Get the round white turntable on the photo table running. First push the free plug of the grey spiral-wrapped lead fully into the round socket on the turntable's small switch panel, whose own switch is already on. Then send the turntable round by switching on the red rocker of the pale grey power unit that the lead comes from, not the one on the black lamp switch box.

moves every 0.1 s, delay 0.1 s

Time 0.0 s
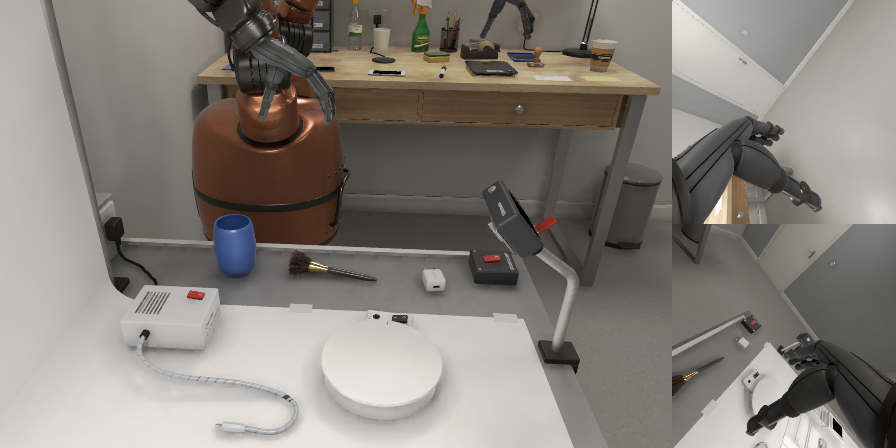C528 R487556448500600500600500493081t513490603i518589604m503590605r489590602e459478516 L598544567500600500400500508081t513510603i518411604m503411605r489410602e505486605

hold
Rt506503501i500503499m500501500
Rt531522501i501508497m500508499r500503499
Rt549548489i503521488m500521494r499511496
Rt543569472i504526481m500528489r497523487
Rt510575460i504523481m500525486r496526483
Rt489554469m500518487
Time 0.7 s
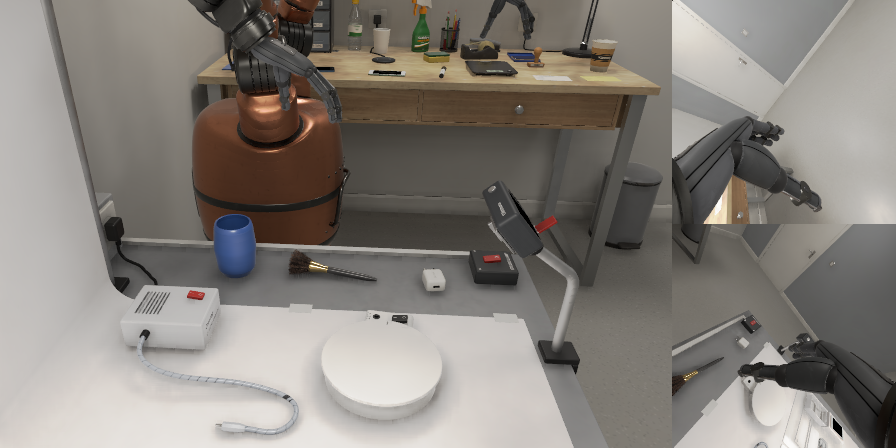C528 R487556448500600500600500493065t562531595i520607594m503609600r488601598e459478516 L598544567500600500400500508081t513510603i518411604m503411605r489410602e505486605

Rt482529483i501504496m501508493r499508493
Rt491508496i499500500m500501499r500503497
Rt495496505i494480515m500481511r500492507
Rt493483510i492451523m500437512r502458517
Rt484471509i494434516m501417483r505424500
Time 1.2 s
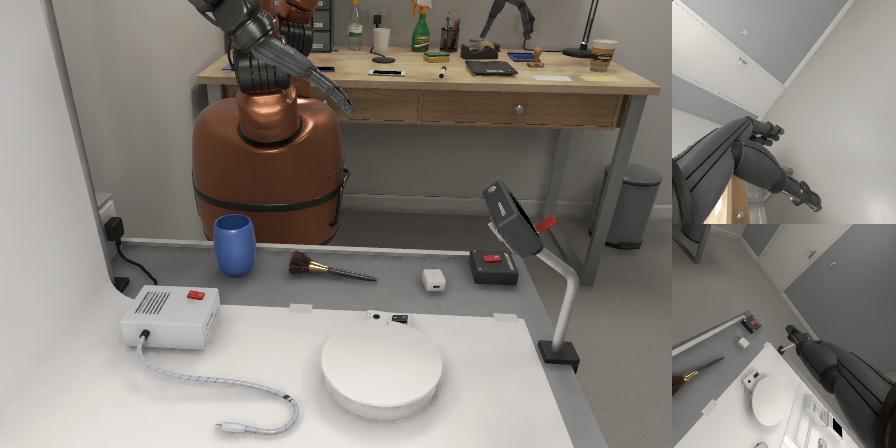C528 R487556448500600500600500493021t551583566i520613590m503621593r486618585e459478516 L598544567500600500400500508081t513510603i518411604m503411605r489410602e505486605

Rt475464500i498448505m502437464r505427467
Rt477469494i500471498m501472466r503457455
Rt484480494i501485496
Rt491490497i500492498m500498494r501499489
Rt496496499i500496499m500499495
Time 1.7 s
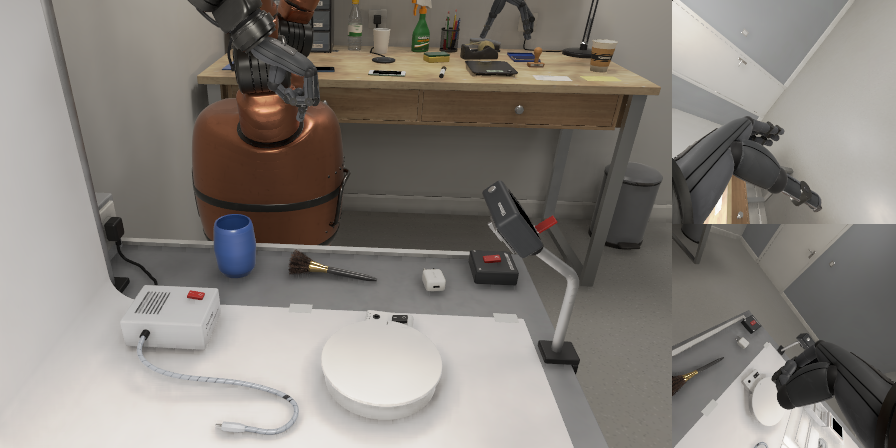C528 R487556448500600500600500493000t522542569i514544606m505537567r491534558e459478516 L598544567500600500400500508081t513510603i518411604m503411605r489410602e505486605

R500501500t498498499
R500506498501501503500
R501515495503502507500
R502525491504503510500
R502534487505503514500
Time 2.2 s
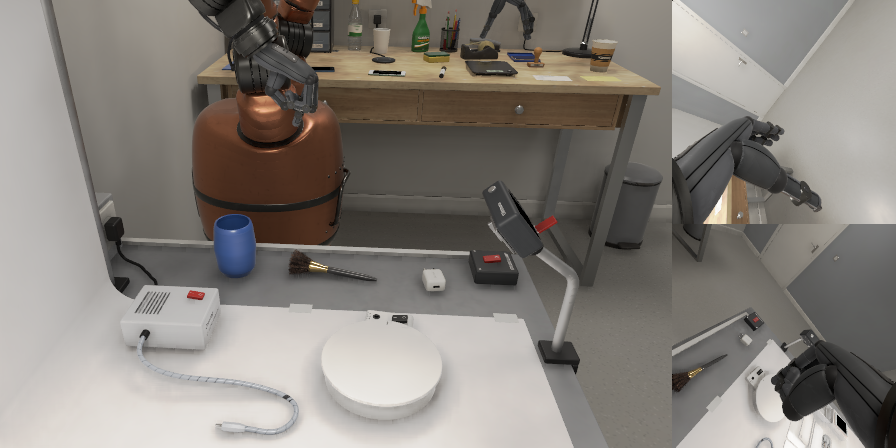C528 R487559447495600502599505491000t518538567i514541605m505536562r492534556e460479513 L598544567500600500400500508081t513510603i518411604m503411605r489410602e505486605

R504541483504504516500
R508547480502505516500
R513551478500505515500e509522461
R519554477497504512500e507527459
R525554476494504508500e507531460
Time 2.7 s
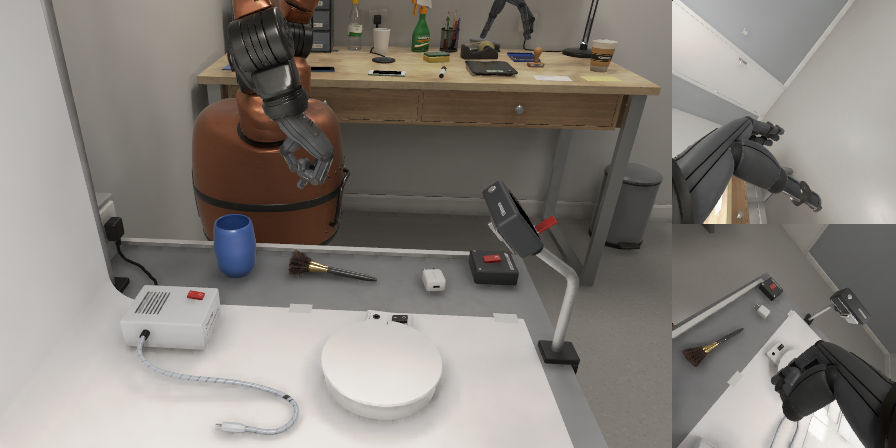C528 R491583438469594510593533485000t518538567i514541605m505536562r492534556e464488494 L598544567500600500400500508081t513510603i518411604m503411605r489410602e505486605

R535553478493504503500e507535462
R543551481492505497500e505538464
R548546484492505492500e503538467
R551539489493505488500e502538471
R551531493495505485500e501536477
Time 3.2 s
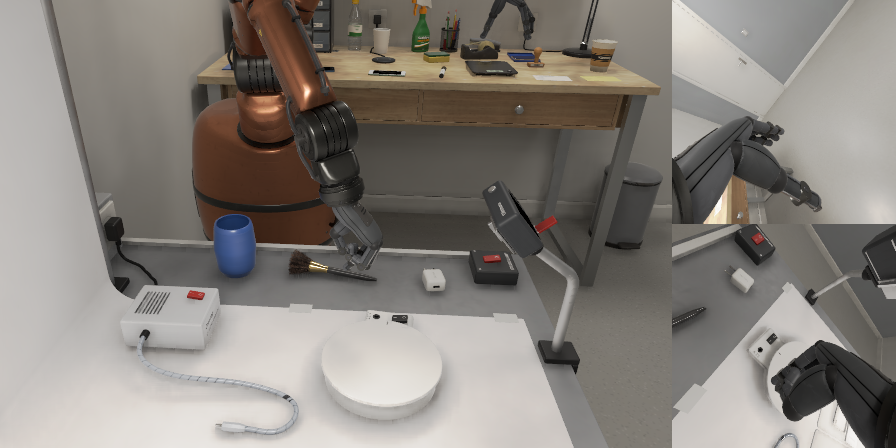C528 R511611426468595503591532472000t518538567i514541605m505536562r492534556e467508473 L598544567500600500400500508081t513510603i518411604m503411605r489410602e505486605

R547524497497505484500e500534481
R541517499498505484500e499529485
R533510500499504486500e498522490
R523506501500503490500e498517493
R512502501500501495500
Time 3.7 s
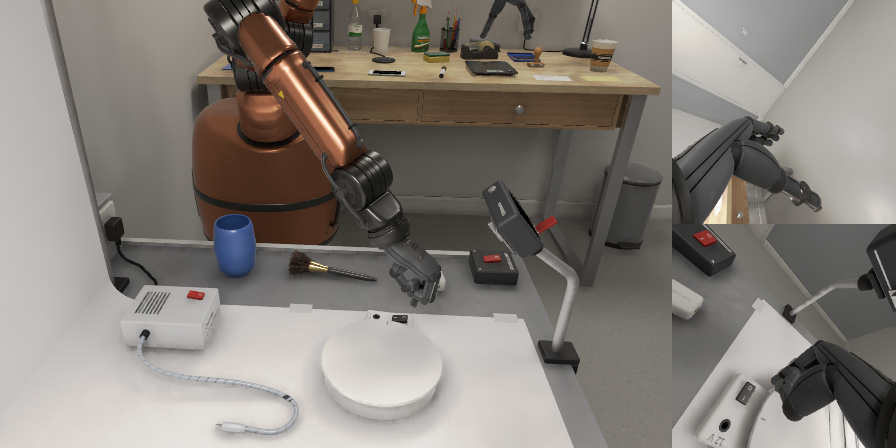C528 R536624424495600500593505463000t518538567i514541605m505536562r492534556e467525464 L598544567500600500400500508081t513510603i518411604m503411605r489410602e505486605

R505500500
R501500500500500499500
hold
hold
R499511504
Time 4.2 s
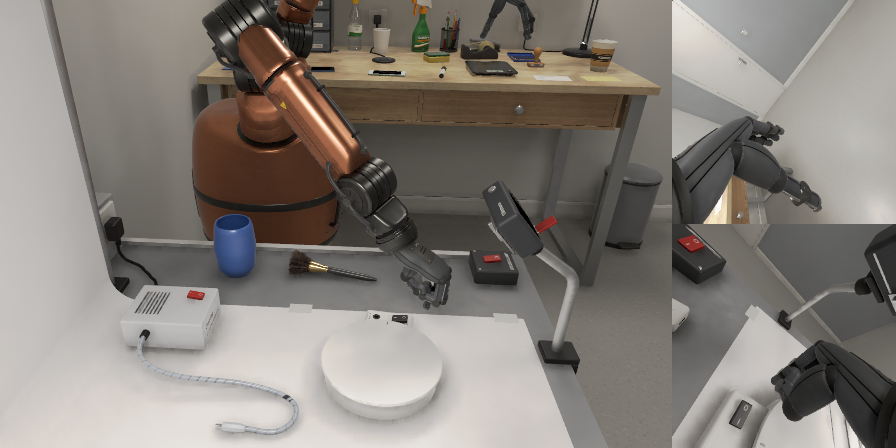C528 R539624424500600500592500461000t518538567i514541605m505536562r492534556e467527463 L598544567500600500400500508081t513510603i518411604m503411605r489410602e505486605

R499521508
R500523507
R499521504
R497516502
R493512502
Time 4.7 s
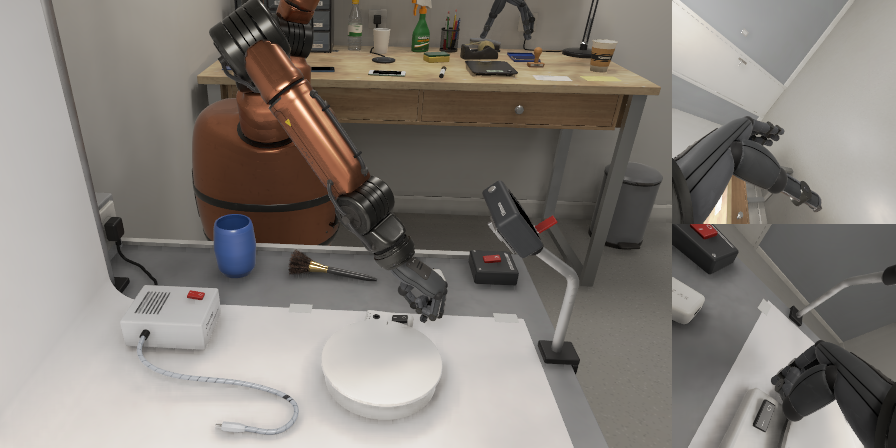C528 R539634426500600500592500461000t518538567i514541605m505536562r492534556e469532461 L598544567500600500400500508081t513510603i518411604m503411605r489410602e505486605

R487507503
R482502506
R479500507
R478500506i500498499
R478500504
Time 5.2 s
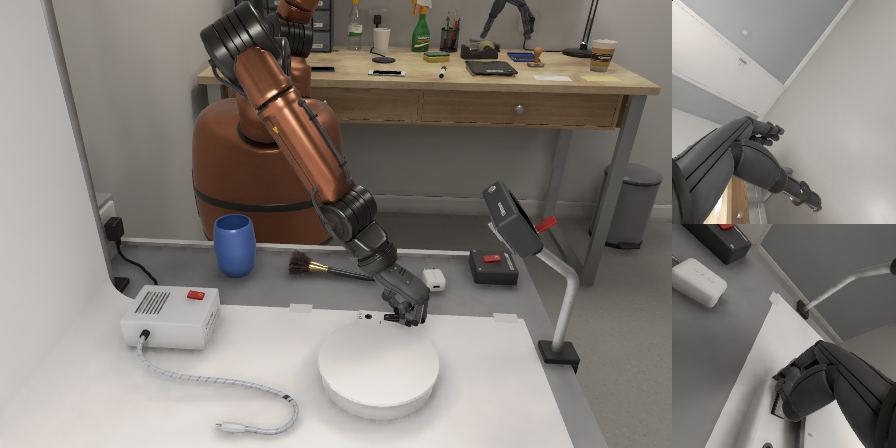C528 R532637429500600500592500462000t518538567i514542605m505536562r492534556e465532461 L598544567500600500400500508081t513510603i518411604m503411605r489410602e505486605

R478500503i500497499
R480499503i500500501
R484499502i500499500
R494496501i501496499
R503491501
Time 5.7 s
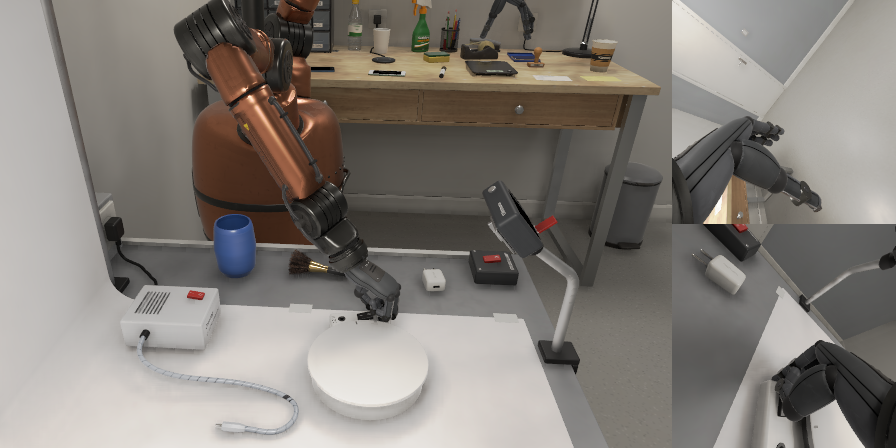C528 R521637431500600500592500461000t518538567i514542605m505536562r492534556e456531462 L598544567500600500400500508081t513510603i518411604m503411605r489410602e505486605

R506481502
R504472502502500500500i499500500
R502467500504500500500i499501500
R501468499506500500500
R500480499
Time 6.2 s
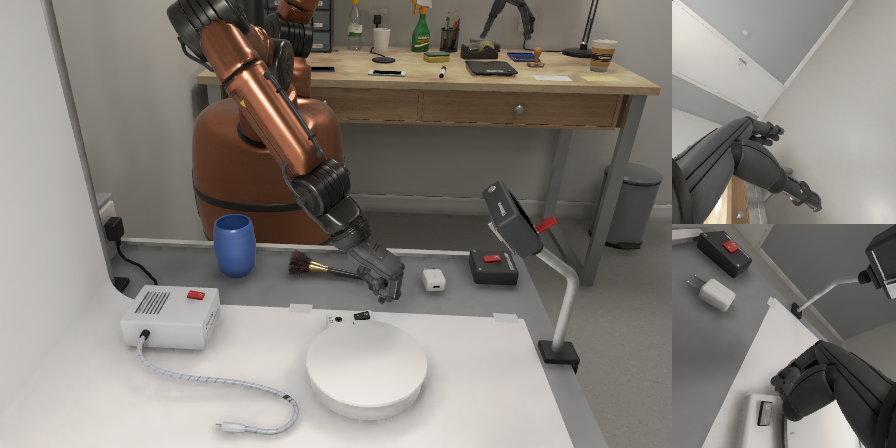C528 R523626431500600503592501461000t518537567i515539604m505536562r492534556e453524465 L598544567500600500400500508081t513510603i518411604m503411605r489410602e505486605

hold
hold
hold
R492498499500506500500
R483495499500512500500
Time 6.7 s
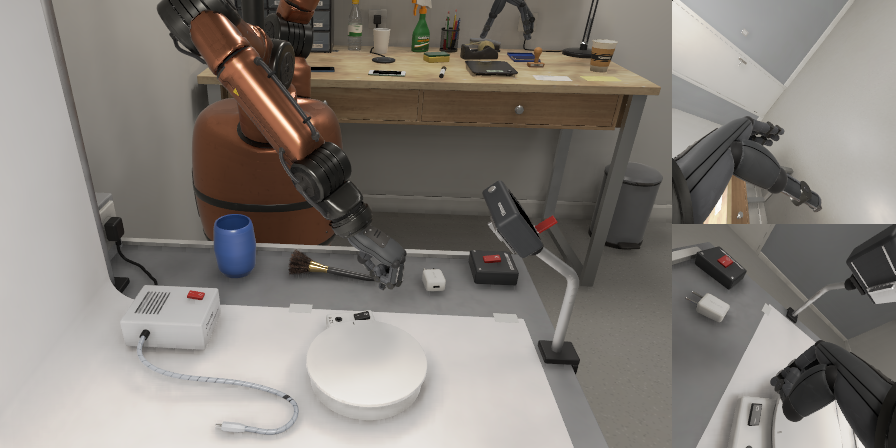C528 R522621431500600507592502460000t518537567i515538604m505536562r492534556e450522466 L598544567500600500400500508081t513510603i518411604m503411605r489410602e505486605

R476494499500515501500
R473494498501518501500
R472493498500519501500
R471493498500519502500
R470493498500520502500
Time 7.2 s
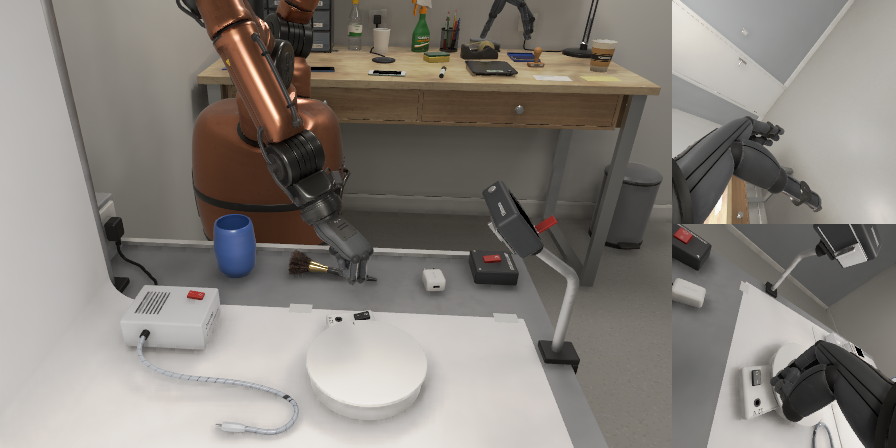C528 R508618430501600507574504433000t518537567i515538604m505536562r492534556e453510472 L598544567500600500400500508081t513510603i518411604m503411605r489410602e505486605

R470493498500519501500
R471493498500519501500
R471493498500519502500
R472493498500519502500
R471494497500519502500
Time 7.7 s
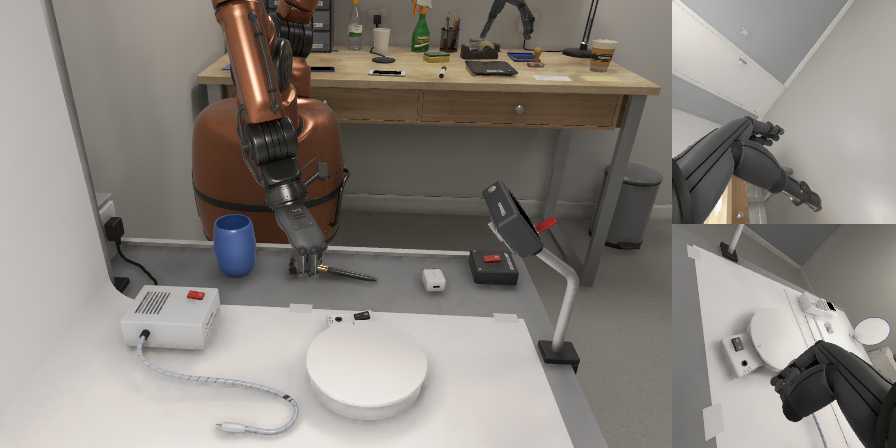C528 R492614429501600507545506411000t518537567i515538604m505536562r492534556e459501479 L598544567500600500400500508081t513510603i518411604m503411605r489410602e505486605

R470496497500519501500
R470498497500519501500
R470500498500519502500
R470501498500519502500
R471501497500519502500
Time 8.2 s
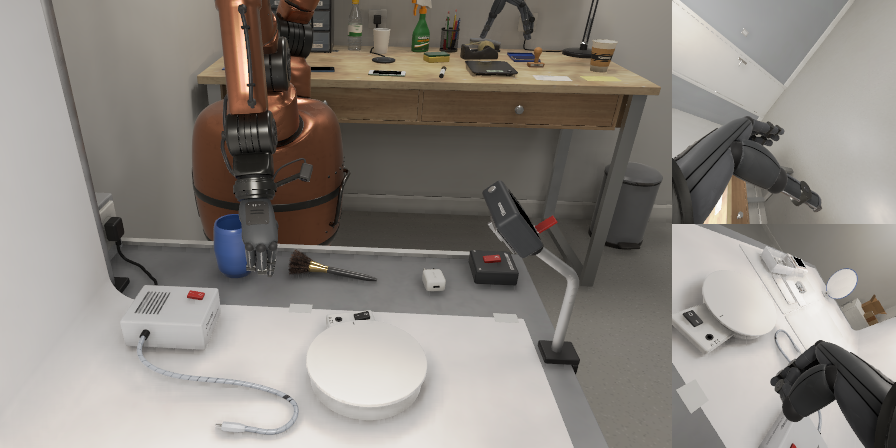C528 R475613428501600507509507401000t518537567i515538604m505536562r492534556e463497483 L598544567500600500400500508081t513510603i518411604m503411605r489410602e505486605

R470501497500519502500
R470501498500519501500
R470501498500519501500
R470501497500519502500
R470500497500519502500
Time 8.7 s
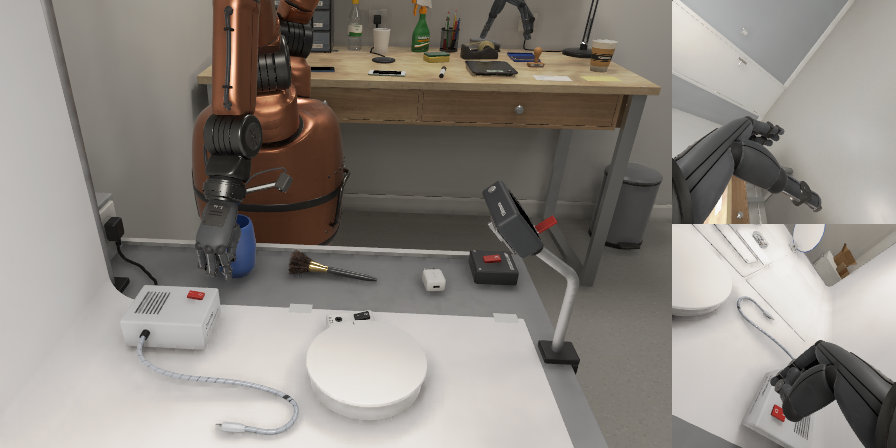C528 R458614426501600507473507404000t518537567i515538604m505536562r492534556e465497482 L598544567500600500400500508081t513510603i518411604m503411605r489410602e505486605

R471500497500519501500
R470501498500519501500
R470502498500519502500
R470502498500520502500
R470502497500520502500
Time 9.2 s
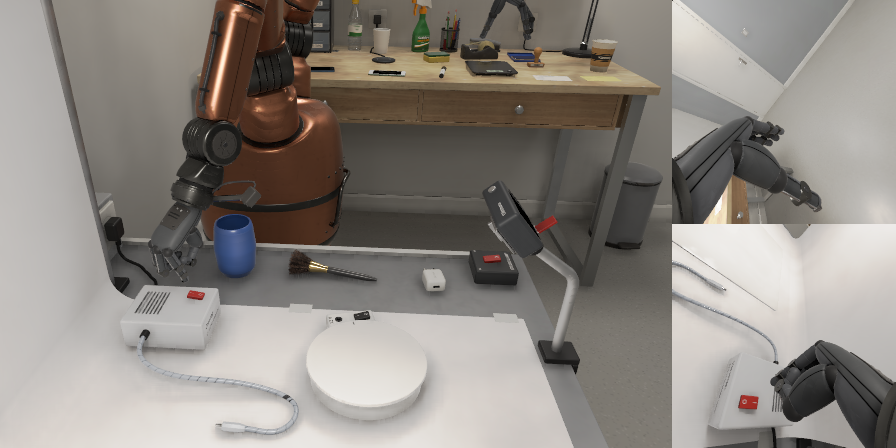C528 R443614425501600507443506418000t518537567i515538604m505536562r492534556e472501479 L598544567500600500400500508081t513510603i518411604m503411605r489410602e505486605

R470502498501519502500
R470500497500519502500e548542487
R471499497499519502500e542548487
R472499498500519502500e530547488
R473500499500519502500
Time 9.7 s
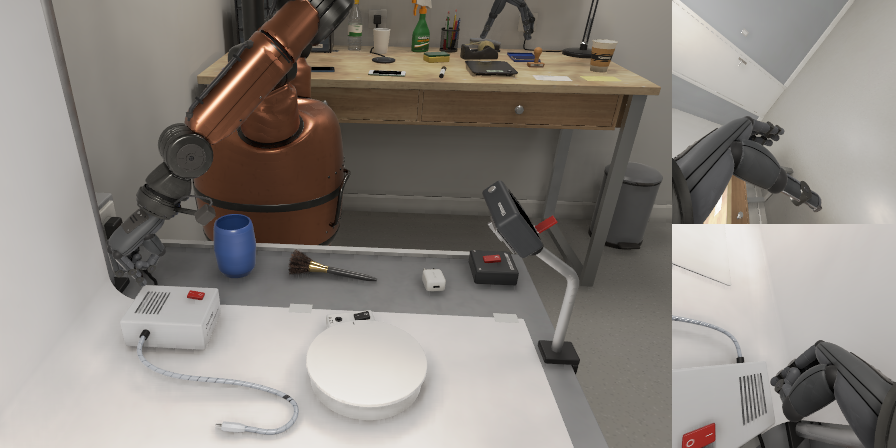C528 R426615424501600507415504448000t518537567i515538604m505536562r492534556e493519472 L598544567500600500400500508081t513510603i518411604m503411605r489410602e505486605

R477501500500517502500
R482501500500514501500
R490500500500508501500
hold
hold
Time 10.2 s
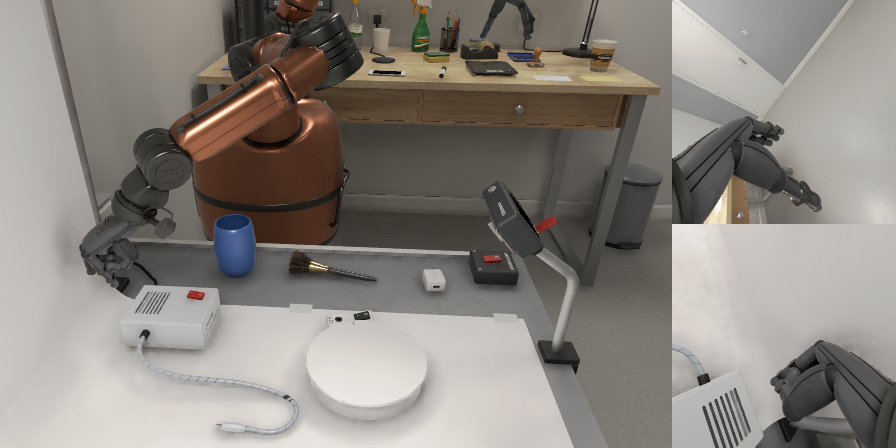C528 R417616423500600507405503470000t518537567i515538604m505536562r492534556e497536468 L598544567500600500400500508081t513510603i518411604m503411605r489410602e505486605

hold
R500510499
R500520497
R500524496
R500524497
R502521498
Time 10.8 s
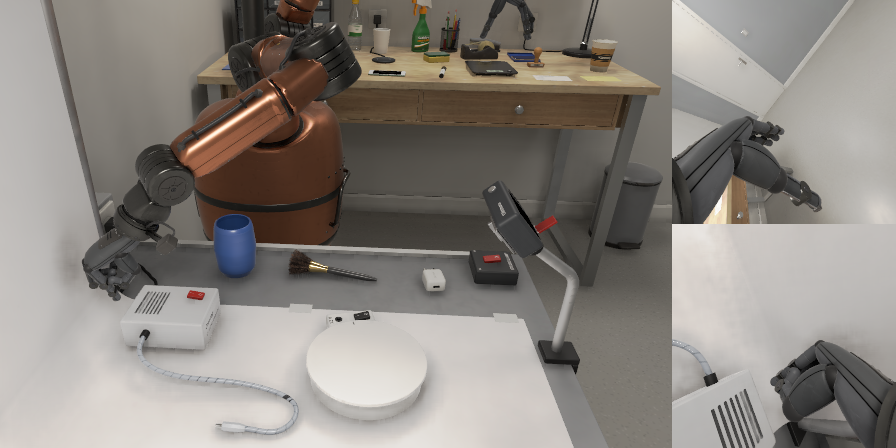C528 R417623422500600507405502469000t518537567i515538604m505536562r492534556e496541466 L598544567500600500400500508081t513510603i518411604m503411605r489410602e505486605

R503515499
R507508500
R511503500
R514501498
R516501496i500501500e513506506
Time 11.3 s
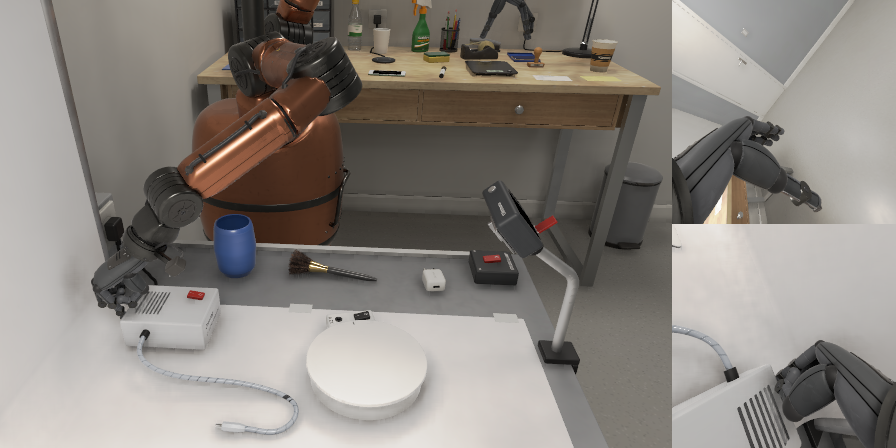C528 R419630422500600507405502470000t518537567i514541605m505536562r492534556e498546466 L598544567500600500400500508081t513510603i518411604m503411605r489410602e505486605

R518502495e513508506
R519502495i501496499 L501500500
R519502495i501495499
R519502495i501491498
R518502496i502488497
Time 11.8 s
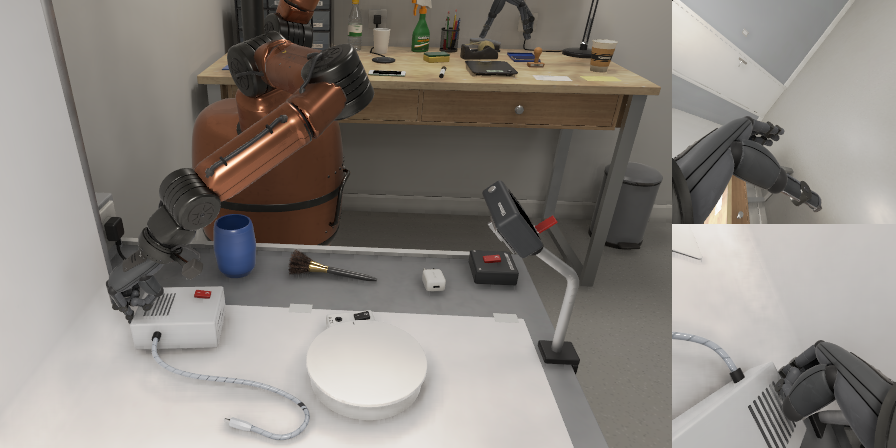C528 R426630419500600507405502470000t518537567i513550607m505536562r492534556e503549468 L597544567500600500400500508081t513510603i518411604m503411605r489410602e505486605

R515502497i503484496
R508501498i503483495
R500499498i503482494
R494495497i502483494
R492489497i502485494
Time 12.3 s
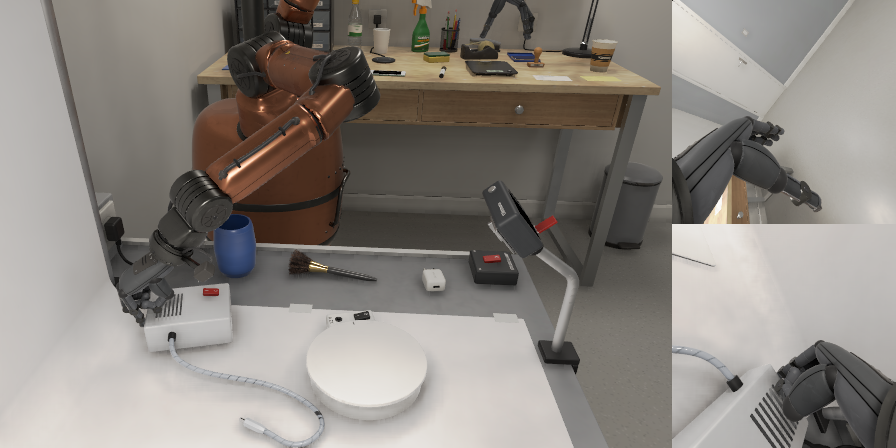C528 R430629418500600507405502469000t518537567i514545606m505536562r492534556e505549469 L598544567500600500400500508081t513510603i518411604m503411605r489410602e505486605

R494480499 L500500501
R497472500
R498472500i499503502
R499476500i499507503
R500486500i499507503
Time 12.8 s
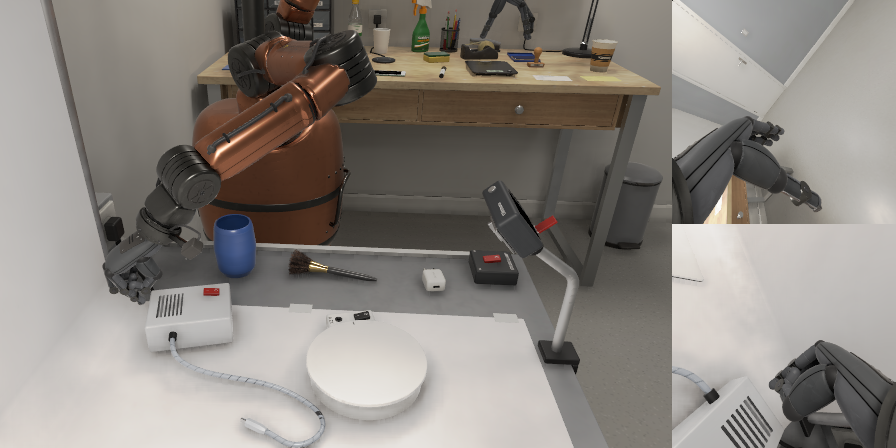C528 R427619417500600507405502469000t518537567i516533601m505536562r492534556e503542469 L598544567500600500400500508081t513510603i518411604m503411605r489410602e505486605

Ri499505502
Ri499502501
Ri500501500
hold
R500499500t500500506i499508502
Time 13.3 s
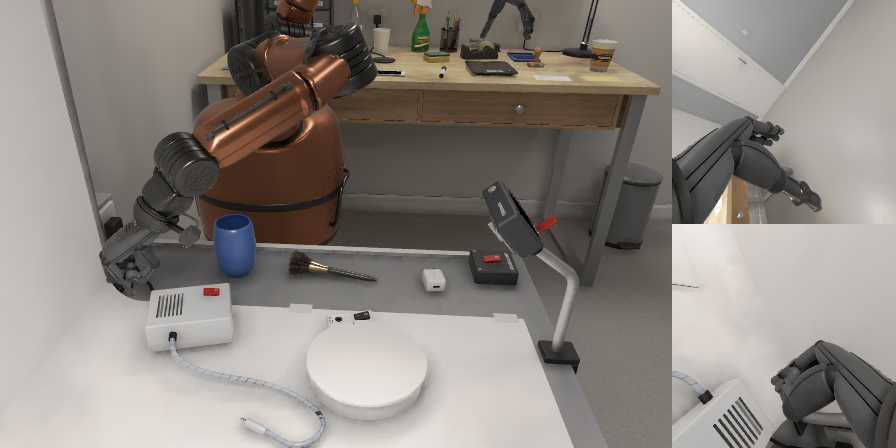C528 R427615417500600507405503469000t518537567i515539604m505536562r492534556e504540470 L598544567500600500400500508081t513510603i518411604m503411605r489410602e505486605

Rt498493525i497525504
Rt496472536i498536503
Rt495457529i499541498
Rt497461513i500530495
Rt498475501
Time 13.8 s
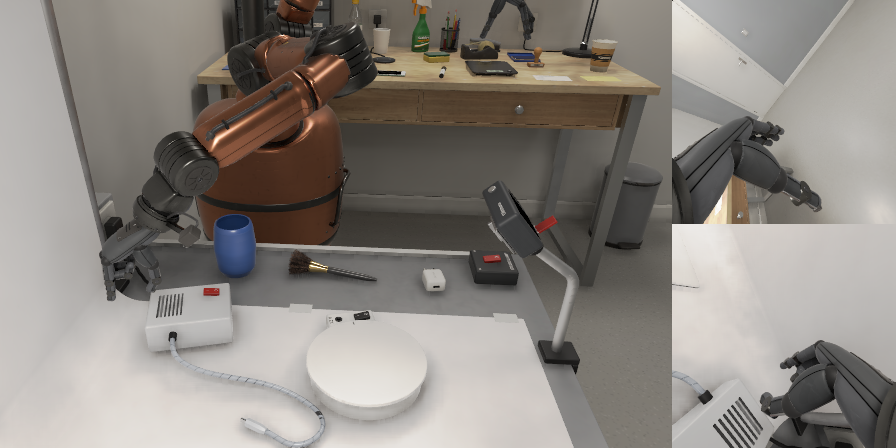C528 R427615417500600507405503469038t514507605i513577607m505536562r492534556e504540470 L598544567500600500400500508081t513510603i518411604m503411605r489410602e505486605

hold
Rt500495499
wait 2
R506500495501497501500t500505501i500497500e504506501
R513500489502493503500t500510499i500490493
R520500483504489504500t500513495i500490491
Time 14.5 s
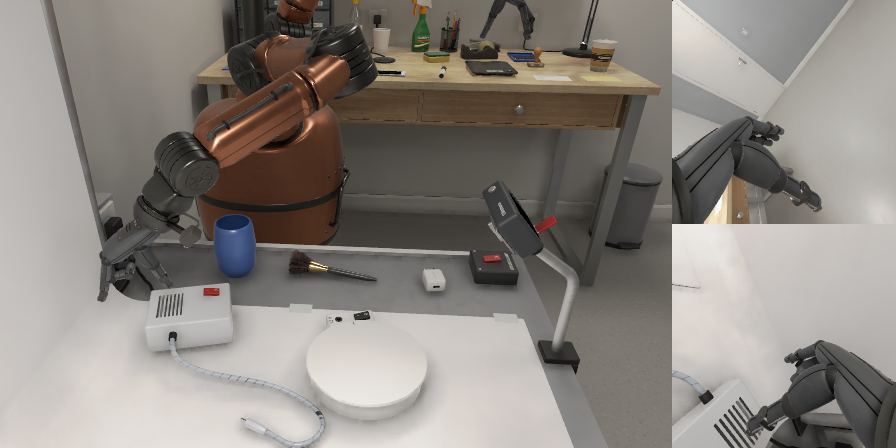C528 R428615416500600508405502468057t513490604i513584605m505536562r492534556e504541470 L598544567500600500400500508081t513510603i518411604m503411605r489410602e505486605

R524500479504487505500t500513488i500492487
R526501477504486505500t500511488i501492490
R528501476505485505500t500511491i501490494
R529500476505484506500t501511496i501490498
R529500476505484506500t501510499i500495500
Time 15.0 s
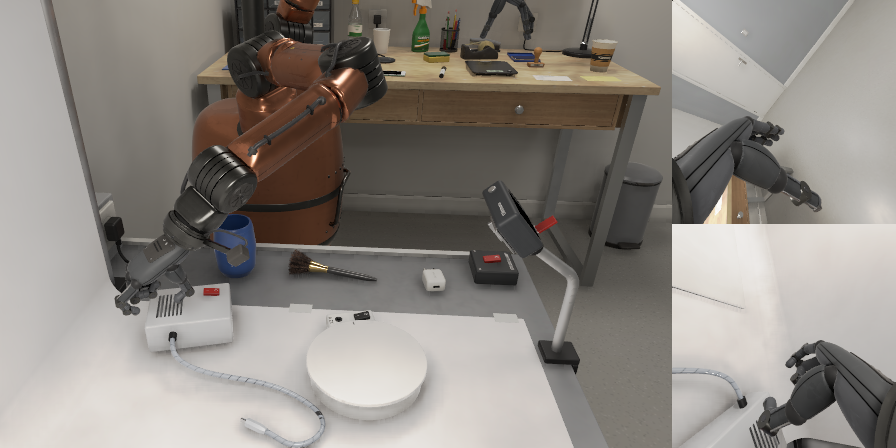C528 R441615405488598514416498445028t513510592i513566592m505536562r492534556e509546472 L598544567500600500400500508081t513510603i518411604m503411605r489410602e505486605

R529500476505485506500t500504500i500495500
R528500476505485505500e502514501
R528501476504485505500t500499500e500514499
R528501476504485506500t500501500i500499500
R529500476505484506500t501502500
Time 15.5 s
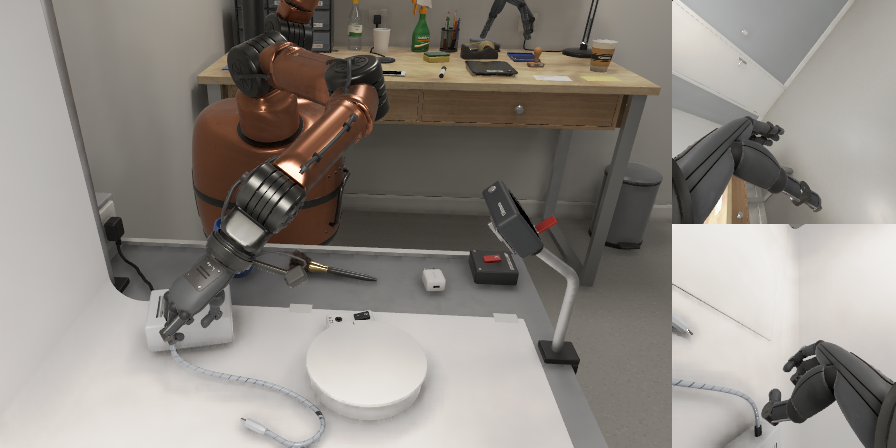C528 R456616391472594518437496423017t513518591i514559592m505536562r492534556e510553472 L598544567500600500400500508081t513510603i518411604m503411605r489410602e505486605

R528500476505485505500t501503499i501496499r500500499
R527501477505486505500t500501500i500499500
R525501479504486505500t500501500
R521500483503488504500i500502500
R515500487502492503500i500501500r500500501
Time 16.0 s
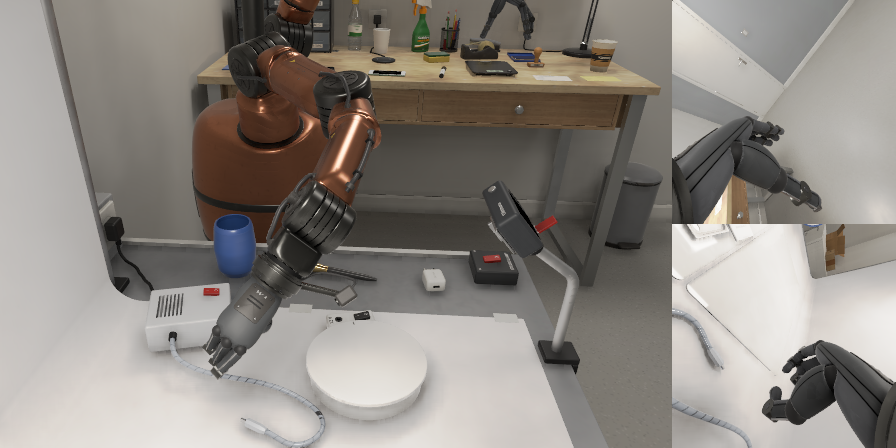C528 R471616378457589516461499408014t514520591i514557592m505536562r492534555e505559469 L598544567500600500400500508081t513510603i518411604m503411605r489410602e505486605

R508500493501496501500
hold
R500499500500499500500
hold
hold
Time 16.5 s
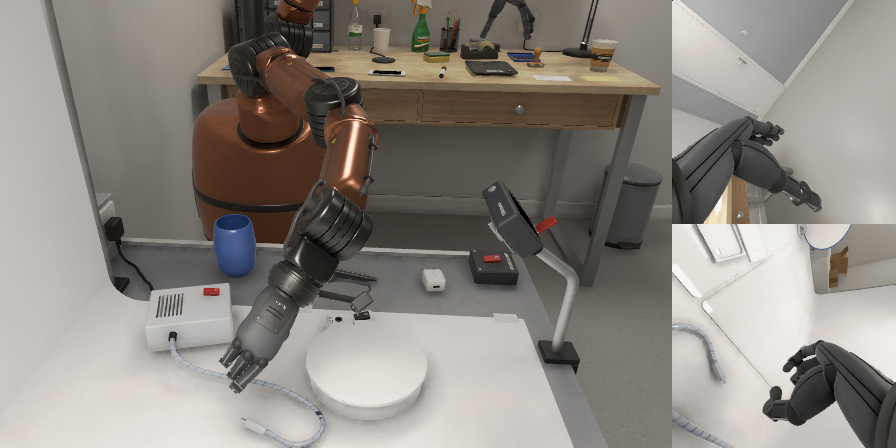C528 R475616375454587515469500405014t514521591i514558592m505536562r492534556e502560467 L598544567500600500400500508081t513510603i518411604m503411605r489410602e505486605

R500500500
R500504500e499506500 L500504500e500504500
R499512500e499514500 L500512500e500512500
R499520500e499520500 L500520500e500519500
R500525500e499523500 L500525500e500521499
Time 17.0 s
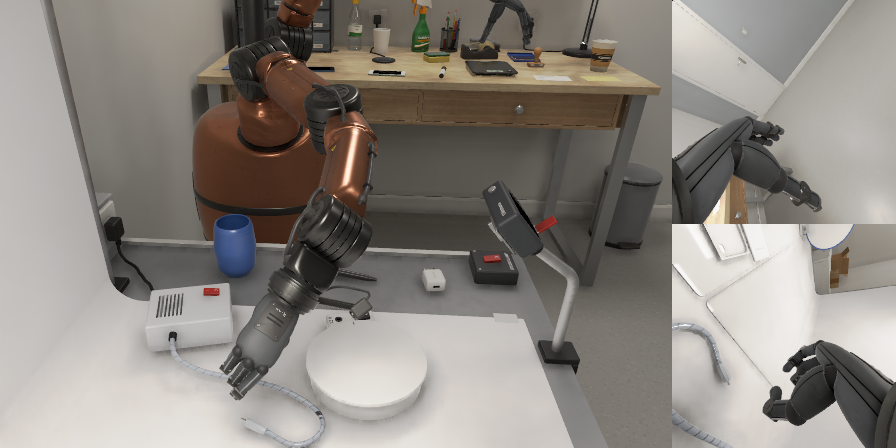C528 R475620374454587515469500405014t514521591i514558592m505536562r492534556e502563467 L598548567500600500400500508081t513510603i518411604m503411605r489410602e505488605

R500524500e499523500 L499524500e500520499
R500521501e500521500 L499520500e500520500
R500520501e500520500 L500519500e500520500
R500518500e500519500 L500518501e500520500
R500513500e501516500 L500514501e499520501
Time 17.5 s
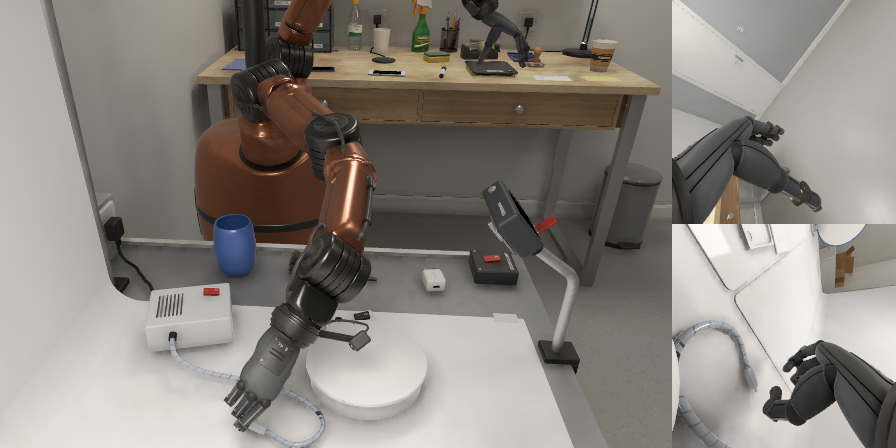C528 R475633375454587515469500405014t514521591i514558592m505536562r492534556e501576467 L598561567500600500400500508081t513510603i518411604m503411605r489410602e505500605

R500505500e501509500 L500506500e500512501
hold
hold
hold
hold
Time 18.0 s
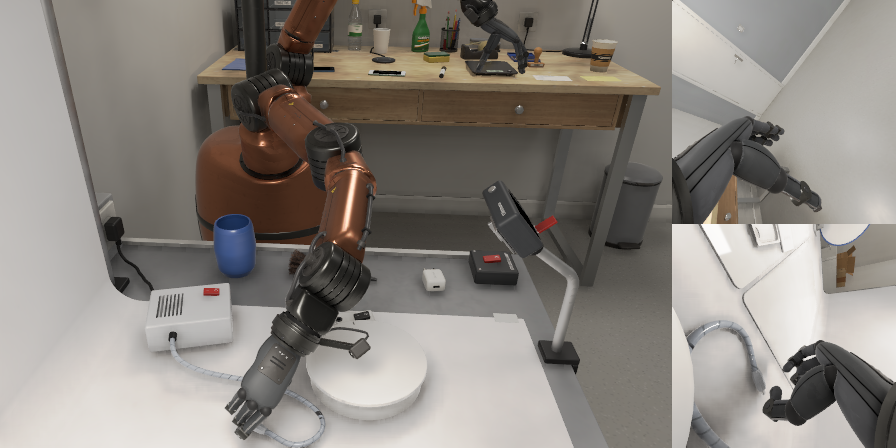C528 R475635374454587515469500405014t514521591i514558592m505536562r492534556e502580467 L598563567500600500400500508081t513510603i518411604m503411605r489410602e505505605

R500505502
R500510503
R501511503
R500510502
R500509501
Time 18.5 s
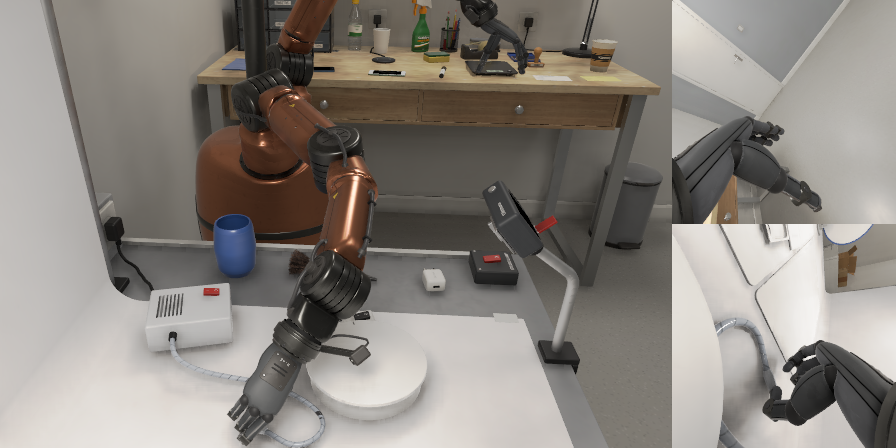C528 R476639376454587515469500405014t514521591i514558592m505536562r492534556e503582468 L598563567500600500400500508081t513510603i518411604m503411605r489410602e505505605

R500508501
R500507500
R500506500
hold
hold
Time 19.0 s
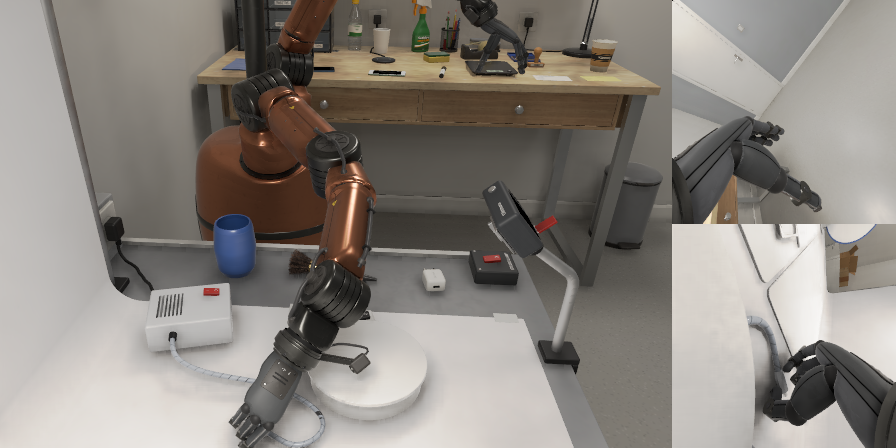C528 R476643376454587515469500405013t514521590i514558591m505536562r492534556e502584468 L598563567500600500400500508081t513510603i518411604m503411605r489410602e505505605

hold
Rt501505500i501496500
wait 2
Ri500496501
Ri500496501
Rt500497501i500496501
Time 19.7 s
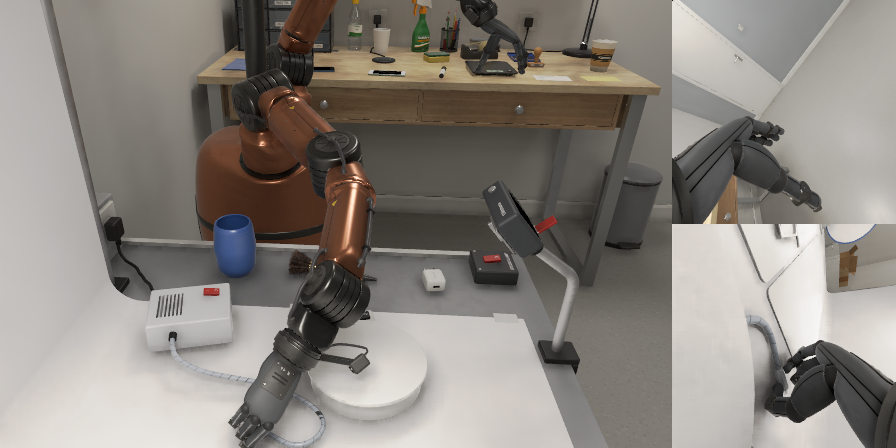C528 R476643376454587515469499405007t514525590i515555591m505536562r492534556e502584468 L598563567500600500400500508081t513510603i518411604m503411605r489410602e505505605

Rt500496500i500495500
hold
Ri500495500
R500503501
Ri500496501
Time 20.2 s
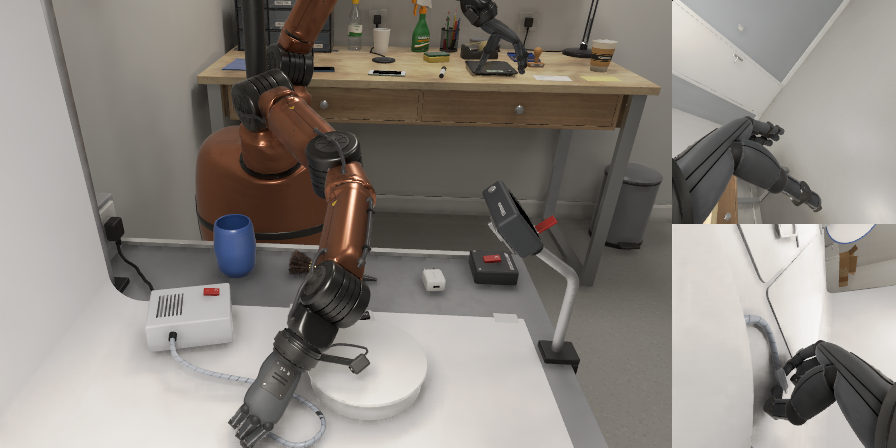C528 R476643375454587514469499405008t514522590i515550591m505536562r492534556e502584468 L598563567500600500400500508081t513510603i518411604m503411605r489410602e505505605

Ri500496501
Rt500503499i500498499r500500499
Rt501511497i502492496m500500498r500500498
Rt502517493i503487491m501500497r500500497
Rt502516493i503486492
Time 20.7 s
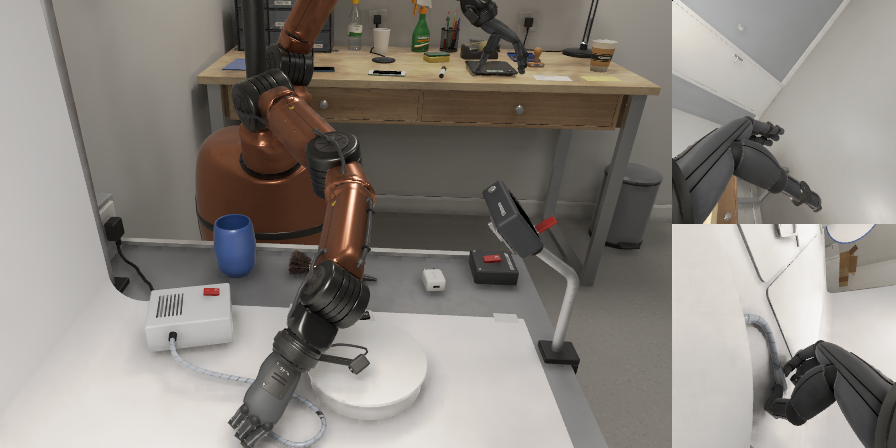C528 R476643375454587515469500405004t514525589i516547590m505536562r492534555e502584467 L598563567500600500400500508081t513510603i518411604m503411605r489410602e505505605

Rt502515493i502486492m500500497r500500498
Rm500500497r500500498
Rr500500498
Rm500500497r500500498
hold
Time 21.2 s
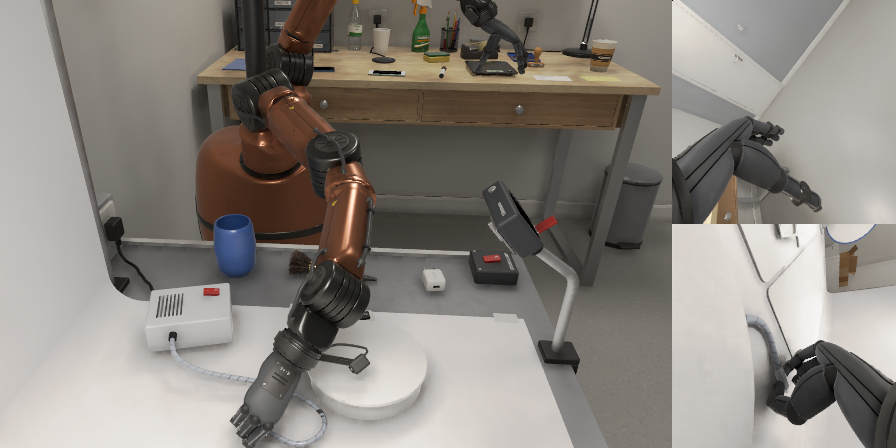C528 R476643376454587514469499405001t514528589i516546590m505536556r492534551e502584468 L598563567500600500400500508081t513510603i518411604m503411605r489410602e505505605

R500500500m500500497r500500498
R498496500
R496489498i503485490m500501499r500501498
R496482497t502510495i502488493m500501499r500501498
R496481498500500498500t501505498i501493496
R497483499499499495500m500501499r500501499
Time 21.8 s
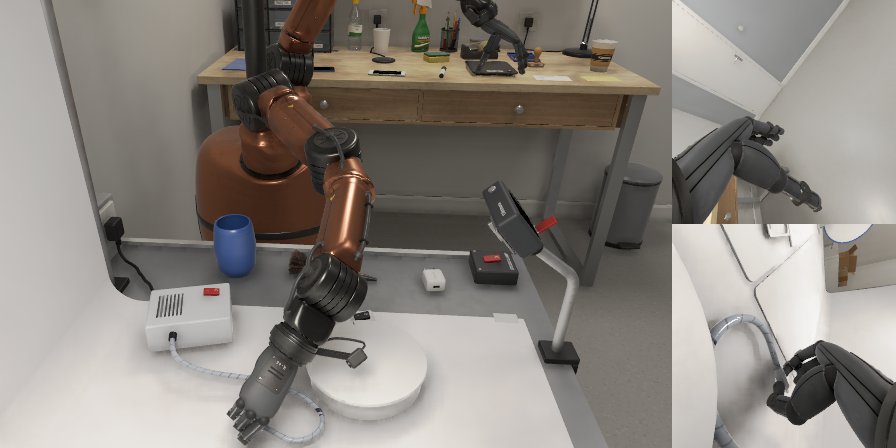C528 R474638375454587515469500405001t514527589i516546591m505537553r492535548e501581467 L598563567500600500400500508081t513510603i518411604m503411605r489410602e505505605

R499486499499498491500i501493497
R501489500498497487500
R503492501498496485500
R504494502497495484500
R504495502497495483500
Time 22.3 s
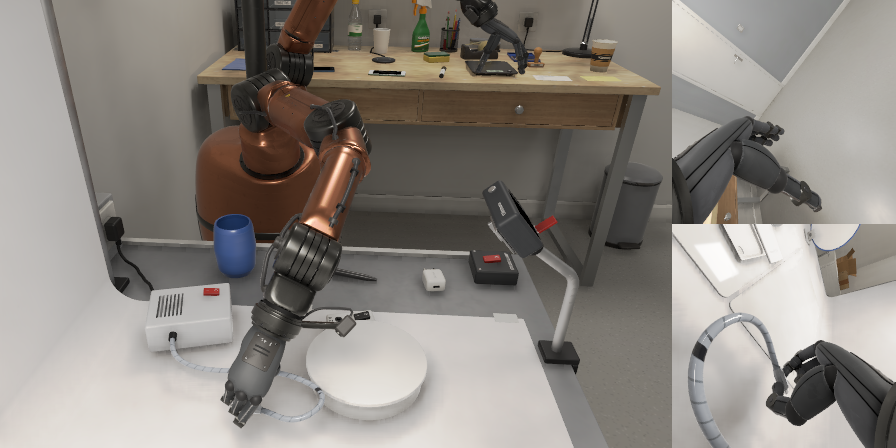C528 R475632374471595510474502404003t514526590i516546591m505538552r492536547e503569468 L598563567500600500400500508081t513510603i518411604m503411605r489410602e505505605

R505495502497495483500e488471499
R504495502497495483500
R504495502498495483500
R504494501498495482500t501507497i502492495r500501500
R504494501497496482500t501506497i502493496
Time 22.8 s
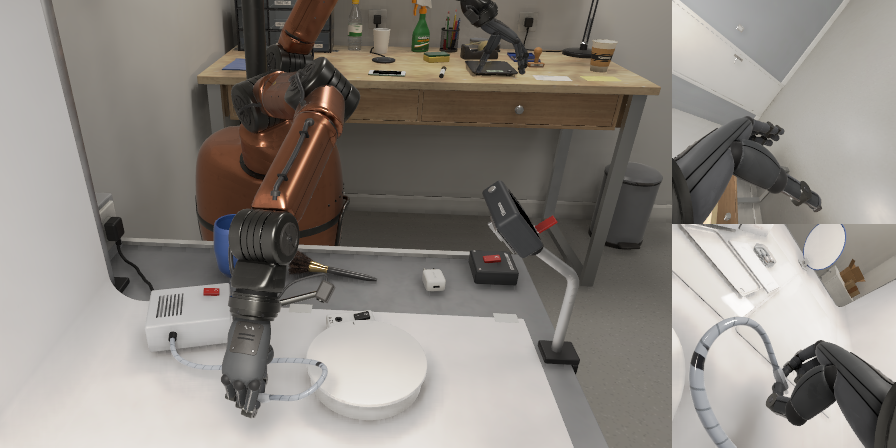C528 R478629375502600503484504401003t514526590i516546591m505538552r492536547e494552467 L598563567500600500400500508081t513510603i518411604m503411605r489410602e505505605

R505494502497496483500t501507497i501492495
R505495502497495483500t501506497i500493496
R506495503497494483500t501507497
R508495507498493485500t501506497i501493496
R512496513499491487500
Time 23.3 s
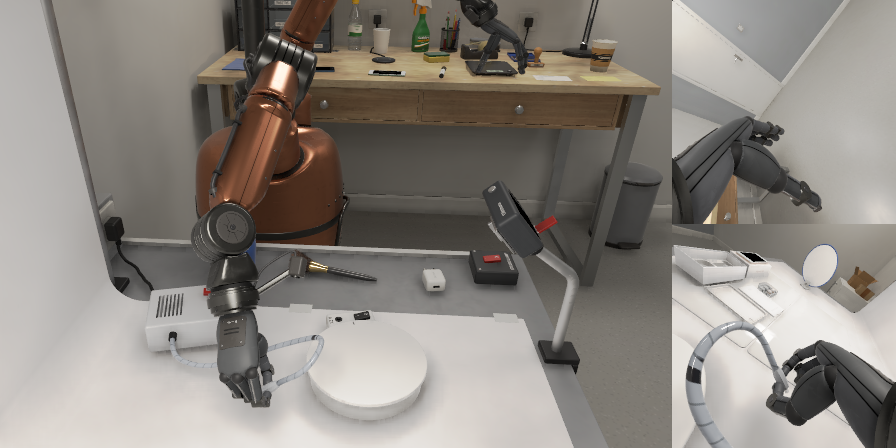C528 R482626376534594499493502400003t514526590i517546591m505538552r492537547e479543465 L598563567500600500400500508081t513510603i518411604m503411605r489410602e505505605

R517497520500488488500
R520497526501486489500
R522498529502485491500
R524498531502485492500
R524499532502484492500e502496502
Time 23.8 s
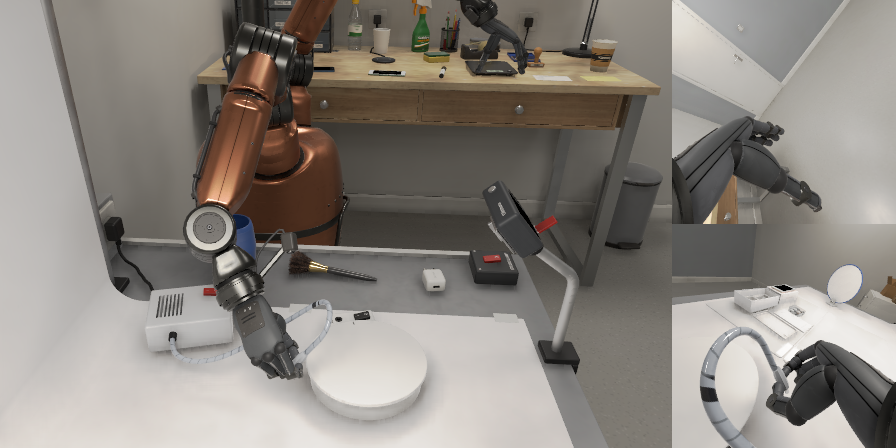C528 R493624387552585509516501401003t514526590i516546591m505538552r492537547e473539466 L598563567500600500400500508081t513510603i518411604m503411605r489410602e505505605

R522499533503485491500
R518500536503486491500t502508496i502492495
R512501540503488492500t502506497i502493496
R506502543504490492500i501493496
R503504541504492492500t502508497i499492495
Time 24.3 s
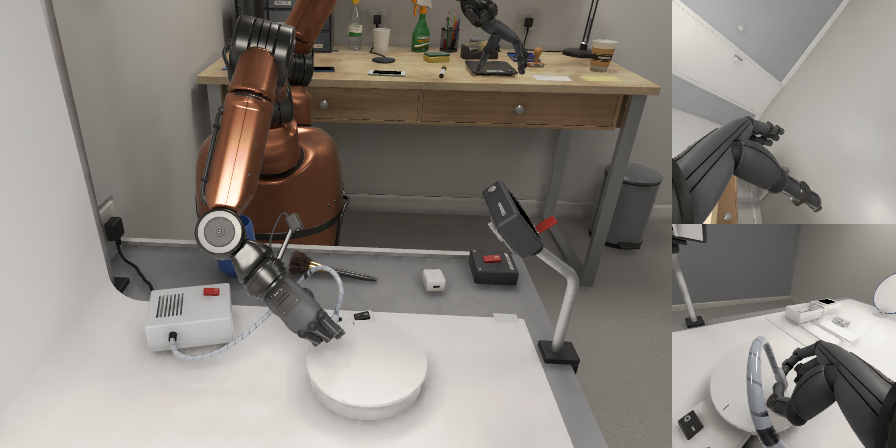C528 R504624408560575528542500409002t514527590i518546591m505538552r492537547e473536468 L598563567500600500400500508081t513510603i518411604m503411605r489410602e505505605

R502506537504494494500t502509496i500490494
R502508529503496496500i502491495
R503510520t502506497i501493496
R503510512t502506498
R503508508
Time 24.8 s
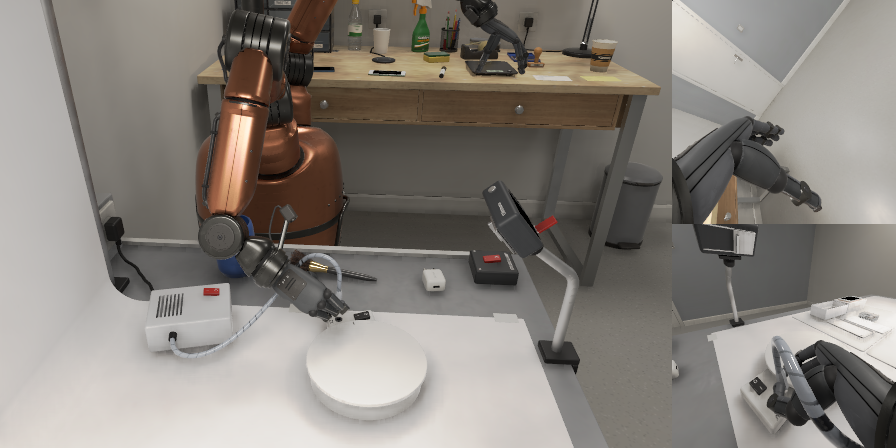C528 R506628426564567537551500414003t513527590i516546591m505538552r492537547e471535468 L598563567500600500400500508081t513510603i518411604m503411605r489410602e505505605

R502506505
hold
R501500501
Rt503506497
hold
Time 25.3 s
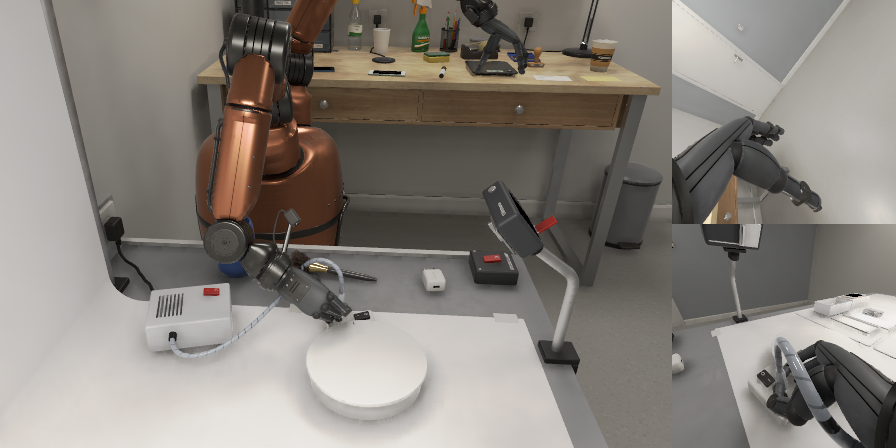C528 R507630428564567538551500414003t513526590i516546591m505538552r492537547e472536468 L598563567500600500400500508081t513510603i518411604m503411605r489410602e505505605

hold
hold
Rt502507497
Rt502506498
Rt502507497
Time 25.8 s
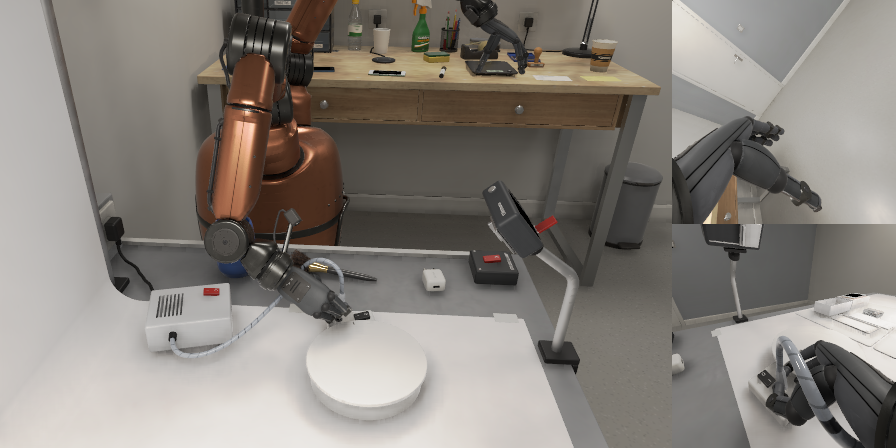C528 R507630428564567538551500414003t514526590i516546591m505538552r492537547e472536468 L598563567500600500400500508081t513510603i518411604m503411605r489410602e505505605

Rt502506498
Rt500507498i501495499
Rt500507497i501494498
Rt500509496i501492496
Rt499503502i500498501m500499510r500497508
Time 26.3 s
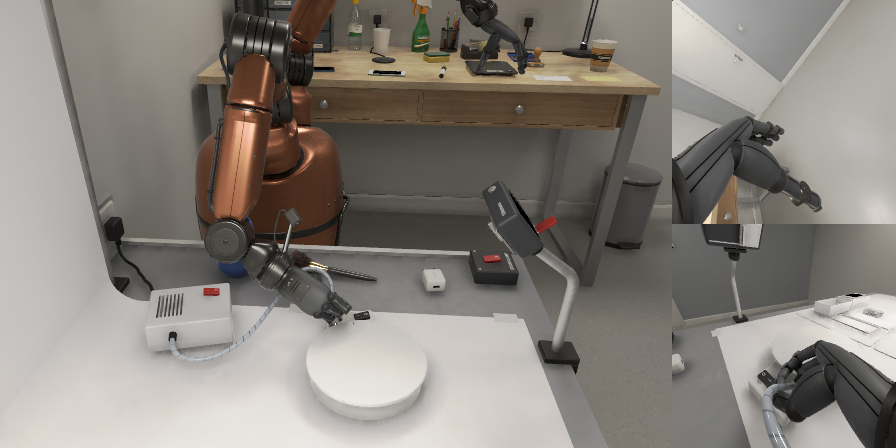C528 R507630428564567538551500414000t515532589i517540589m505538552r492537547e472536468 L598563567500600500400500508081t513510603i518411604m503411605r489410602e505505605

R499498500
R499497501500500499500t500504501r500498507
Rt500506499i500498499
Rt500506499
Rt500506499
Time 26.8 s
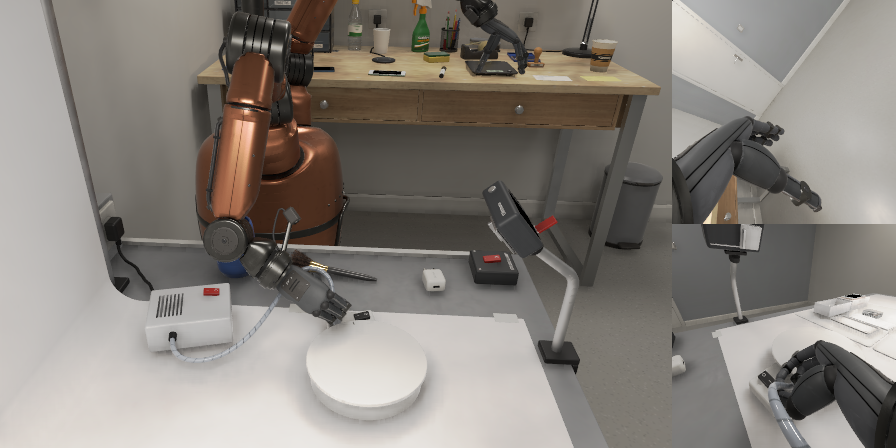C528 R507630428564567538551500414000t514533592i517541592m505537562r492533555e471535468 L598563567500600500400500508081t513510603i518411604m503411605r489410602e505505605

Rt501507498
Rt501504498i500498498
R500499500t502510493i502491493m500500499r500500499
R499495501t503516489i503486489m500500497r500500497
R497491502t504519486i504483486
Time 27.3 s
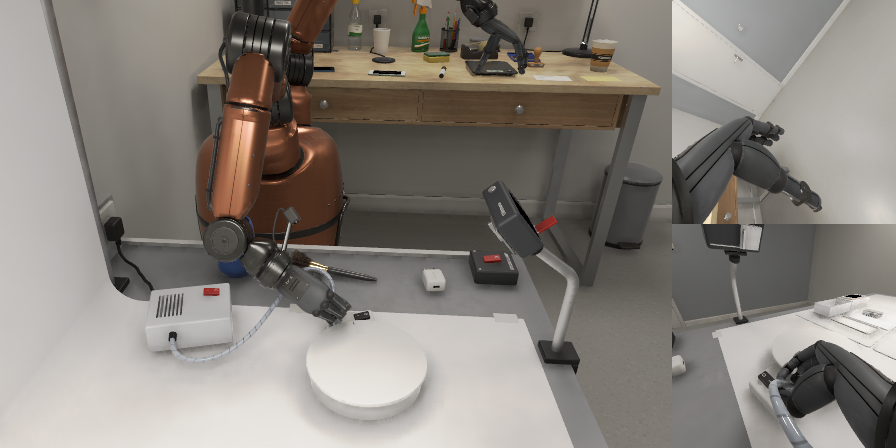C528 R507630428564567538551500414000t514535592i516543592m505537562r492534555e471535468 L598563567500600500400500508081t513510603i518411604m503411605r489410602e505505605

R496487501500500501500m500500497
R496485497499500502500m500500497r500500498
R495488487496500506500r500500498
R493491476494500510500m500500497r500500498
R493493469492500513500r500500498
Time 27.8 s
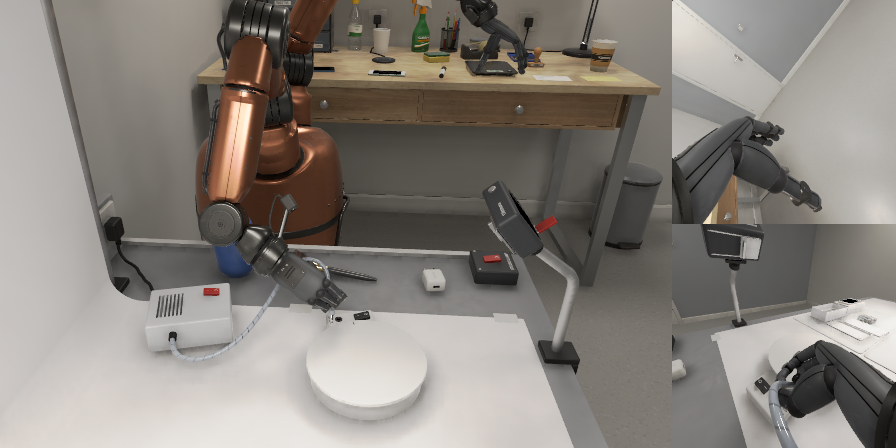C528 R505624426561571536551500414000t514535591i516542592m506537558r492534552e471530471 L598563567500600500400500508081t513510603i518411604m503411605r489410602e505505605

R493494467491499514500m500500498r500500498
R494497470491499515500m500500498r500500498
R495500473491500515500m500500498r500501498
R497502478491500515500m500500498
R498503482491500515500
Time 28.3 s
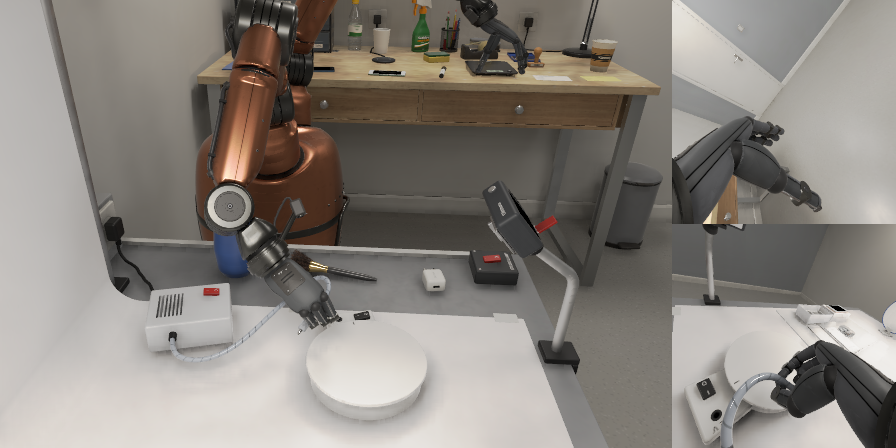C528 R500622409539589524552500414000t514535591i516542592m506537554r492534549e474529472 L598563567500600500400500508081t513510603i518411604m503411605r489410602e505505605

R499504484490501514500r500501499
R499504484490501515500
R499504483491500515500
R499504484491500514500r500501499
R499504486492500513500
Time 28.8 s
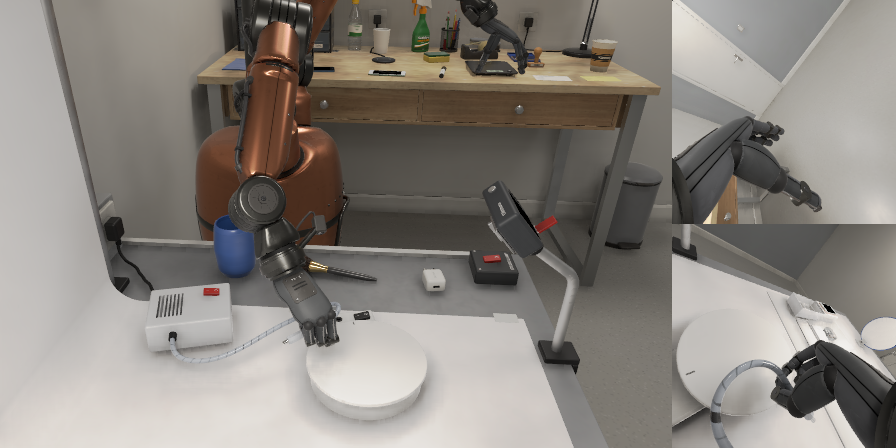C528 R499625399512599507551500414000t514535591i516542592m506537553r492535547e480530473 L598563567500600500400500508081t513510603i518411604m503411605r489410602e505505605

R499503489494500510500
R500502494496500505500
hold
hold
hold
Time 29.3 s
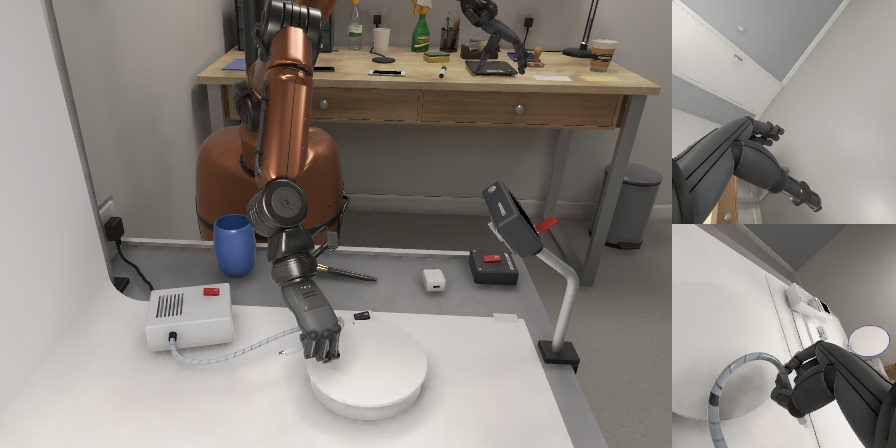C528 R498626394497600498551499414000t514535591i516542592m506537553r492536546e483531473 L598563567500600500400500508081t513510603i518411604m503411605r489410602e505505605

hold
hold
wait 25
R500500500
R500501499t503513493i503488492m500500501r500500502
R501502499t500493504i499507504m500499505r500499504
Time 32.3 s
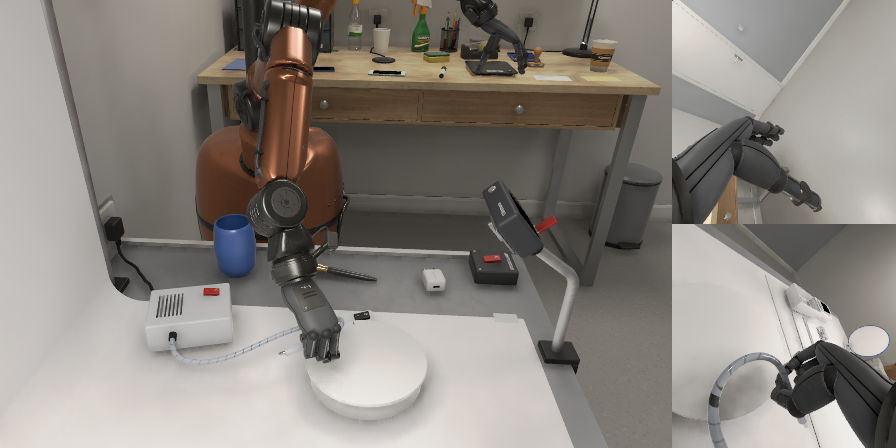C528 R498627394498600498551499414000t514535591i516542592m506537553r492536546e483531473 L598563567500600500400500508081t513510603i518411604m503411605r489410602e505505605

R501502499t499472508i497527507m500499508r500497506
R500502499500500501500t497468507i497528507m500500505r500498506
R500502499t499474503i498526503m500500505r500499505
R501502499
R501502499r500500502
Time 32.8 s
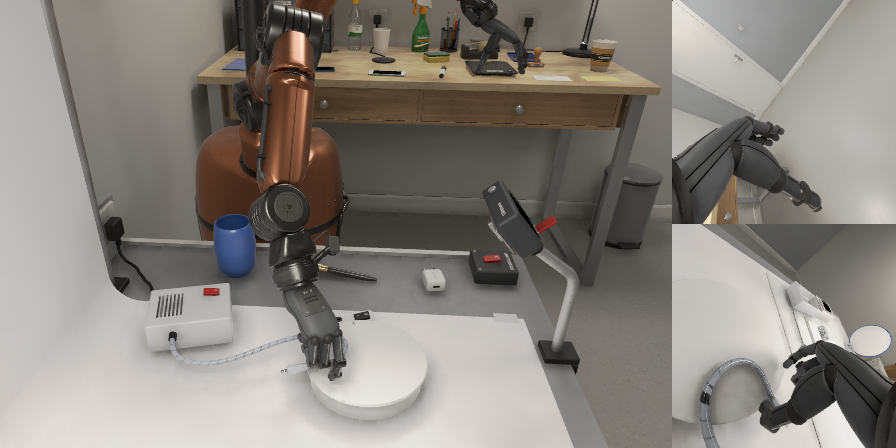C528 R498628393497600498551500414037t512505599i513572599m506536561r492534554e484532473 L598563567500600500400500508081t513510603i518411604m503411605r489410602e505505605

R501502499
R501502499
R501502498
R500502499
hold
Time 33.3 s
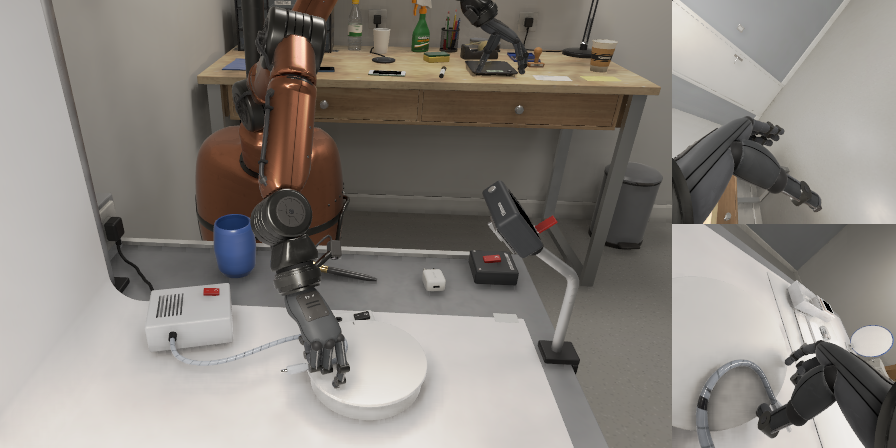C528 R499629392497600498551500414041t513502598i513576599m506536562r492534556e484534472 L598563567500600500400500508081t513510603i518411604m503411605r489410602e505505605

R500500500
hold
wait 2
R497490500500505499500t500509493i500488492
R494482501500511499500t501512492i501488492
R488481503500515500500i501490494
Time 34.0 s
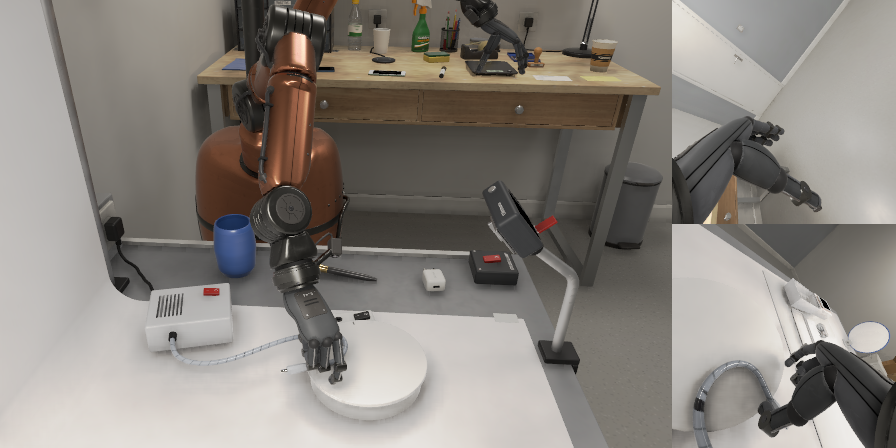C528 R498627392498600498546499411032t513507595i513568595m506536562r492534556e484533472 L598563567500600500400500508081t513510603i518411604m503411605r489410602e505505605

R480485505500518500500t500507497i501493498
R470491508500519500500
R462497510500519499500t500503500i500496500
R459499511500519499500
R459500511500519500500t500502500e490491504
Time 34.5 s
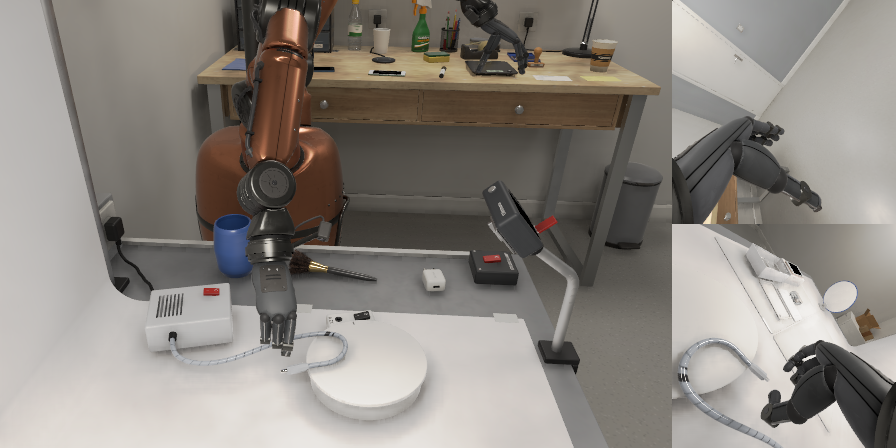C528 R483622396498600499513499401018t513517591i514559591m506536562r492534556e482525478 L598563567500600500400500508081t513510603i518411604m503411605r489410602e505505605

R459500511500519500500t500502500
R459500511500519500500t500501499i500498499
R459501512500519500500t501506498i501493497m500500498r500500498
R459501512500518500500t500502499i500498499m499500500r500500499
R459500512499518500500t501501501i500502501r500500501
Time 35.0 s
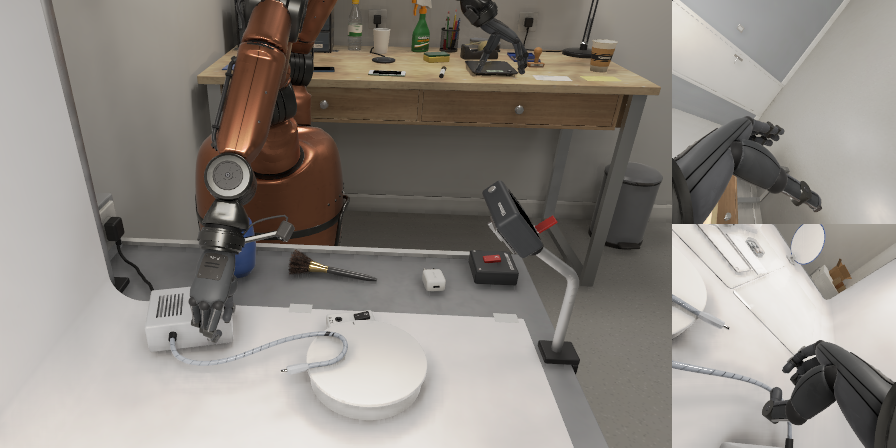C528 R460622402498600500477500403012t514521589i515555590m506536561r492534555e478521479 L598563567500600500400500508081t513510603i518411604m503411605r489410602e505505605

R460500511499519499500t500499501i499504502m500500501r500500501e492498500
R460500511500519499500e479496499
R458500511500519500500e478496499
R460500511500519500500e480498499
R460499510500519500500e481500498
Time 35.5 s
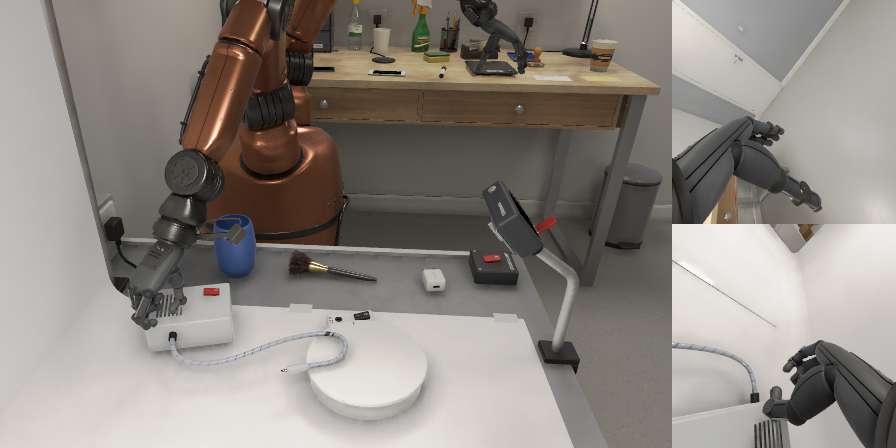C528 R437622409499600500444499417014t514521590i514558592m505536562r492534556e472520479 L598563567500600500400500508081t513510603i518411604m503411605r489410602e505505605

R462503507500517500500e483504495
R465507503500515500500e484509491
R471512499500513500500
R476515496500511500500
R485518497500507500500
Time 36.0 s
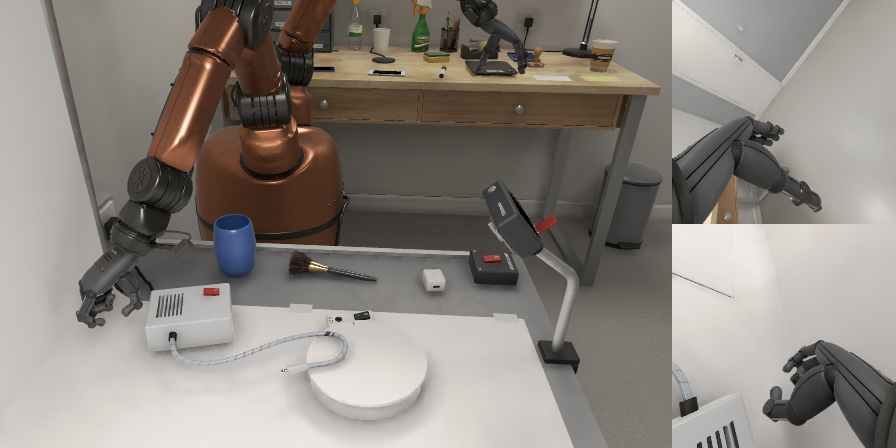C528 R419626411500600500422500438014t514521590i514558592m505536562r492534556e463523476 L598563567500600500400500508081t513510603i518411604m503411605r489410602e505505605

R494520498500503500500
R500520499
R503518500
R505512501
R508505501
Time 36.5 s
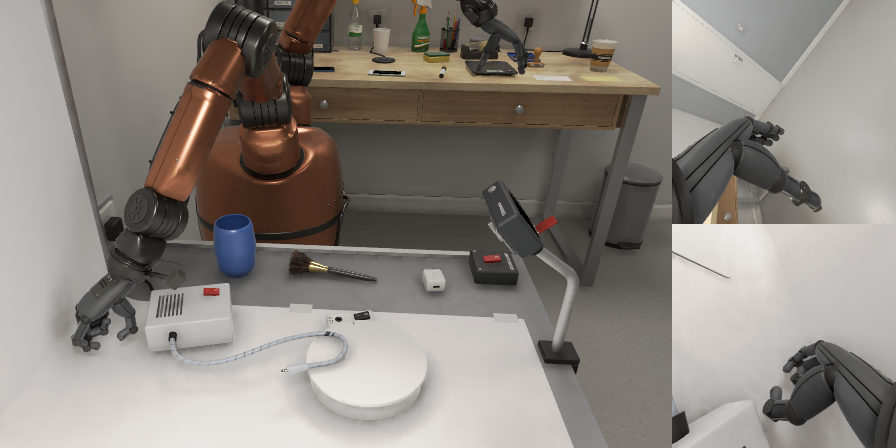C528 R417637411500600500419500441014t514521590i514558592m505536562r492534555e464533469 L598563567500600500400500508081t513510603i518411604m503411605r489410602e505505605

R509501501
R509500500
R509500499
R509500499
R510500498
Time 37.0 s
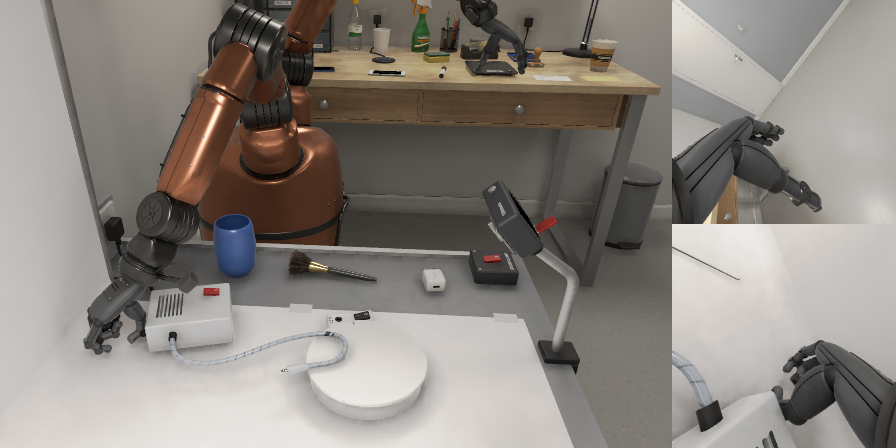C528 R421638411500600500419500442012t513522590i514558592m505536562r492534555e468534469 L597563567500600500400500508081t513510603i518411604m503411605r489410602e505505605

R510500498t502497501
R508500498
Rt503496501
Rt503496501
Rt502496500
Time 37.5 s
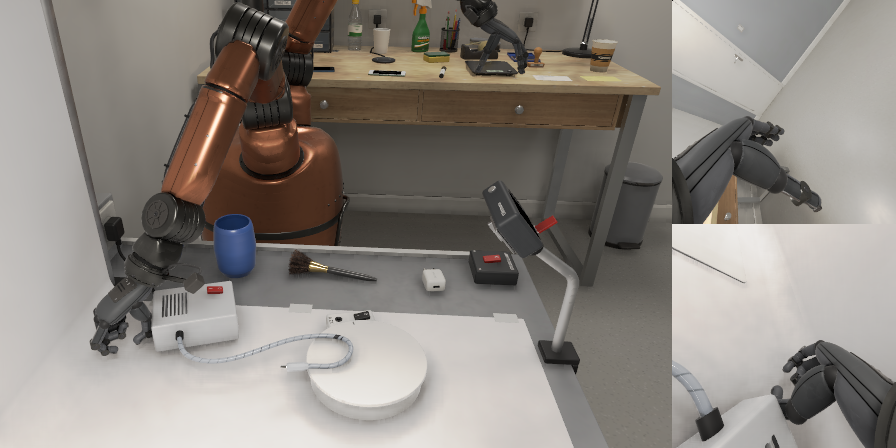C528 R423638410500600500419500441012t513522591i514558592m505536562r492534555e469533469 L598563567500600500400500508081t513510603i518411604m503411605r489410602e505505605

Rt502496500
R504500499t502496500
R506500498
R509500497t502495501
R511500497
R511500497
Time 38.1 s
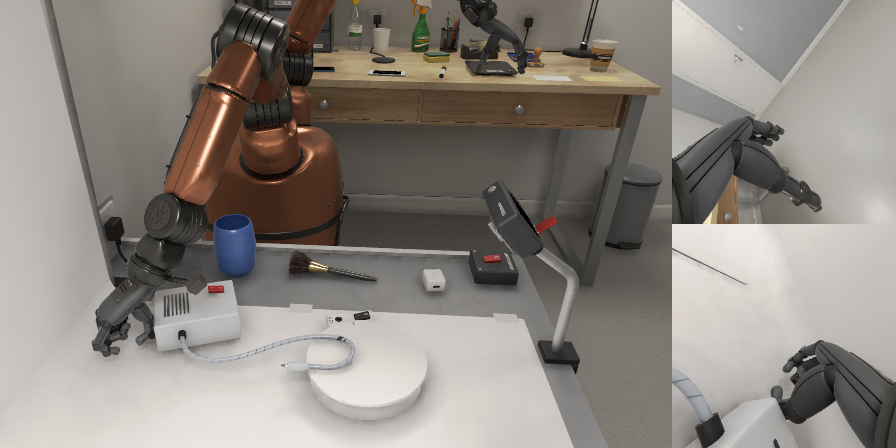C528 R424638410500600500419500441013t514522590i514558592m505536562r492534555e469533469 L597563567500600500400500508081t513510603i518411604m503411605r489410602e505505605

hold
R504499499t503495501
R500497499
R497494498t503495500
R495489498499499501500
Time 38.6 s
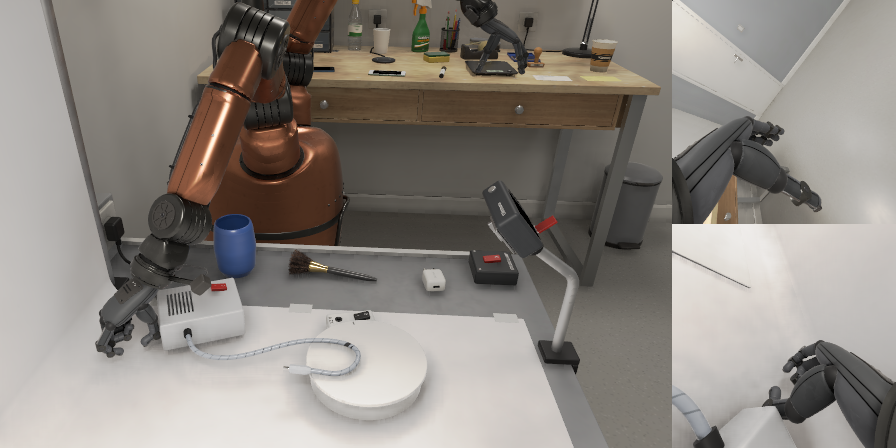C528 R425637409500600500419500441015t515519591i514558592m505536562r492534555e470533469 L598563567500600500400500508081t513510603i518411604m503411605r489410602e505505605

R494485498498498503500t500497500
R497482499498495506500t498502500e520497505
R501480498497493508500t498504500
R507479496496492509500
R511479494496492509500t499502500
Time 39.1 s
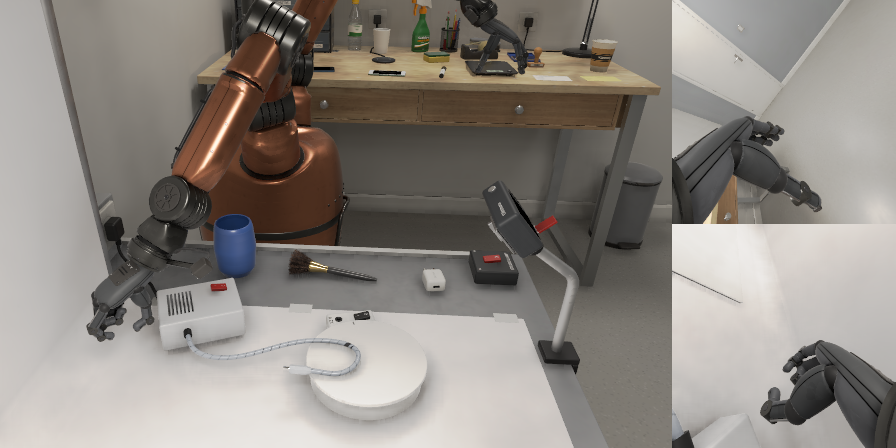C528 R424628407490599495425489435015t515519591i514558592m505536562r492534555e477531472 L598563567500600500400500508081t513510603i518411604m503411605r489410602e505505605

R512481494496492509500
R510484494496493508500
R506490496497496505500
R501496499
hold
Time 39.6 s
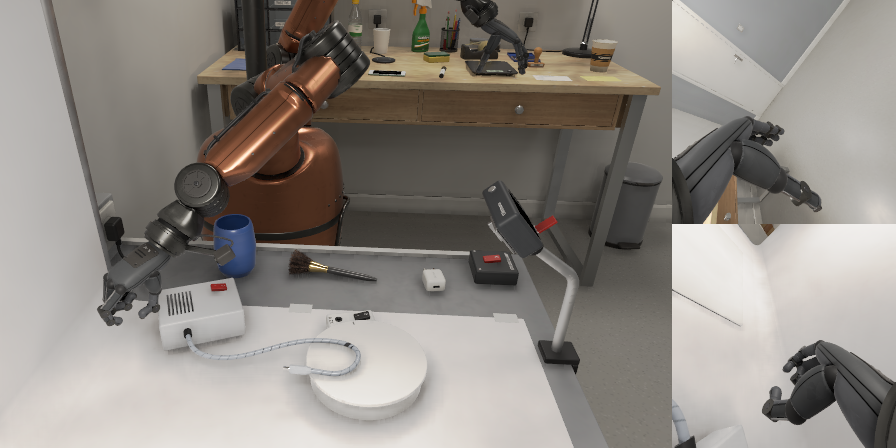C528 R429620404479597487436476427014t514520591i514558592m505536562r492534555e500541475 L598563567500600500400500508081t513510603i518411604m503411605r489410602e505505605

hold
R500500500
R502500498500499501500
R508500493501496501500e505505500
R516500486502492502500e509509501
R524499481503488503500e513513502
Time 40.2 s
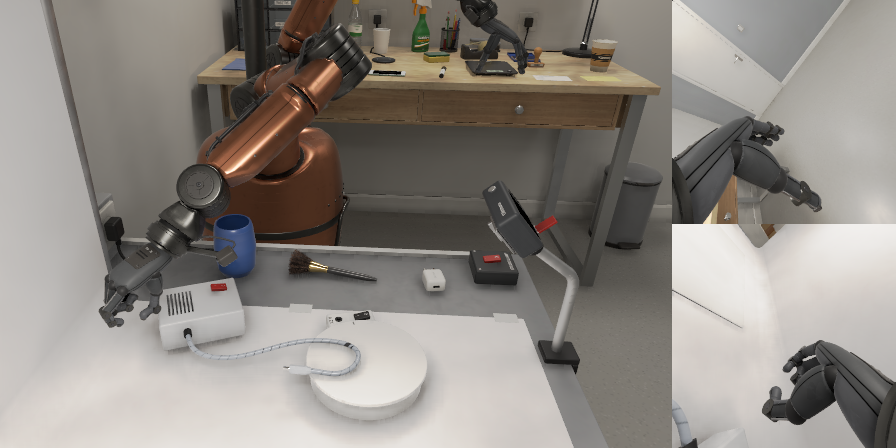C528 R430620403478597487438476425014t514520591i514558592m505536562r492534555e501542475 L598563567500600500400500508081t513510603i518411604m503411605r489410602e505505605

R534501479504485505500e518519503
R542503478506483506500e522524505
R548506480509483507500e523527507
R553508484511483510500e524528510
R553509490512484512500e524530512
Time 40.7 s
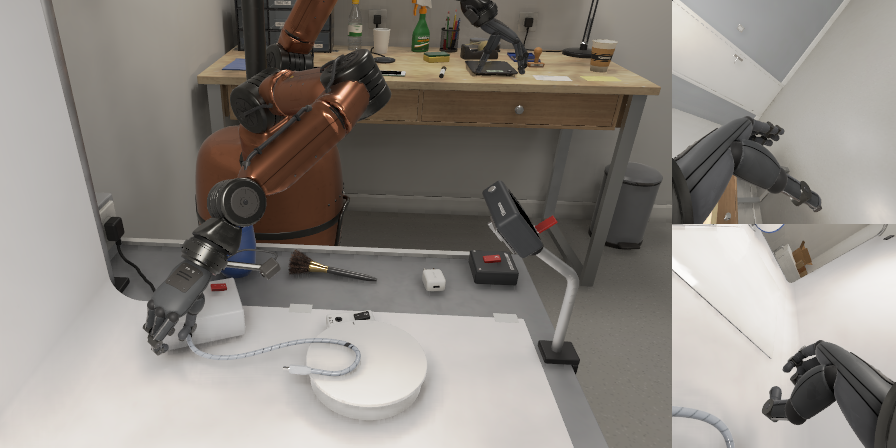C528 R450621391472596491464481409014t514520591i514558592m505536562r492534555e511553477 L598563567500600500400500508081t513510603i518411604m503411605r489410602e505505605

R552509495512485514500e523529514
R548508500511488516500e521528515
R543505503509491517500e519528516
R537503504507493517500e516525517
R532501505505495516500e513521514
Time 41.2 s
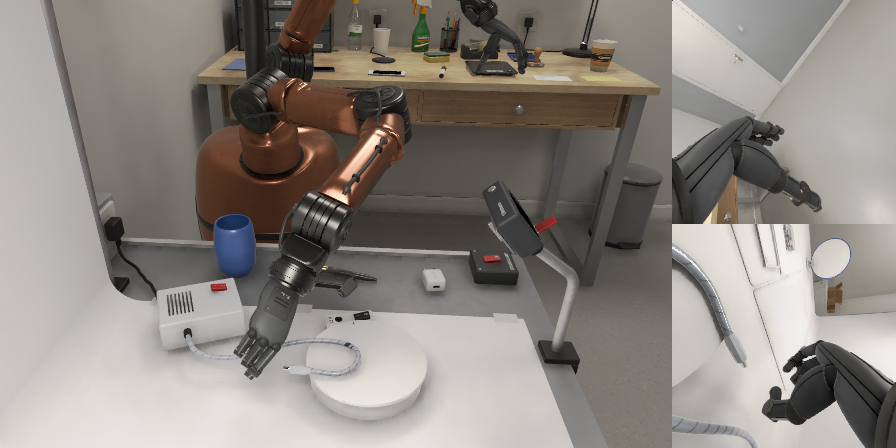C528 R477626389448585501492496400014t514520591i514558592m505536562r492534555e524569485 L598563567500600500400500508081t513510603i518411604m503411605r489410602e505505605

R525499505502496513500e510516512
R517499503501497510500e506512508
R510499502
R504500501500499502500
hold
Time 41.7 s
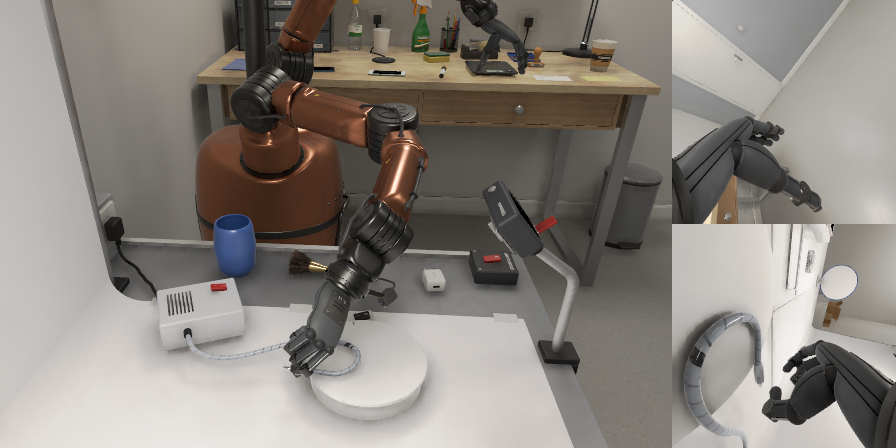C528 R489625391431572501499500400014t514520591i514558592m505536562r492534555e528577490 L598563567500600500400500508081t513510603i518411604m503411605r489410602e505504605

hold
hold
hold
R500504500
R500509501
R500511501
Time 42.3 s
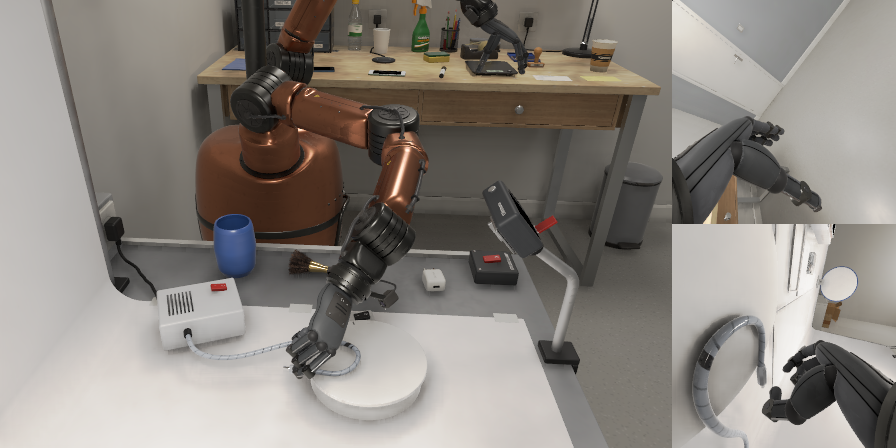C528 R489627391430571500500500400014t514520591i514558592m505536562r492534555e529578490 L598563567500600500400500508081t513510603i518411604m503411605r489410602e505504605

R499510500
R500508500
R500507500
R500506500
R499505500
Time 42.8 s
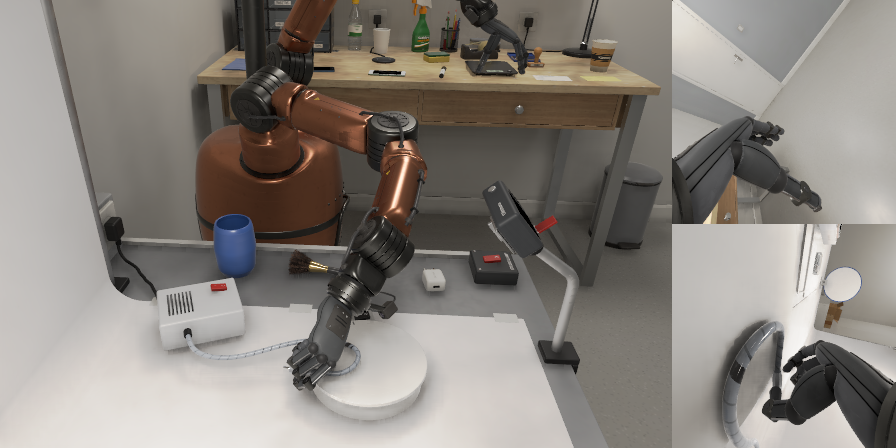C528 R489631391430571500500500400014t514520591i514558592m505536562r492534555e528581490 L598563567500600500400500508081t513510603i518411604m503411605r489410602e505504605

R499503500
hold
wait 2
Rt500504500i500495500
hold
Ri501495500
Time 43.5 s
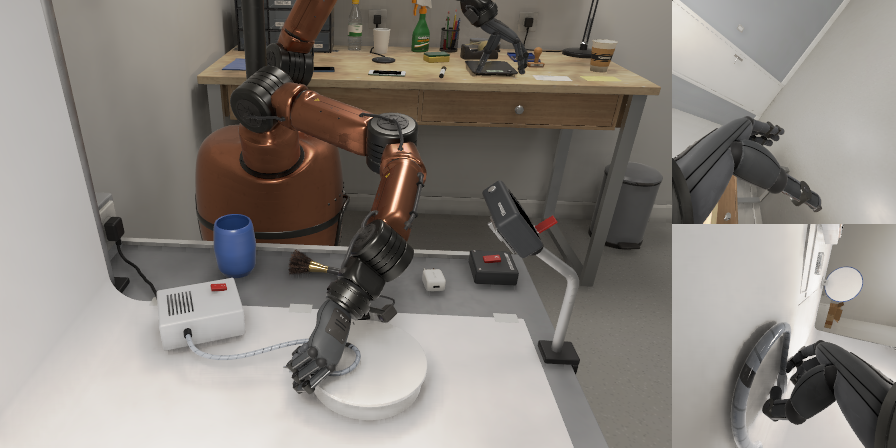C528 R489633391430571500500500400011t514522591i514556592m505536562r492534555e528582490 L598563567500600500400500508081t513510603i518411604m503411605r489410602e505504605

Rt501503500i501495500
Rt500502500i500495500
Rt500498500i501495500
Ri501495500
Rt500497500i501495500
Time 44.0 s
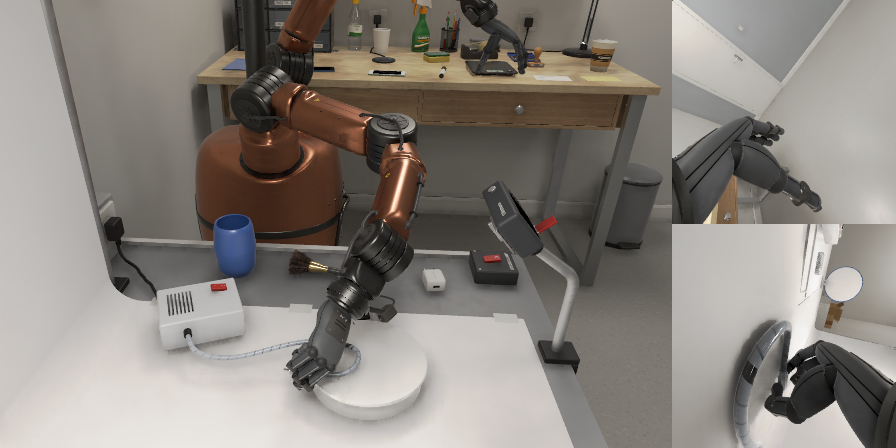C528 R489633391430571500500500400005t514524591i515549592m505536562r492534555e528582490 L598563567500600500400500508081t513510603i518411604m503411605r489410602e505504605

Ri500495500
Rt500504499i500497498
Rt501511496i502492494m500500498r500500498
Rt502517492i503487490m500500497
Rt502517491i502486489r500500497
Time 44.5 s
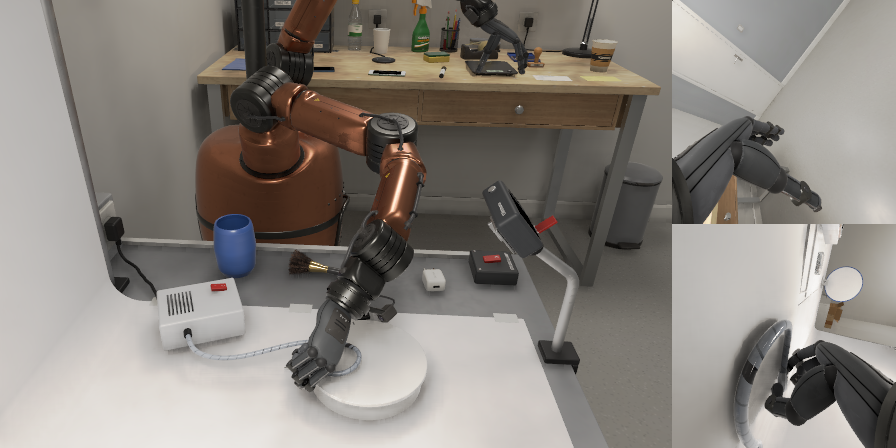C528 R489633391430571500500500400002t514526590i518544591m505536561r492534554e528582490 L598563567500600500400500508081t513510603i518411604m503411605r489410602e505504605

Rt502515493i500487492m500500497
Rt502509497i501491496m500500497r500500498
Rt502506499i501494498r500500498
Rt502506498i501493496m500500497r500500498
Rr500500498
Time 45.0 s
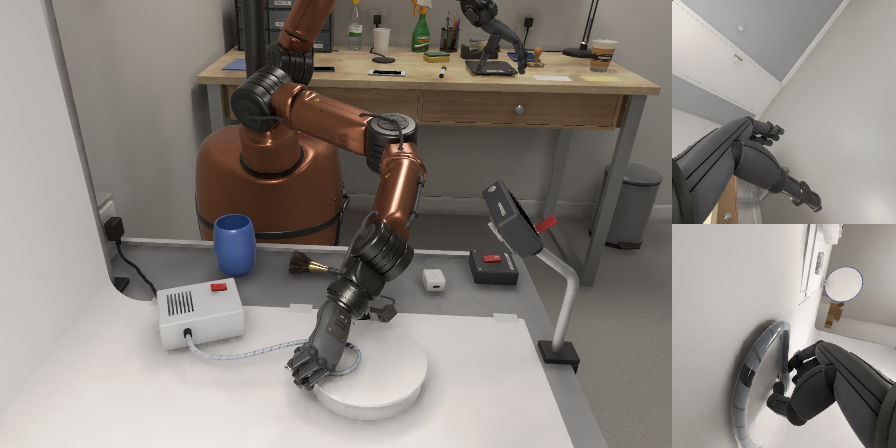C528 R489633391430571500500500400001t514527590i517544592m506536557r492534551e528582490 L598563567500600500400500508081t513510603i518411604m503411605r489410602e505504605

Rm500500497r500500498
hold
Rt502505498
Rt500502499i498497498m500500501
Rt500499500i500501500r500500501
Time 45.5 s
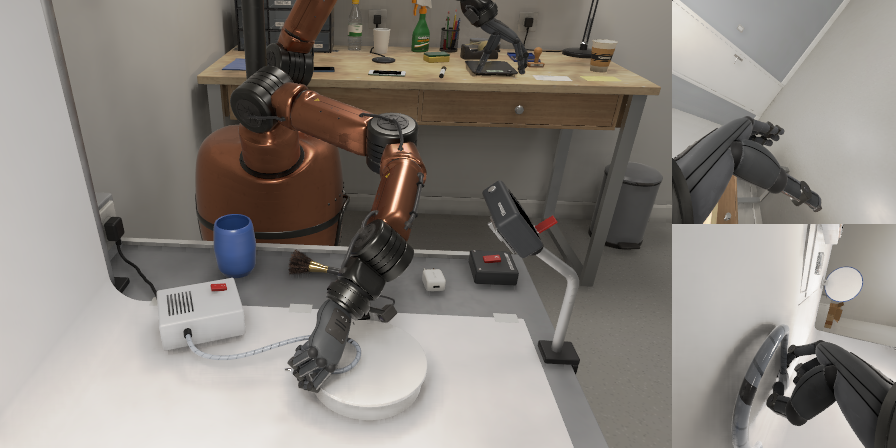C528 R489633391430571500500500400000t514527590i520543591m506536554r492534549e528582490 L598563567500600500400500508081t513510603i518411604m503411605r489410602e505504605

Rt500497500i501503500
Rt500495500i502504500
Rt500493501i500511500m500500503r500500503
Rt500497500i497509500m500500505r500500504
Rt500502500i495506500m500500505r500500504
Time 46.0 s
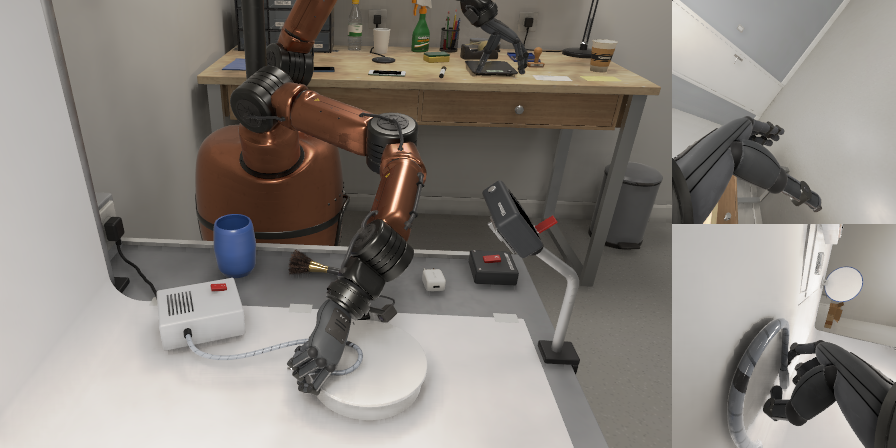C528 R489633391430571500500500400011t514521590i521552592m506536556r492534551e528582490 L598563567500600500400500508081t513510603i518411604m503411605r489410602e505504605

Rm500500504r500500503
R500499501i497500500m500500503
R500498501
R501498500
R501498500
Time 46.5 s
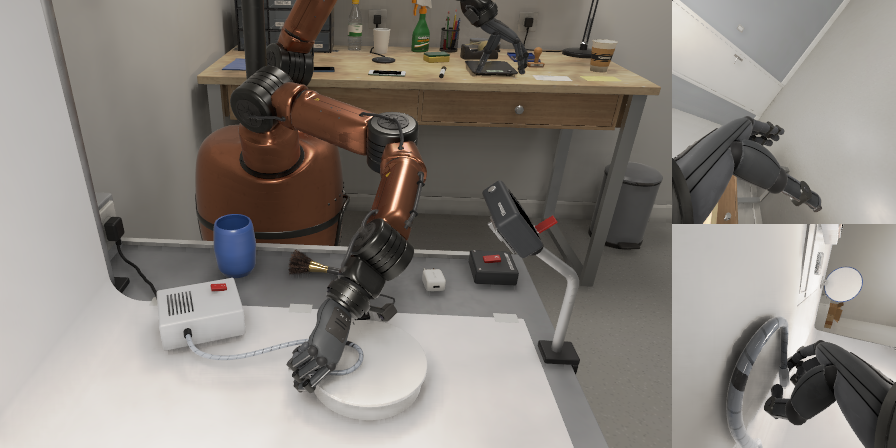C528 R489633392430571500500500400009t514524590i515555592m505536562r492534555e528582490 L598563567500600500400500508081t513510603i518411604m503411605r489410602e505504605

R500498500
hold
hold
hold
R504499499
R507498498
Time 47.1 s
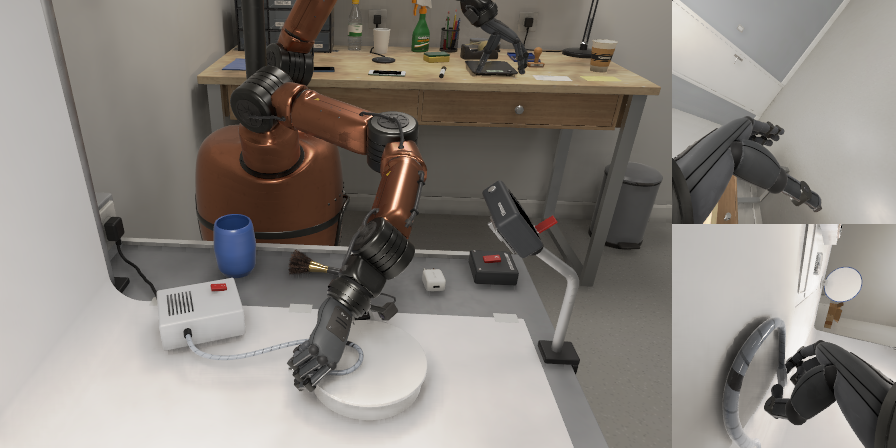C528 R489632391430571500500500400009t514524590i515555592m505536562r492534555e528581490 L598563567500600500400500508081t513510603i518411604m503411605r489410602e505504605

R505498499
hold
hold
R500500500
Rt501504500i500495500
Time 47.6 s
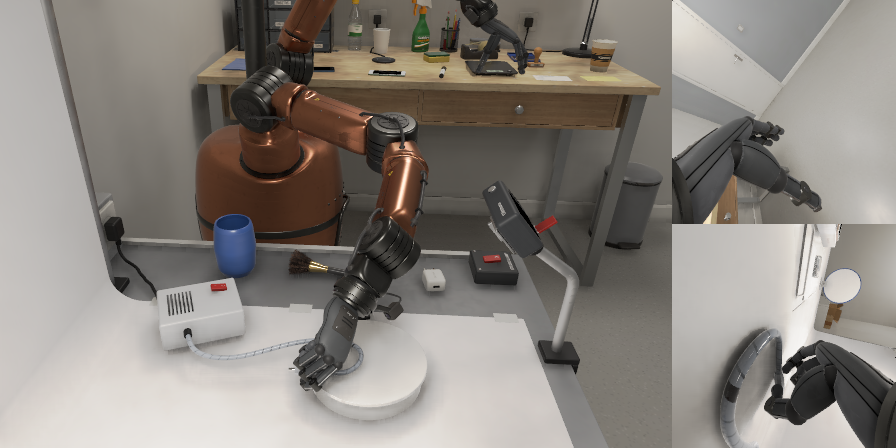C528 R491632391430571500500500400009t514524590i515555592m505536562r492534555e528582490 L598563567500600500400500508081t513510603i518411604m503411605r489410602e505504605

hold
Ri500495500
Rt500502500i501495500
Rt500502500i501495500
Rt500501499i501497498
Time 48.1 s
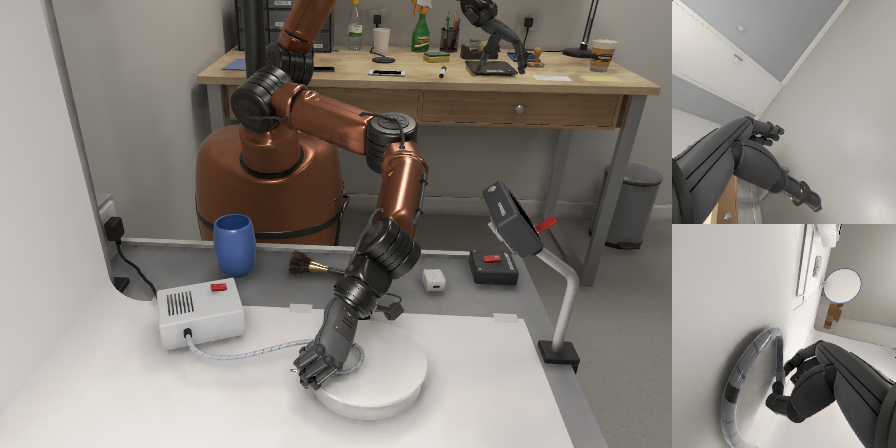C528 R491632391430571500500500400003t515527591i515549592m506536562r492534555e528582490 L598563567500600500400500508081t513510603i518411604m503411605r489410602e505504605

Rt501508496i502491494m500500498r500501498
Rt502514492i503486490m500500497r500500497
Rt502515492i502486490
Rt502517491i502483489m500500497r500500498
Rt502515492i503485491m500500497r500500498
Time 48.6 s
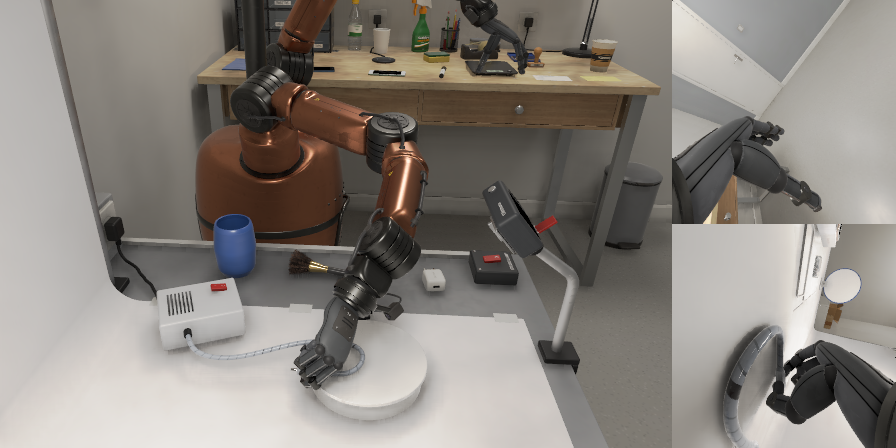C528 R492632391430571500500500400002t515528590i516548592m506536559r492534552e528582490 L598563567500600500400500508081t513510603i518411604m503411605r489410602e505504605

Rt501510495i501489494r500500498
Rt501507496i501492495m500500497r500500498
Rt501507497r500500498
Rm500500497r500500498
Rt502508497r500501498
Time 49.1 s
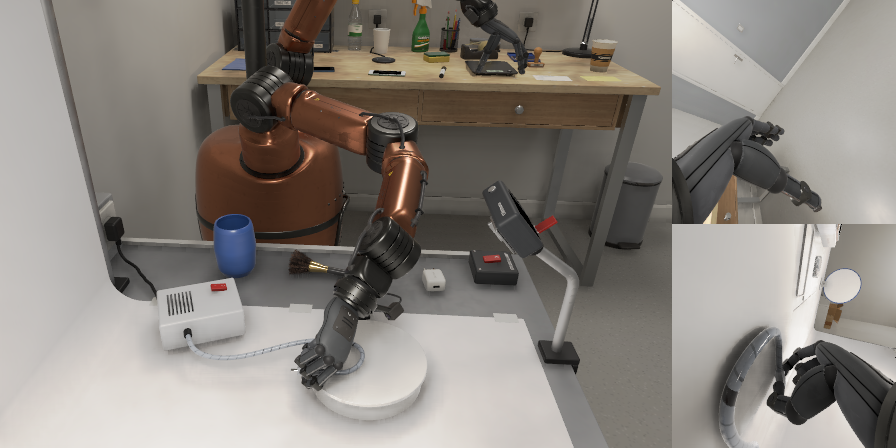C528 R492632391430572500500500400002t514528590i516548592m506536555r492534549e528582490 L598563567500600500400500508081t513510603i518411604m503411605r489410602e505504605

hold
Rm500501499
R500496500501500498500
R501491500501499494500i501492496m500501499r499501499
R501488500502498490500
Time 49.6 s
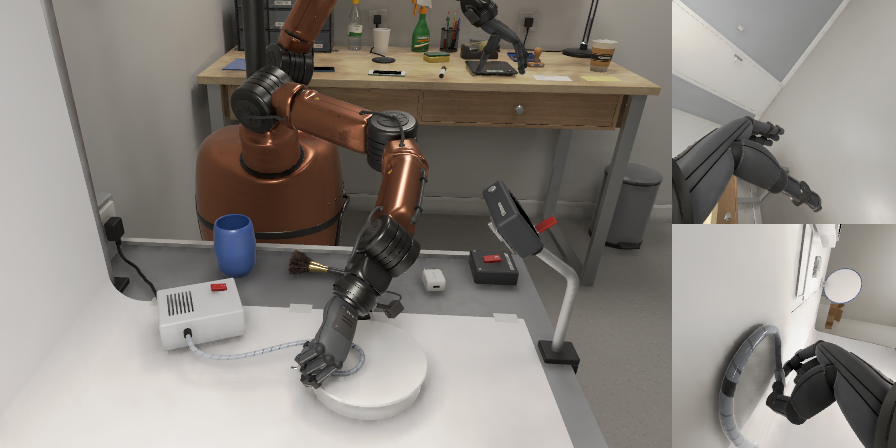C528 R492631391432573501500501400002t515527590i516548592m506537553r492535548e528581490 L598563567500600500400500508081t513510603i518411604m503411605r489410602e505504605

R501489501502498488500
R501491501502498485500
R501494502502498483500
R501497502501498482500e484460492
R501498502501498481500
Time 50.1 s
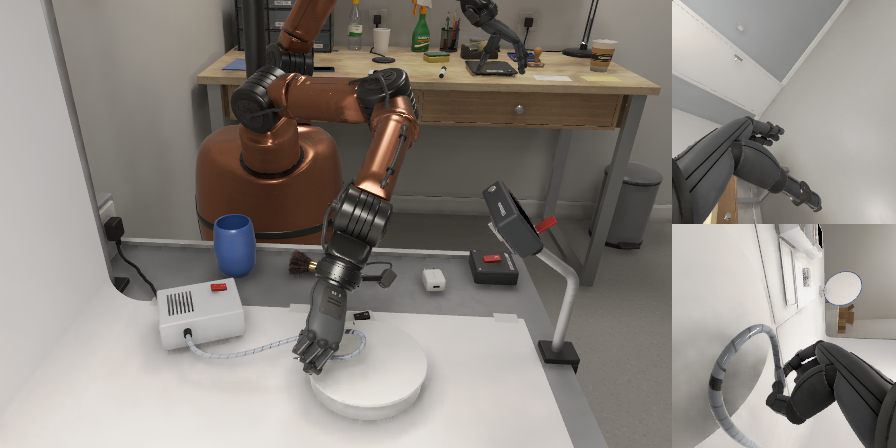C528 R493626391454589501505503400003t515527590i515548592m506538552r491536547e525561487 L598563567500600500400500508081t513510603i518411604m503411605r489410602e505504605

R501498502502498481500
R501497502501498481500t501510496i502491495e468462487
R501498502501498482500t501510495
R501499502501498482500
R501499502501498481500i502490494
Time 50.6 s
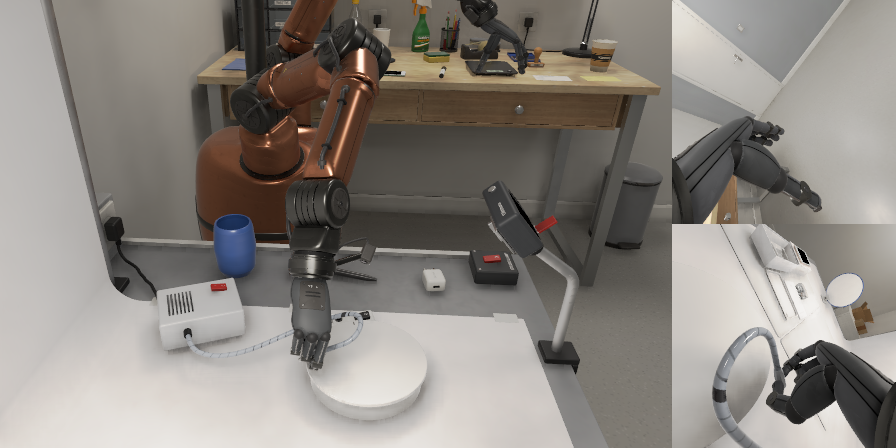C528 R495626392487599501509503400002t515528590i516548592m506538552r491536547e509541481 L598563567500600500400500508081t513510603i518411604m503411605r489410602e505505605

R501497502501498481500t502511495i502489493
R501497502502497482500t502512494i500487491
R502498503502497482500t502513494i499487491
R502499507502496482500t503513493i503488492
R503499510503494483500t502508496i501492495r500501500
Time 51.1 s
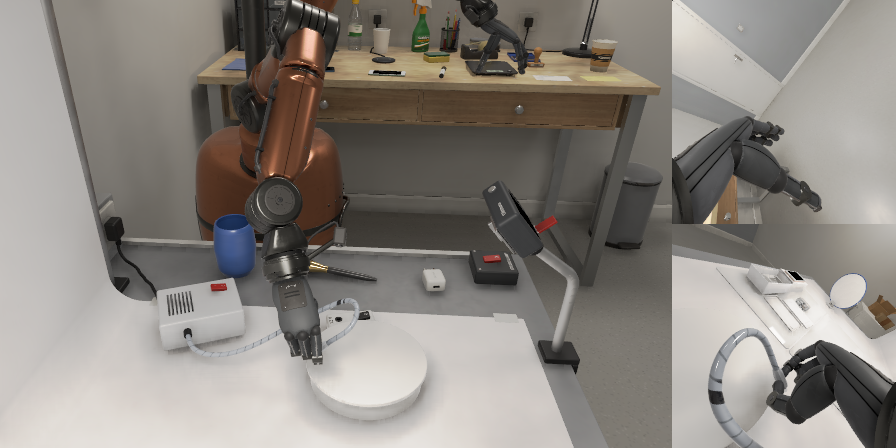C528 R497625394522597504514501401002t515528590i516548592m506538552r491536547e489532475 L598563567500600500400500508081t513510603i518411604m503411605r489410602e505505605

R504499514504492484500
R504499517504490485500t501507497
R505499519504489486500
R505500519505489486500
R506500520505490486500
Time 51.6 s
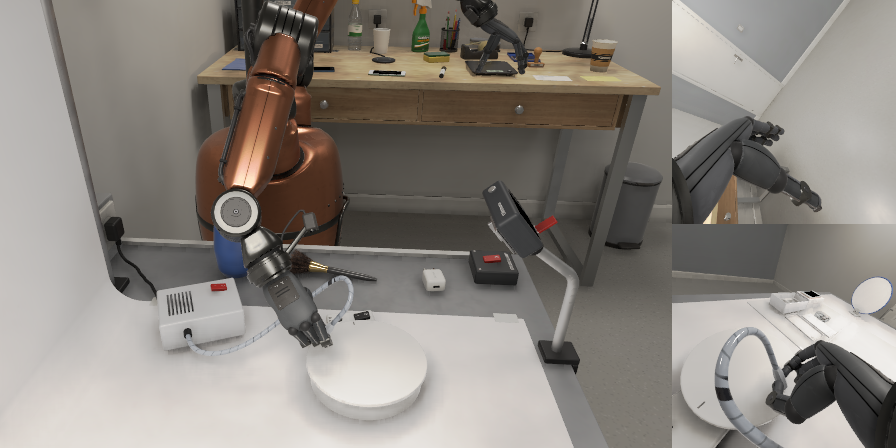C528 R500625403547587517532501405002t515528590i515548592m506538552r491537547e481532472 L598563567500600500400500508081t513510603i518411604m503411605r489410602e505505605

R506501522505490486500t501508496
R505502526505490488500
R506503529505491490500t501509496i502491495e499505496
R506504530505492491500
R506506529504494493500i502491494
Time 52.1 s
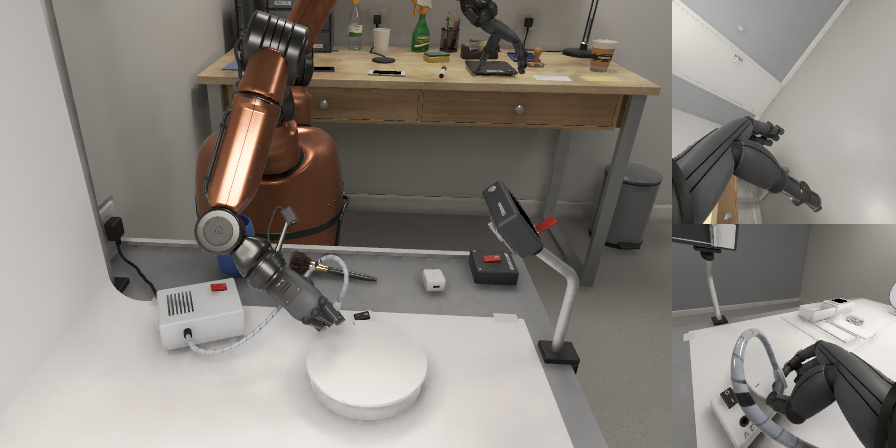C528 R504625417561572534548500412002t515528590i516548592m506538552r491537547e477536469 L598563567500600500400500508081t513510603i518411604m503411605r489410602e505505605

R504508523502496496500
R503508516501498498500
R502508511501499499500t502507497i501492495
R502507507
R501504504
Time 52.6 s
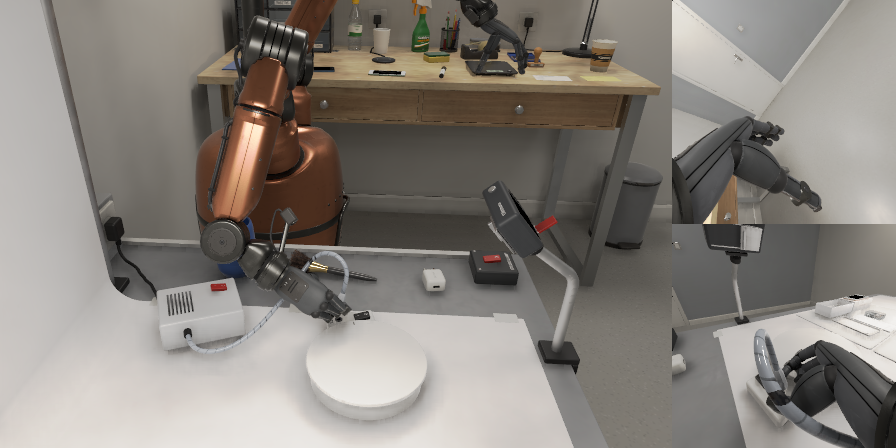C528 R506630428563567539553500415002t515528590i515548592m506538552r491537547e477537468 L598563567500600500400500508081t513510603i518411604m503411605r489410602e505505605

hold
hold
hold
hold
hold
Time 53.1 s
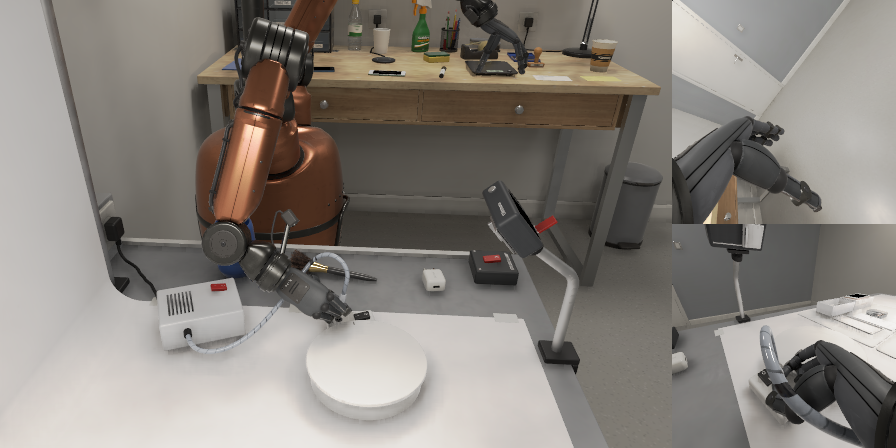C528 R506630428563567539553500415002t516528590i515548592m506538552r491537547e477538468 L598563567500600500400500508081t513510603i518411604m503411605r489410602e505505605

hold
hold
hold
hold
hold
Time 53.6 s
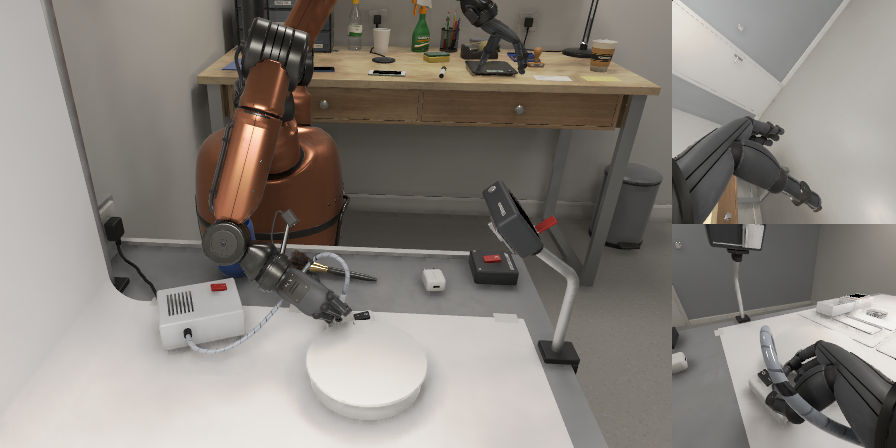C528 R506630428563567539553500415002t516528590i515548592m506538552r491537547e477538468 L598563567500600500400500508081t513510603i518411604m503411605r489410602e505505605

hold
hold
hold
hold
hold
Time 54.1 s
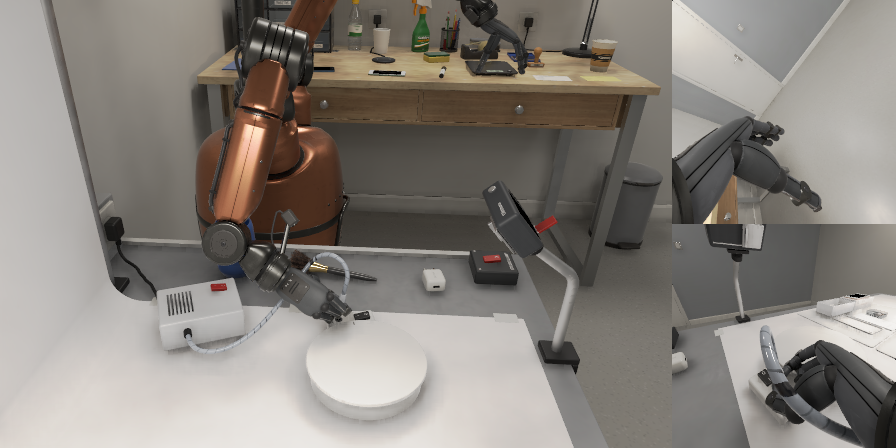C528 R506630428563567539553500415002t516528590i515548592m506538552r491537547e477538468 L598563567500600500400500508081t513510603i518411604m503411605r489410602e505505605

hold
hold
hold
hold
hold
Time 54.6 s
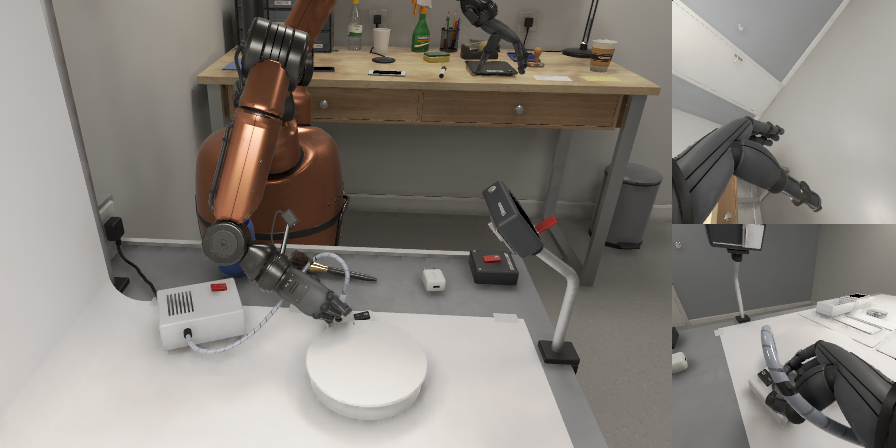C528 R506630428563567539553500415002t516528590i515548592m506538552r491537547e477538468 L598563567500600500400500508081t513510603i518411604m503411605r489410602e505505605

hold
hold
hold
hold
hold
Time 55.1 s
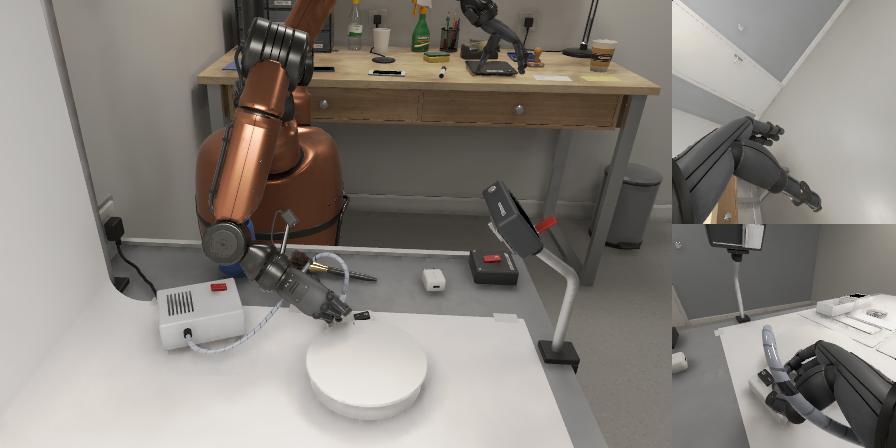C528 R506630428563567539553500415002t516528590i515548592m506538552r491537547e477538468 L598563567500600500400500508081t513510603i518411604m503411605r489410602e505505605

hold
hold
hold
hold
Rt500507498
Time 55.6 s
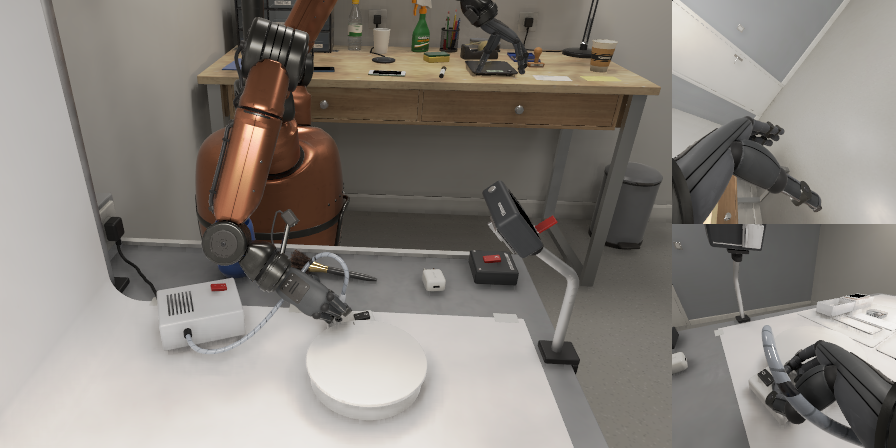C528 R506630428563567539553500415002t516528590i515548592m506538552r491537547e477538468 L598563567500600500400500508081t513510603i518411604m503411605r489410602e505505605

hold
hold
hold
hold
hold
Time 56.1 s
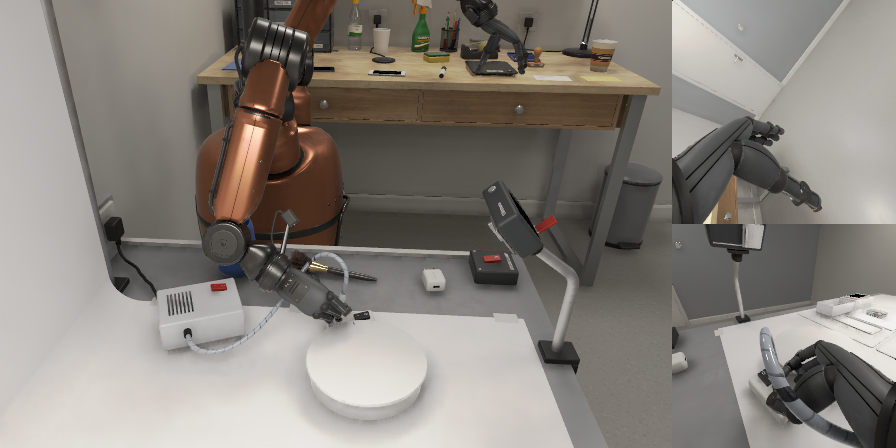C528 R506630428563567539553500415002t515528590i515548592m506538552r491537547e477538468 L598563567500600500400500508081t513510603i518411604m503411605r489410602e505505605

hold
hold
hold
hold
hold
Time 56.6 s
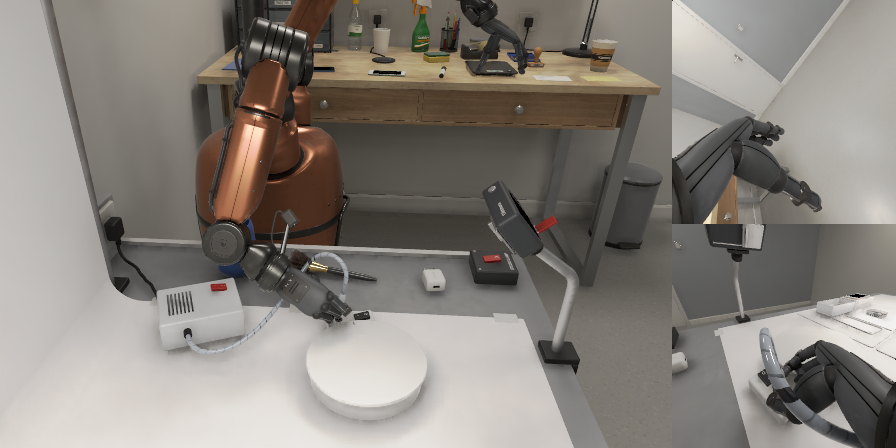C528 R506630428563567539553500415002t515528590i515548592m506538552r491537547e477538468 L598563567500600500400500508081t513510603i518411604m503411605r489410602e505505605

R500502500
R501504500
R501504501
R501504501
hold
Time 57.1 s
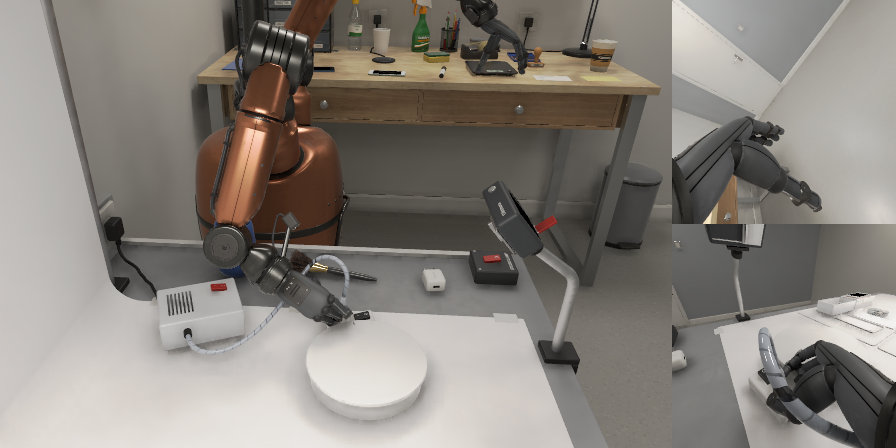C528 R507632428563567539553500415002t515528590i515548592m506538552r491537547e478539467 L598563567500600500400500508081t513510603i518411604m503411605r489410602e505505605

hold
hold
hold
hold
hold
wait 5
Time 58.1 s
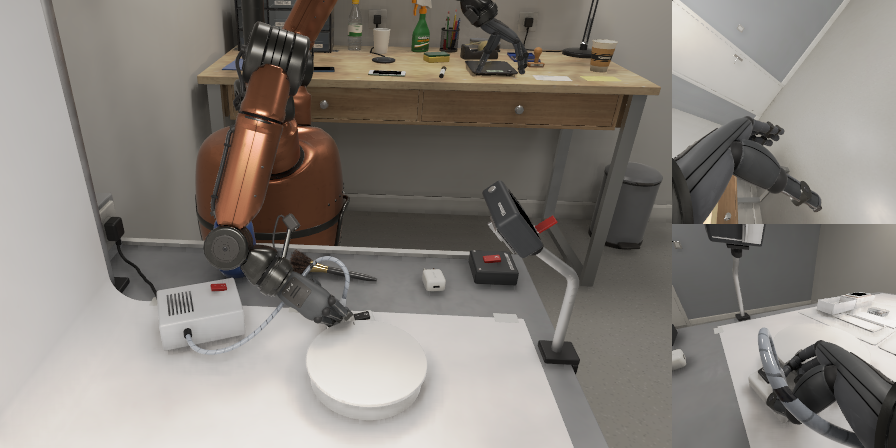C528 R507632428563567539553500415002t515528590i515548592m506538552r491537547e478539467 L598563567500600500400500508081t513510603i518411604m503411605r489410602e505505605

hold
hold
hold
hold
hold
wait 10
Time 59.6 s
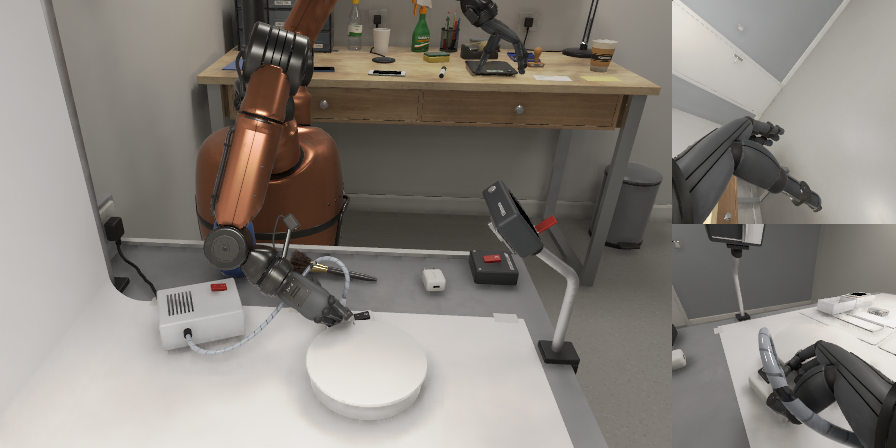C528 R507632428563567539553500415002t514528590i515548592m506538552r491537547e478539467 L598563567500600500400500508081t513510603i518411604m503411605r489410602e505505605

hold
hold
hold
hold
hold
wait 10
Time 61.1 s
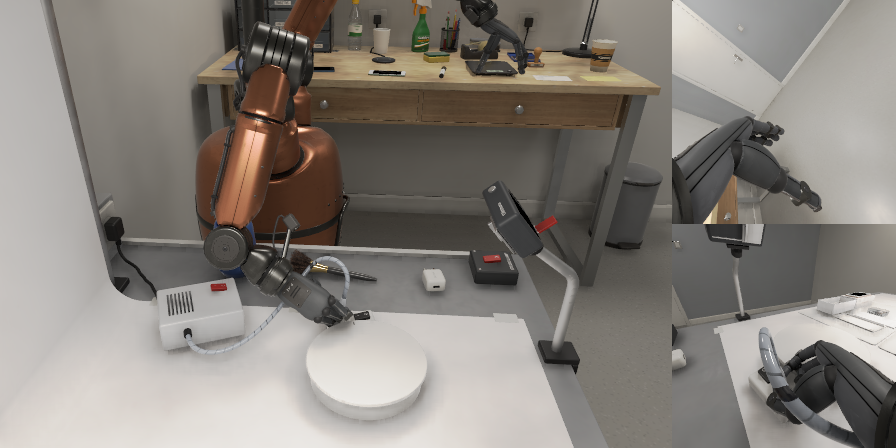C528 R507632428563567539553500415002t514528590i515548592m506538552r491537547e478539467 L598563567500600500400500508081t513510603i518411604m503411605r489410602e505505605

hold
hold
hold
Rt503507497
hold
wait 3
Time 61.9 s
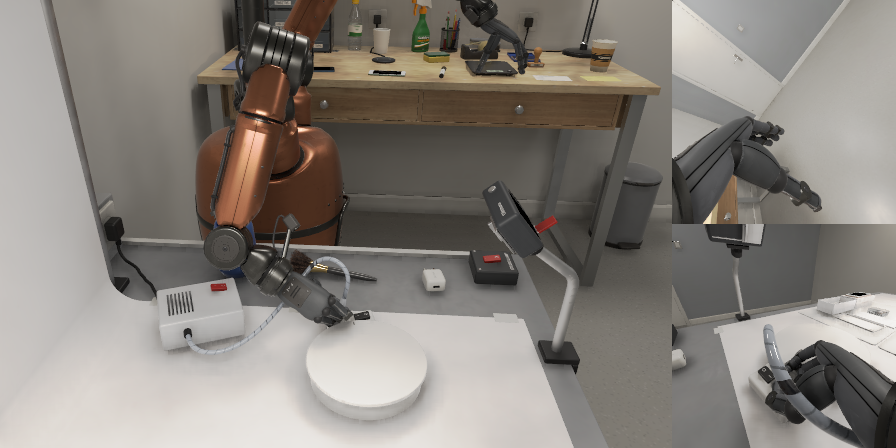C528 R507632428563567539553500415002t516528590i515548592m506538552r491537547e478539467 L598563567500600500400500508081t513510603i518411604m503411605r489410602e505505605

hold
hold
hold
hold
hold
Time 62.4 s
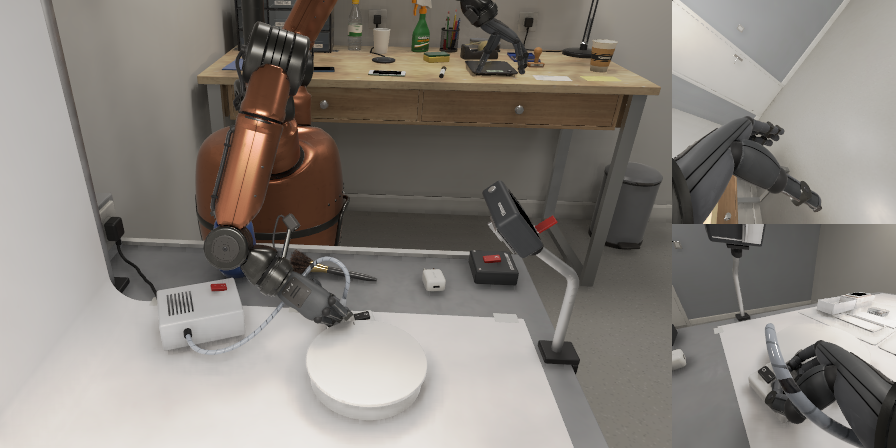C528 R507632428563567539553500415002t516528590i515547592m506538552r491537547e478539467 L598563567500600500400500508081t513510603i518411604m503411605r489410602e505505605

hold
hold
hold
Rt500507497
hold
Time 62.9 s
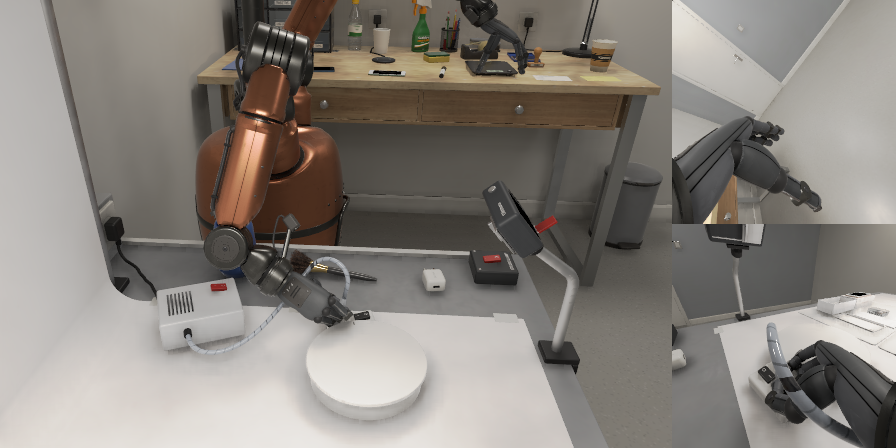C528 R507632428563567539553500415002t516528590i515547592m506538552r491537547e478539467 L598563567500600500400500508081t513510603i518411604m503411605r489410602e505505605

hold
hold
hold
hold
hold
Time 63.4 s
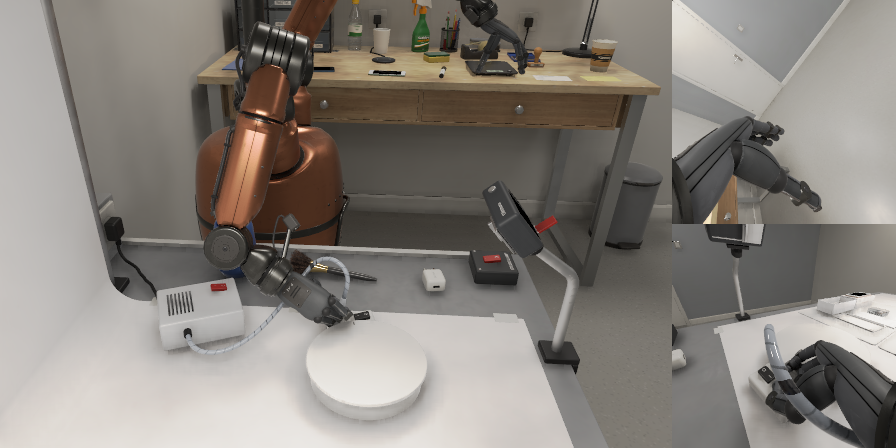C528 R507632428563567539553500415002t516528590i515548592m506538552r491537547e478539467 L598563567500600500400500508081t513510603i518411604m503411605r489410602e505505605

hold
hold
hold
hold
hold
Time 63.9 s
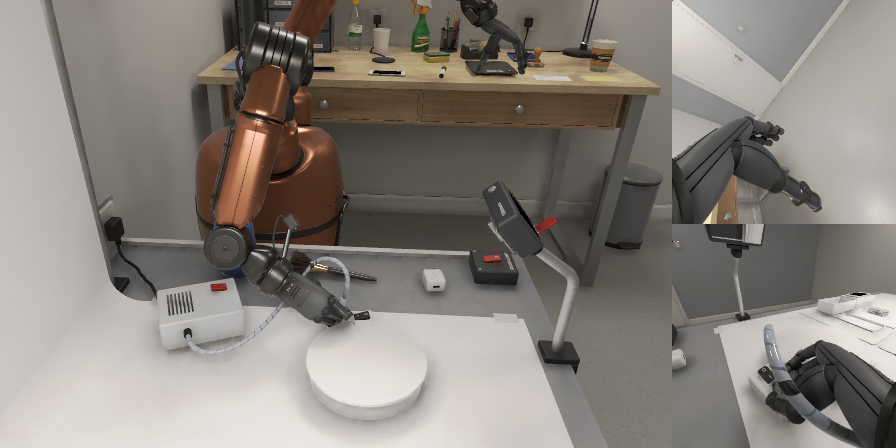C528 R507632428563567539553500415002t516528590i515548592m506538552r491537547e478539467 L598563567500600500400500508081t513510603i518411604m503411605r489410602e505505605

hold
hold
hold
hold
hold
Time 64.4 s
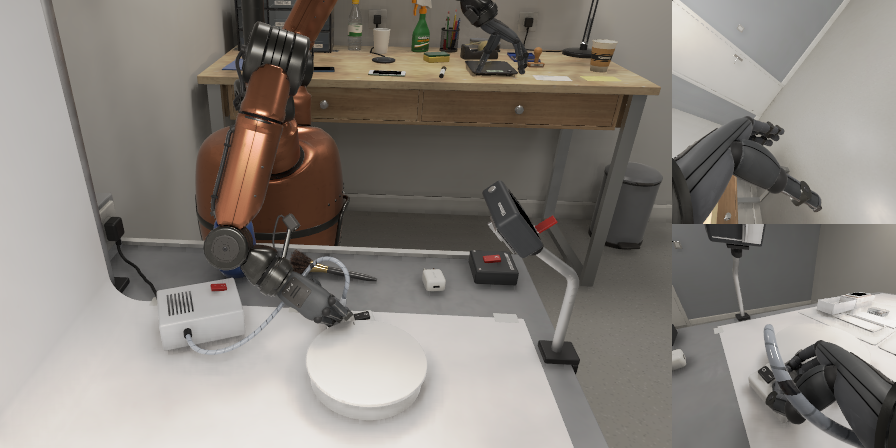C528 R507632428563567539553500415002t515528590i515548592m506538552r491537547e478539467 L598563567500600500400500508081t513510603i518411604m503411605r489410602e505505605

hold
hold
hold
hold
hold
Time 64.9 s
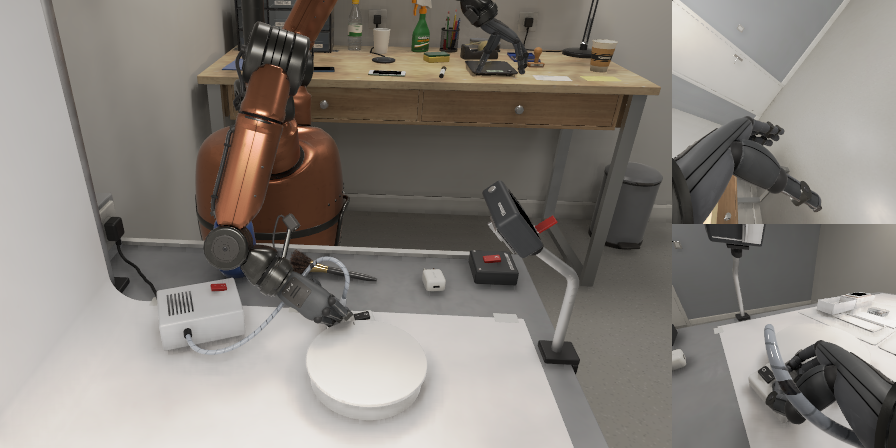C528 R507632428563567539553500415002t515528590i515548592m506538552r491537547e478539467 L598563567500600500400500508081t513510603i518411604m503411605r489410602e505505605

hold
hold
hold
hold
hold
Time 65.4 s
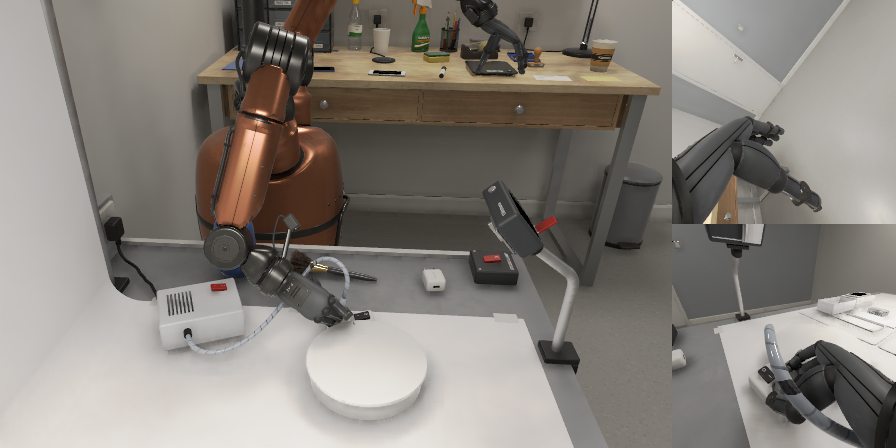C528 R507632428563567539553500415002t515528590i515548592m506538552r491537547e478539467 L598563567500600500400500508081t513510603i518411604m503411605r489410602e505505605

hold
hold
hold
hold
hold
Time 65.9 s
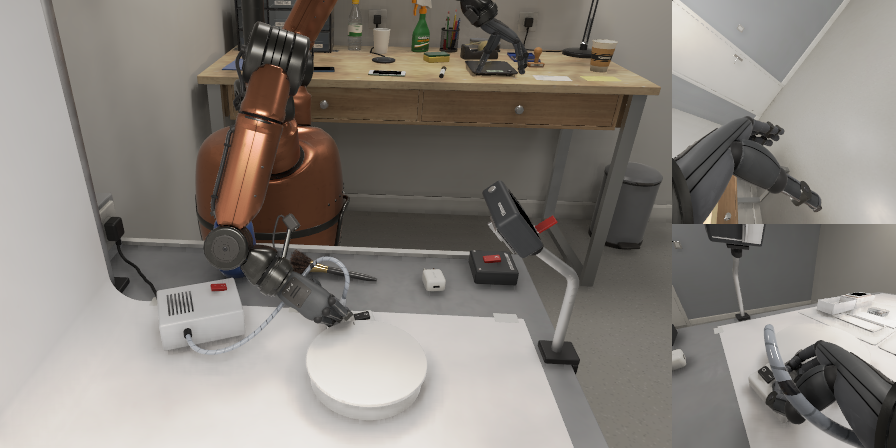C528 R507632428563567539553500415002t515528590i515548592m506538552r491537547e478539467 L598563567500600500400500508081t513510603i518411604m503411605r489410602e505505605

hold
hold
hold
hold
hold
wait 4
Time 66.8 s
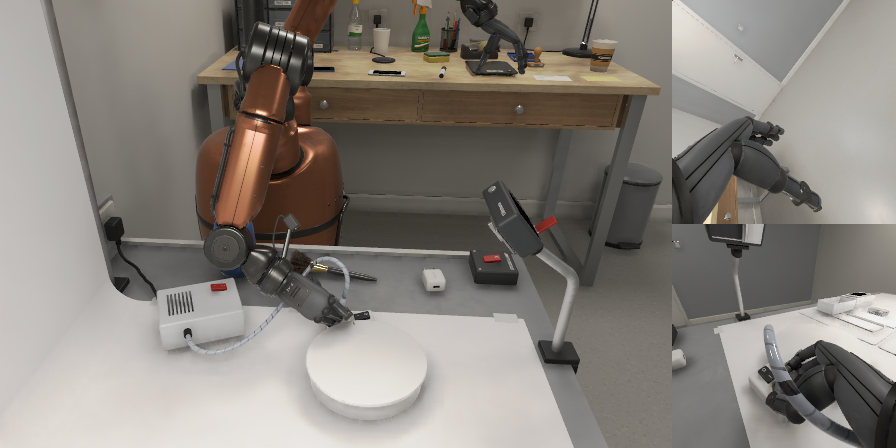C528 R507632428563567539553500415002t515528590i515548592m506538552r491537547e478539467 L598563567500600500400500508081t513510603i518411604m503411605r489410602e505505605

hold
hold
hold
hold
hold
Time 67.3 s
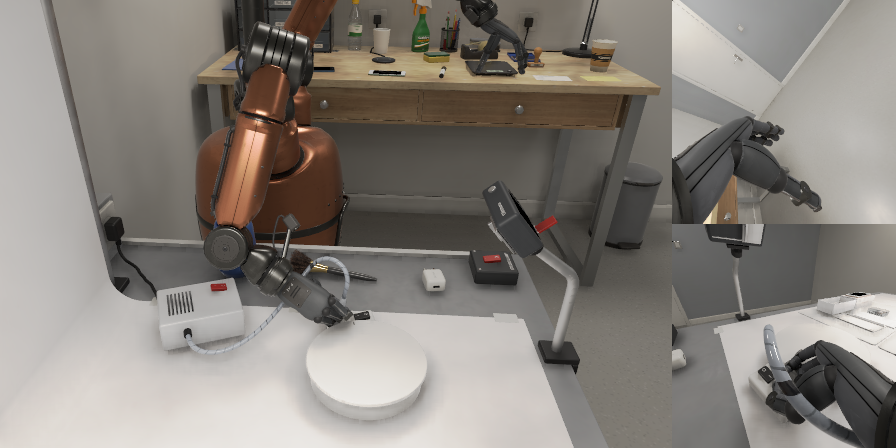C528 R507632428563567539553500415002t515528590i515548592m506538552r491537547e478539467 L598563567500600500400500508081t513510603i518411604m503411605r489410602e505505605

hold
hold
hold
hold
hold
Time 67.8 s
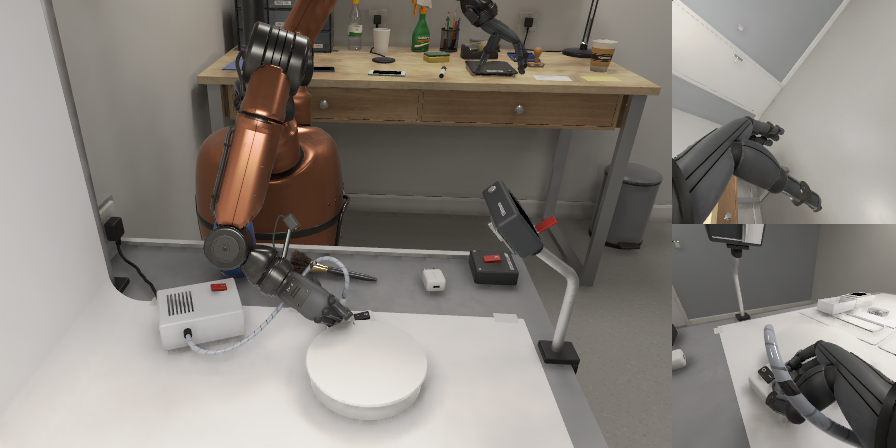C528 R507632428563567539553500415002t515528590i515548592m506538552r491537547e478539467 L598563567500600500400500508081t513510603i518411604m503411605r489410602e505505605

hold
hold
hold
hold
hold
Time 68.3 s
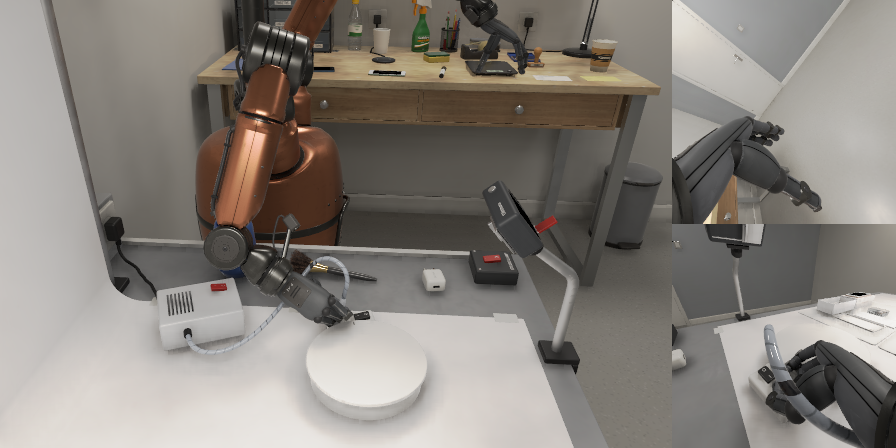C528 R507632428563567539553500415002t515528590i515547592m506538552r491537547e478539467 L598563567500600500400500508081t513510603i518411604m503411605r489410602e505505605

Rt500507498i502492495
hold
hold
hold
hold
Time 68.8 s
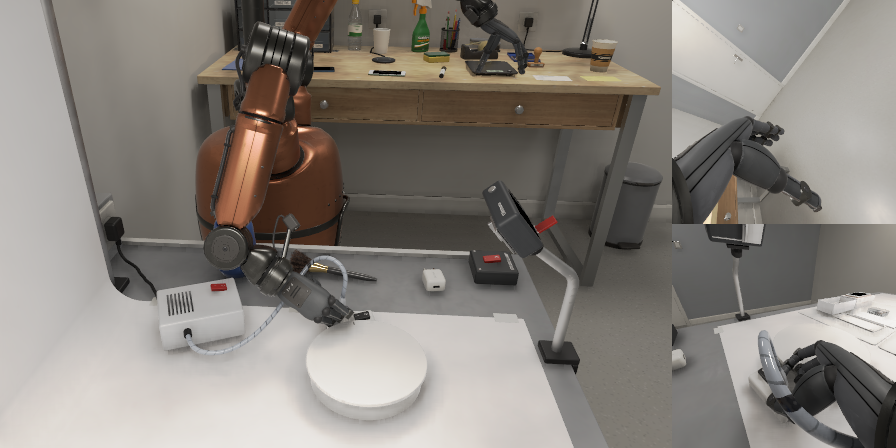C528 R507632428563567539553500415002t514528590i517547592m506538552r491537547e478539467 L598563567500600500400500508081t513510603i518411604m503411605r489410602e505505605

hold
hold
hold
hold
hold
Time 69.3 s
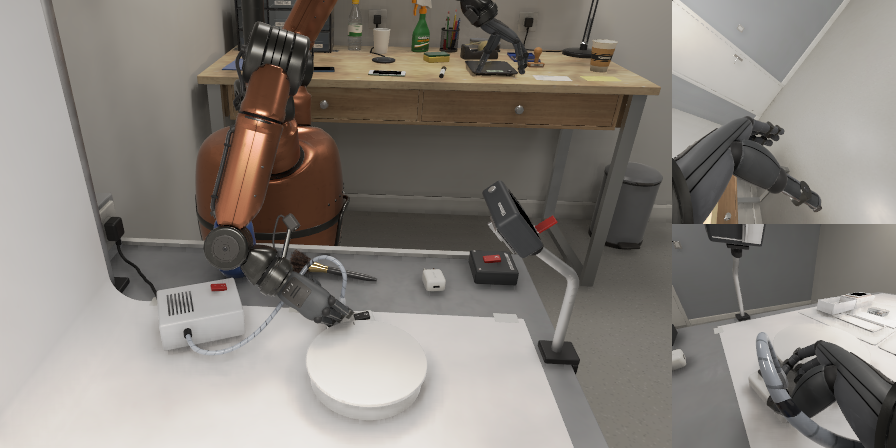C528 R507632428563567539553500415002t514528590i517547592m506538552r491537547e478539467 L598563567500600500400500508081t513510603i518411604m503411605r489410602e505505605

hold
hold
Rt503507497
hold
hold
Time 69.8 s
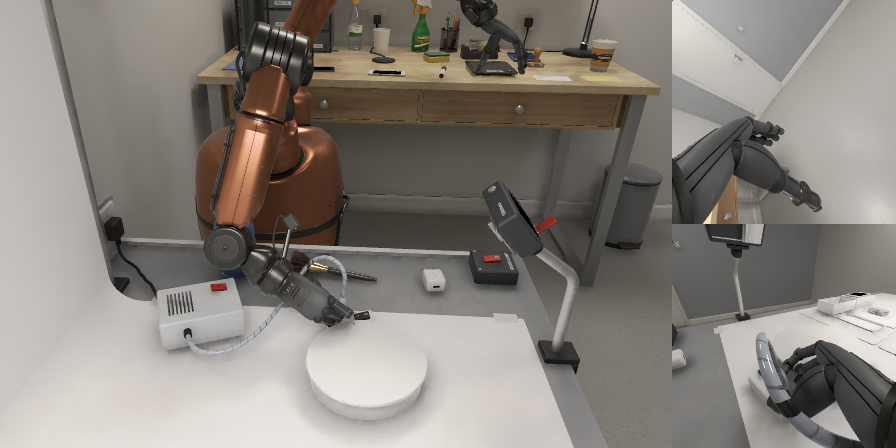C528 R507632428563567539553500415002t514528590i517547592m506538552r491537547e478539467 L598563567500600500400500508081t513510603i518411604m503411605r489410602e505505605

hold
hold
hold
hold
hold
hold
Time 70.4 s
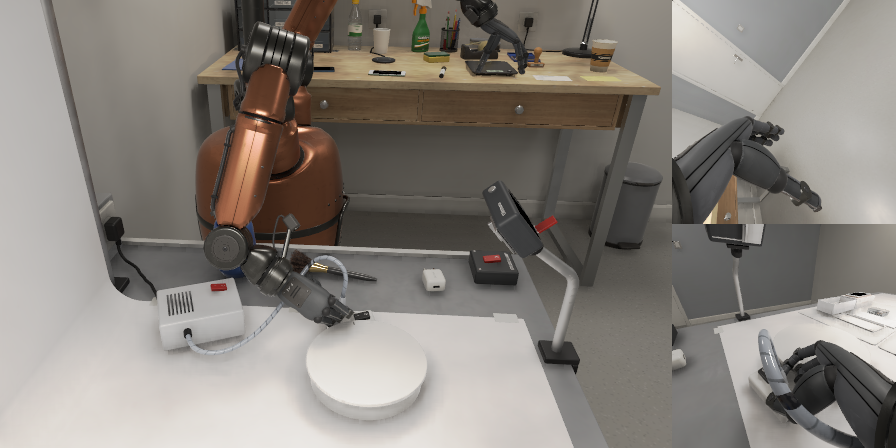C528 R507632428563567539553500415002t515528590i517547591m506538552r491537547e478539467 L598563567500600500400500508081t513510603i518411604m503411605r489410602e505505605

hold
hold
hold
hold
hold
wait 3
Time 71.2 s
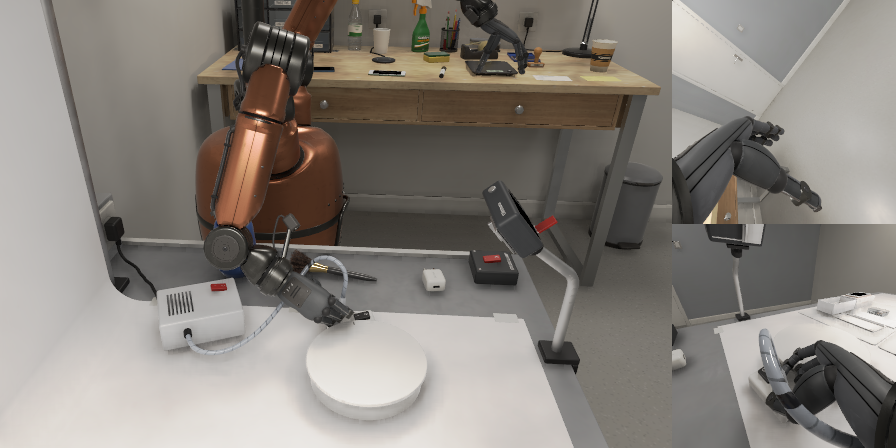C528 R507632428563567539553500415002t515528590i517547591m506538552r491537547e478539467 L598563567500600500400500508081t513510603i518411604m503411605r489410602e505505605

hold
hold
hold
hold
hold
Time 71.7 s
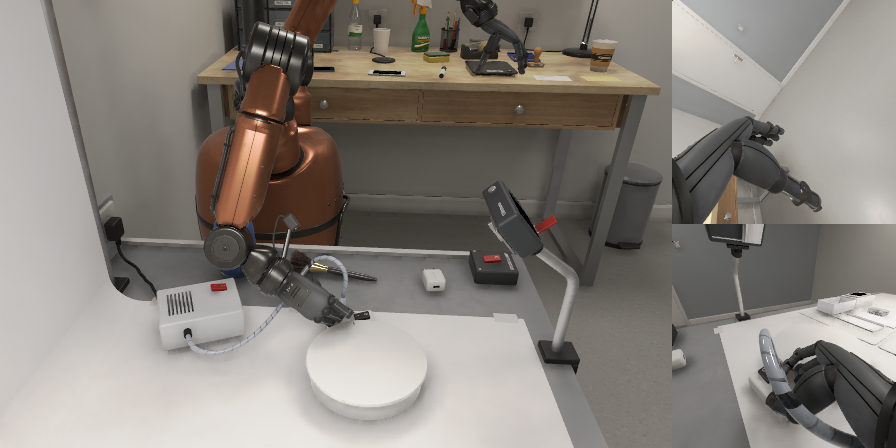C528 R507632428563567539553500415002t515528590i517547591m506538552r491537547e478539467 L598563567500600500400500508081t513510603i518411604m503411605r489410602e505505605

hold
hold
hold
hold
Rt503508497
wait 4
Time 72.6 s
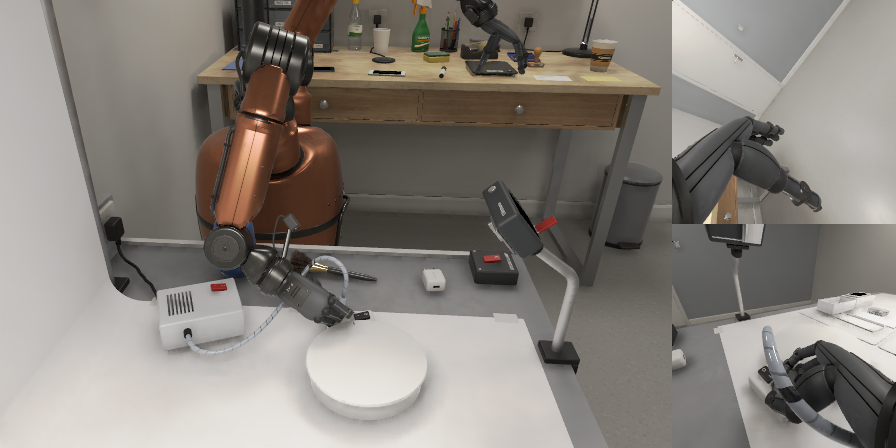C528 R507632428563567539553500415002t517528590i517547591m506538552r491537547e478539467 L598563567500600500400500508081t513510603i518411604m503411605r489410602e505505605

hold
hold
hold
hold
hold
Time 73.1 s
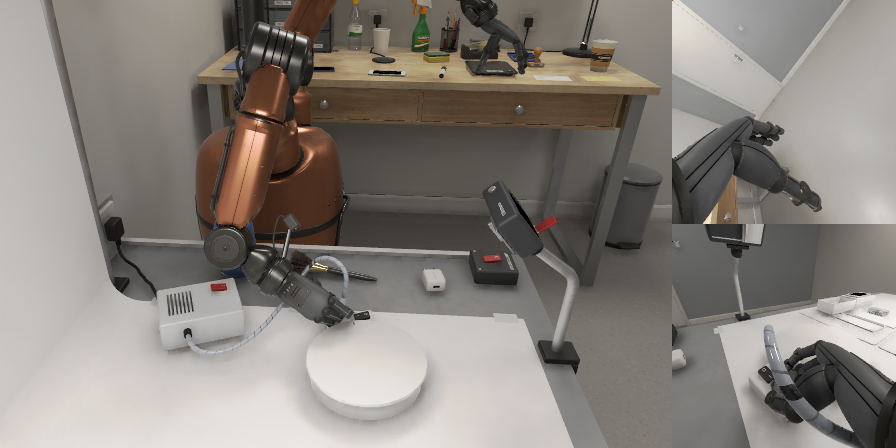C528 R507632428563567539553500415002t517528590i517547591m506538552r491537547e478539467 L598563567500600500400500508081t513510603i518411604m503411605r489410602e505505605

hold
hold
hold
hold
hold
hold
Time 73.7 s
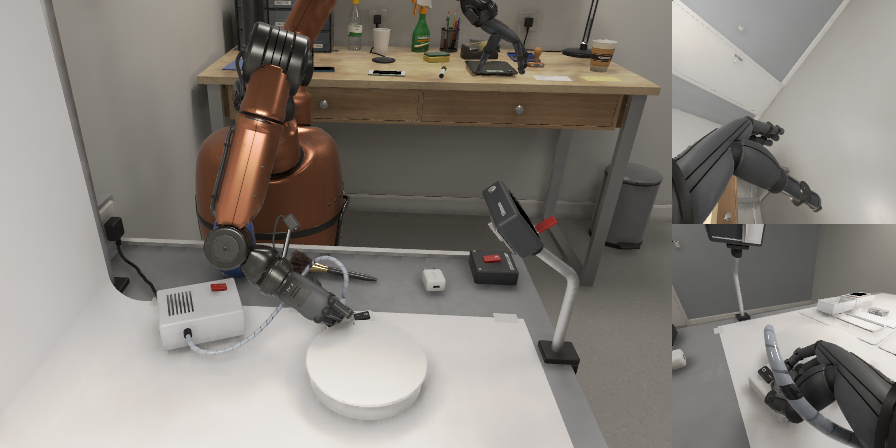C528 R507632428563567539553500415002t517528590i517547591m506538552r491537547e478539467 L598563567500600500400500508081t513510603i518411604m503411605r489410602e505505605

hold
hold
hold
hold
Ri500493496
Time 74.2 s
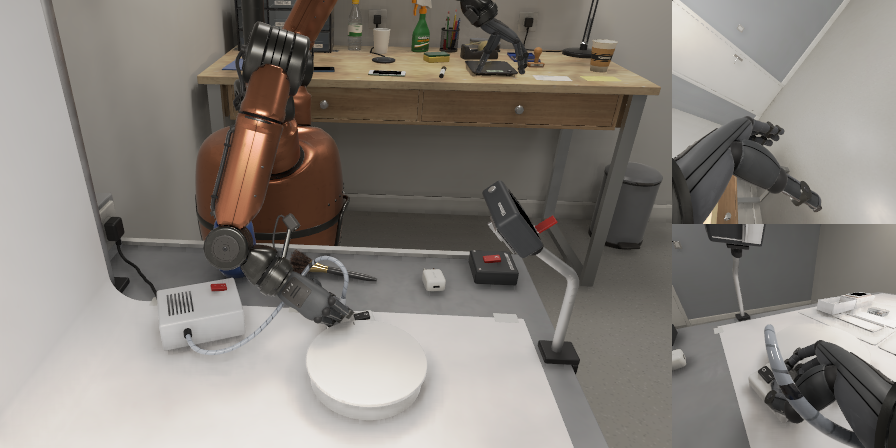C528 R507632428563567539553500415002t517528590i517547591m506538552r491537547e478539467 L598563567500600500400500508081t513510603i518411604m503411605r489410602e505505605

hold
hold
hold
hold
hold
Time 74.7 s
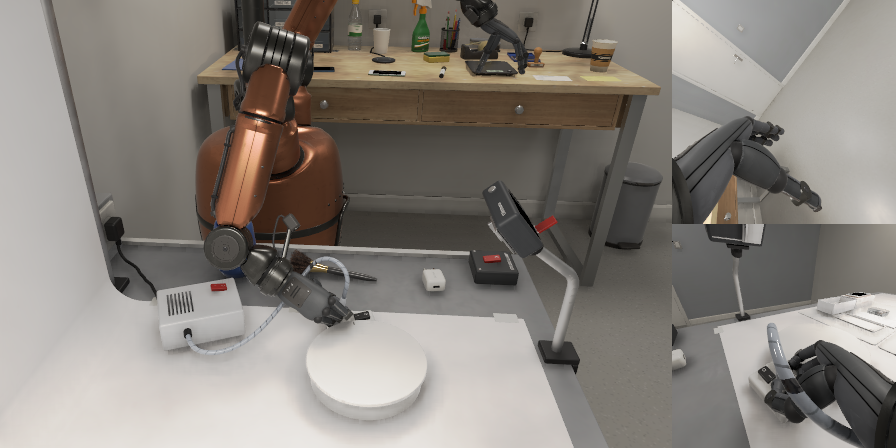C528 R507632428563567539553500415002t517528590i516547591m506538552r491537547e478539467 L598563567500600500400500508081t513510603i518411604m503411605r489410602e505505605

R500501500
R499502500
R499502500
R499502500
R500502501t500508496i501493497
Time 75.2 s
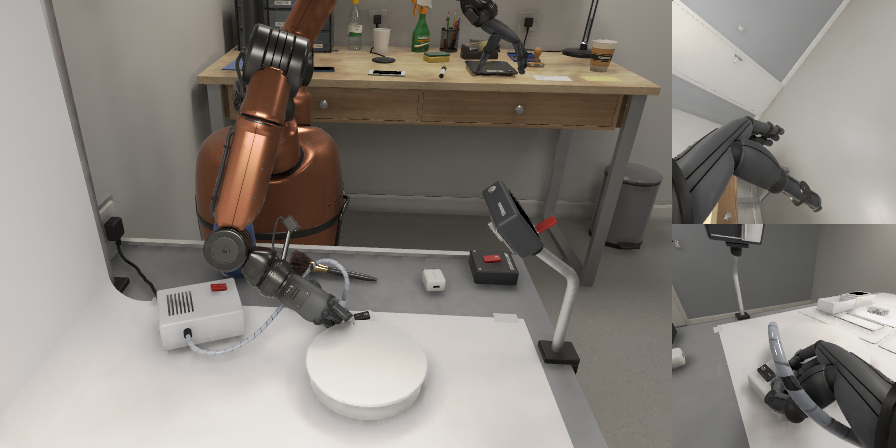C528 R507633428563567539553500415002t517528590i516547591m506538552r491537547e478540467 L598563567500600500400500508081t513510603i518411604m503411605r489410602e505505605

R500503500
Rt500510495i501492496
Rt500511495i502490495
Rt501512494i503488493
Rt501514493i503487492
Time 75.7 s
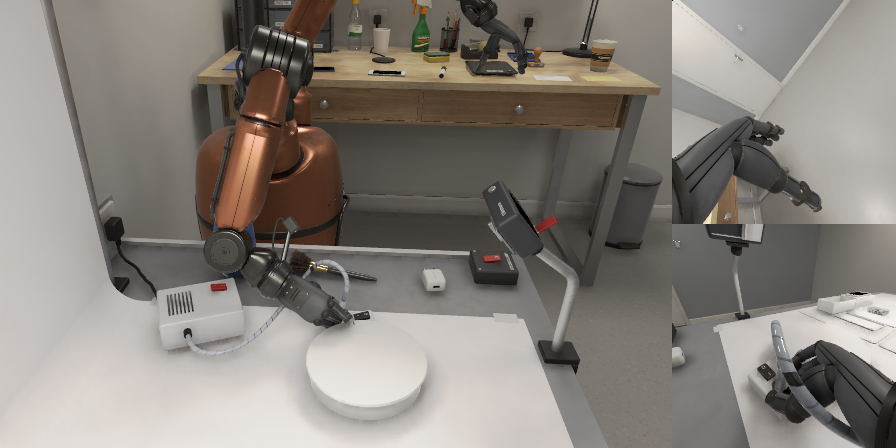C528 R507634428563567539553500415001t517529590i515547592m505537552r491537547e478541466 L598563567500600500400500508081t513510603i518411604m503411605r489410602e505505605

Rt501516491i503485490
R499502500499500501500
R498502500498501502500i503484490
R498501500498501502500t501516492
R497501500497501502500
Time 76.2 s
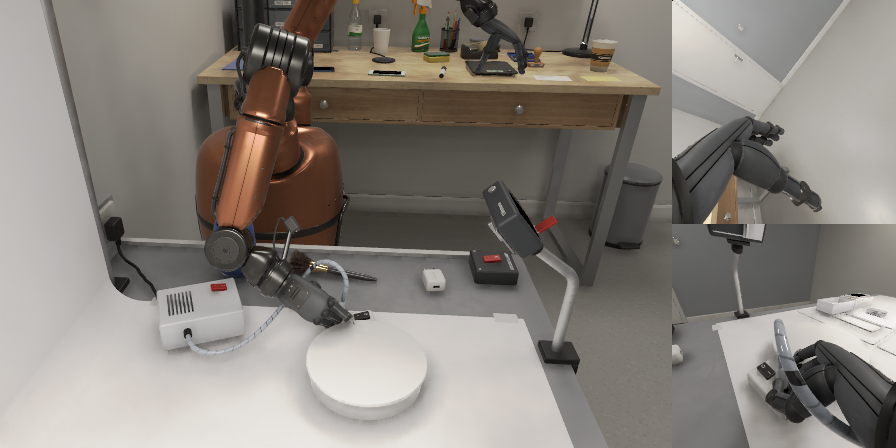C528 R507634428562569537553499415000t517529589i516547592m506537552r491537547e478540467 L598563567500600500400500508081t513510603i518411604m503411605r489410602e505505605

R497502500497501502500
R497502500498501502500i503483489
R498502500499501501500
hold
R499502500
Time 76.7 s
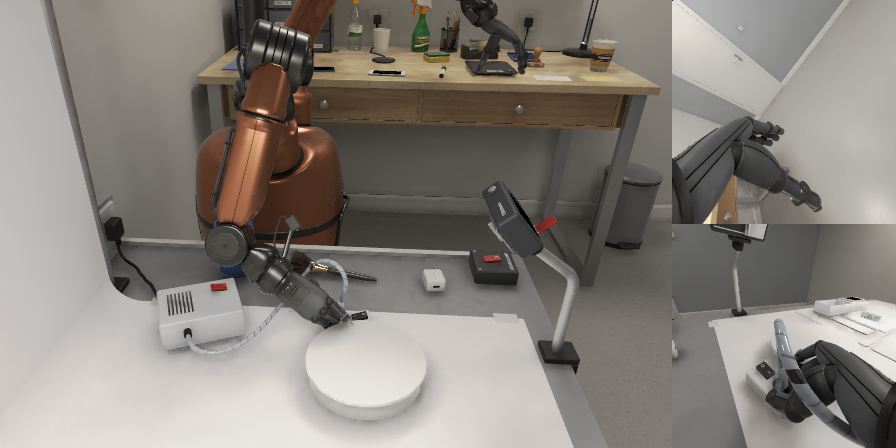C528 R506634428561572534552496414000t517530589i516548592m506537552r491537547e478539467 L598563567500600500400500508081t513510603i518411604m503411605r489410602e505505605

hold
hold
Rt500508496i502491495
R500501500t500501500i500499500
R500500500t500498500i499502500
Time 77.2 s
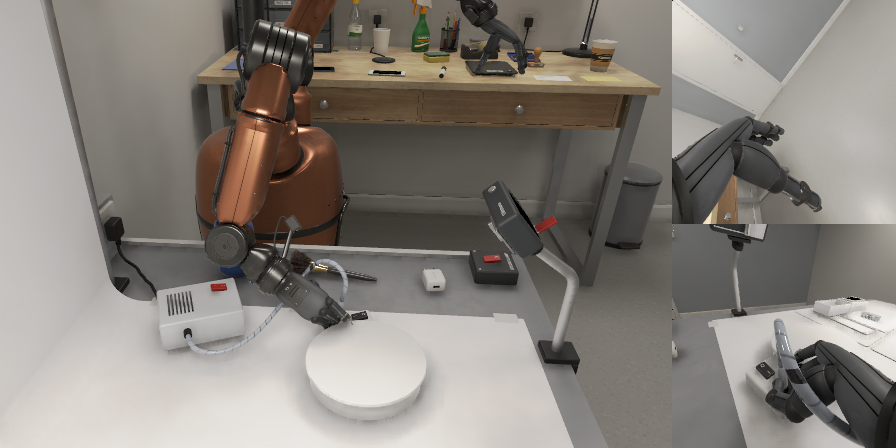C528 R506634428561572534551496414001t517529589i517548592m506537552r491537547e478539467 L598563567500600500400500508081t513510603i518411604m503411605r489410602e505505605

Rt500496501i499504500
R501499501498500502500t499493501i498508499m500499502r500499502
R501497501495500505500t498492502i499509499m500499506r500498505
R501497500494501507500t498496500i498508499m500498506r501498505
R500498500494501507500t499500500i499506500m500499506r501498506
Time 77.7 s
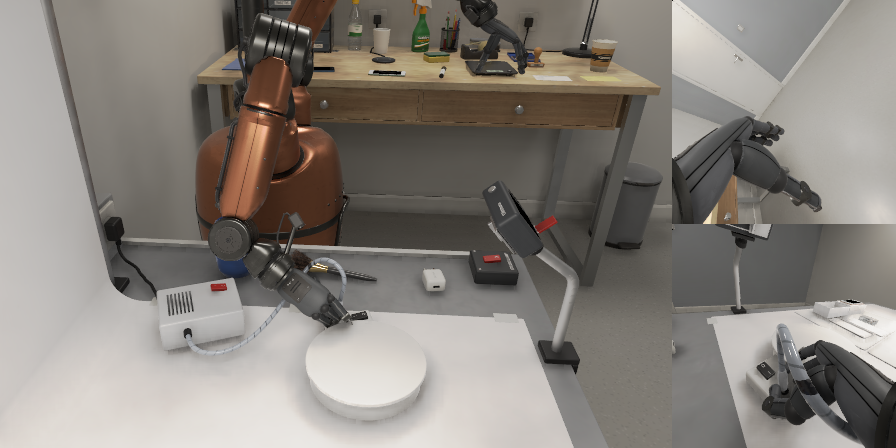C528 R506634428557576530551495414012t516521591i515556591m506536556r491535550e479536469 L598563567500600500400500508081t513510603i518411604m503411605r489410602e505505605

R500498500494500507500m500501505
R500498500495500506500i500499501
R500499501497500503500i500497501r500500501
Rr500500501
Ri500498500
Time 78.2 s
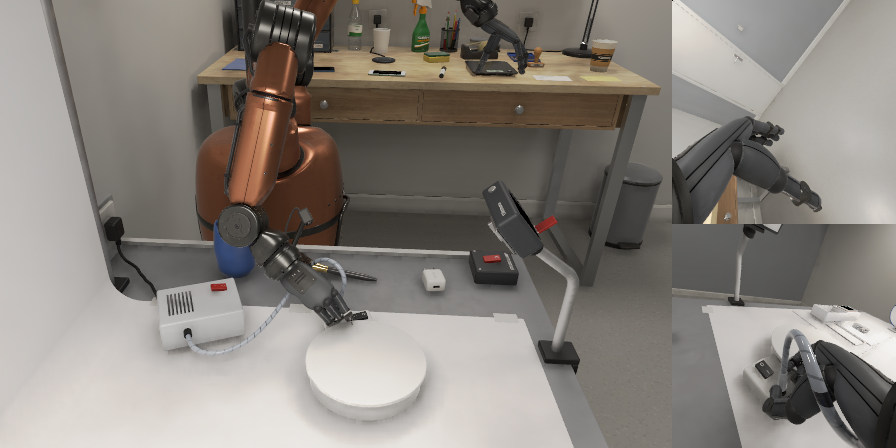C528 R506633428550584523552493415013t515522591i514558592m506537562r492534555e480532472 L598563567500600500400500508081t513510603i518411604m503411605r489410602e505505605

hold
R500499500500500501500
R500498499498501503500t499500500
R499498499496501505500
R499498500497500504500
R499499500
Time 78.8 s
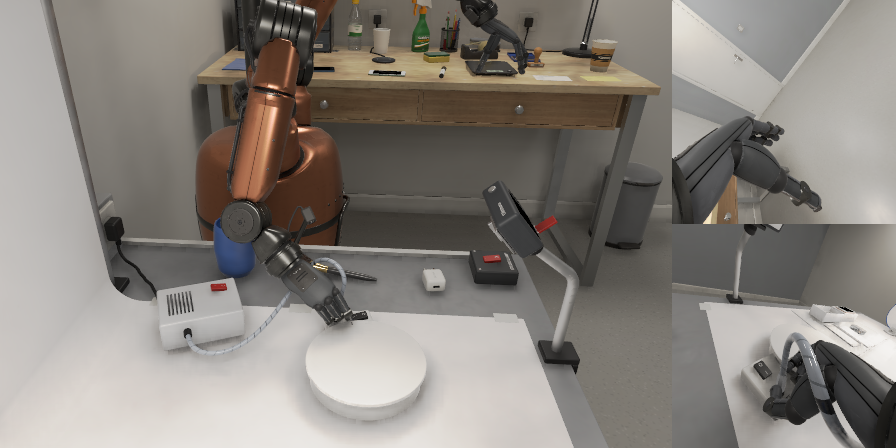C528 R505633428546586520551493414012t514522591i514556592m506537562r492534555e481530473 L598563567500600500400500508081t513510603i518411604m503411605r489410602e505505605

hold
hold
Rt501505500i501495500
hold
Ri501495500
Rt500501500i501495500
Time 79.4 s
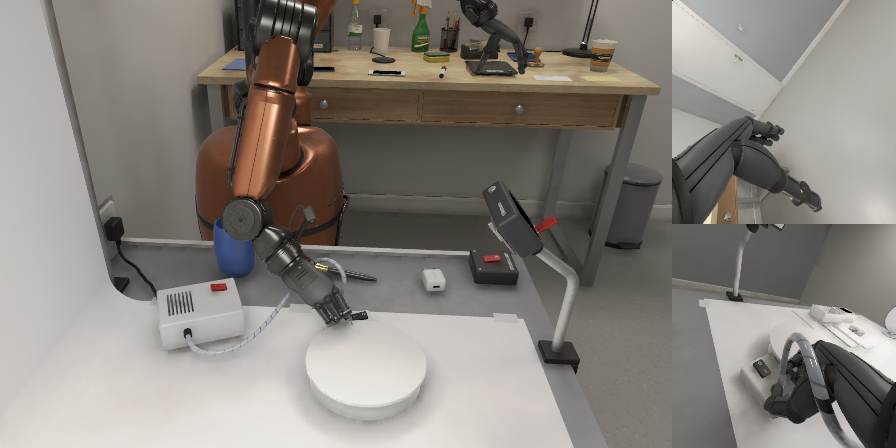C528 R505633428545587520551493415007t515525591i515553592m506537562r492534555e481530474 L598563567500600500400500508081t513510603i518411604m503411605r489410602e505505605

Rt499497500i500495500
Ri500495500
Rt500502498i500497498
Rt501511495i502492494m500500498r500500498
Rt502518491i503487490m500500497
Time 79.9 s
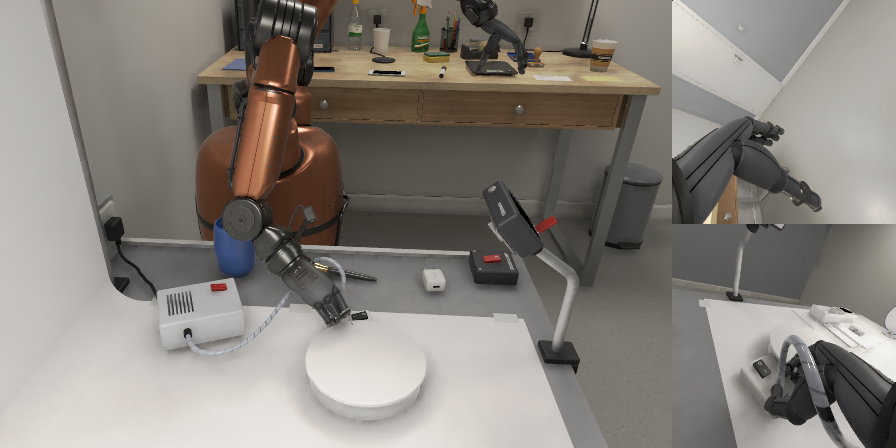C528 R505633428545587520551493415005t514524591i515547592m506537562r492534555e481530474 L598563567500600500400500508081t513510603i518411604m503411605r489410602e505505605

Rt502518491i503485489r500500497
Rt502519490i503483488m500500497
Rr500500498
Rm500500497r500500498
Rt503519489r500500498
hold
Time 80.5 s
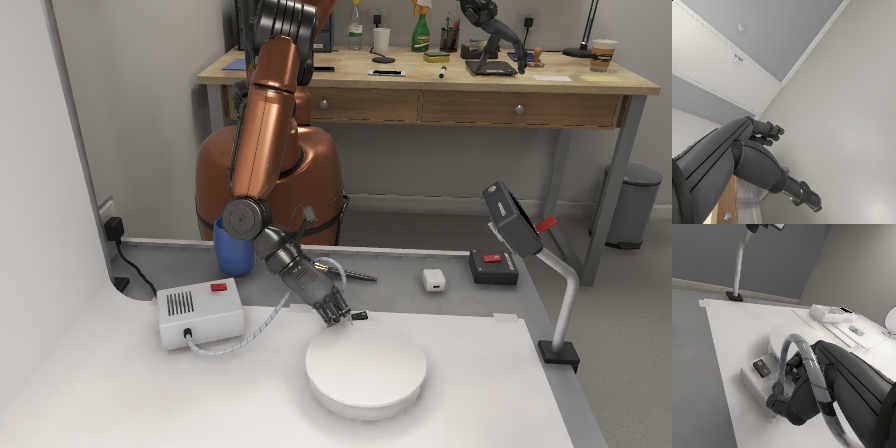C528 R505633428545587520551493415003t514526590i516547592m506537557r492534551e481530474 L598563567500600500400500508081t513510603i518411604m503411605r489410602e505505605

Rm500500498r500500498
R500500499503500498500
R499500498505500496500
R499501498506500494500m500501498r500501498
R498501498507500494500
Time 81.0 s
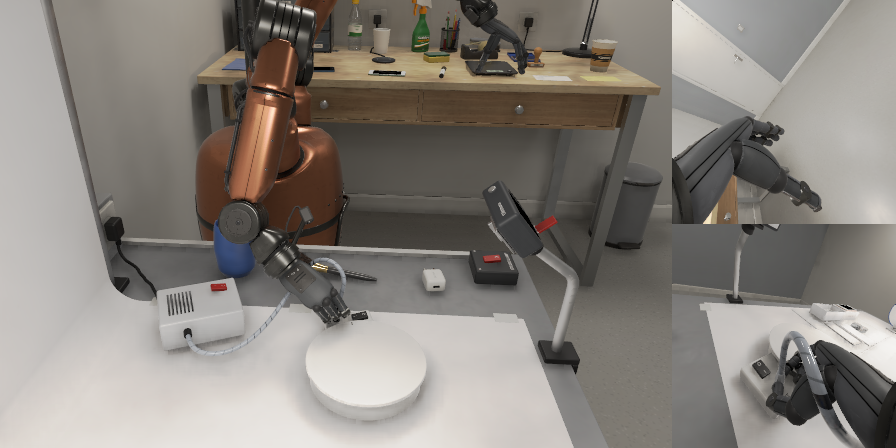C528 R505633427549584524551495414003t515527591i516547592m506537554r492534549e480531473 L598563567500600500400500508081t513510603i518411604m503411605r489410602e505505605

R498501498507500494500
R498502498507500494500
Rr499501500
R500503500
hold
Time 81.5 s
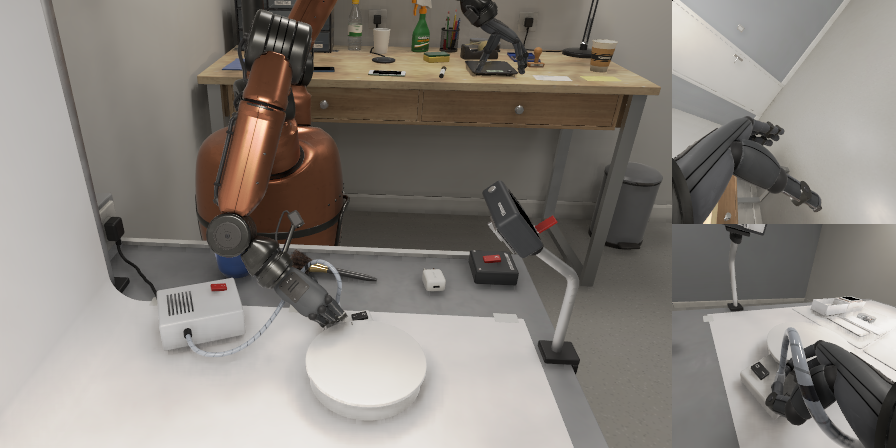C528 R504633427556576532551499414003t515527591i516547592m506538553r491535547e479535469 L598563567500600500400500508081t513510603i518411604m503411605r489410602e505505605

hold
hold
R499502501
R499503501
R499504501
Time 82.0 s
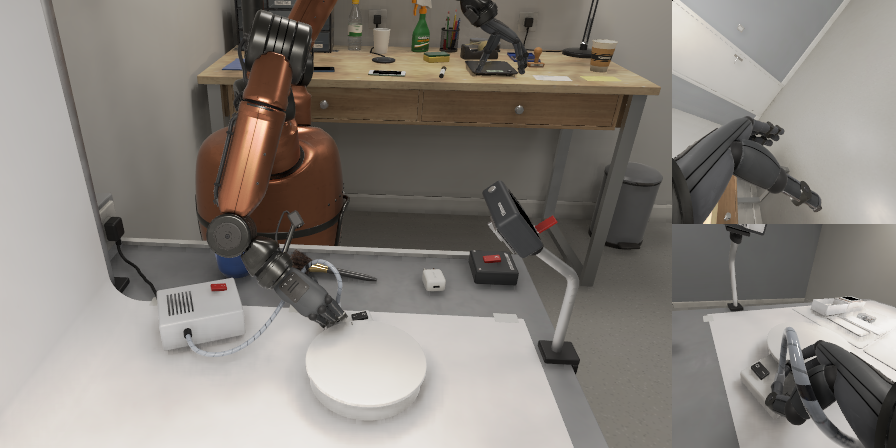C528 R504633427556577532551499414003t516527591i516547592m506538553r491536547e479535469 L598563567500600500400500508081t513510603i518411604m503411605r489410602e505505605

R499505501
R499506501
R499507501
R499508501
R499508501
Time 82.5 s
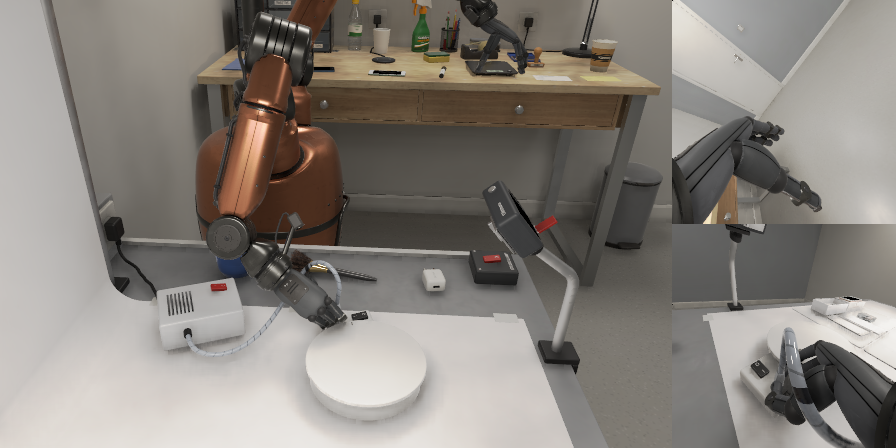C528 R504634427556576532551498414003t516526591i516547591m506538553r491536547e479536469 L598563567500600500400500508081t513510603i518411604m503411605r489410602e505505605

R499508501
R499509501
hold
hold
hold
R499505501
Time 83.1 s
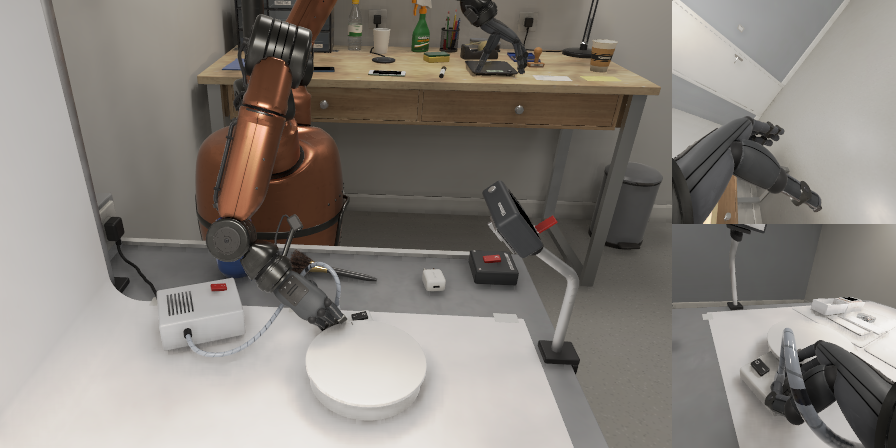C528 R504635427556577531551497414003t516526591i516547591m506537552r491536547e479537468 L598563567500600500400500508081t513510603i518411604m503411605r489410602e505505605

R499502501
R499500501
R499498501
R500497501501500500500
hold
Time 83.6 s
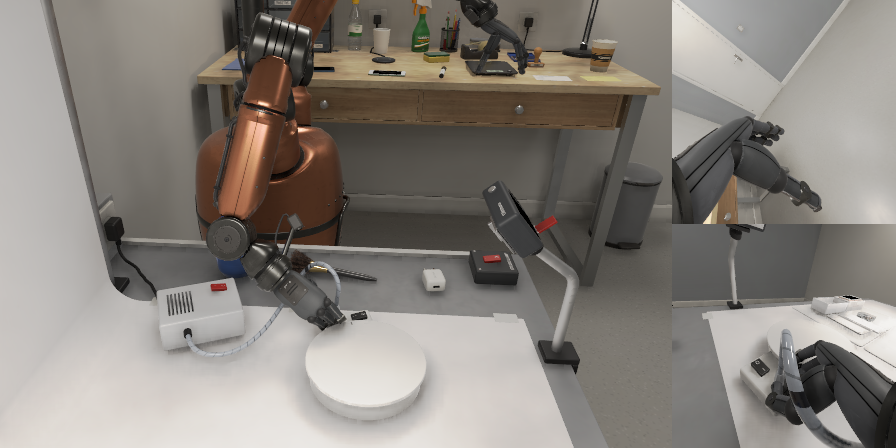C528 R504634427556577532551499414003t515527591i516547592m506538552r491536547e479536469 L598563567500600500400500508081t513510603i518411604m503411605r489410602e505505605

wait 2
R499499500
Rt500515492i502487491
R500500500t500505498i501495498
R500501500t500499500i500501500
Rt500496500i499503500
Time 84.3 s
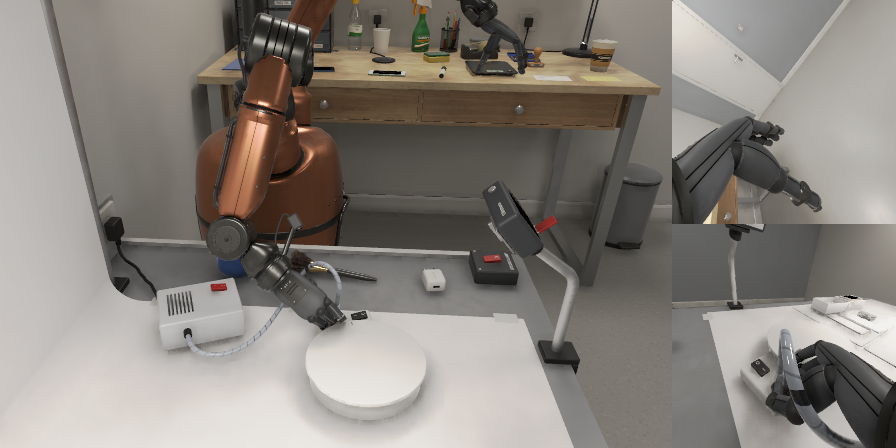C528 R504634427556576532551499414003t515527591i516547592m506538552r491536547e479536469 L598563567500600500400500508081t513510603i518411604m503411605r489410602e505505605

R500500499t500495500i499505500
R500498498t500493499i499510499m500499504r500499504
R500496497t499498500i498511500m500499506
R497494496i498510500r501499505
R494495495t499502500i498506500m500500505r501499504
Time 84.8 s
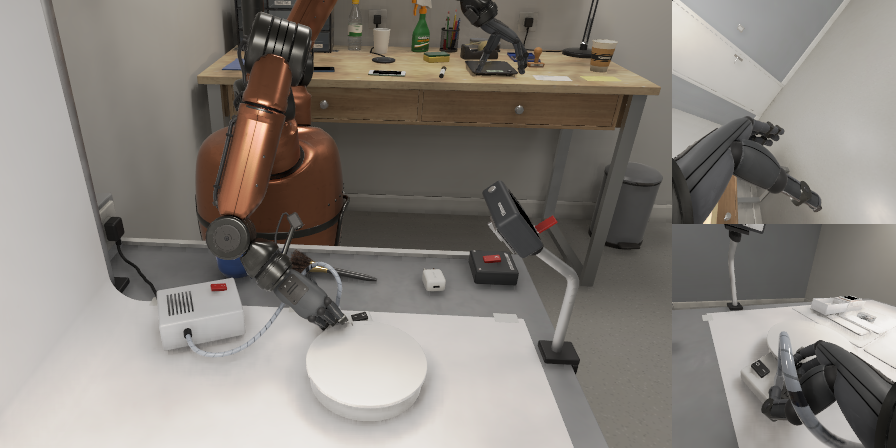C528 R504633426556576532551499414013t515520591i515555591m506537556r491535550e479536469 L598563567500600500400500508081t513510603i518411604m503411605r489410602e505505605

R493493491i500499500m500500504r500499504
R494490487i500497500
R500487481t500501500
R505485477i500498500m500500501
R506483475499501502500
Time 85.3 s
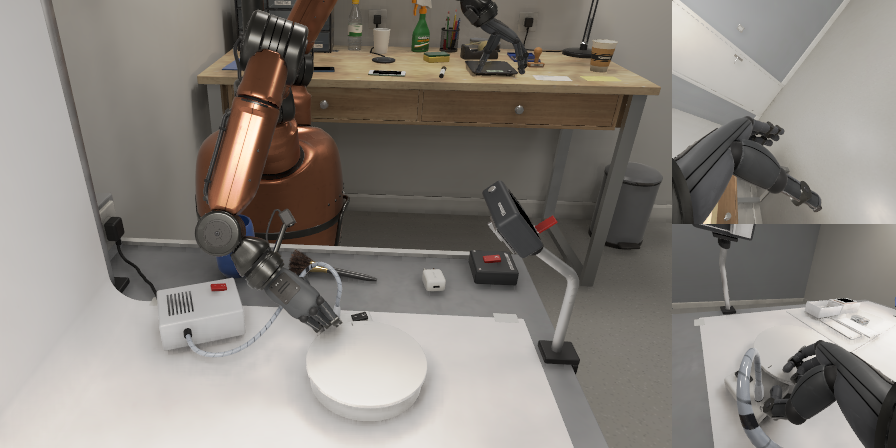C528 R502629421556576532551499414013t514522591i514558591m506537561r491533555e477536469 L598563567500600500400500508081t513510603i518411604m503411605r489410602e505505605

R504481475498502504500
R497478477496503508500
R491476481495504512500
R484480491494505513500
R478487502494505512500
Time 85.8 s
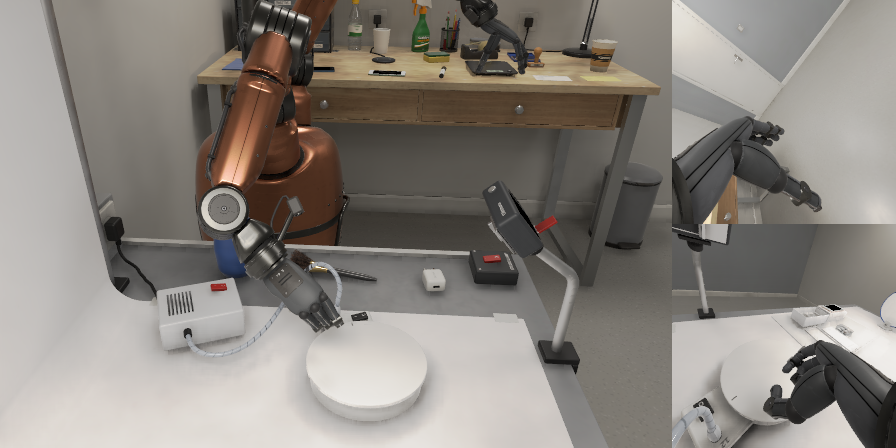C528 R501618407548584526547501412011t514523591i514556591m506537562r491533555e478531472 L598563567500600500400500508081t513510603i518411604m503411605r489410602e505505605

R472494513495504511500
R467498520496503510500
R466501523496503510500
R466501523496503509500
R467501524496503509500
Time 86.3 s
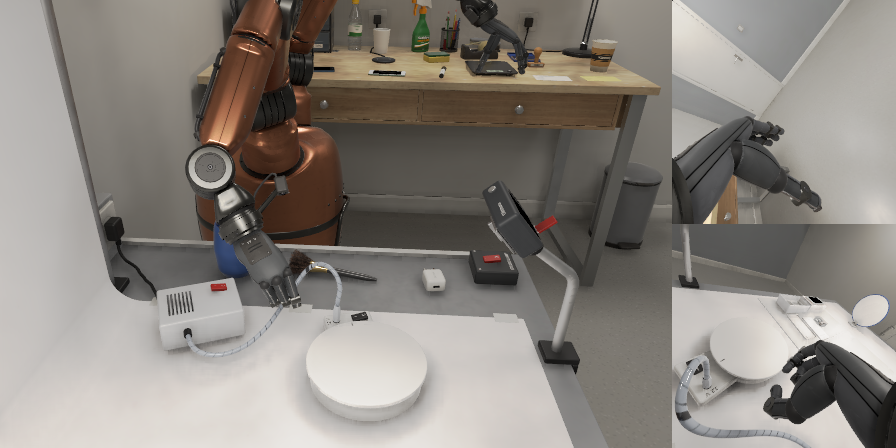C528 R485615414530594514540501408011t514523591i514556591m506537562r491533555e475519481 L598563567500600500400500508081t513510603i518411604m503411605r489410602e505505605

R466501524496503510500
R466501523496503510500
R467501523496503509500
R466502523496503509500
R467501523497503509500
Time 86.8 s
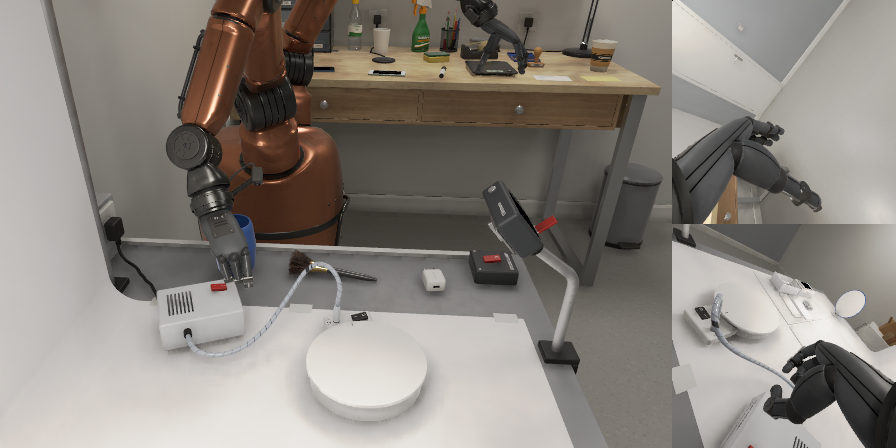C528 R466616427514599505534501406011t514523591i514556591m506537562r491533555e468510489 L598563567500600500400500508081t513510603i518411604m503411605r489410602e505505605

R471501520497503508500
R476501516497502507500
R486501509
R496500503
hold
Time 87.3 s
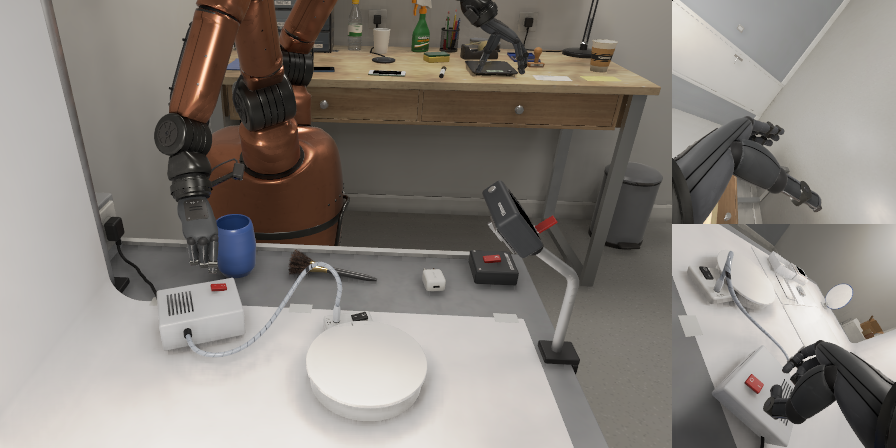C528 R451617436501600500530500405011t514523591i514556591m506537562r491533555e463507494 L598563567500600500400500508081t513510603i518411604m503411605r489410602e505505605

hold
R500503500t500504500i500496501
R500508499
R500510499i500495500
R499510499t500502500i501494500
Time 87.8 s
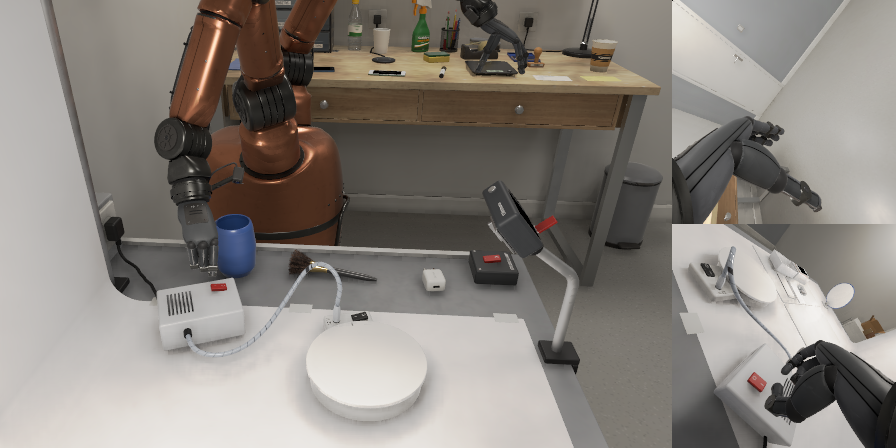C528 R451619436501600500530500405006t514526591i515553592m506537562r491533555e464508492 L598563567500600500400500508081t513510603i518411604m503411605r489410602e505505605

R500510500t500502500i501494500
R500510500i501495500
R500510500t500497499i501494499
R500509500t500499499i500499499
R500508500t501505498i501495497m500500499r500501499
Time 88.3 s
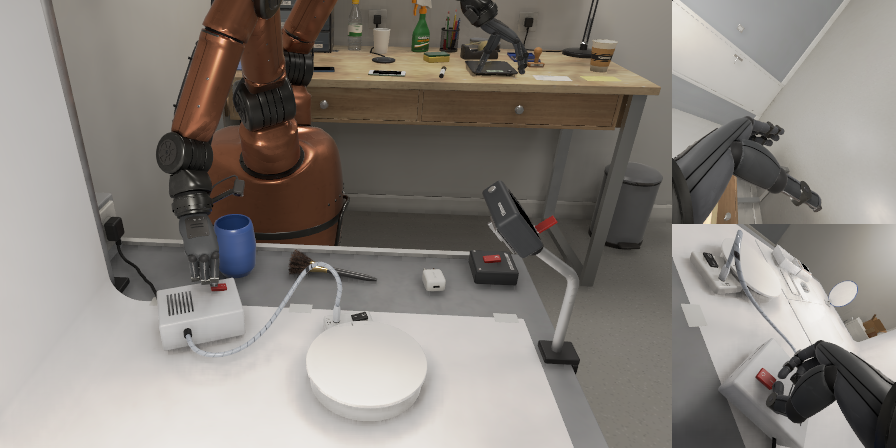C528 R451625436501600500530500405001t514527590i516545592m506537562r491533555e467513487 L598563567500600500400500508081t513510603i518411604m503411605r489410602e505505605

R500506500t500503500i500498500m499500500r500501500
R500505500t500504501
R500505500t500504501m500500501r500500501
hold
R500502501500500501500t500504500
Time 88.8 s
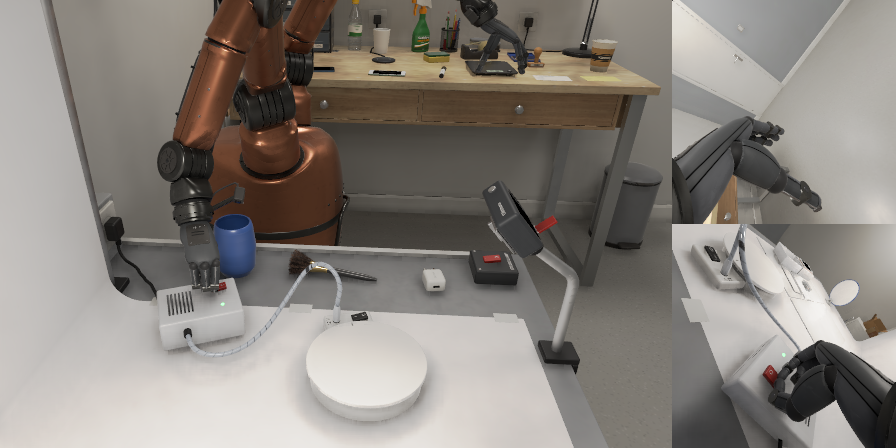C528 R451628436501600500530500405000t515532590i516542591m505536562r491534555e469516483 L598563567500600500400500508081t513510603i518411604m503411605r489410602e505505605

Rt500504500
Rt500501499i500499499
Rt502508495i502492495m500500498r500500498
Rt502514490i503486490m500500497
Rt503517488i504484488r500500497
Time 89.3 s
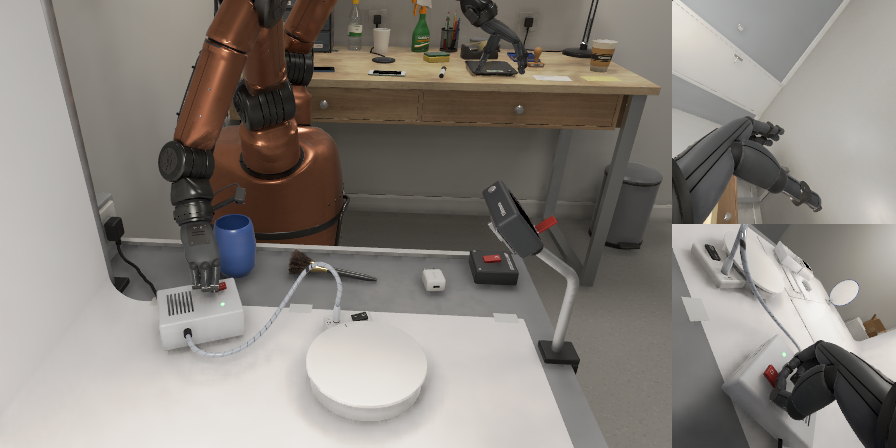C528 R451628436500600500530500405000t515534590i516542590m506537561r491534555e469516483 L598563567500600500400500508081t513510603i518411604m503411605r489410602e505505605

Rt503517489m500500498
R500496501t502512493i502489492
R500489501t500499499i499505499m500500501r500500501
R500481500t499484501i497520501r500500503
R500476500t498479501m500500503
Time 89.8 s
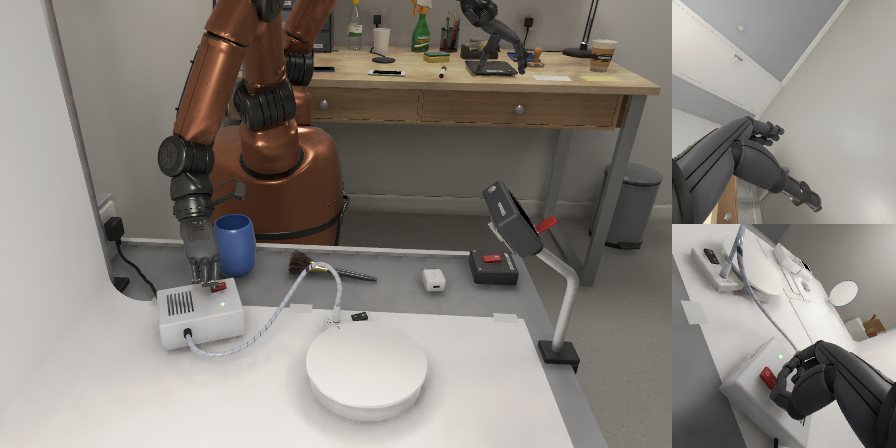C528 R451625436500600500530500405000t515534589i516544590m506537560r491534553e468514486 L598563567500600500400500508081t513510603i518411604m503411605r489410602e505505605

R500471500t499482501i498518501
R500469500t500490500
R500469501t500496500
R500471501
R500476500
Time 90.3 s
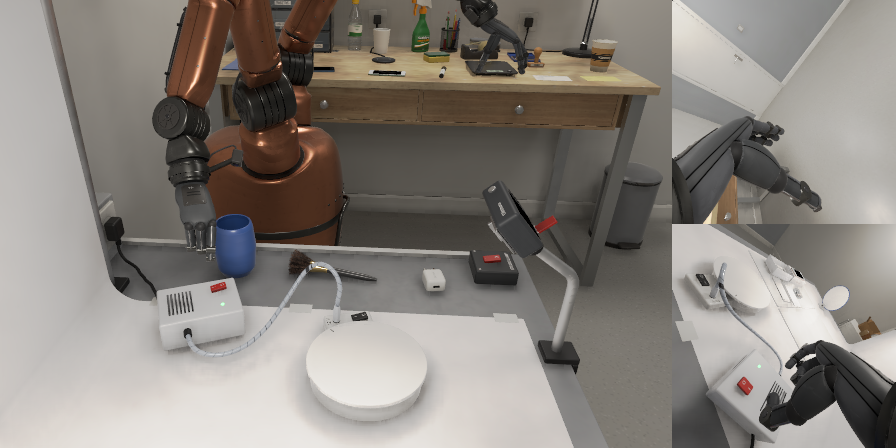C528 R451608436500600500530500405025t513513591i514566591m506537562r491534555e460503501 L598563567500600500400500508081t513510603i518411604m503411605r489410602e505505605

R499481500
R500488500
R500495500
hold
hold
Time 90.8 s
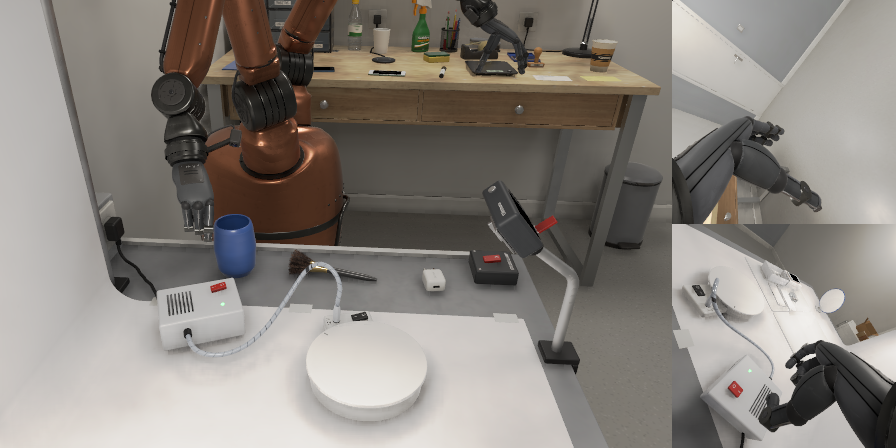C528 R451601436500600500530500405026t513513591i514566591m506537562r491534555e454500510 L598563567500600500400500508081t513510603i518411604m503411605r489410602e505505605

hold
hold
hold
hold
hold
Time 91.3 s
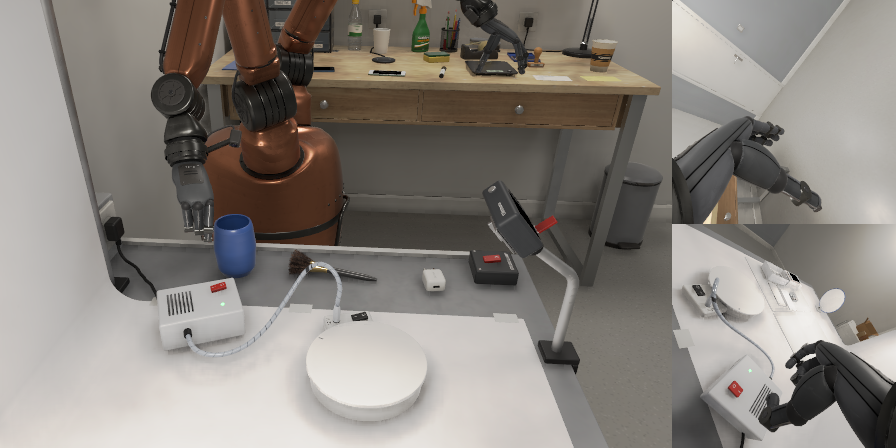C528 R451601436500600500530500405026t513513591i514566591m506537562r491534555e455500510 L598563567500600500400500508081t513510603i518411604m503411605r489410602e505505605

hold
hold
hold
hold
hold
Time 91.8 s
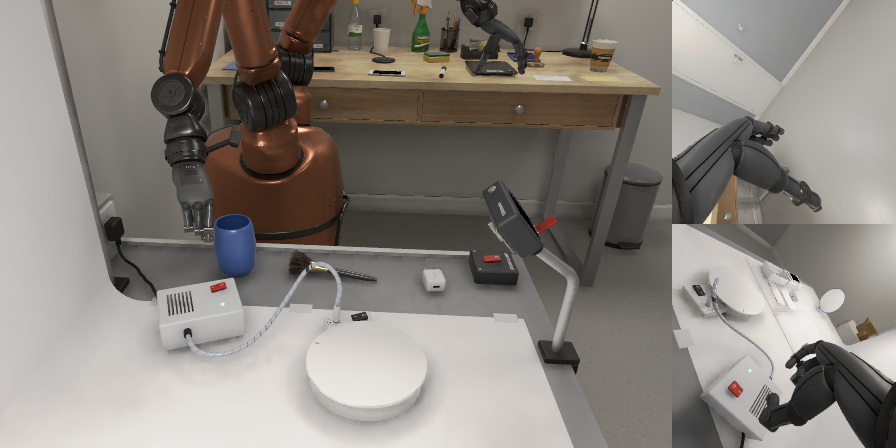C528 R451601436500600500530500405026t513513591i514566591m506537562r491534555e455500510 L598563567500600500400500508081t513510603i518411604m503411605r489410602e505505605

hold
hold
hold
hold
hold
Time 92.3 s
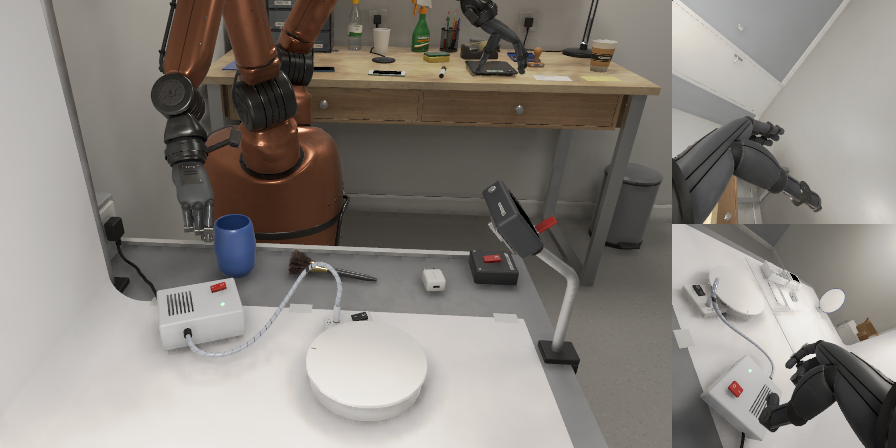C528 R451601436500600500530500405026t513513591i514566591m506537562r491534555e455500510 L598563567500600500400500508081t513510603i518411604m503411605r489410602e505505605

hold
hold
hold
hold
hold
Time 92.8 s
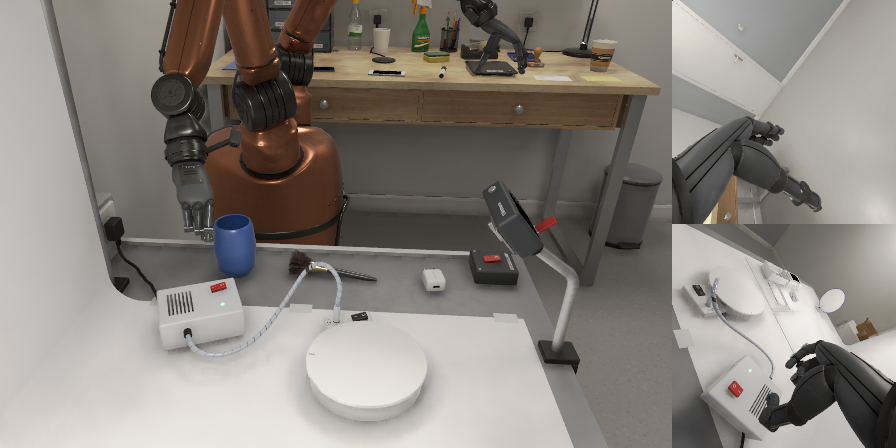C528 R451601436500600500530500405026t513513591i514566591m506537562r491534555e455500510 L598563567500600500400500508081t513510603i518411604m503411605r489410602e505505605

hold
hold
hold
hold
hold
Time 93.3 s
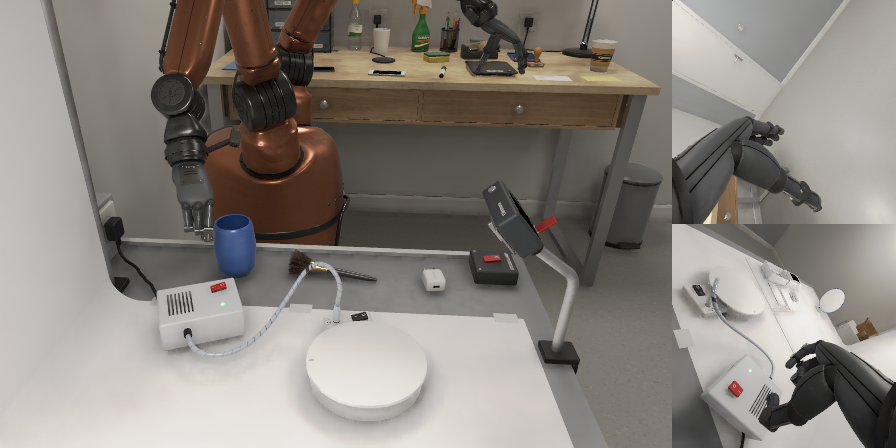C528 R451601436500600500530500405026t513513591i514566591m506537562r491534555e455500510 L598563567500600500400500508081t513510603i518411604m503411605r489410602e505505605

hold
hold
hold
hold
hold
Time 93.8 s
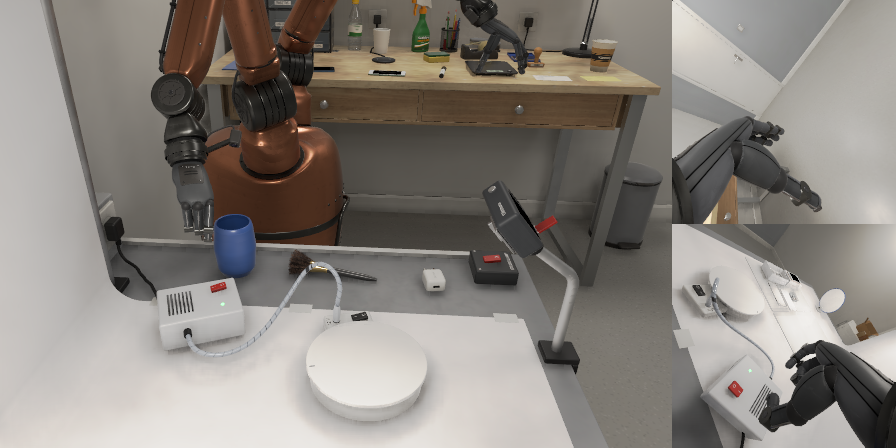C528 R451601436500600500530500405026t513513591i514566591m506537562r491534555e455500510 L598563567500600500400500508081t513510603i518411604m503411605r489410602e505505605

hold
hold
hold
hold
hold
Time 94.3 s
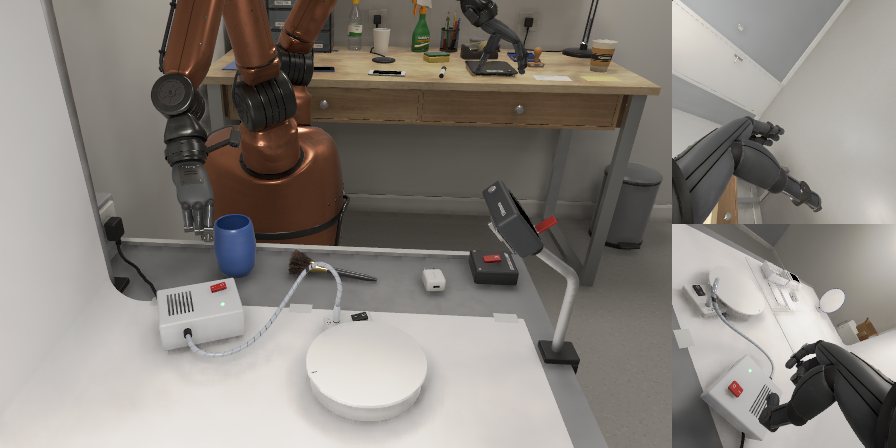C528 R451601436500600500530500405026t513513591i514566591m506537562r491534555e455500510 L598563567500600500400500508081t513510603i518411604m503411605r489410602e505505605

hold
hold
hold
hold
hold
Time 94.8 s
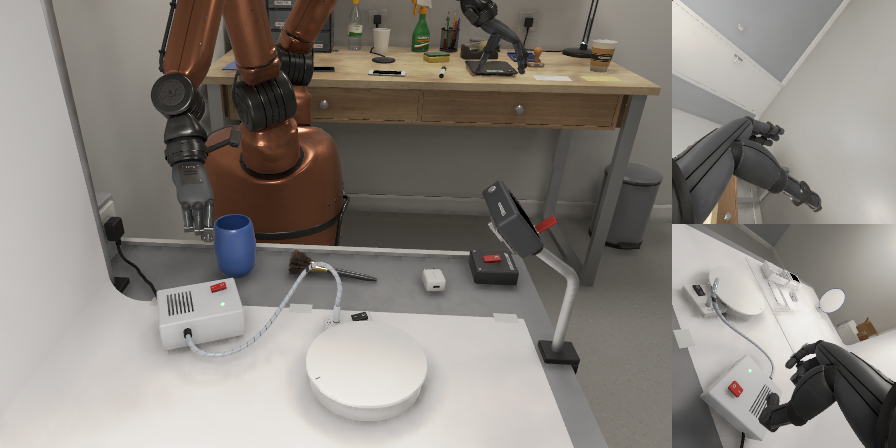C528 R451601436500600500530500405026t513513591i514566591m506537562r491534555e455500510 L598563567500600500400500508081t513510603i518411604m503411605r489410602e505505605

hold
hold
hold
hold
hold
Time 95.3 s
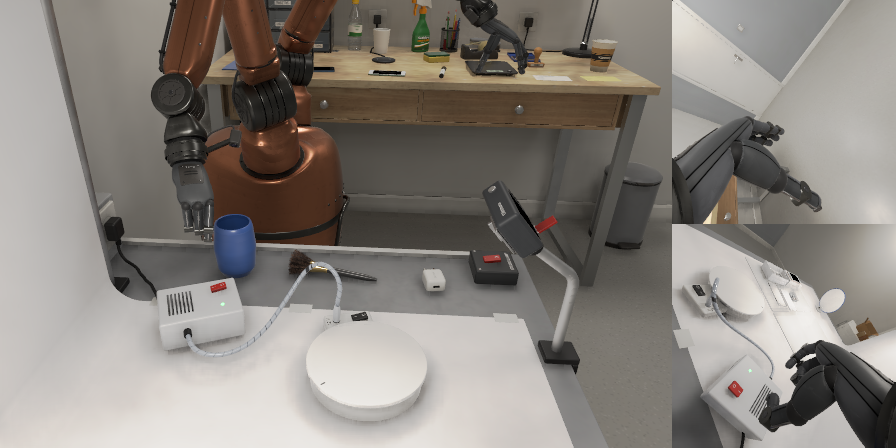C528 R451601436500600500530500405026t513513591i514566591m506537562r491534555e455500510 L598563567500600500400500508081t513510603i518411604m503411605r489410602e505505605

hold
hold
hold
hold
hold
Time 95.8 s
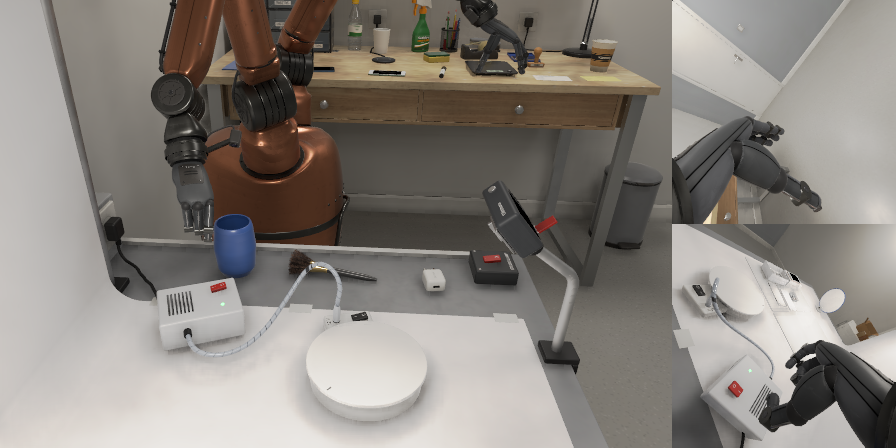C528 R451601436500600500530500405026t513513591i514566591m506537562r491534555e455500510 L598563567500600500400500508081t513510603i518411604m503411605r489410602e505505605

hold
hold
hold
hold
hold
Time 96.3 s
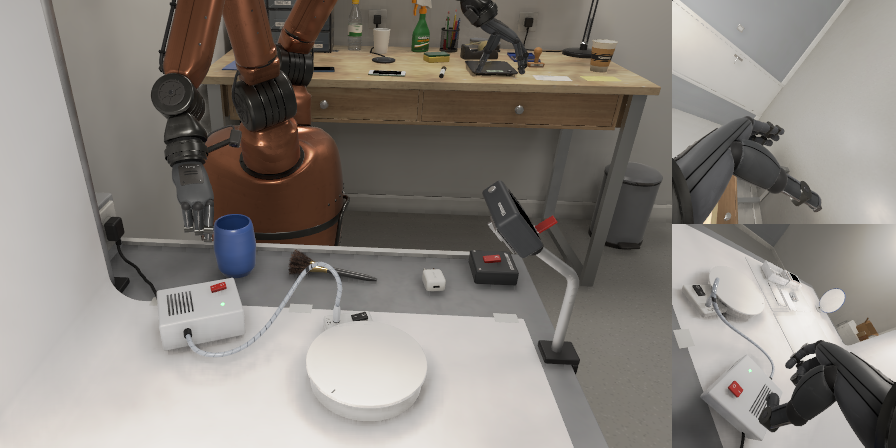C528 R451601436500600500530500405026t513513591i514566591m506537562r491534555e455500510 L598563567500600500400500508081t513510603i518411604m503411605r489410602e505505605

done
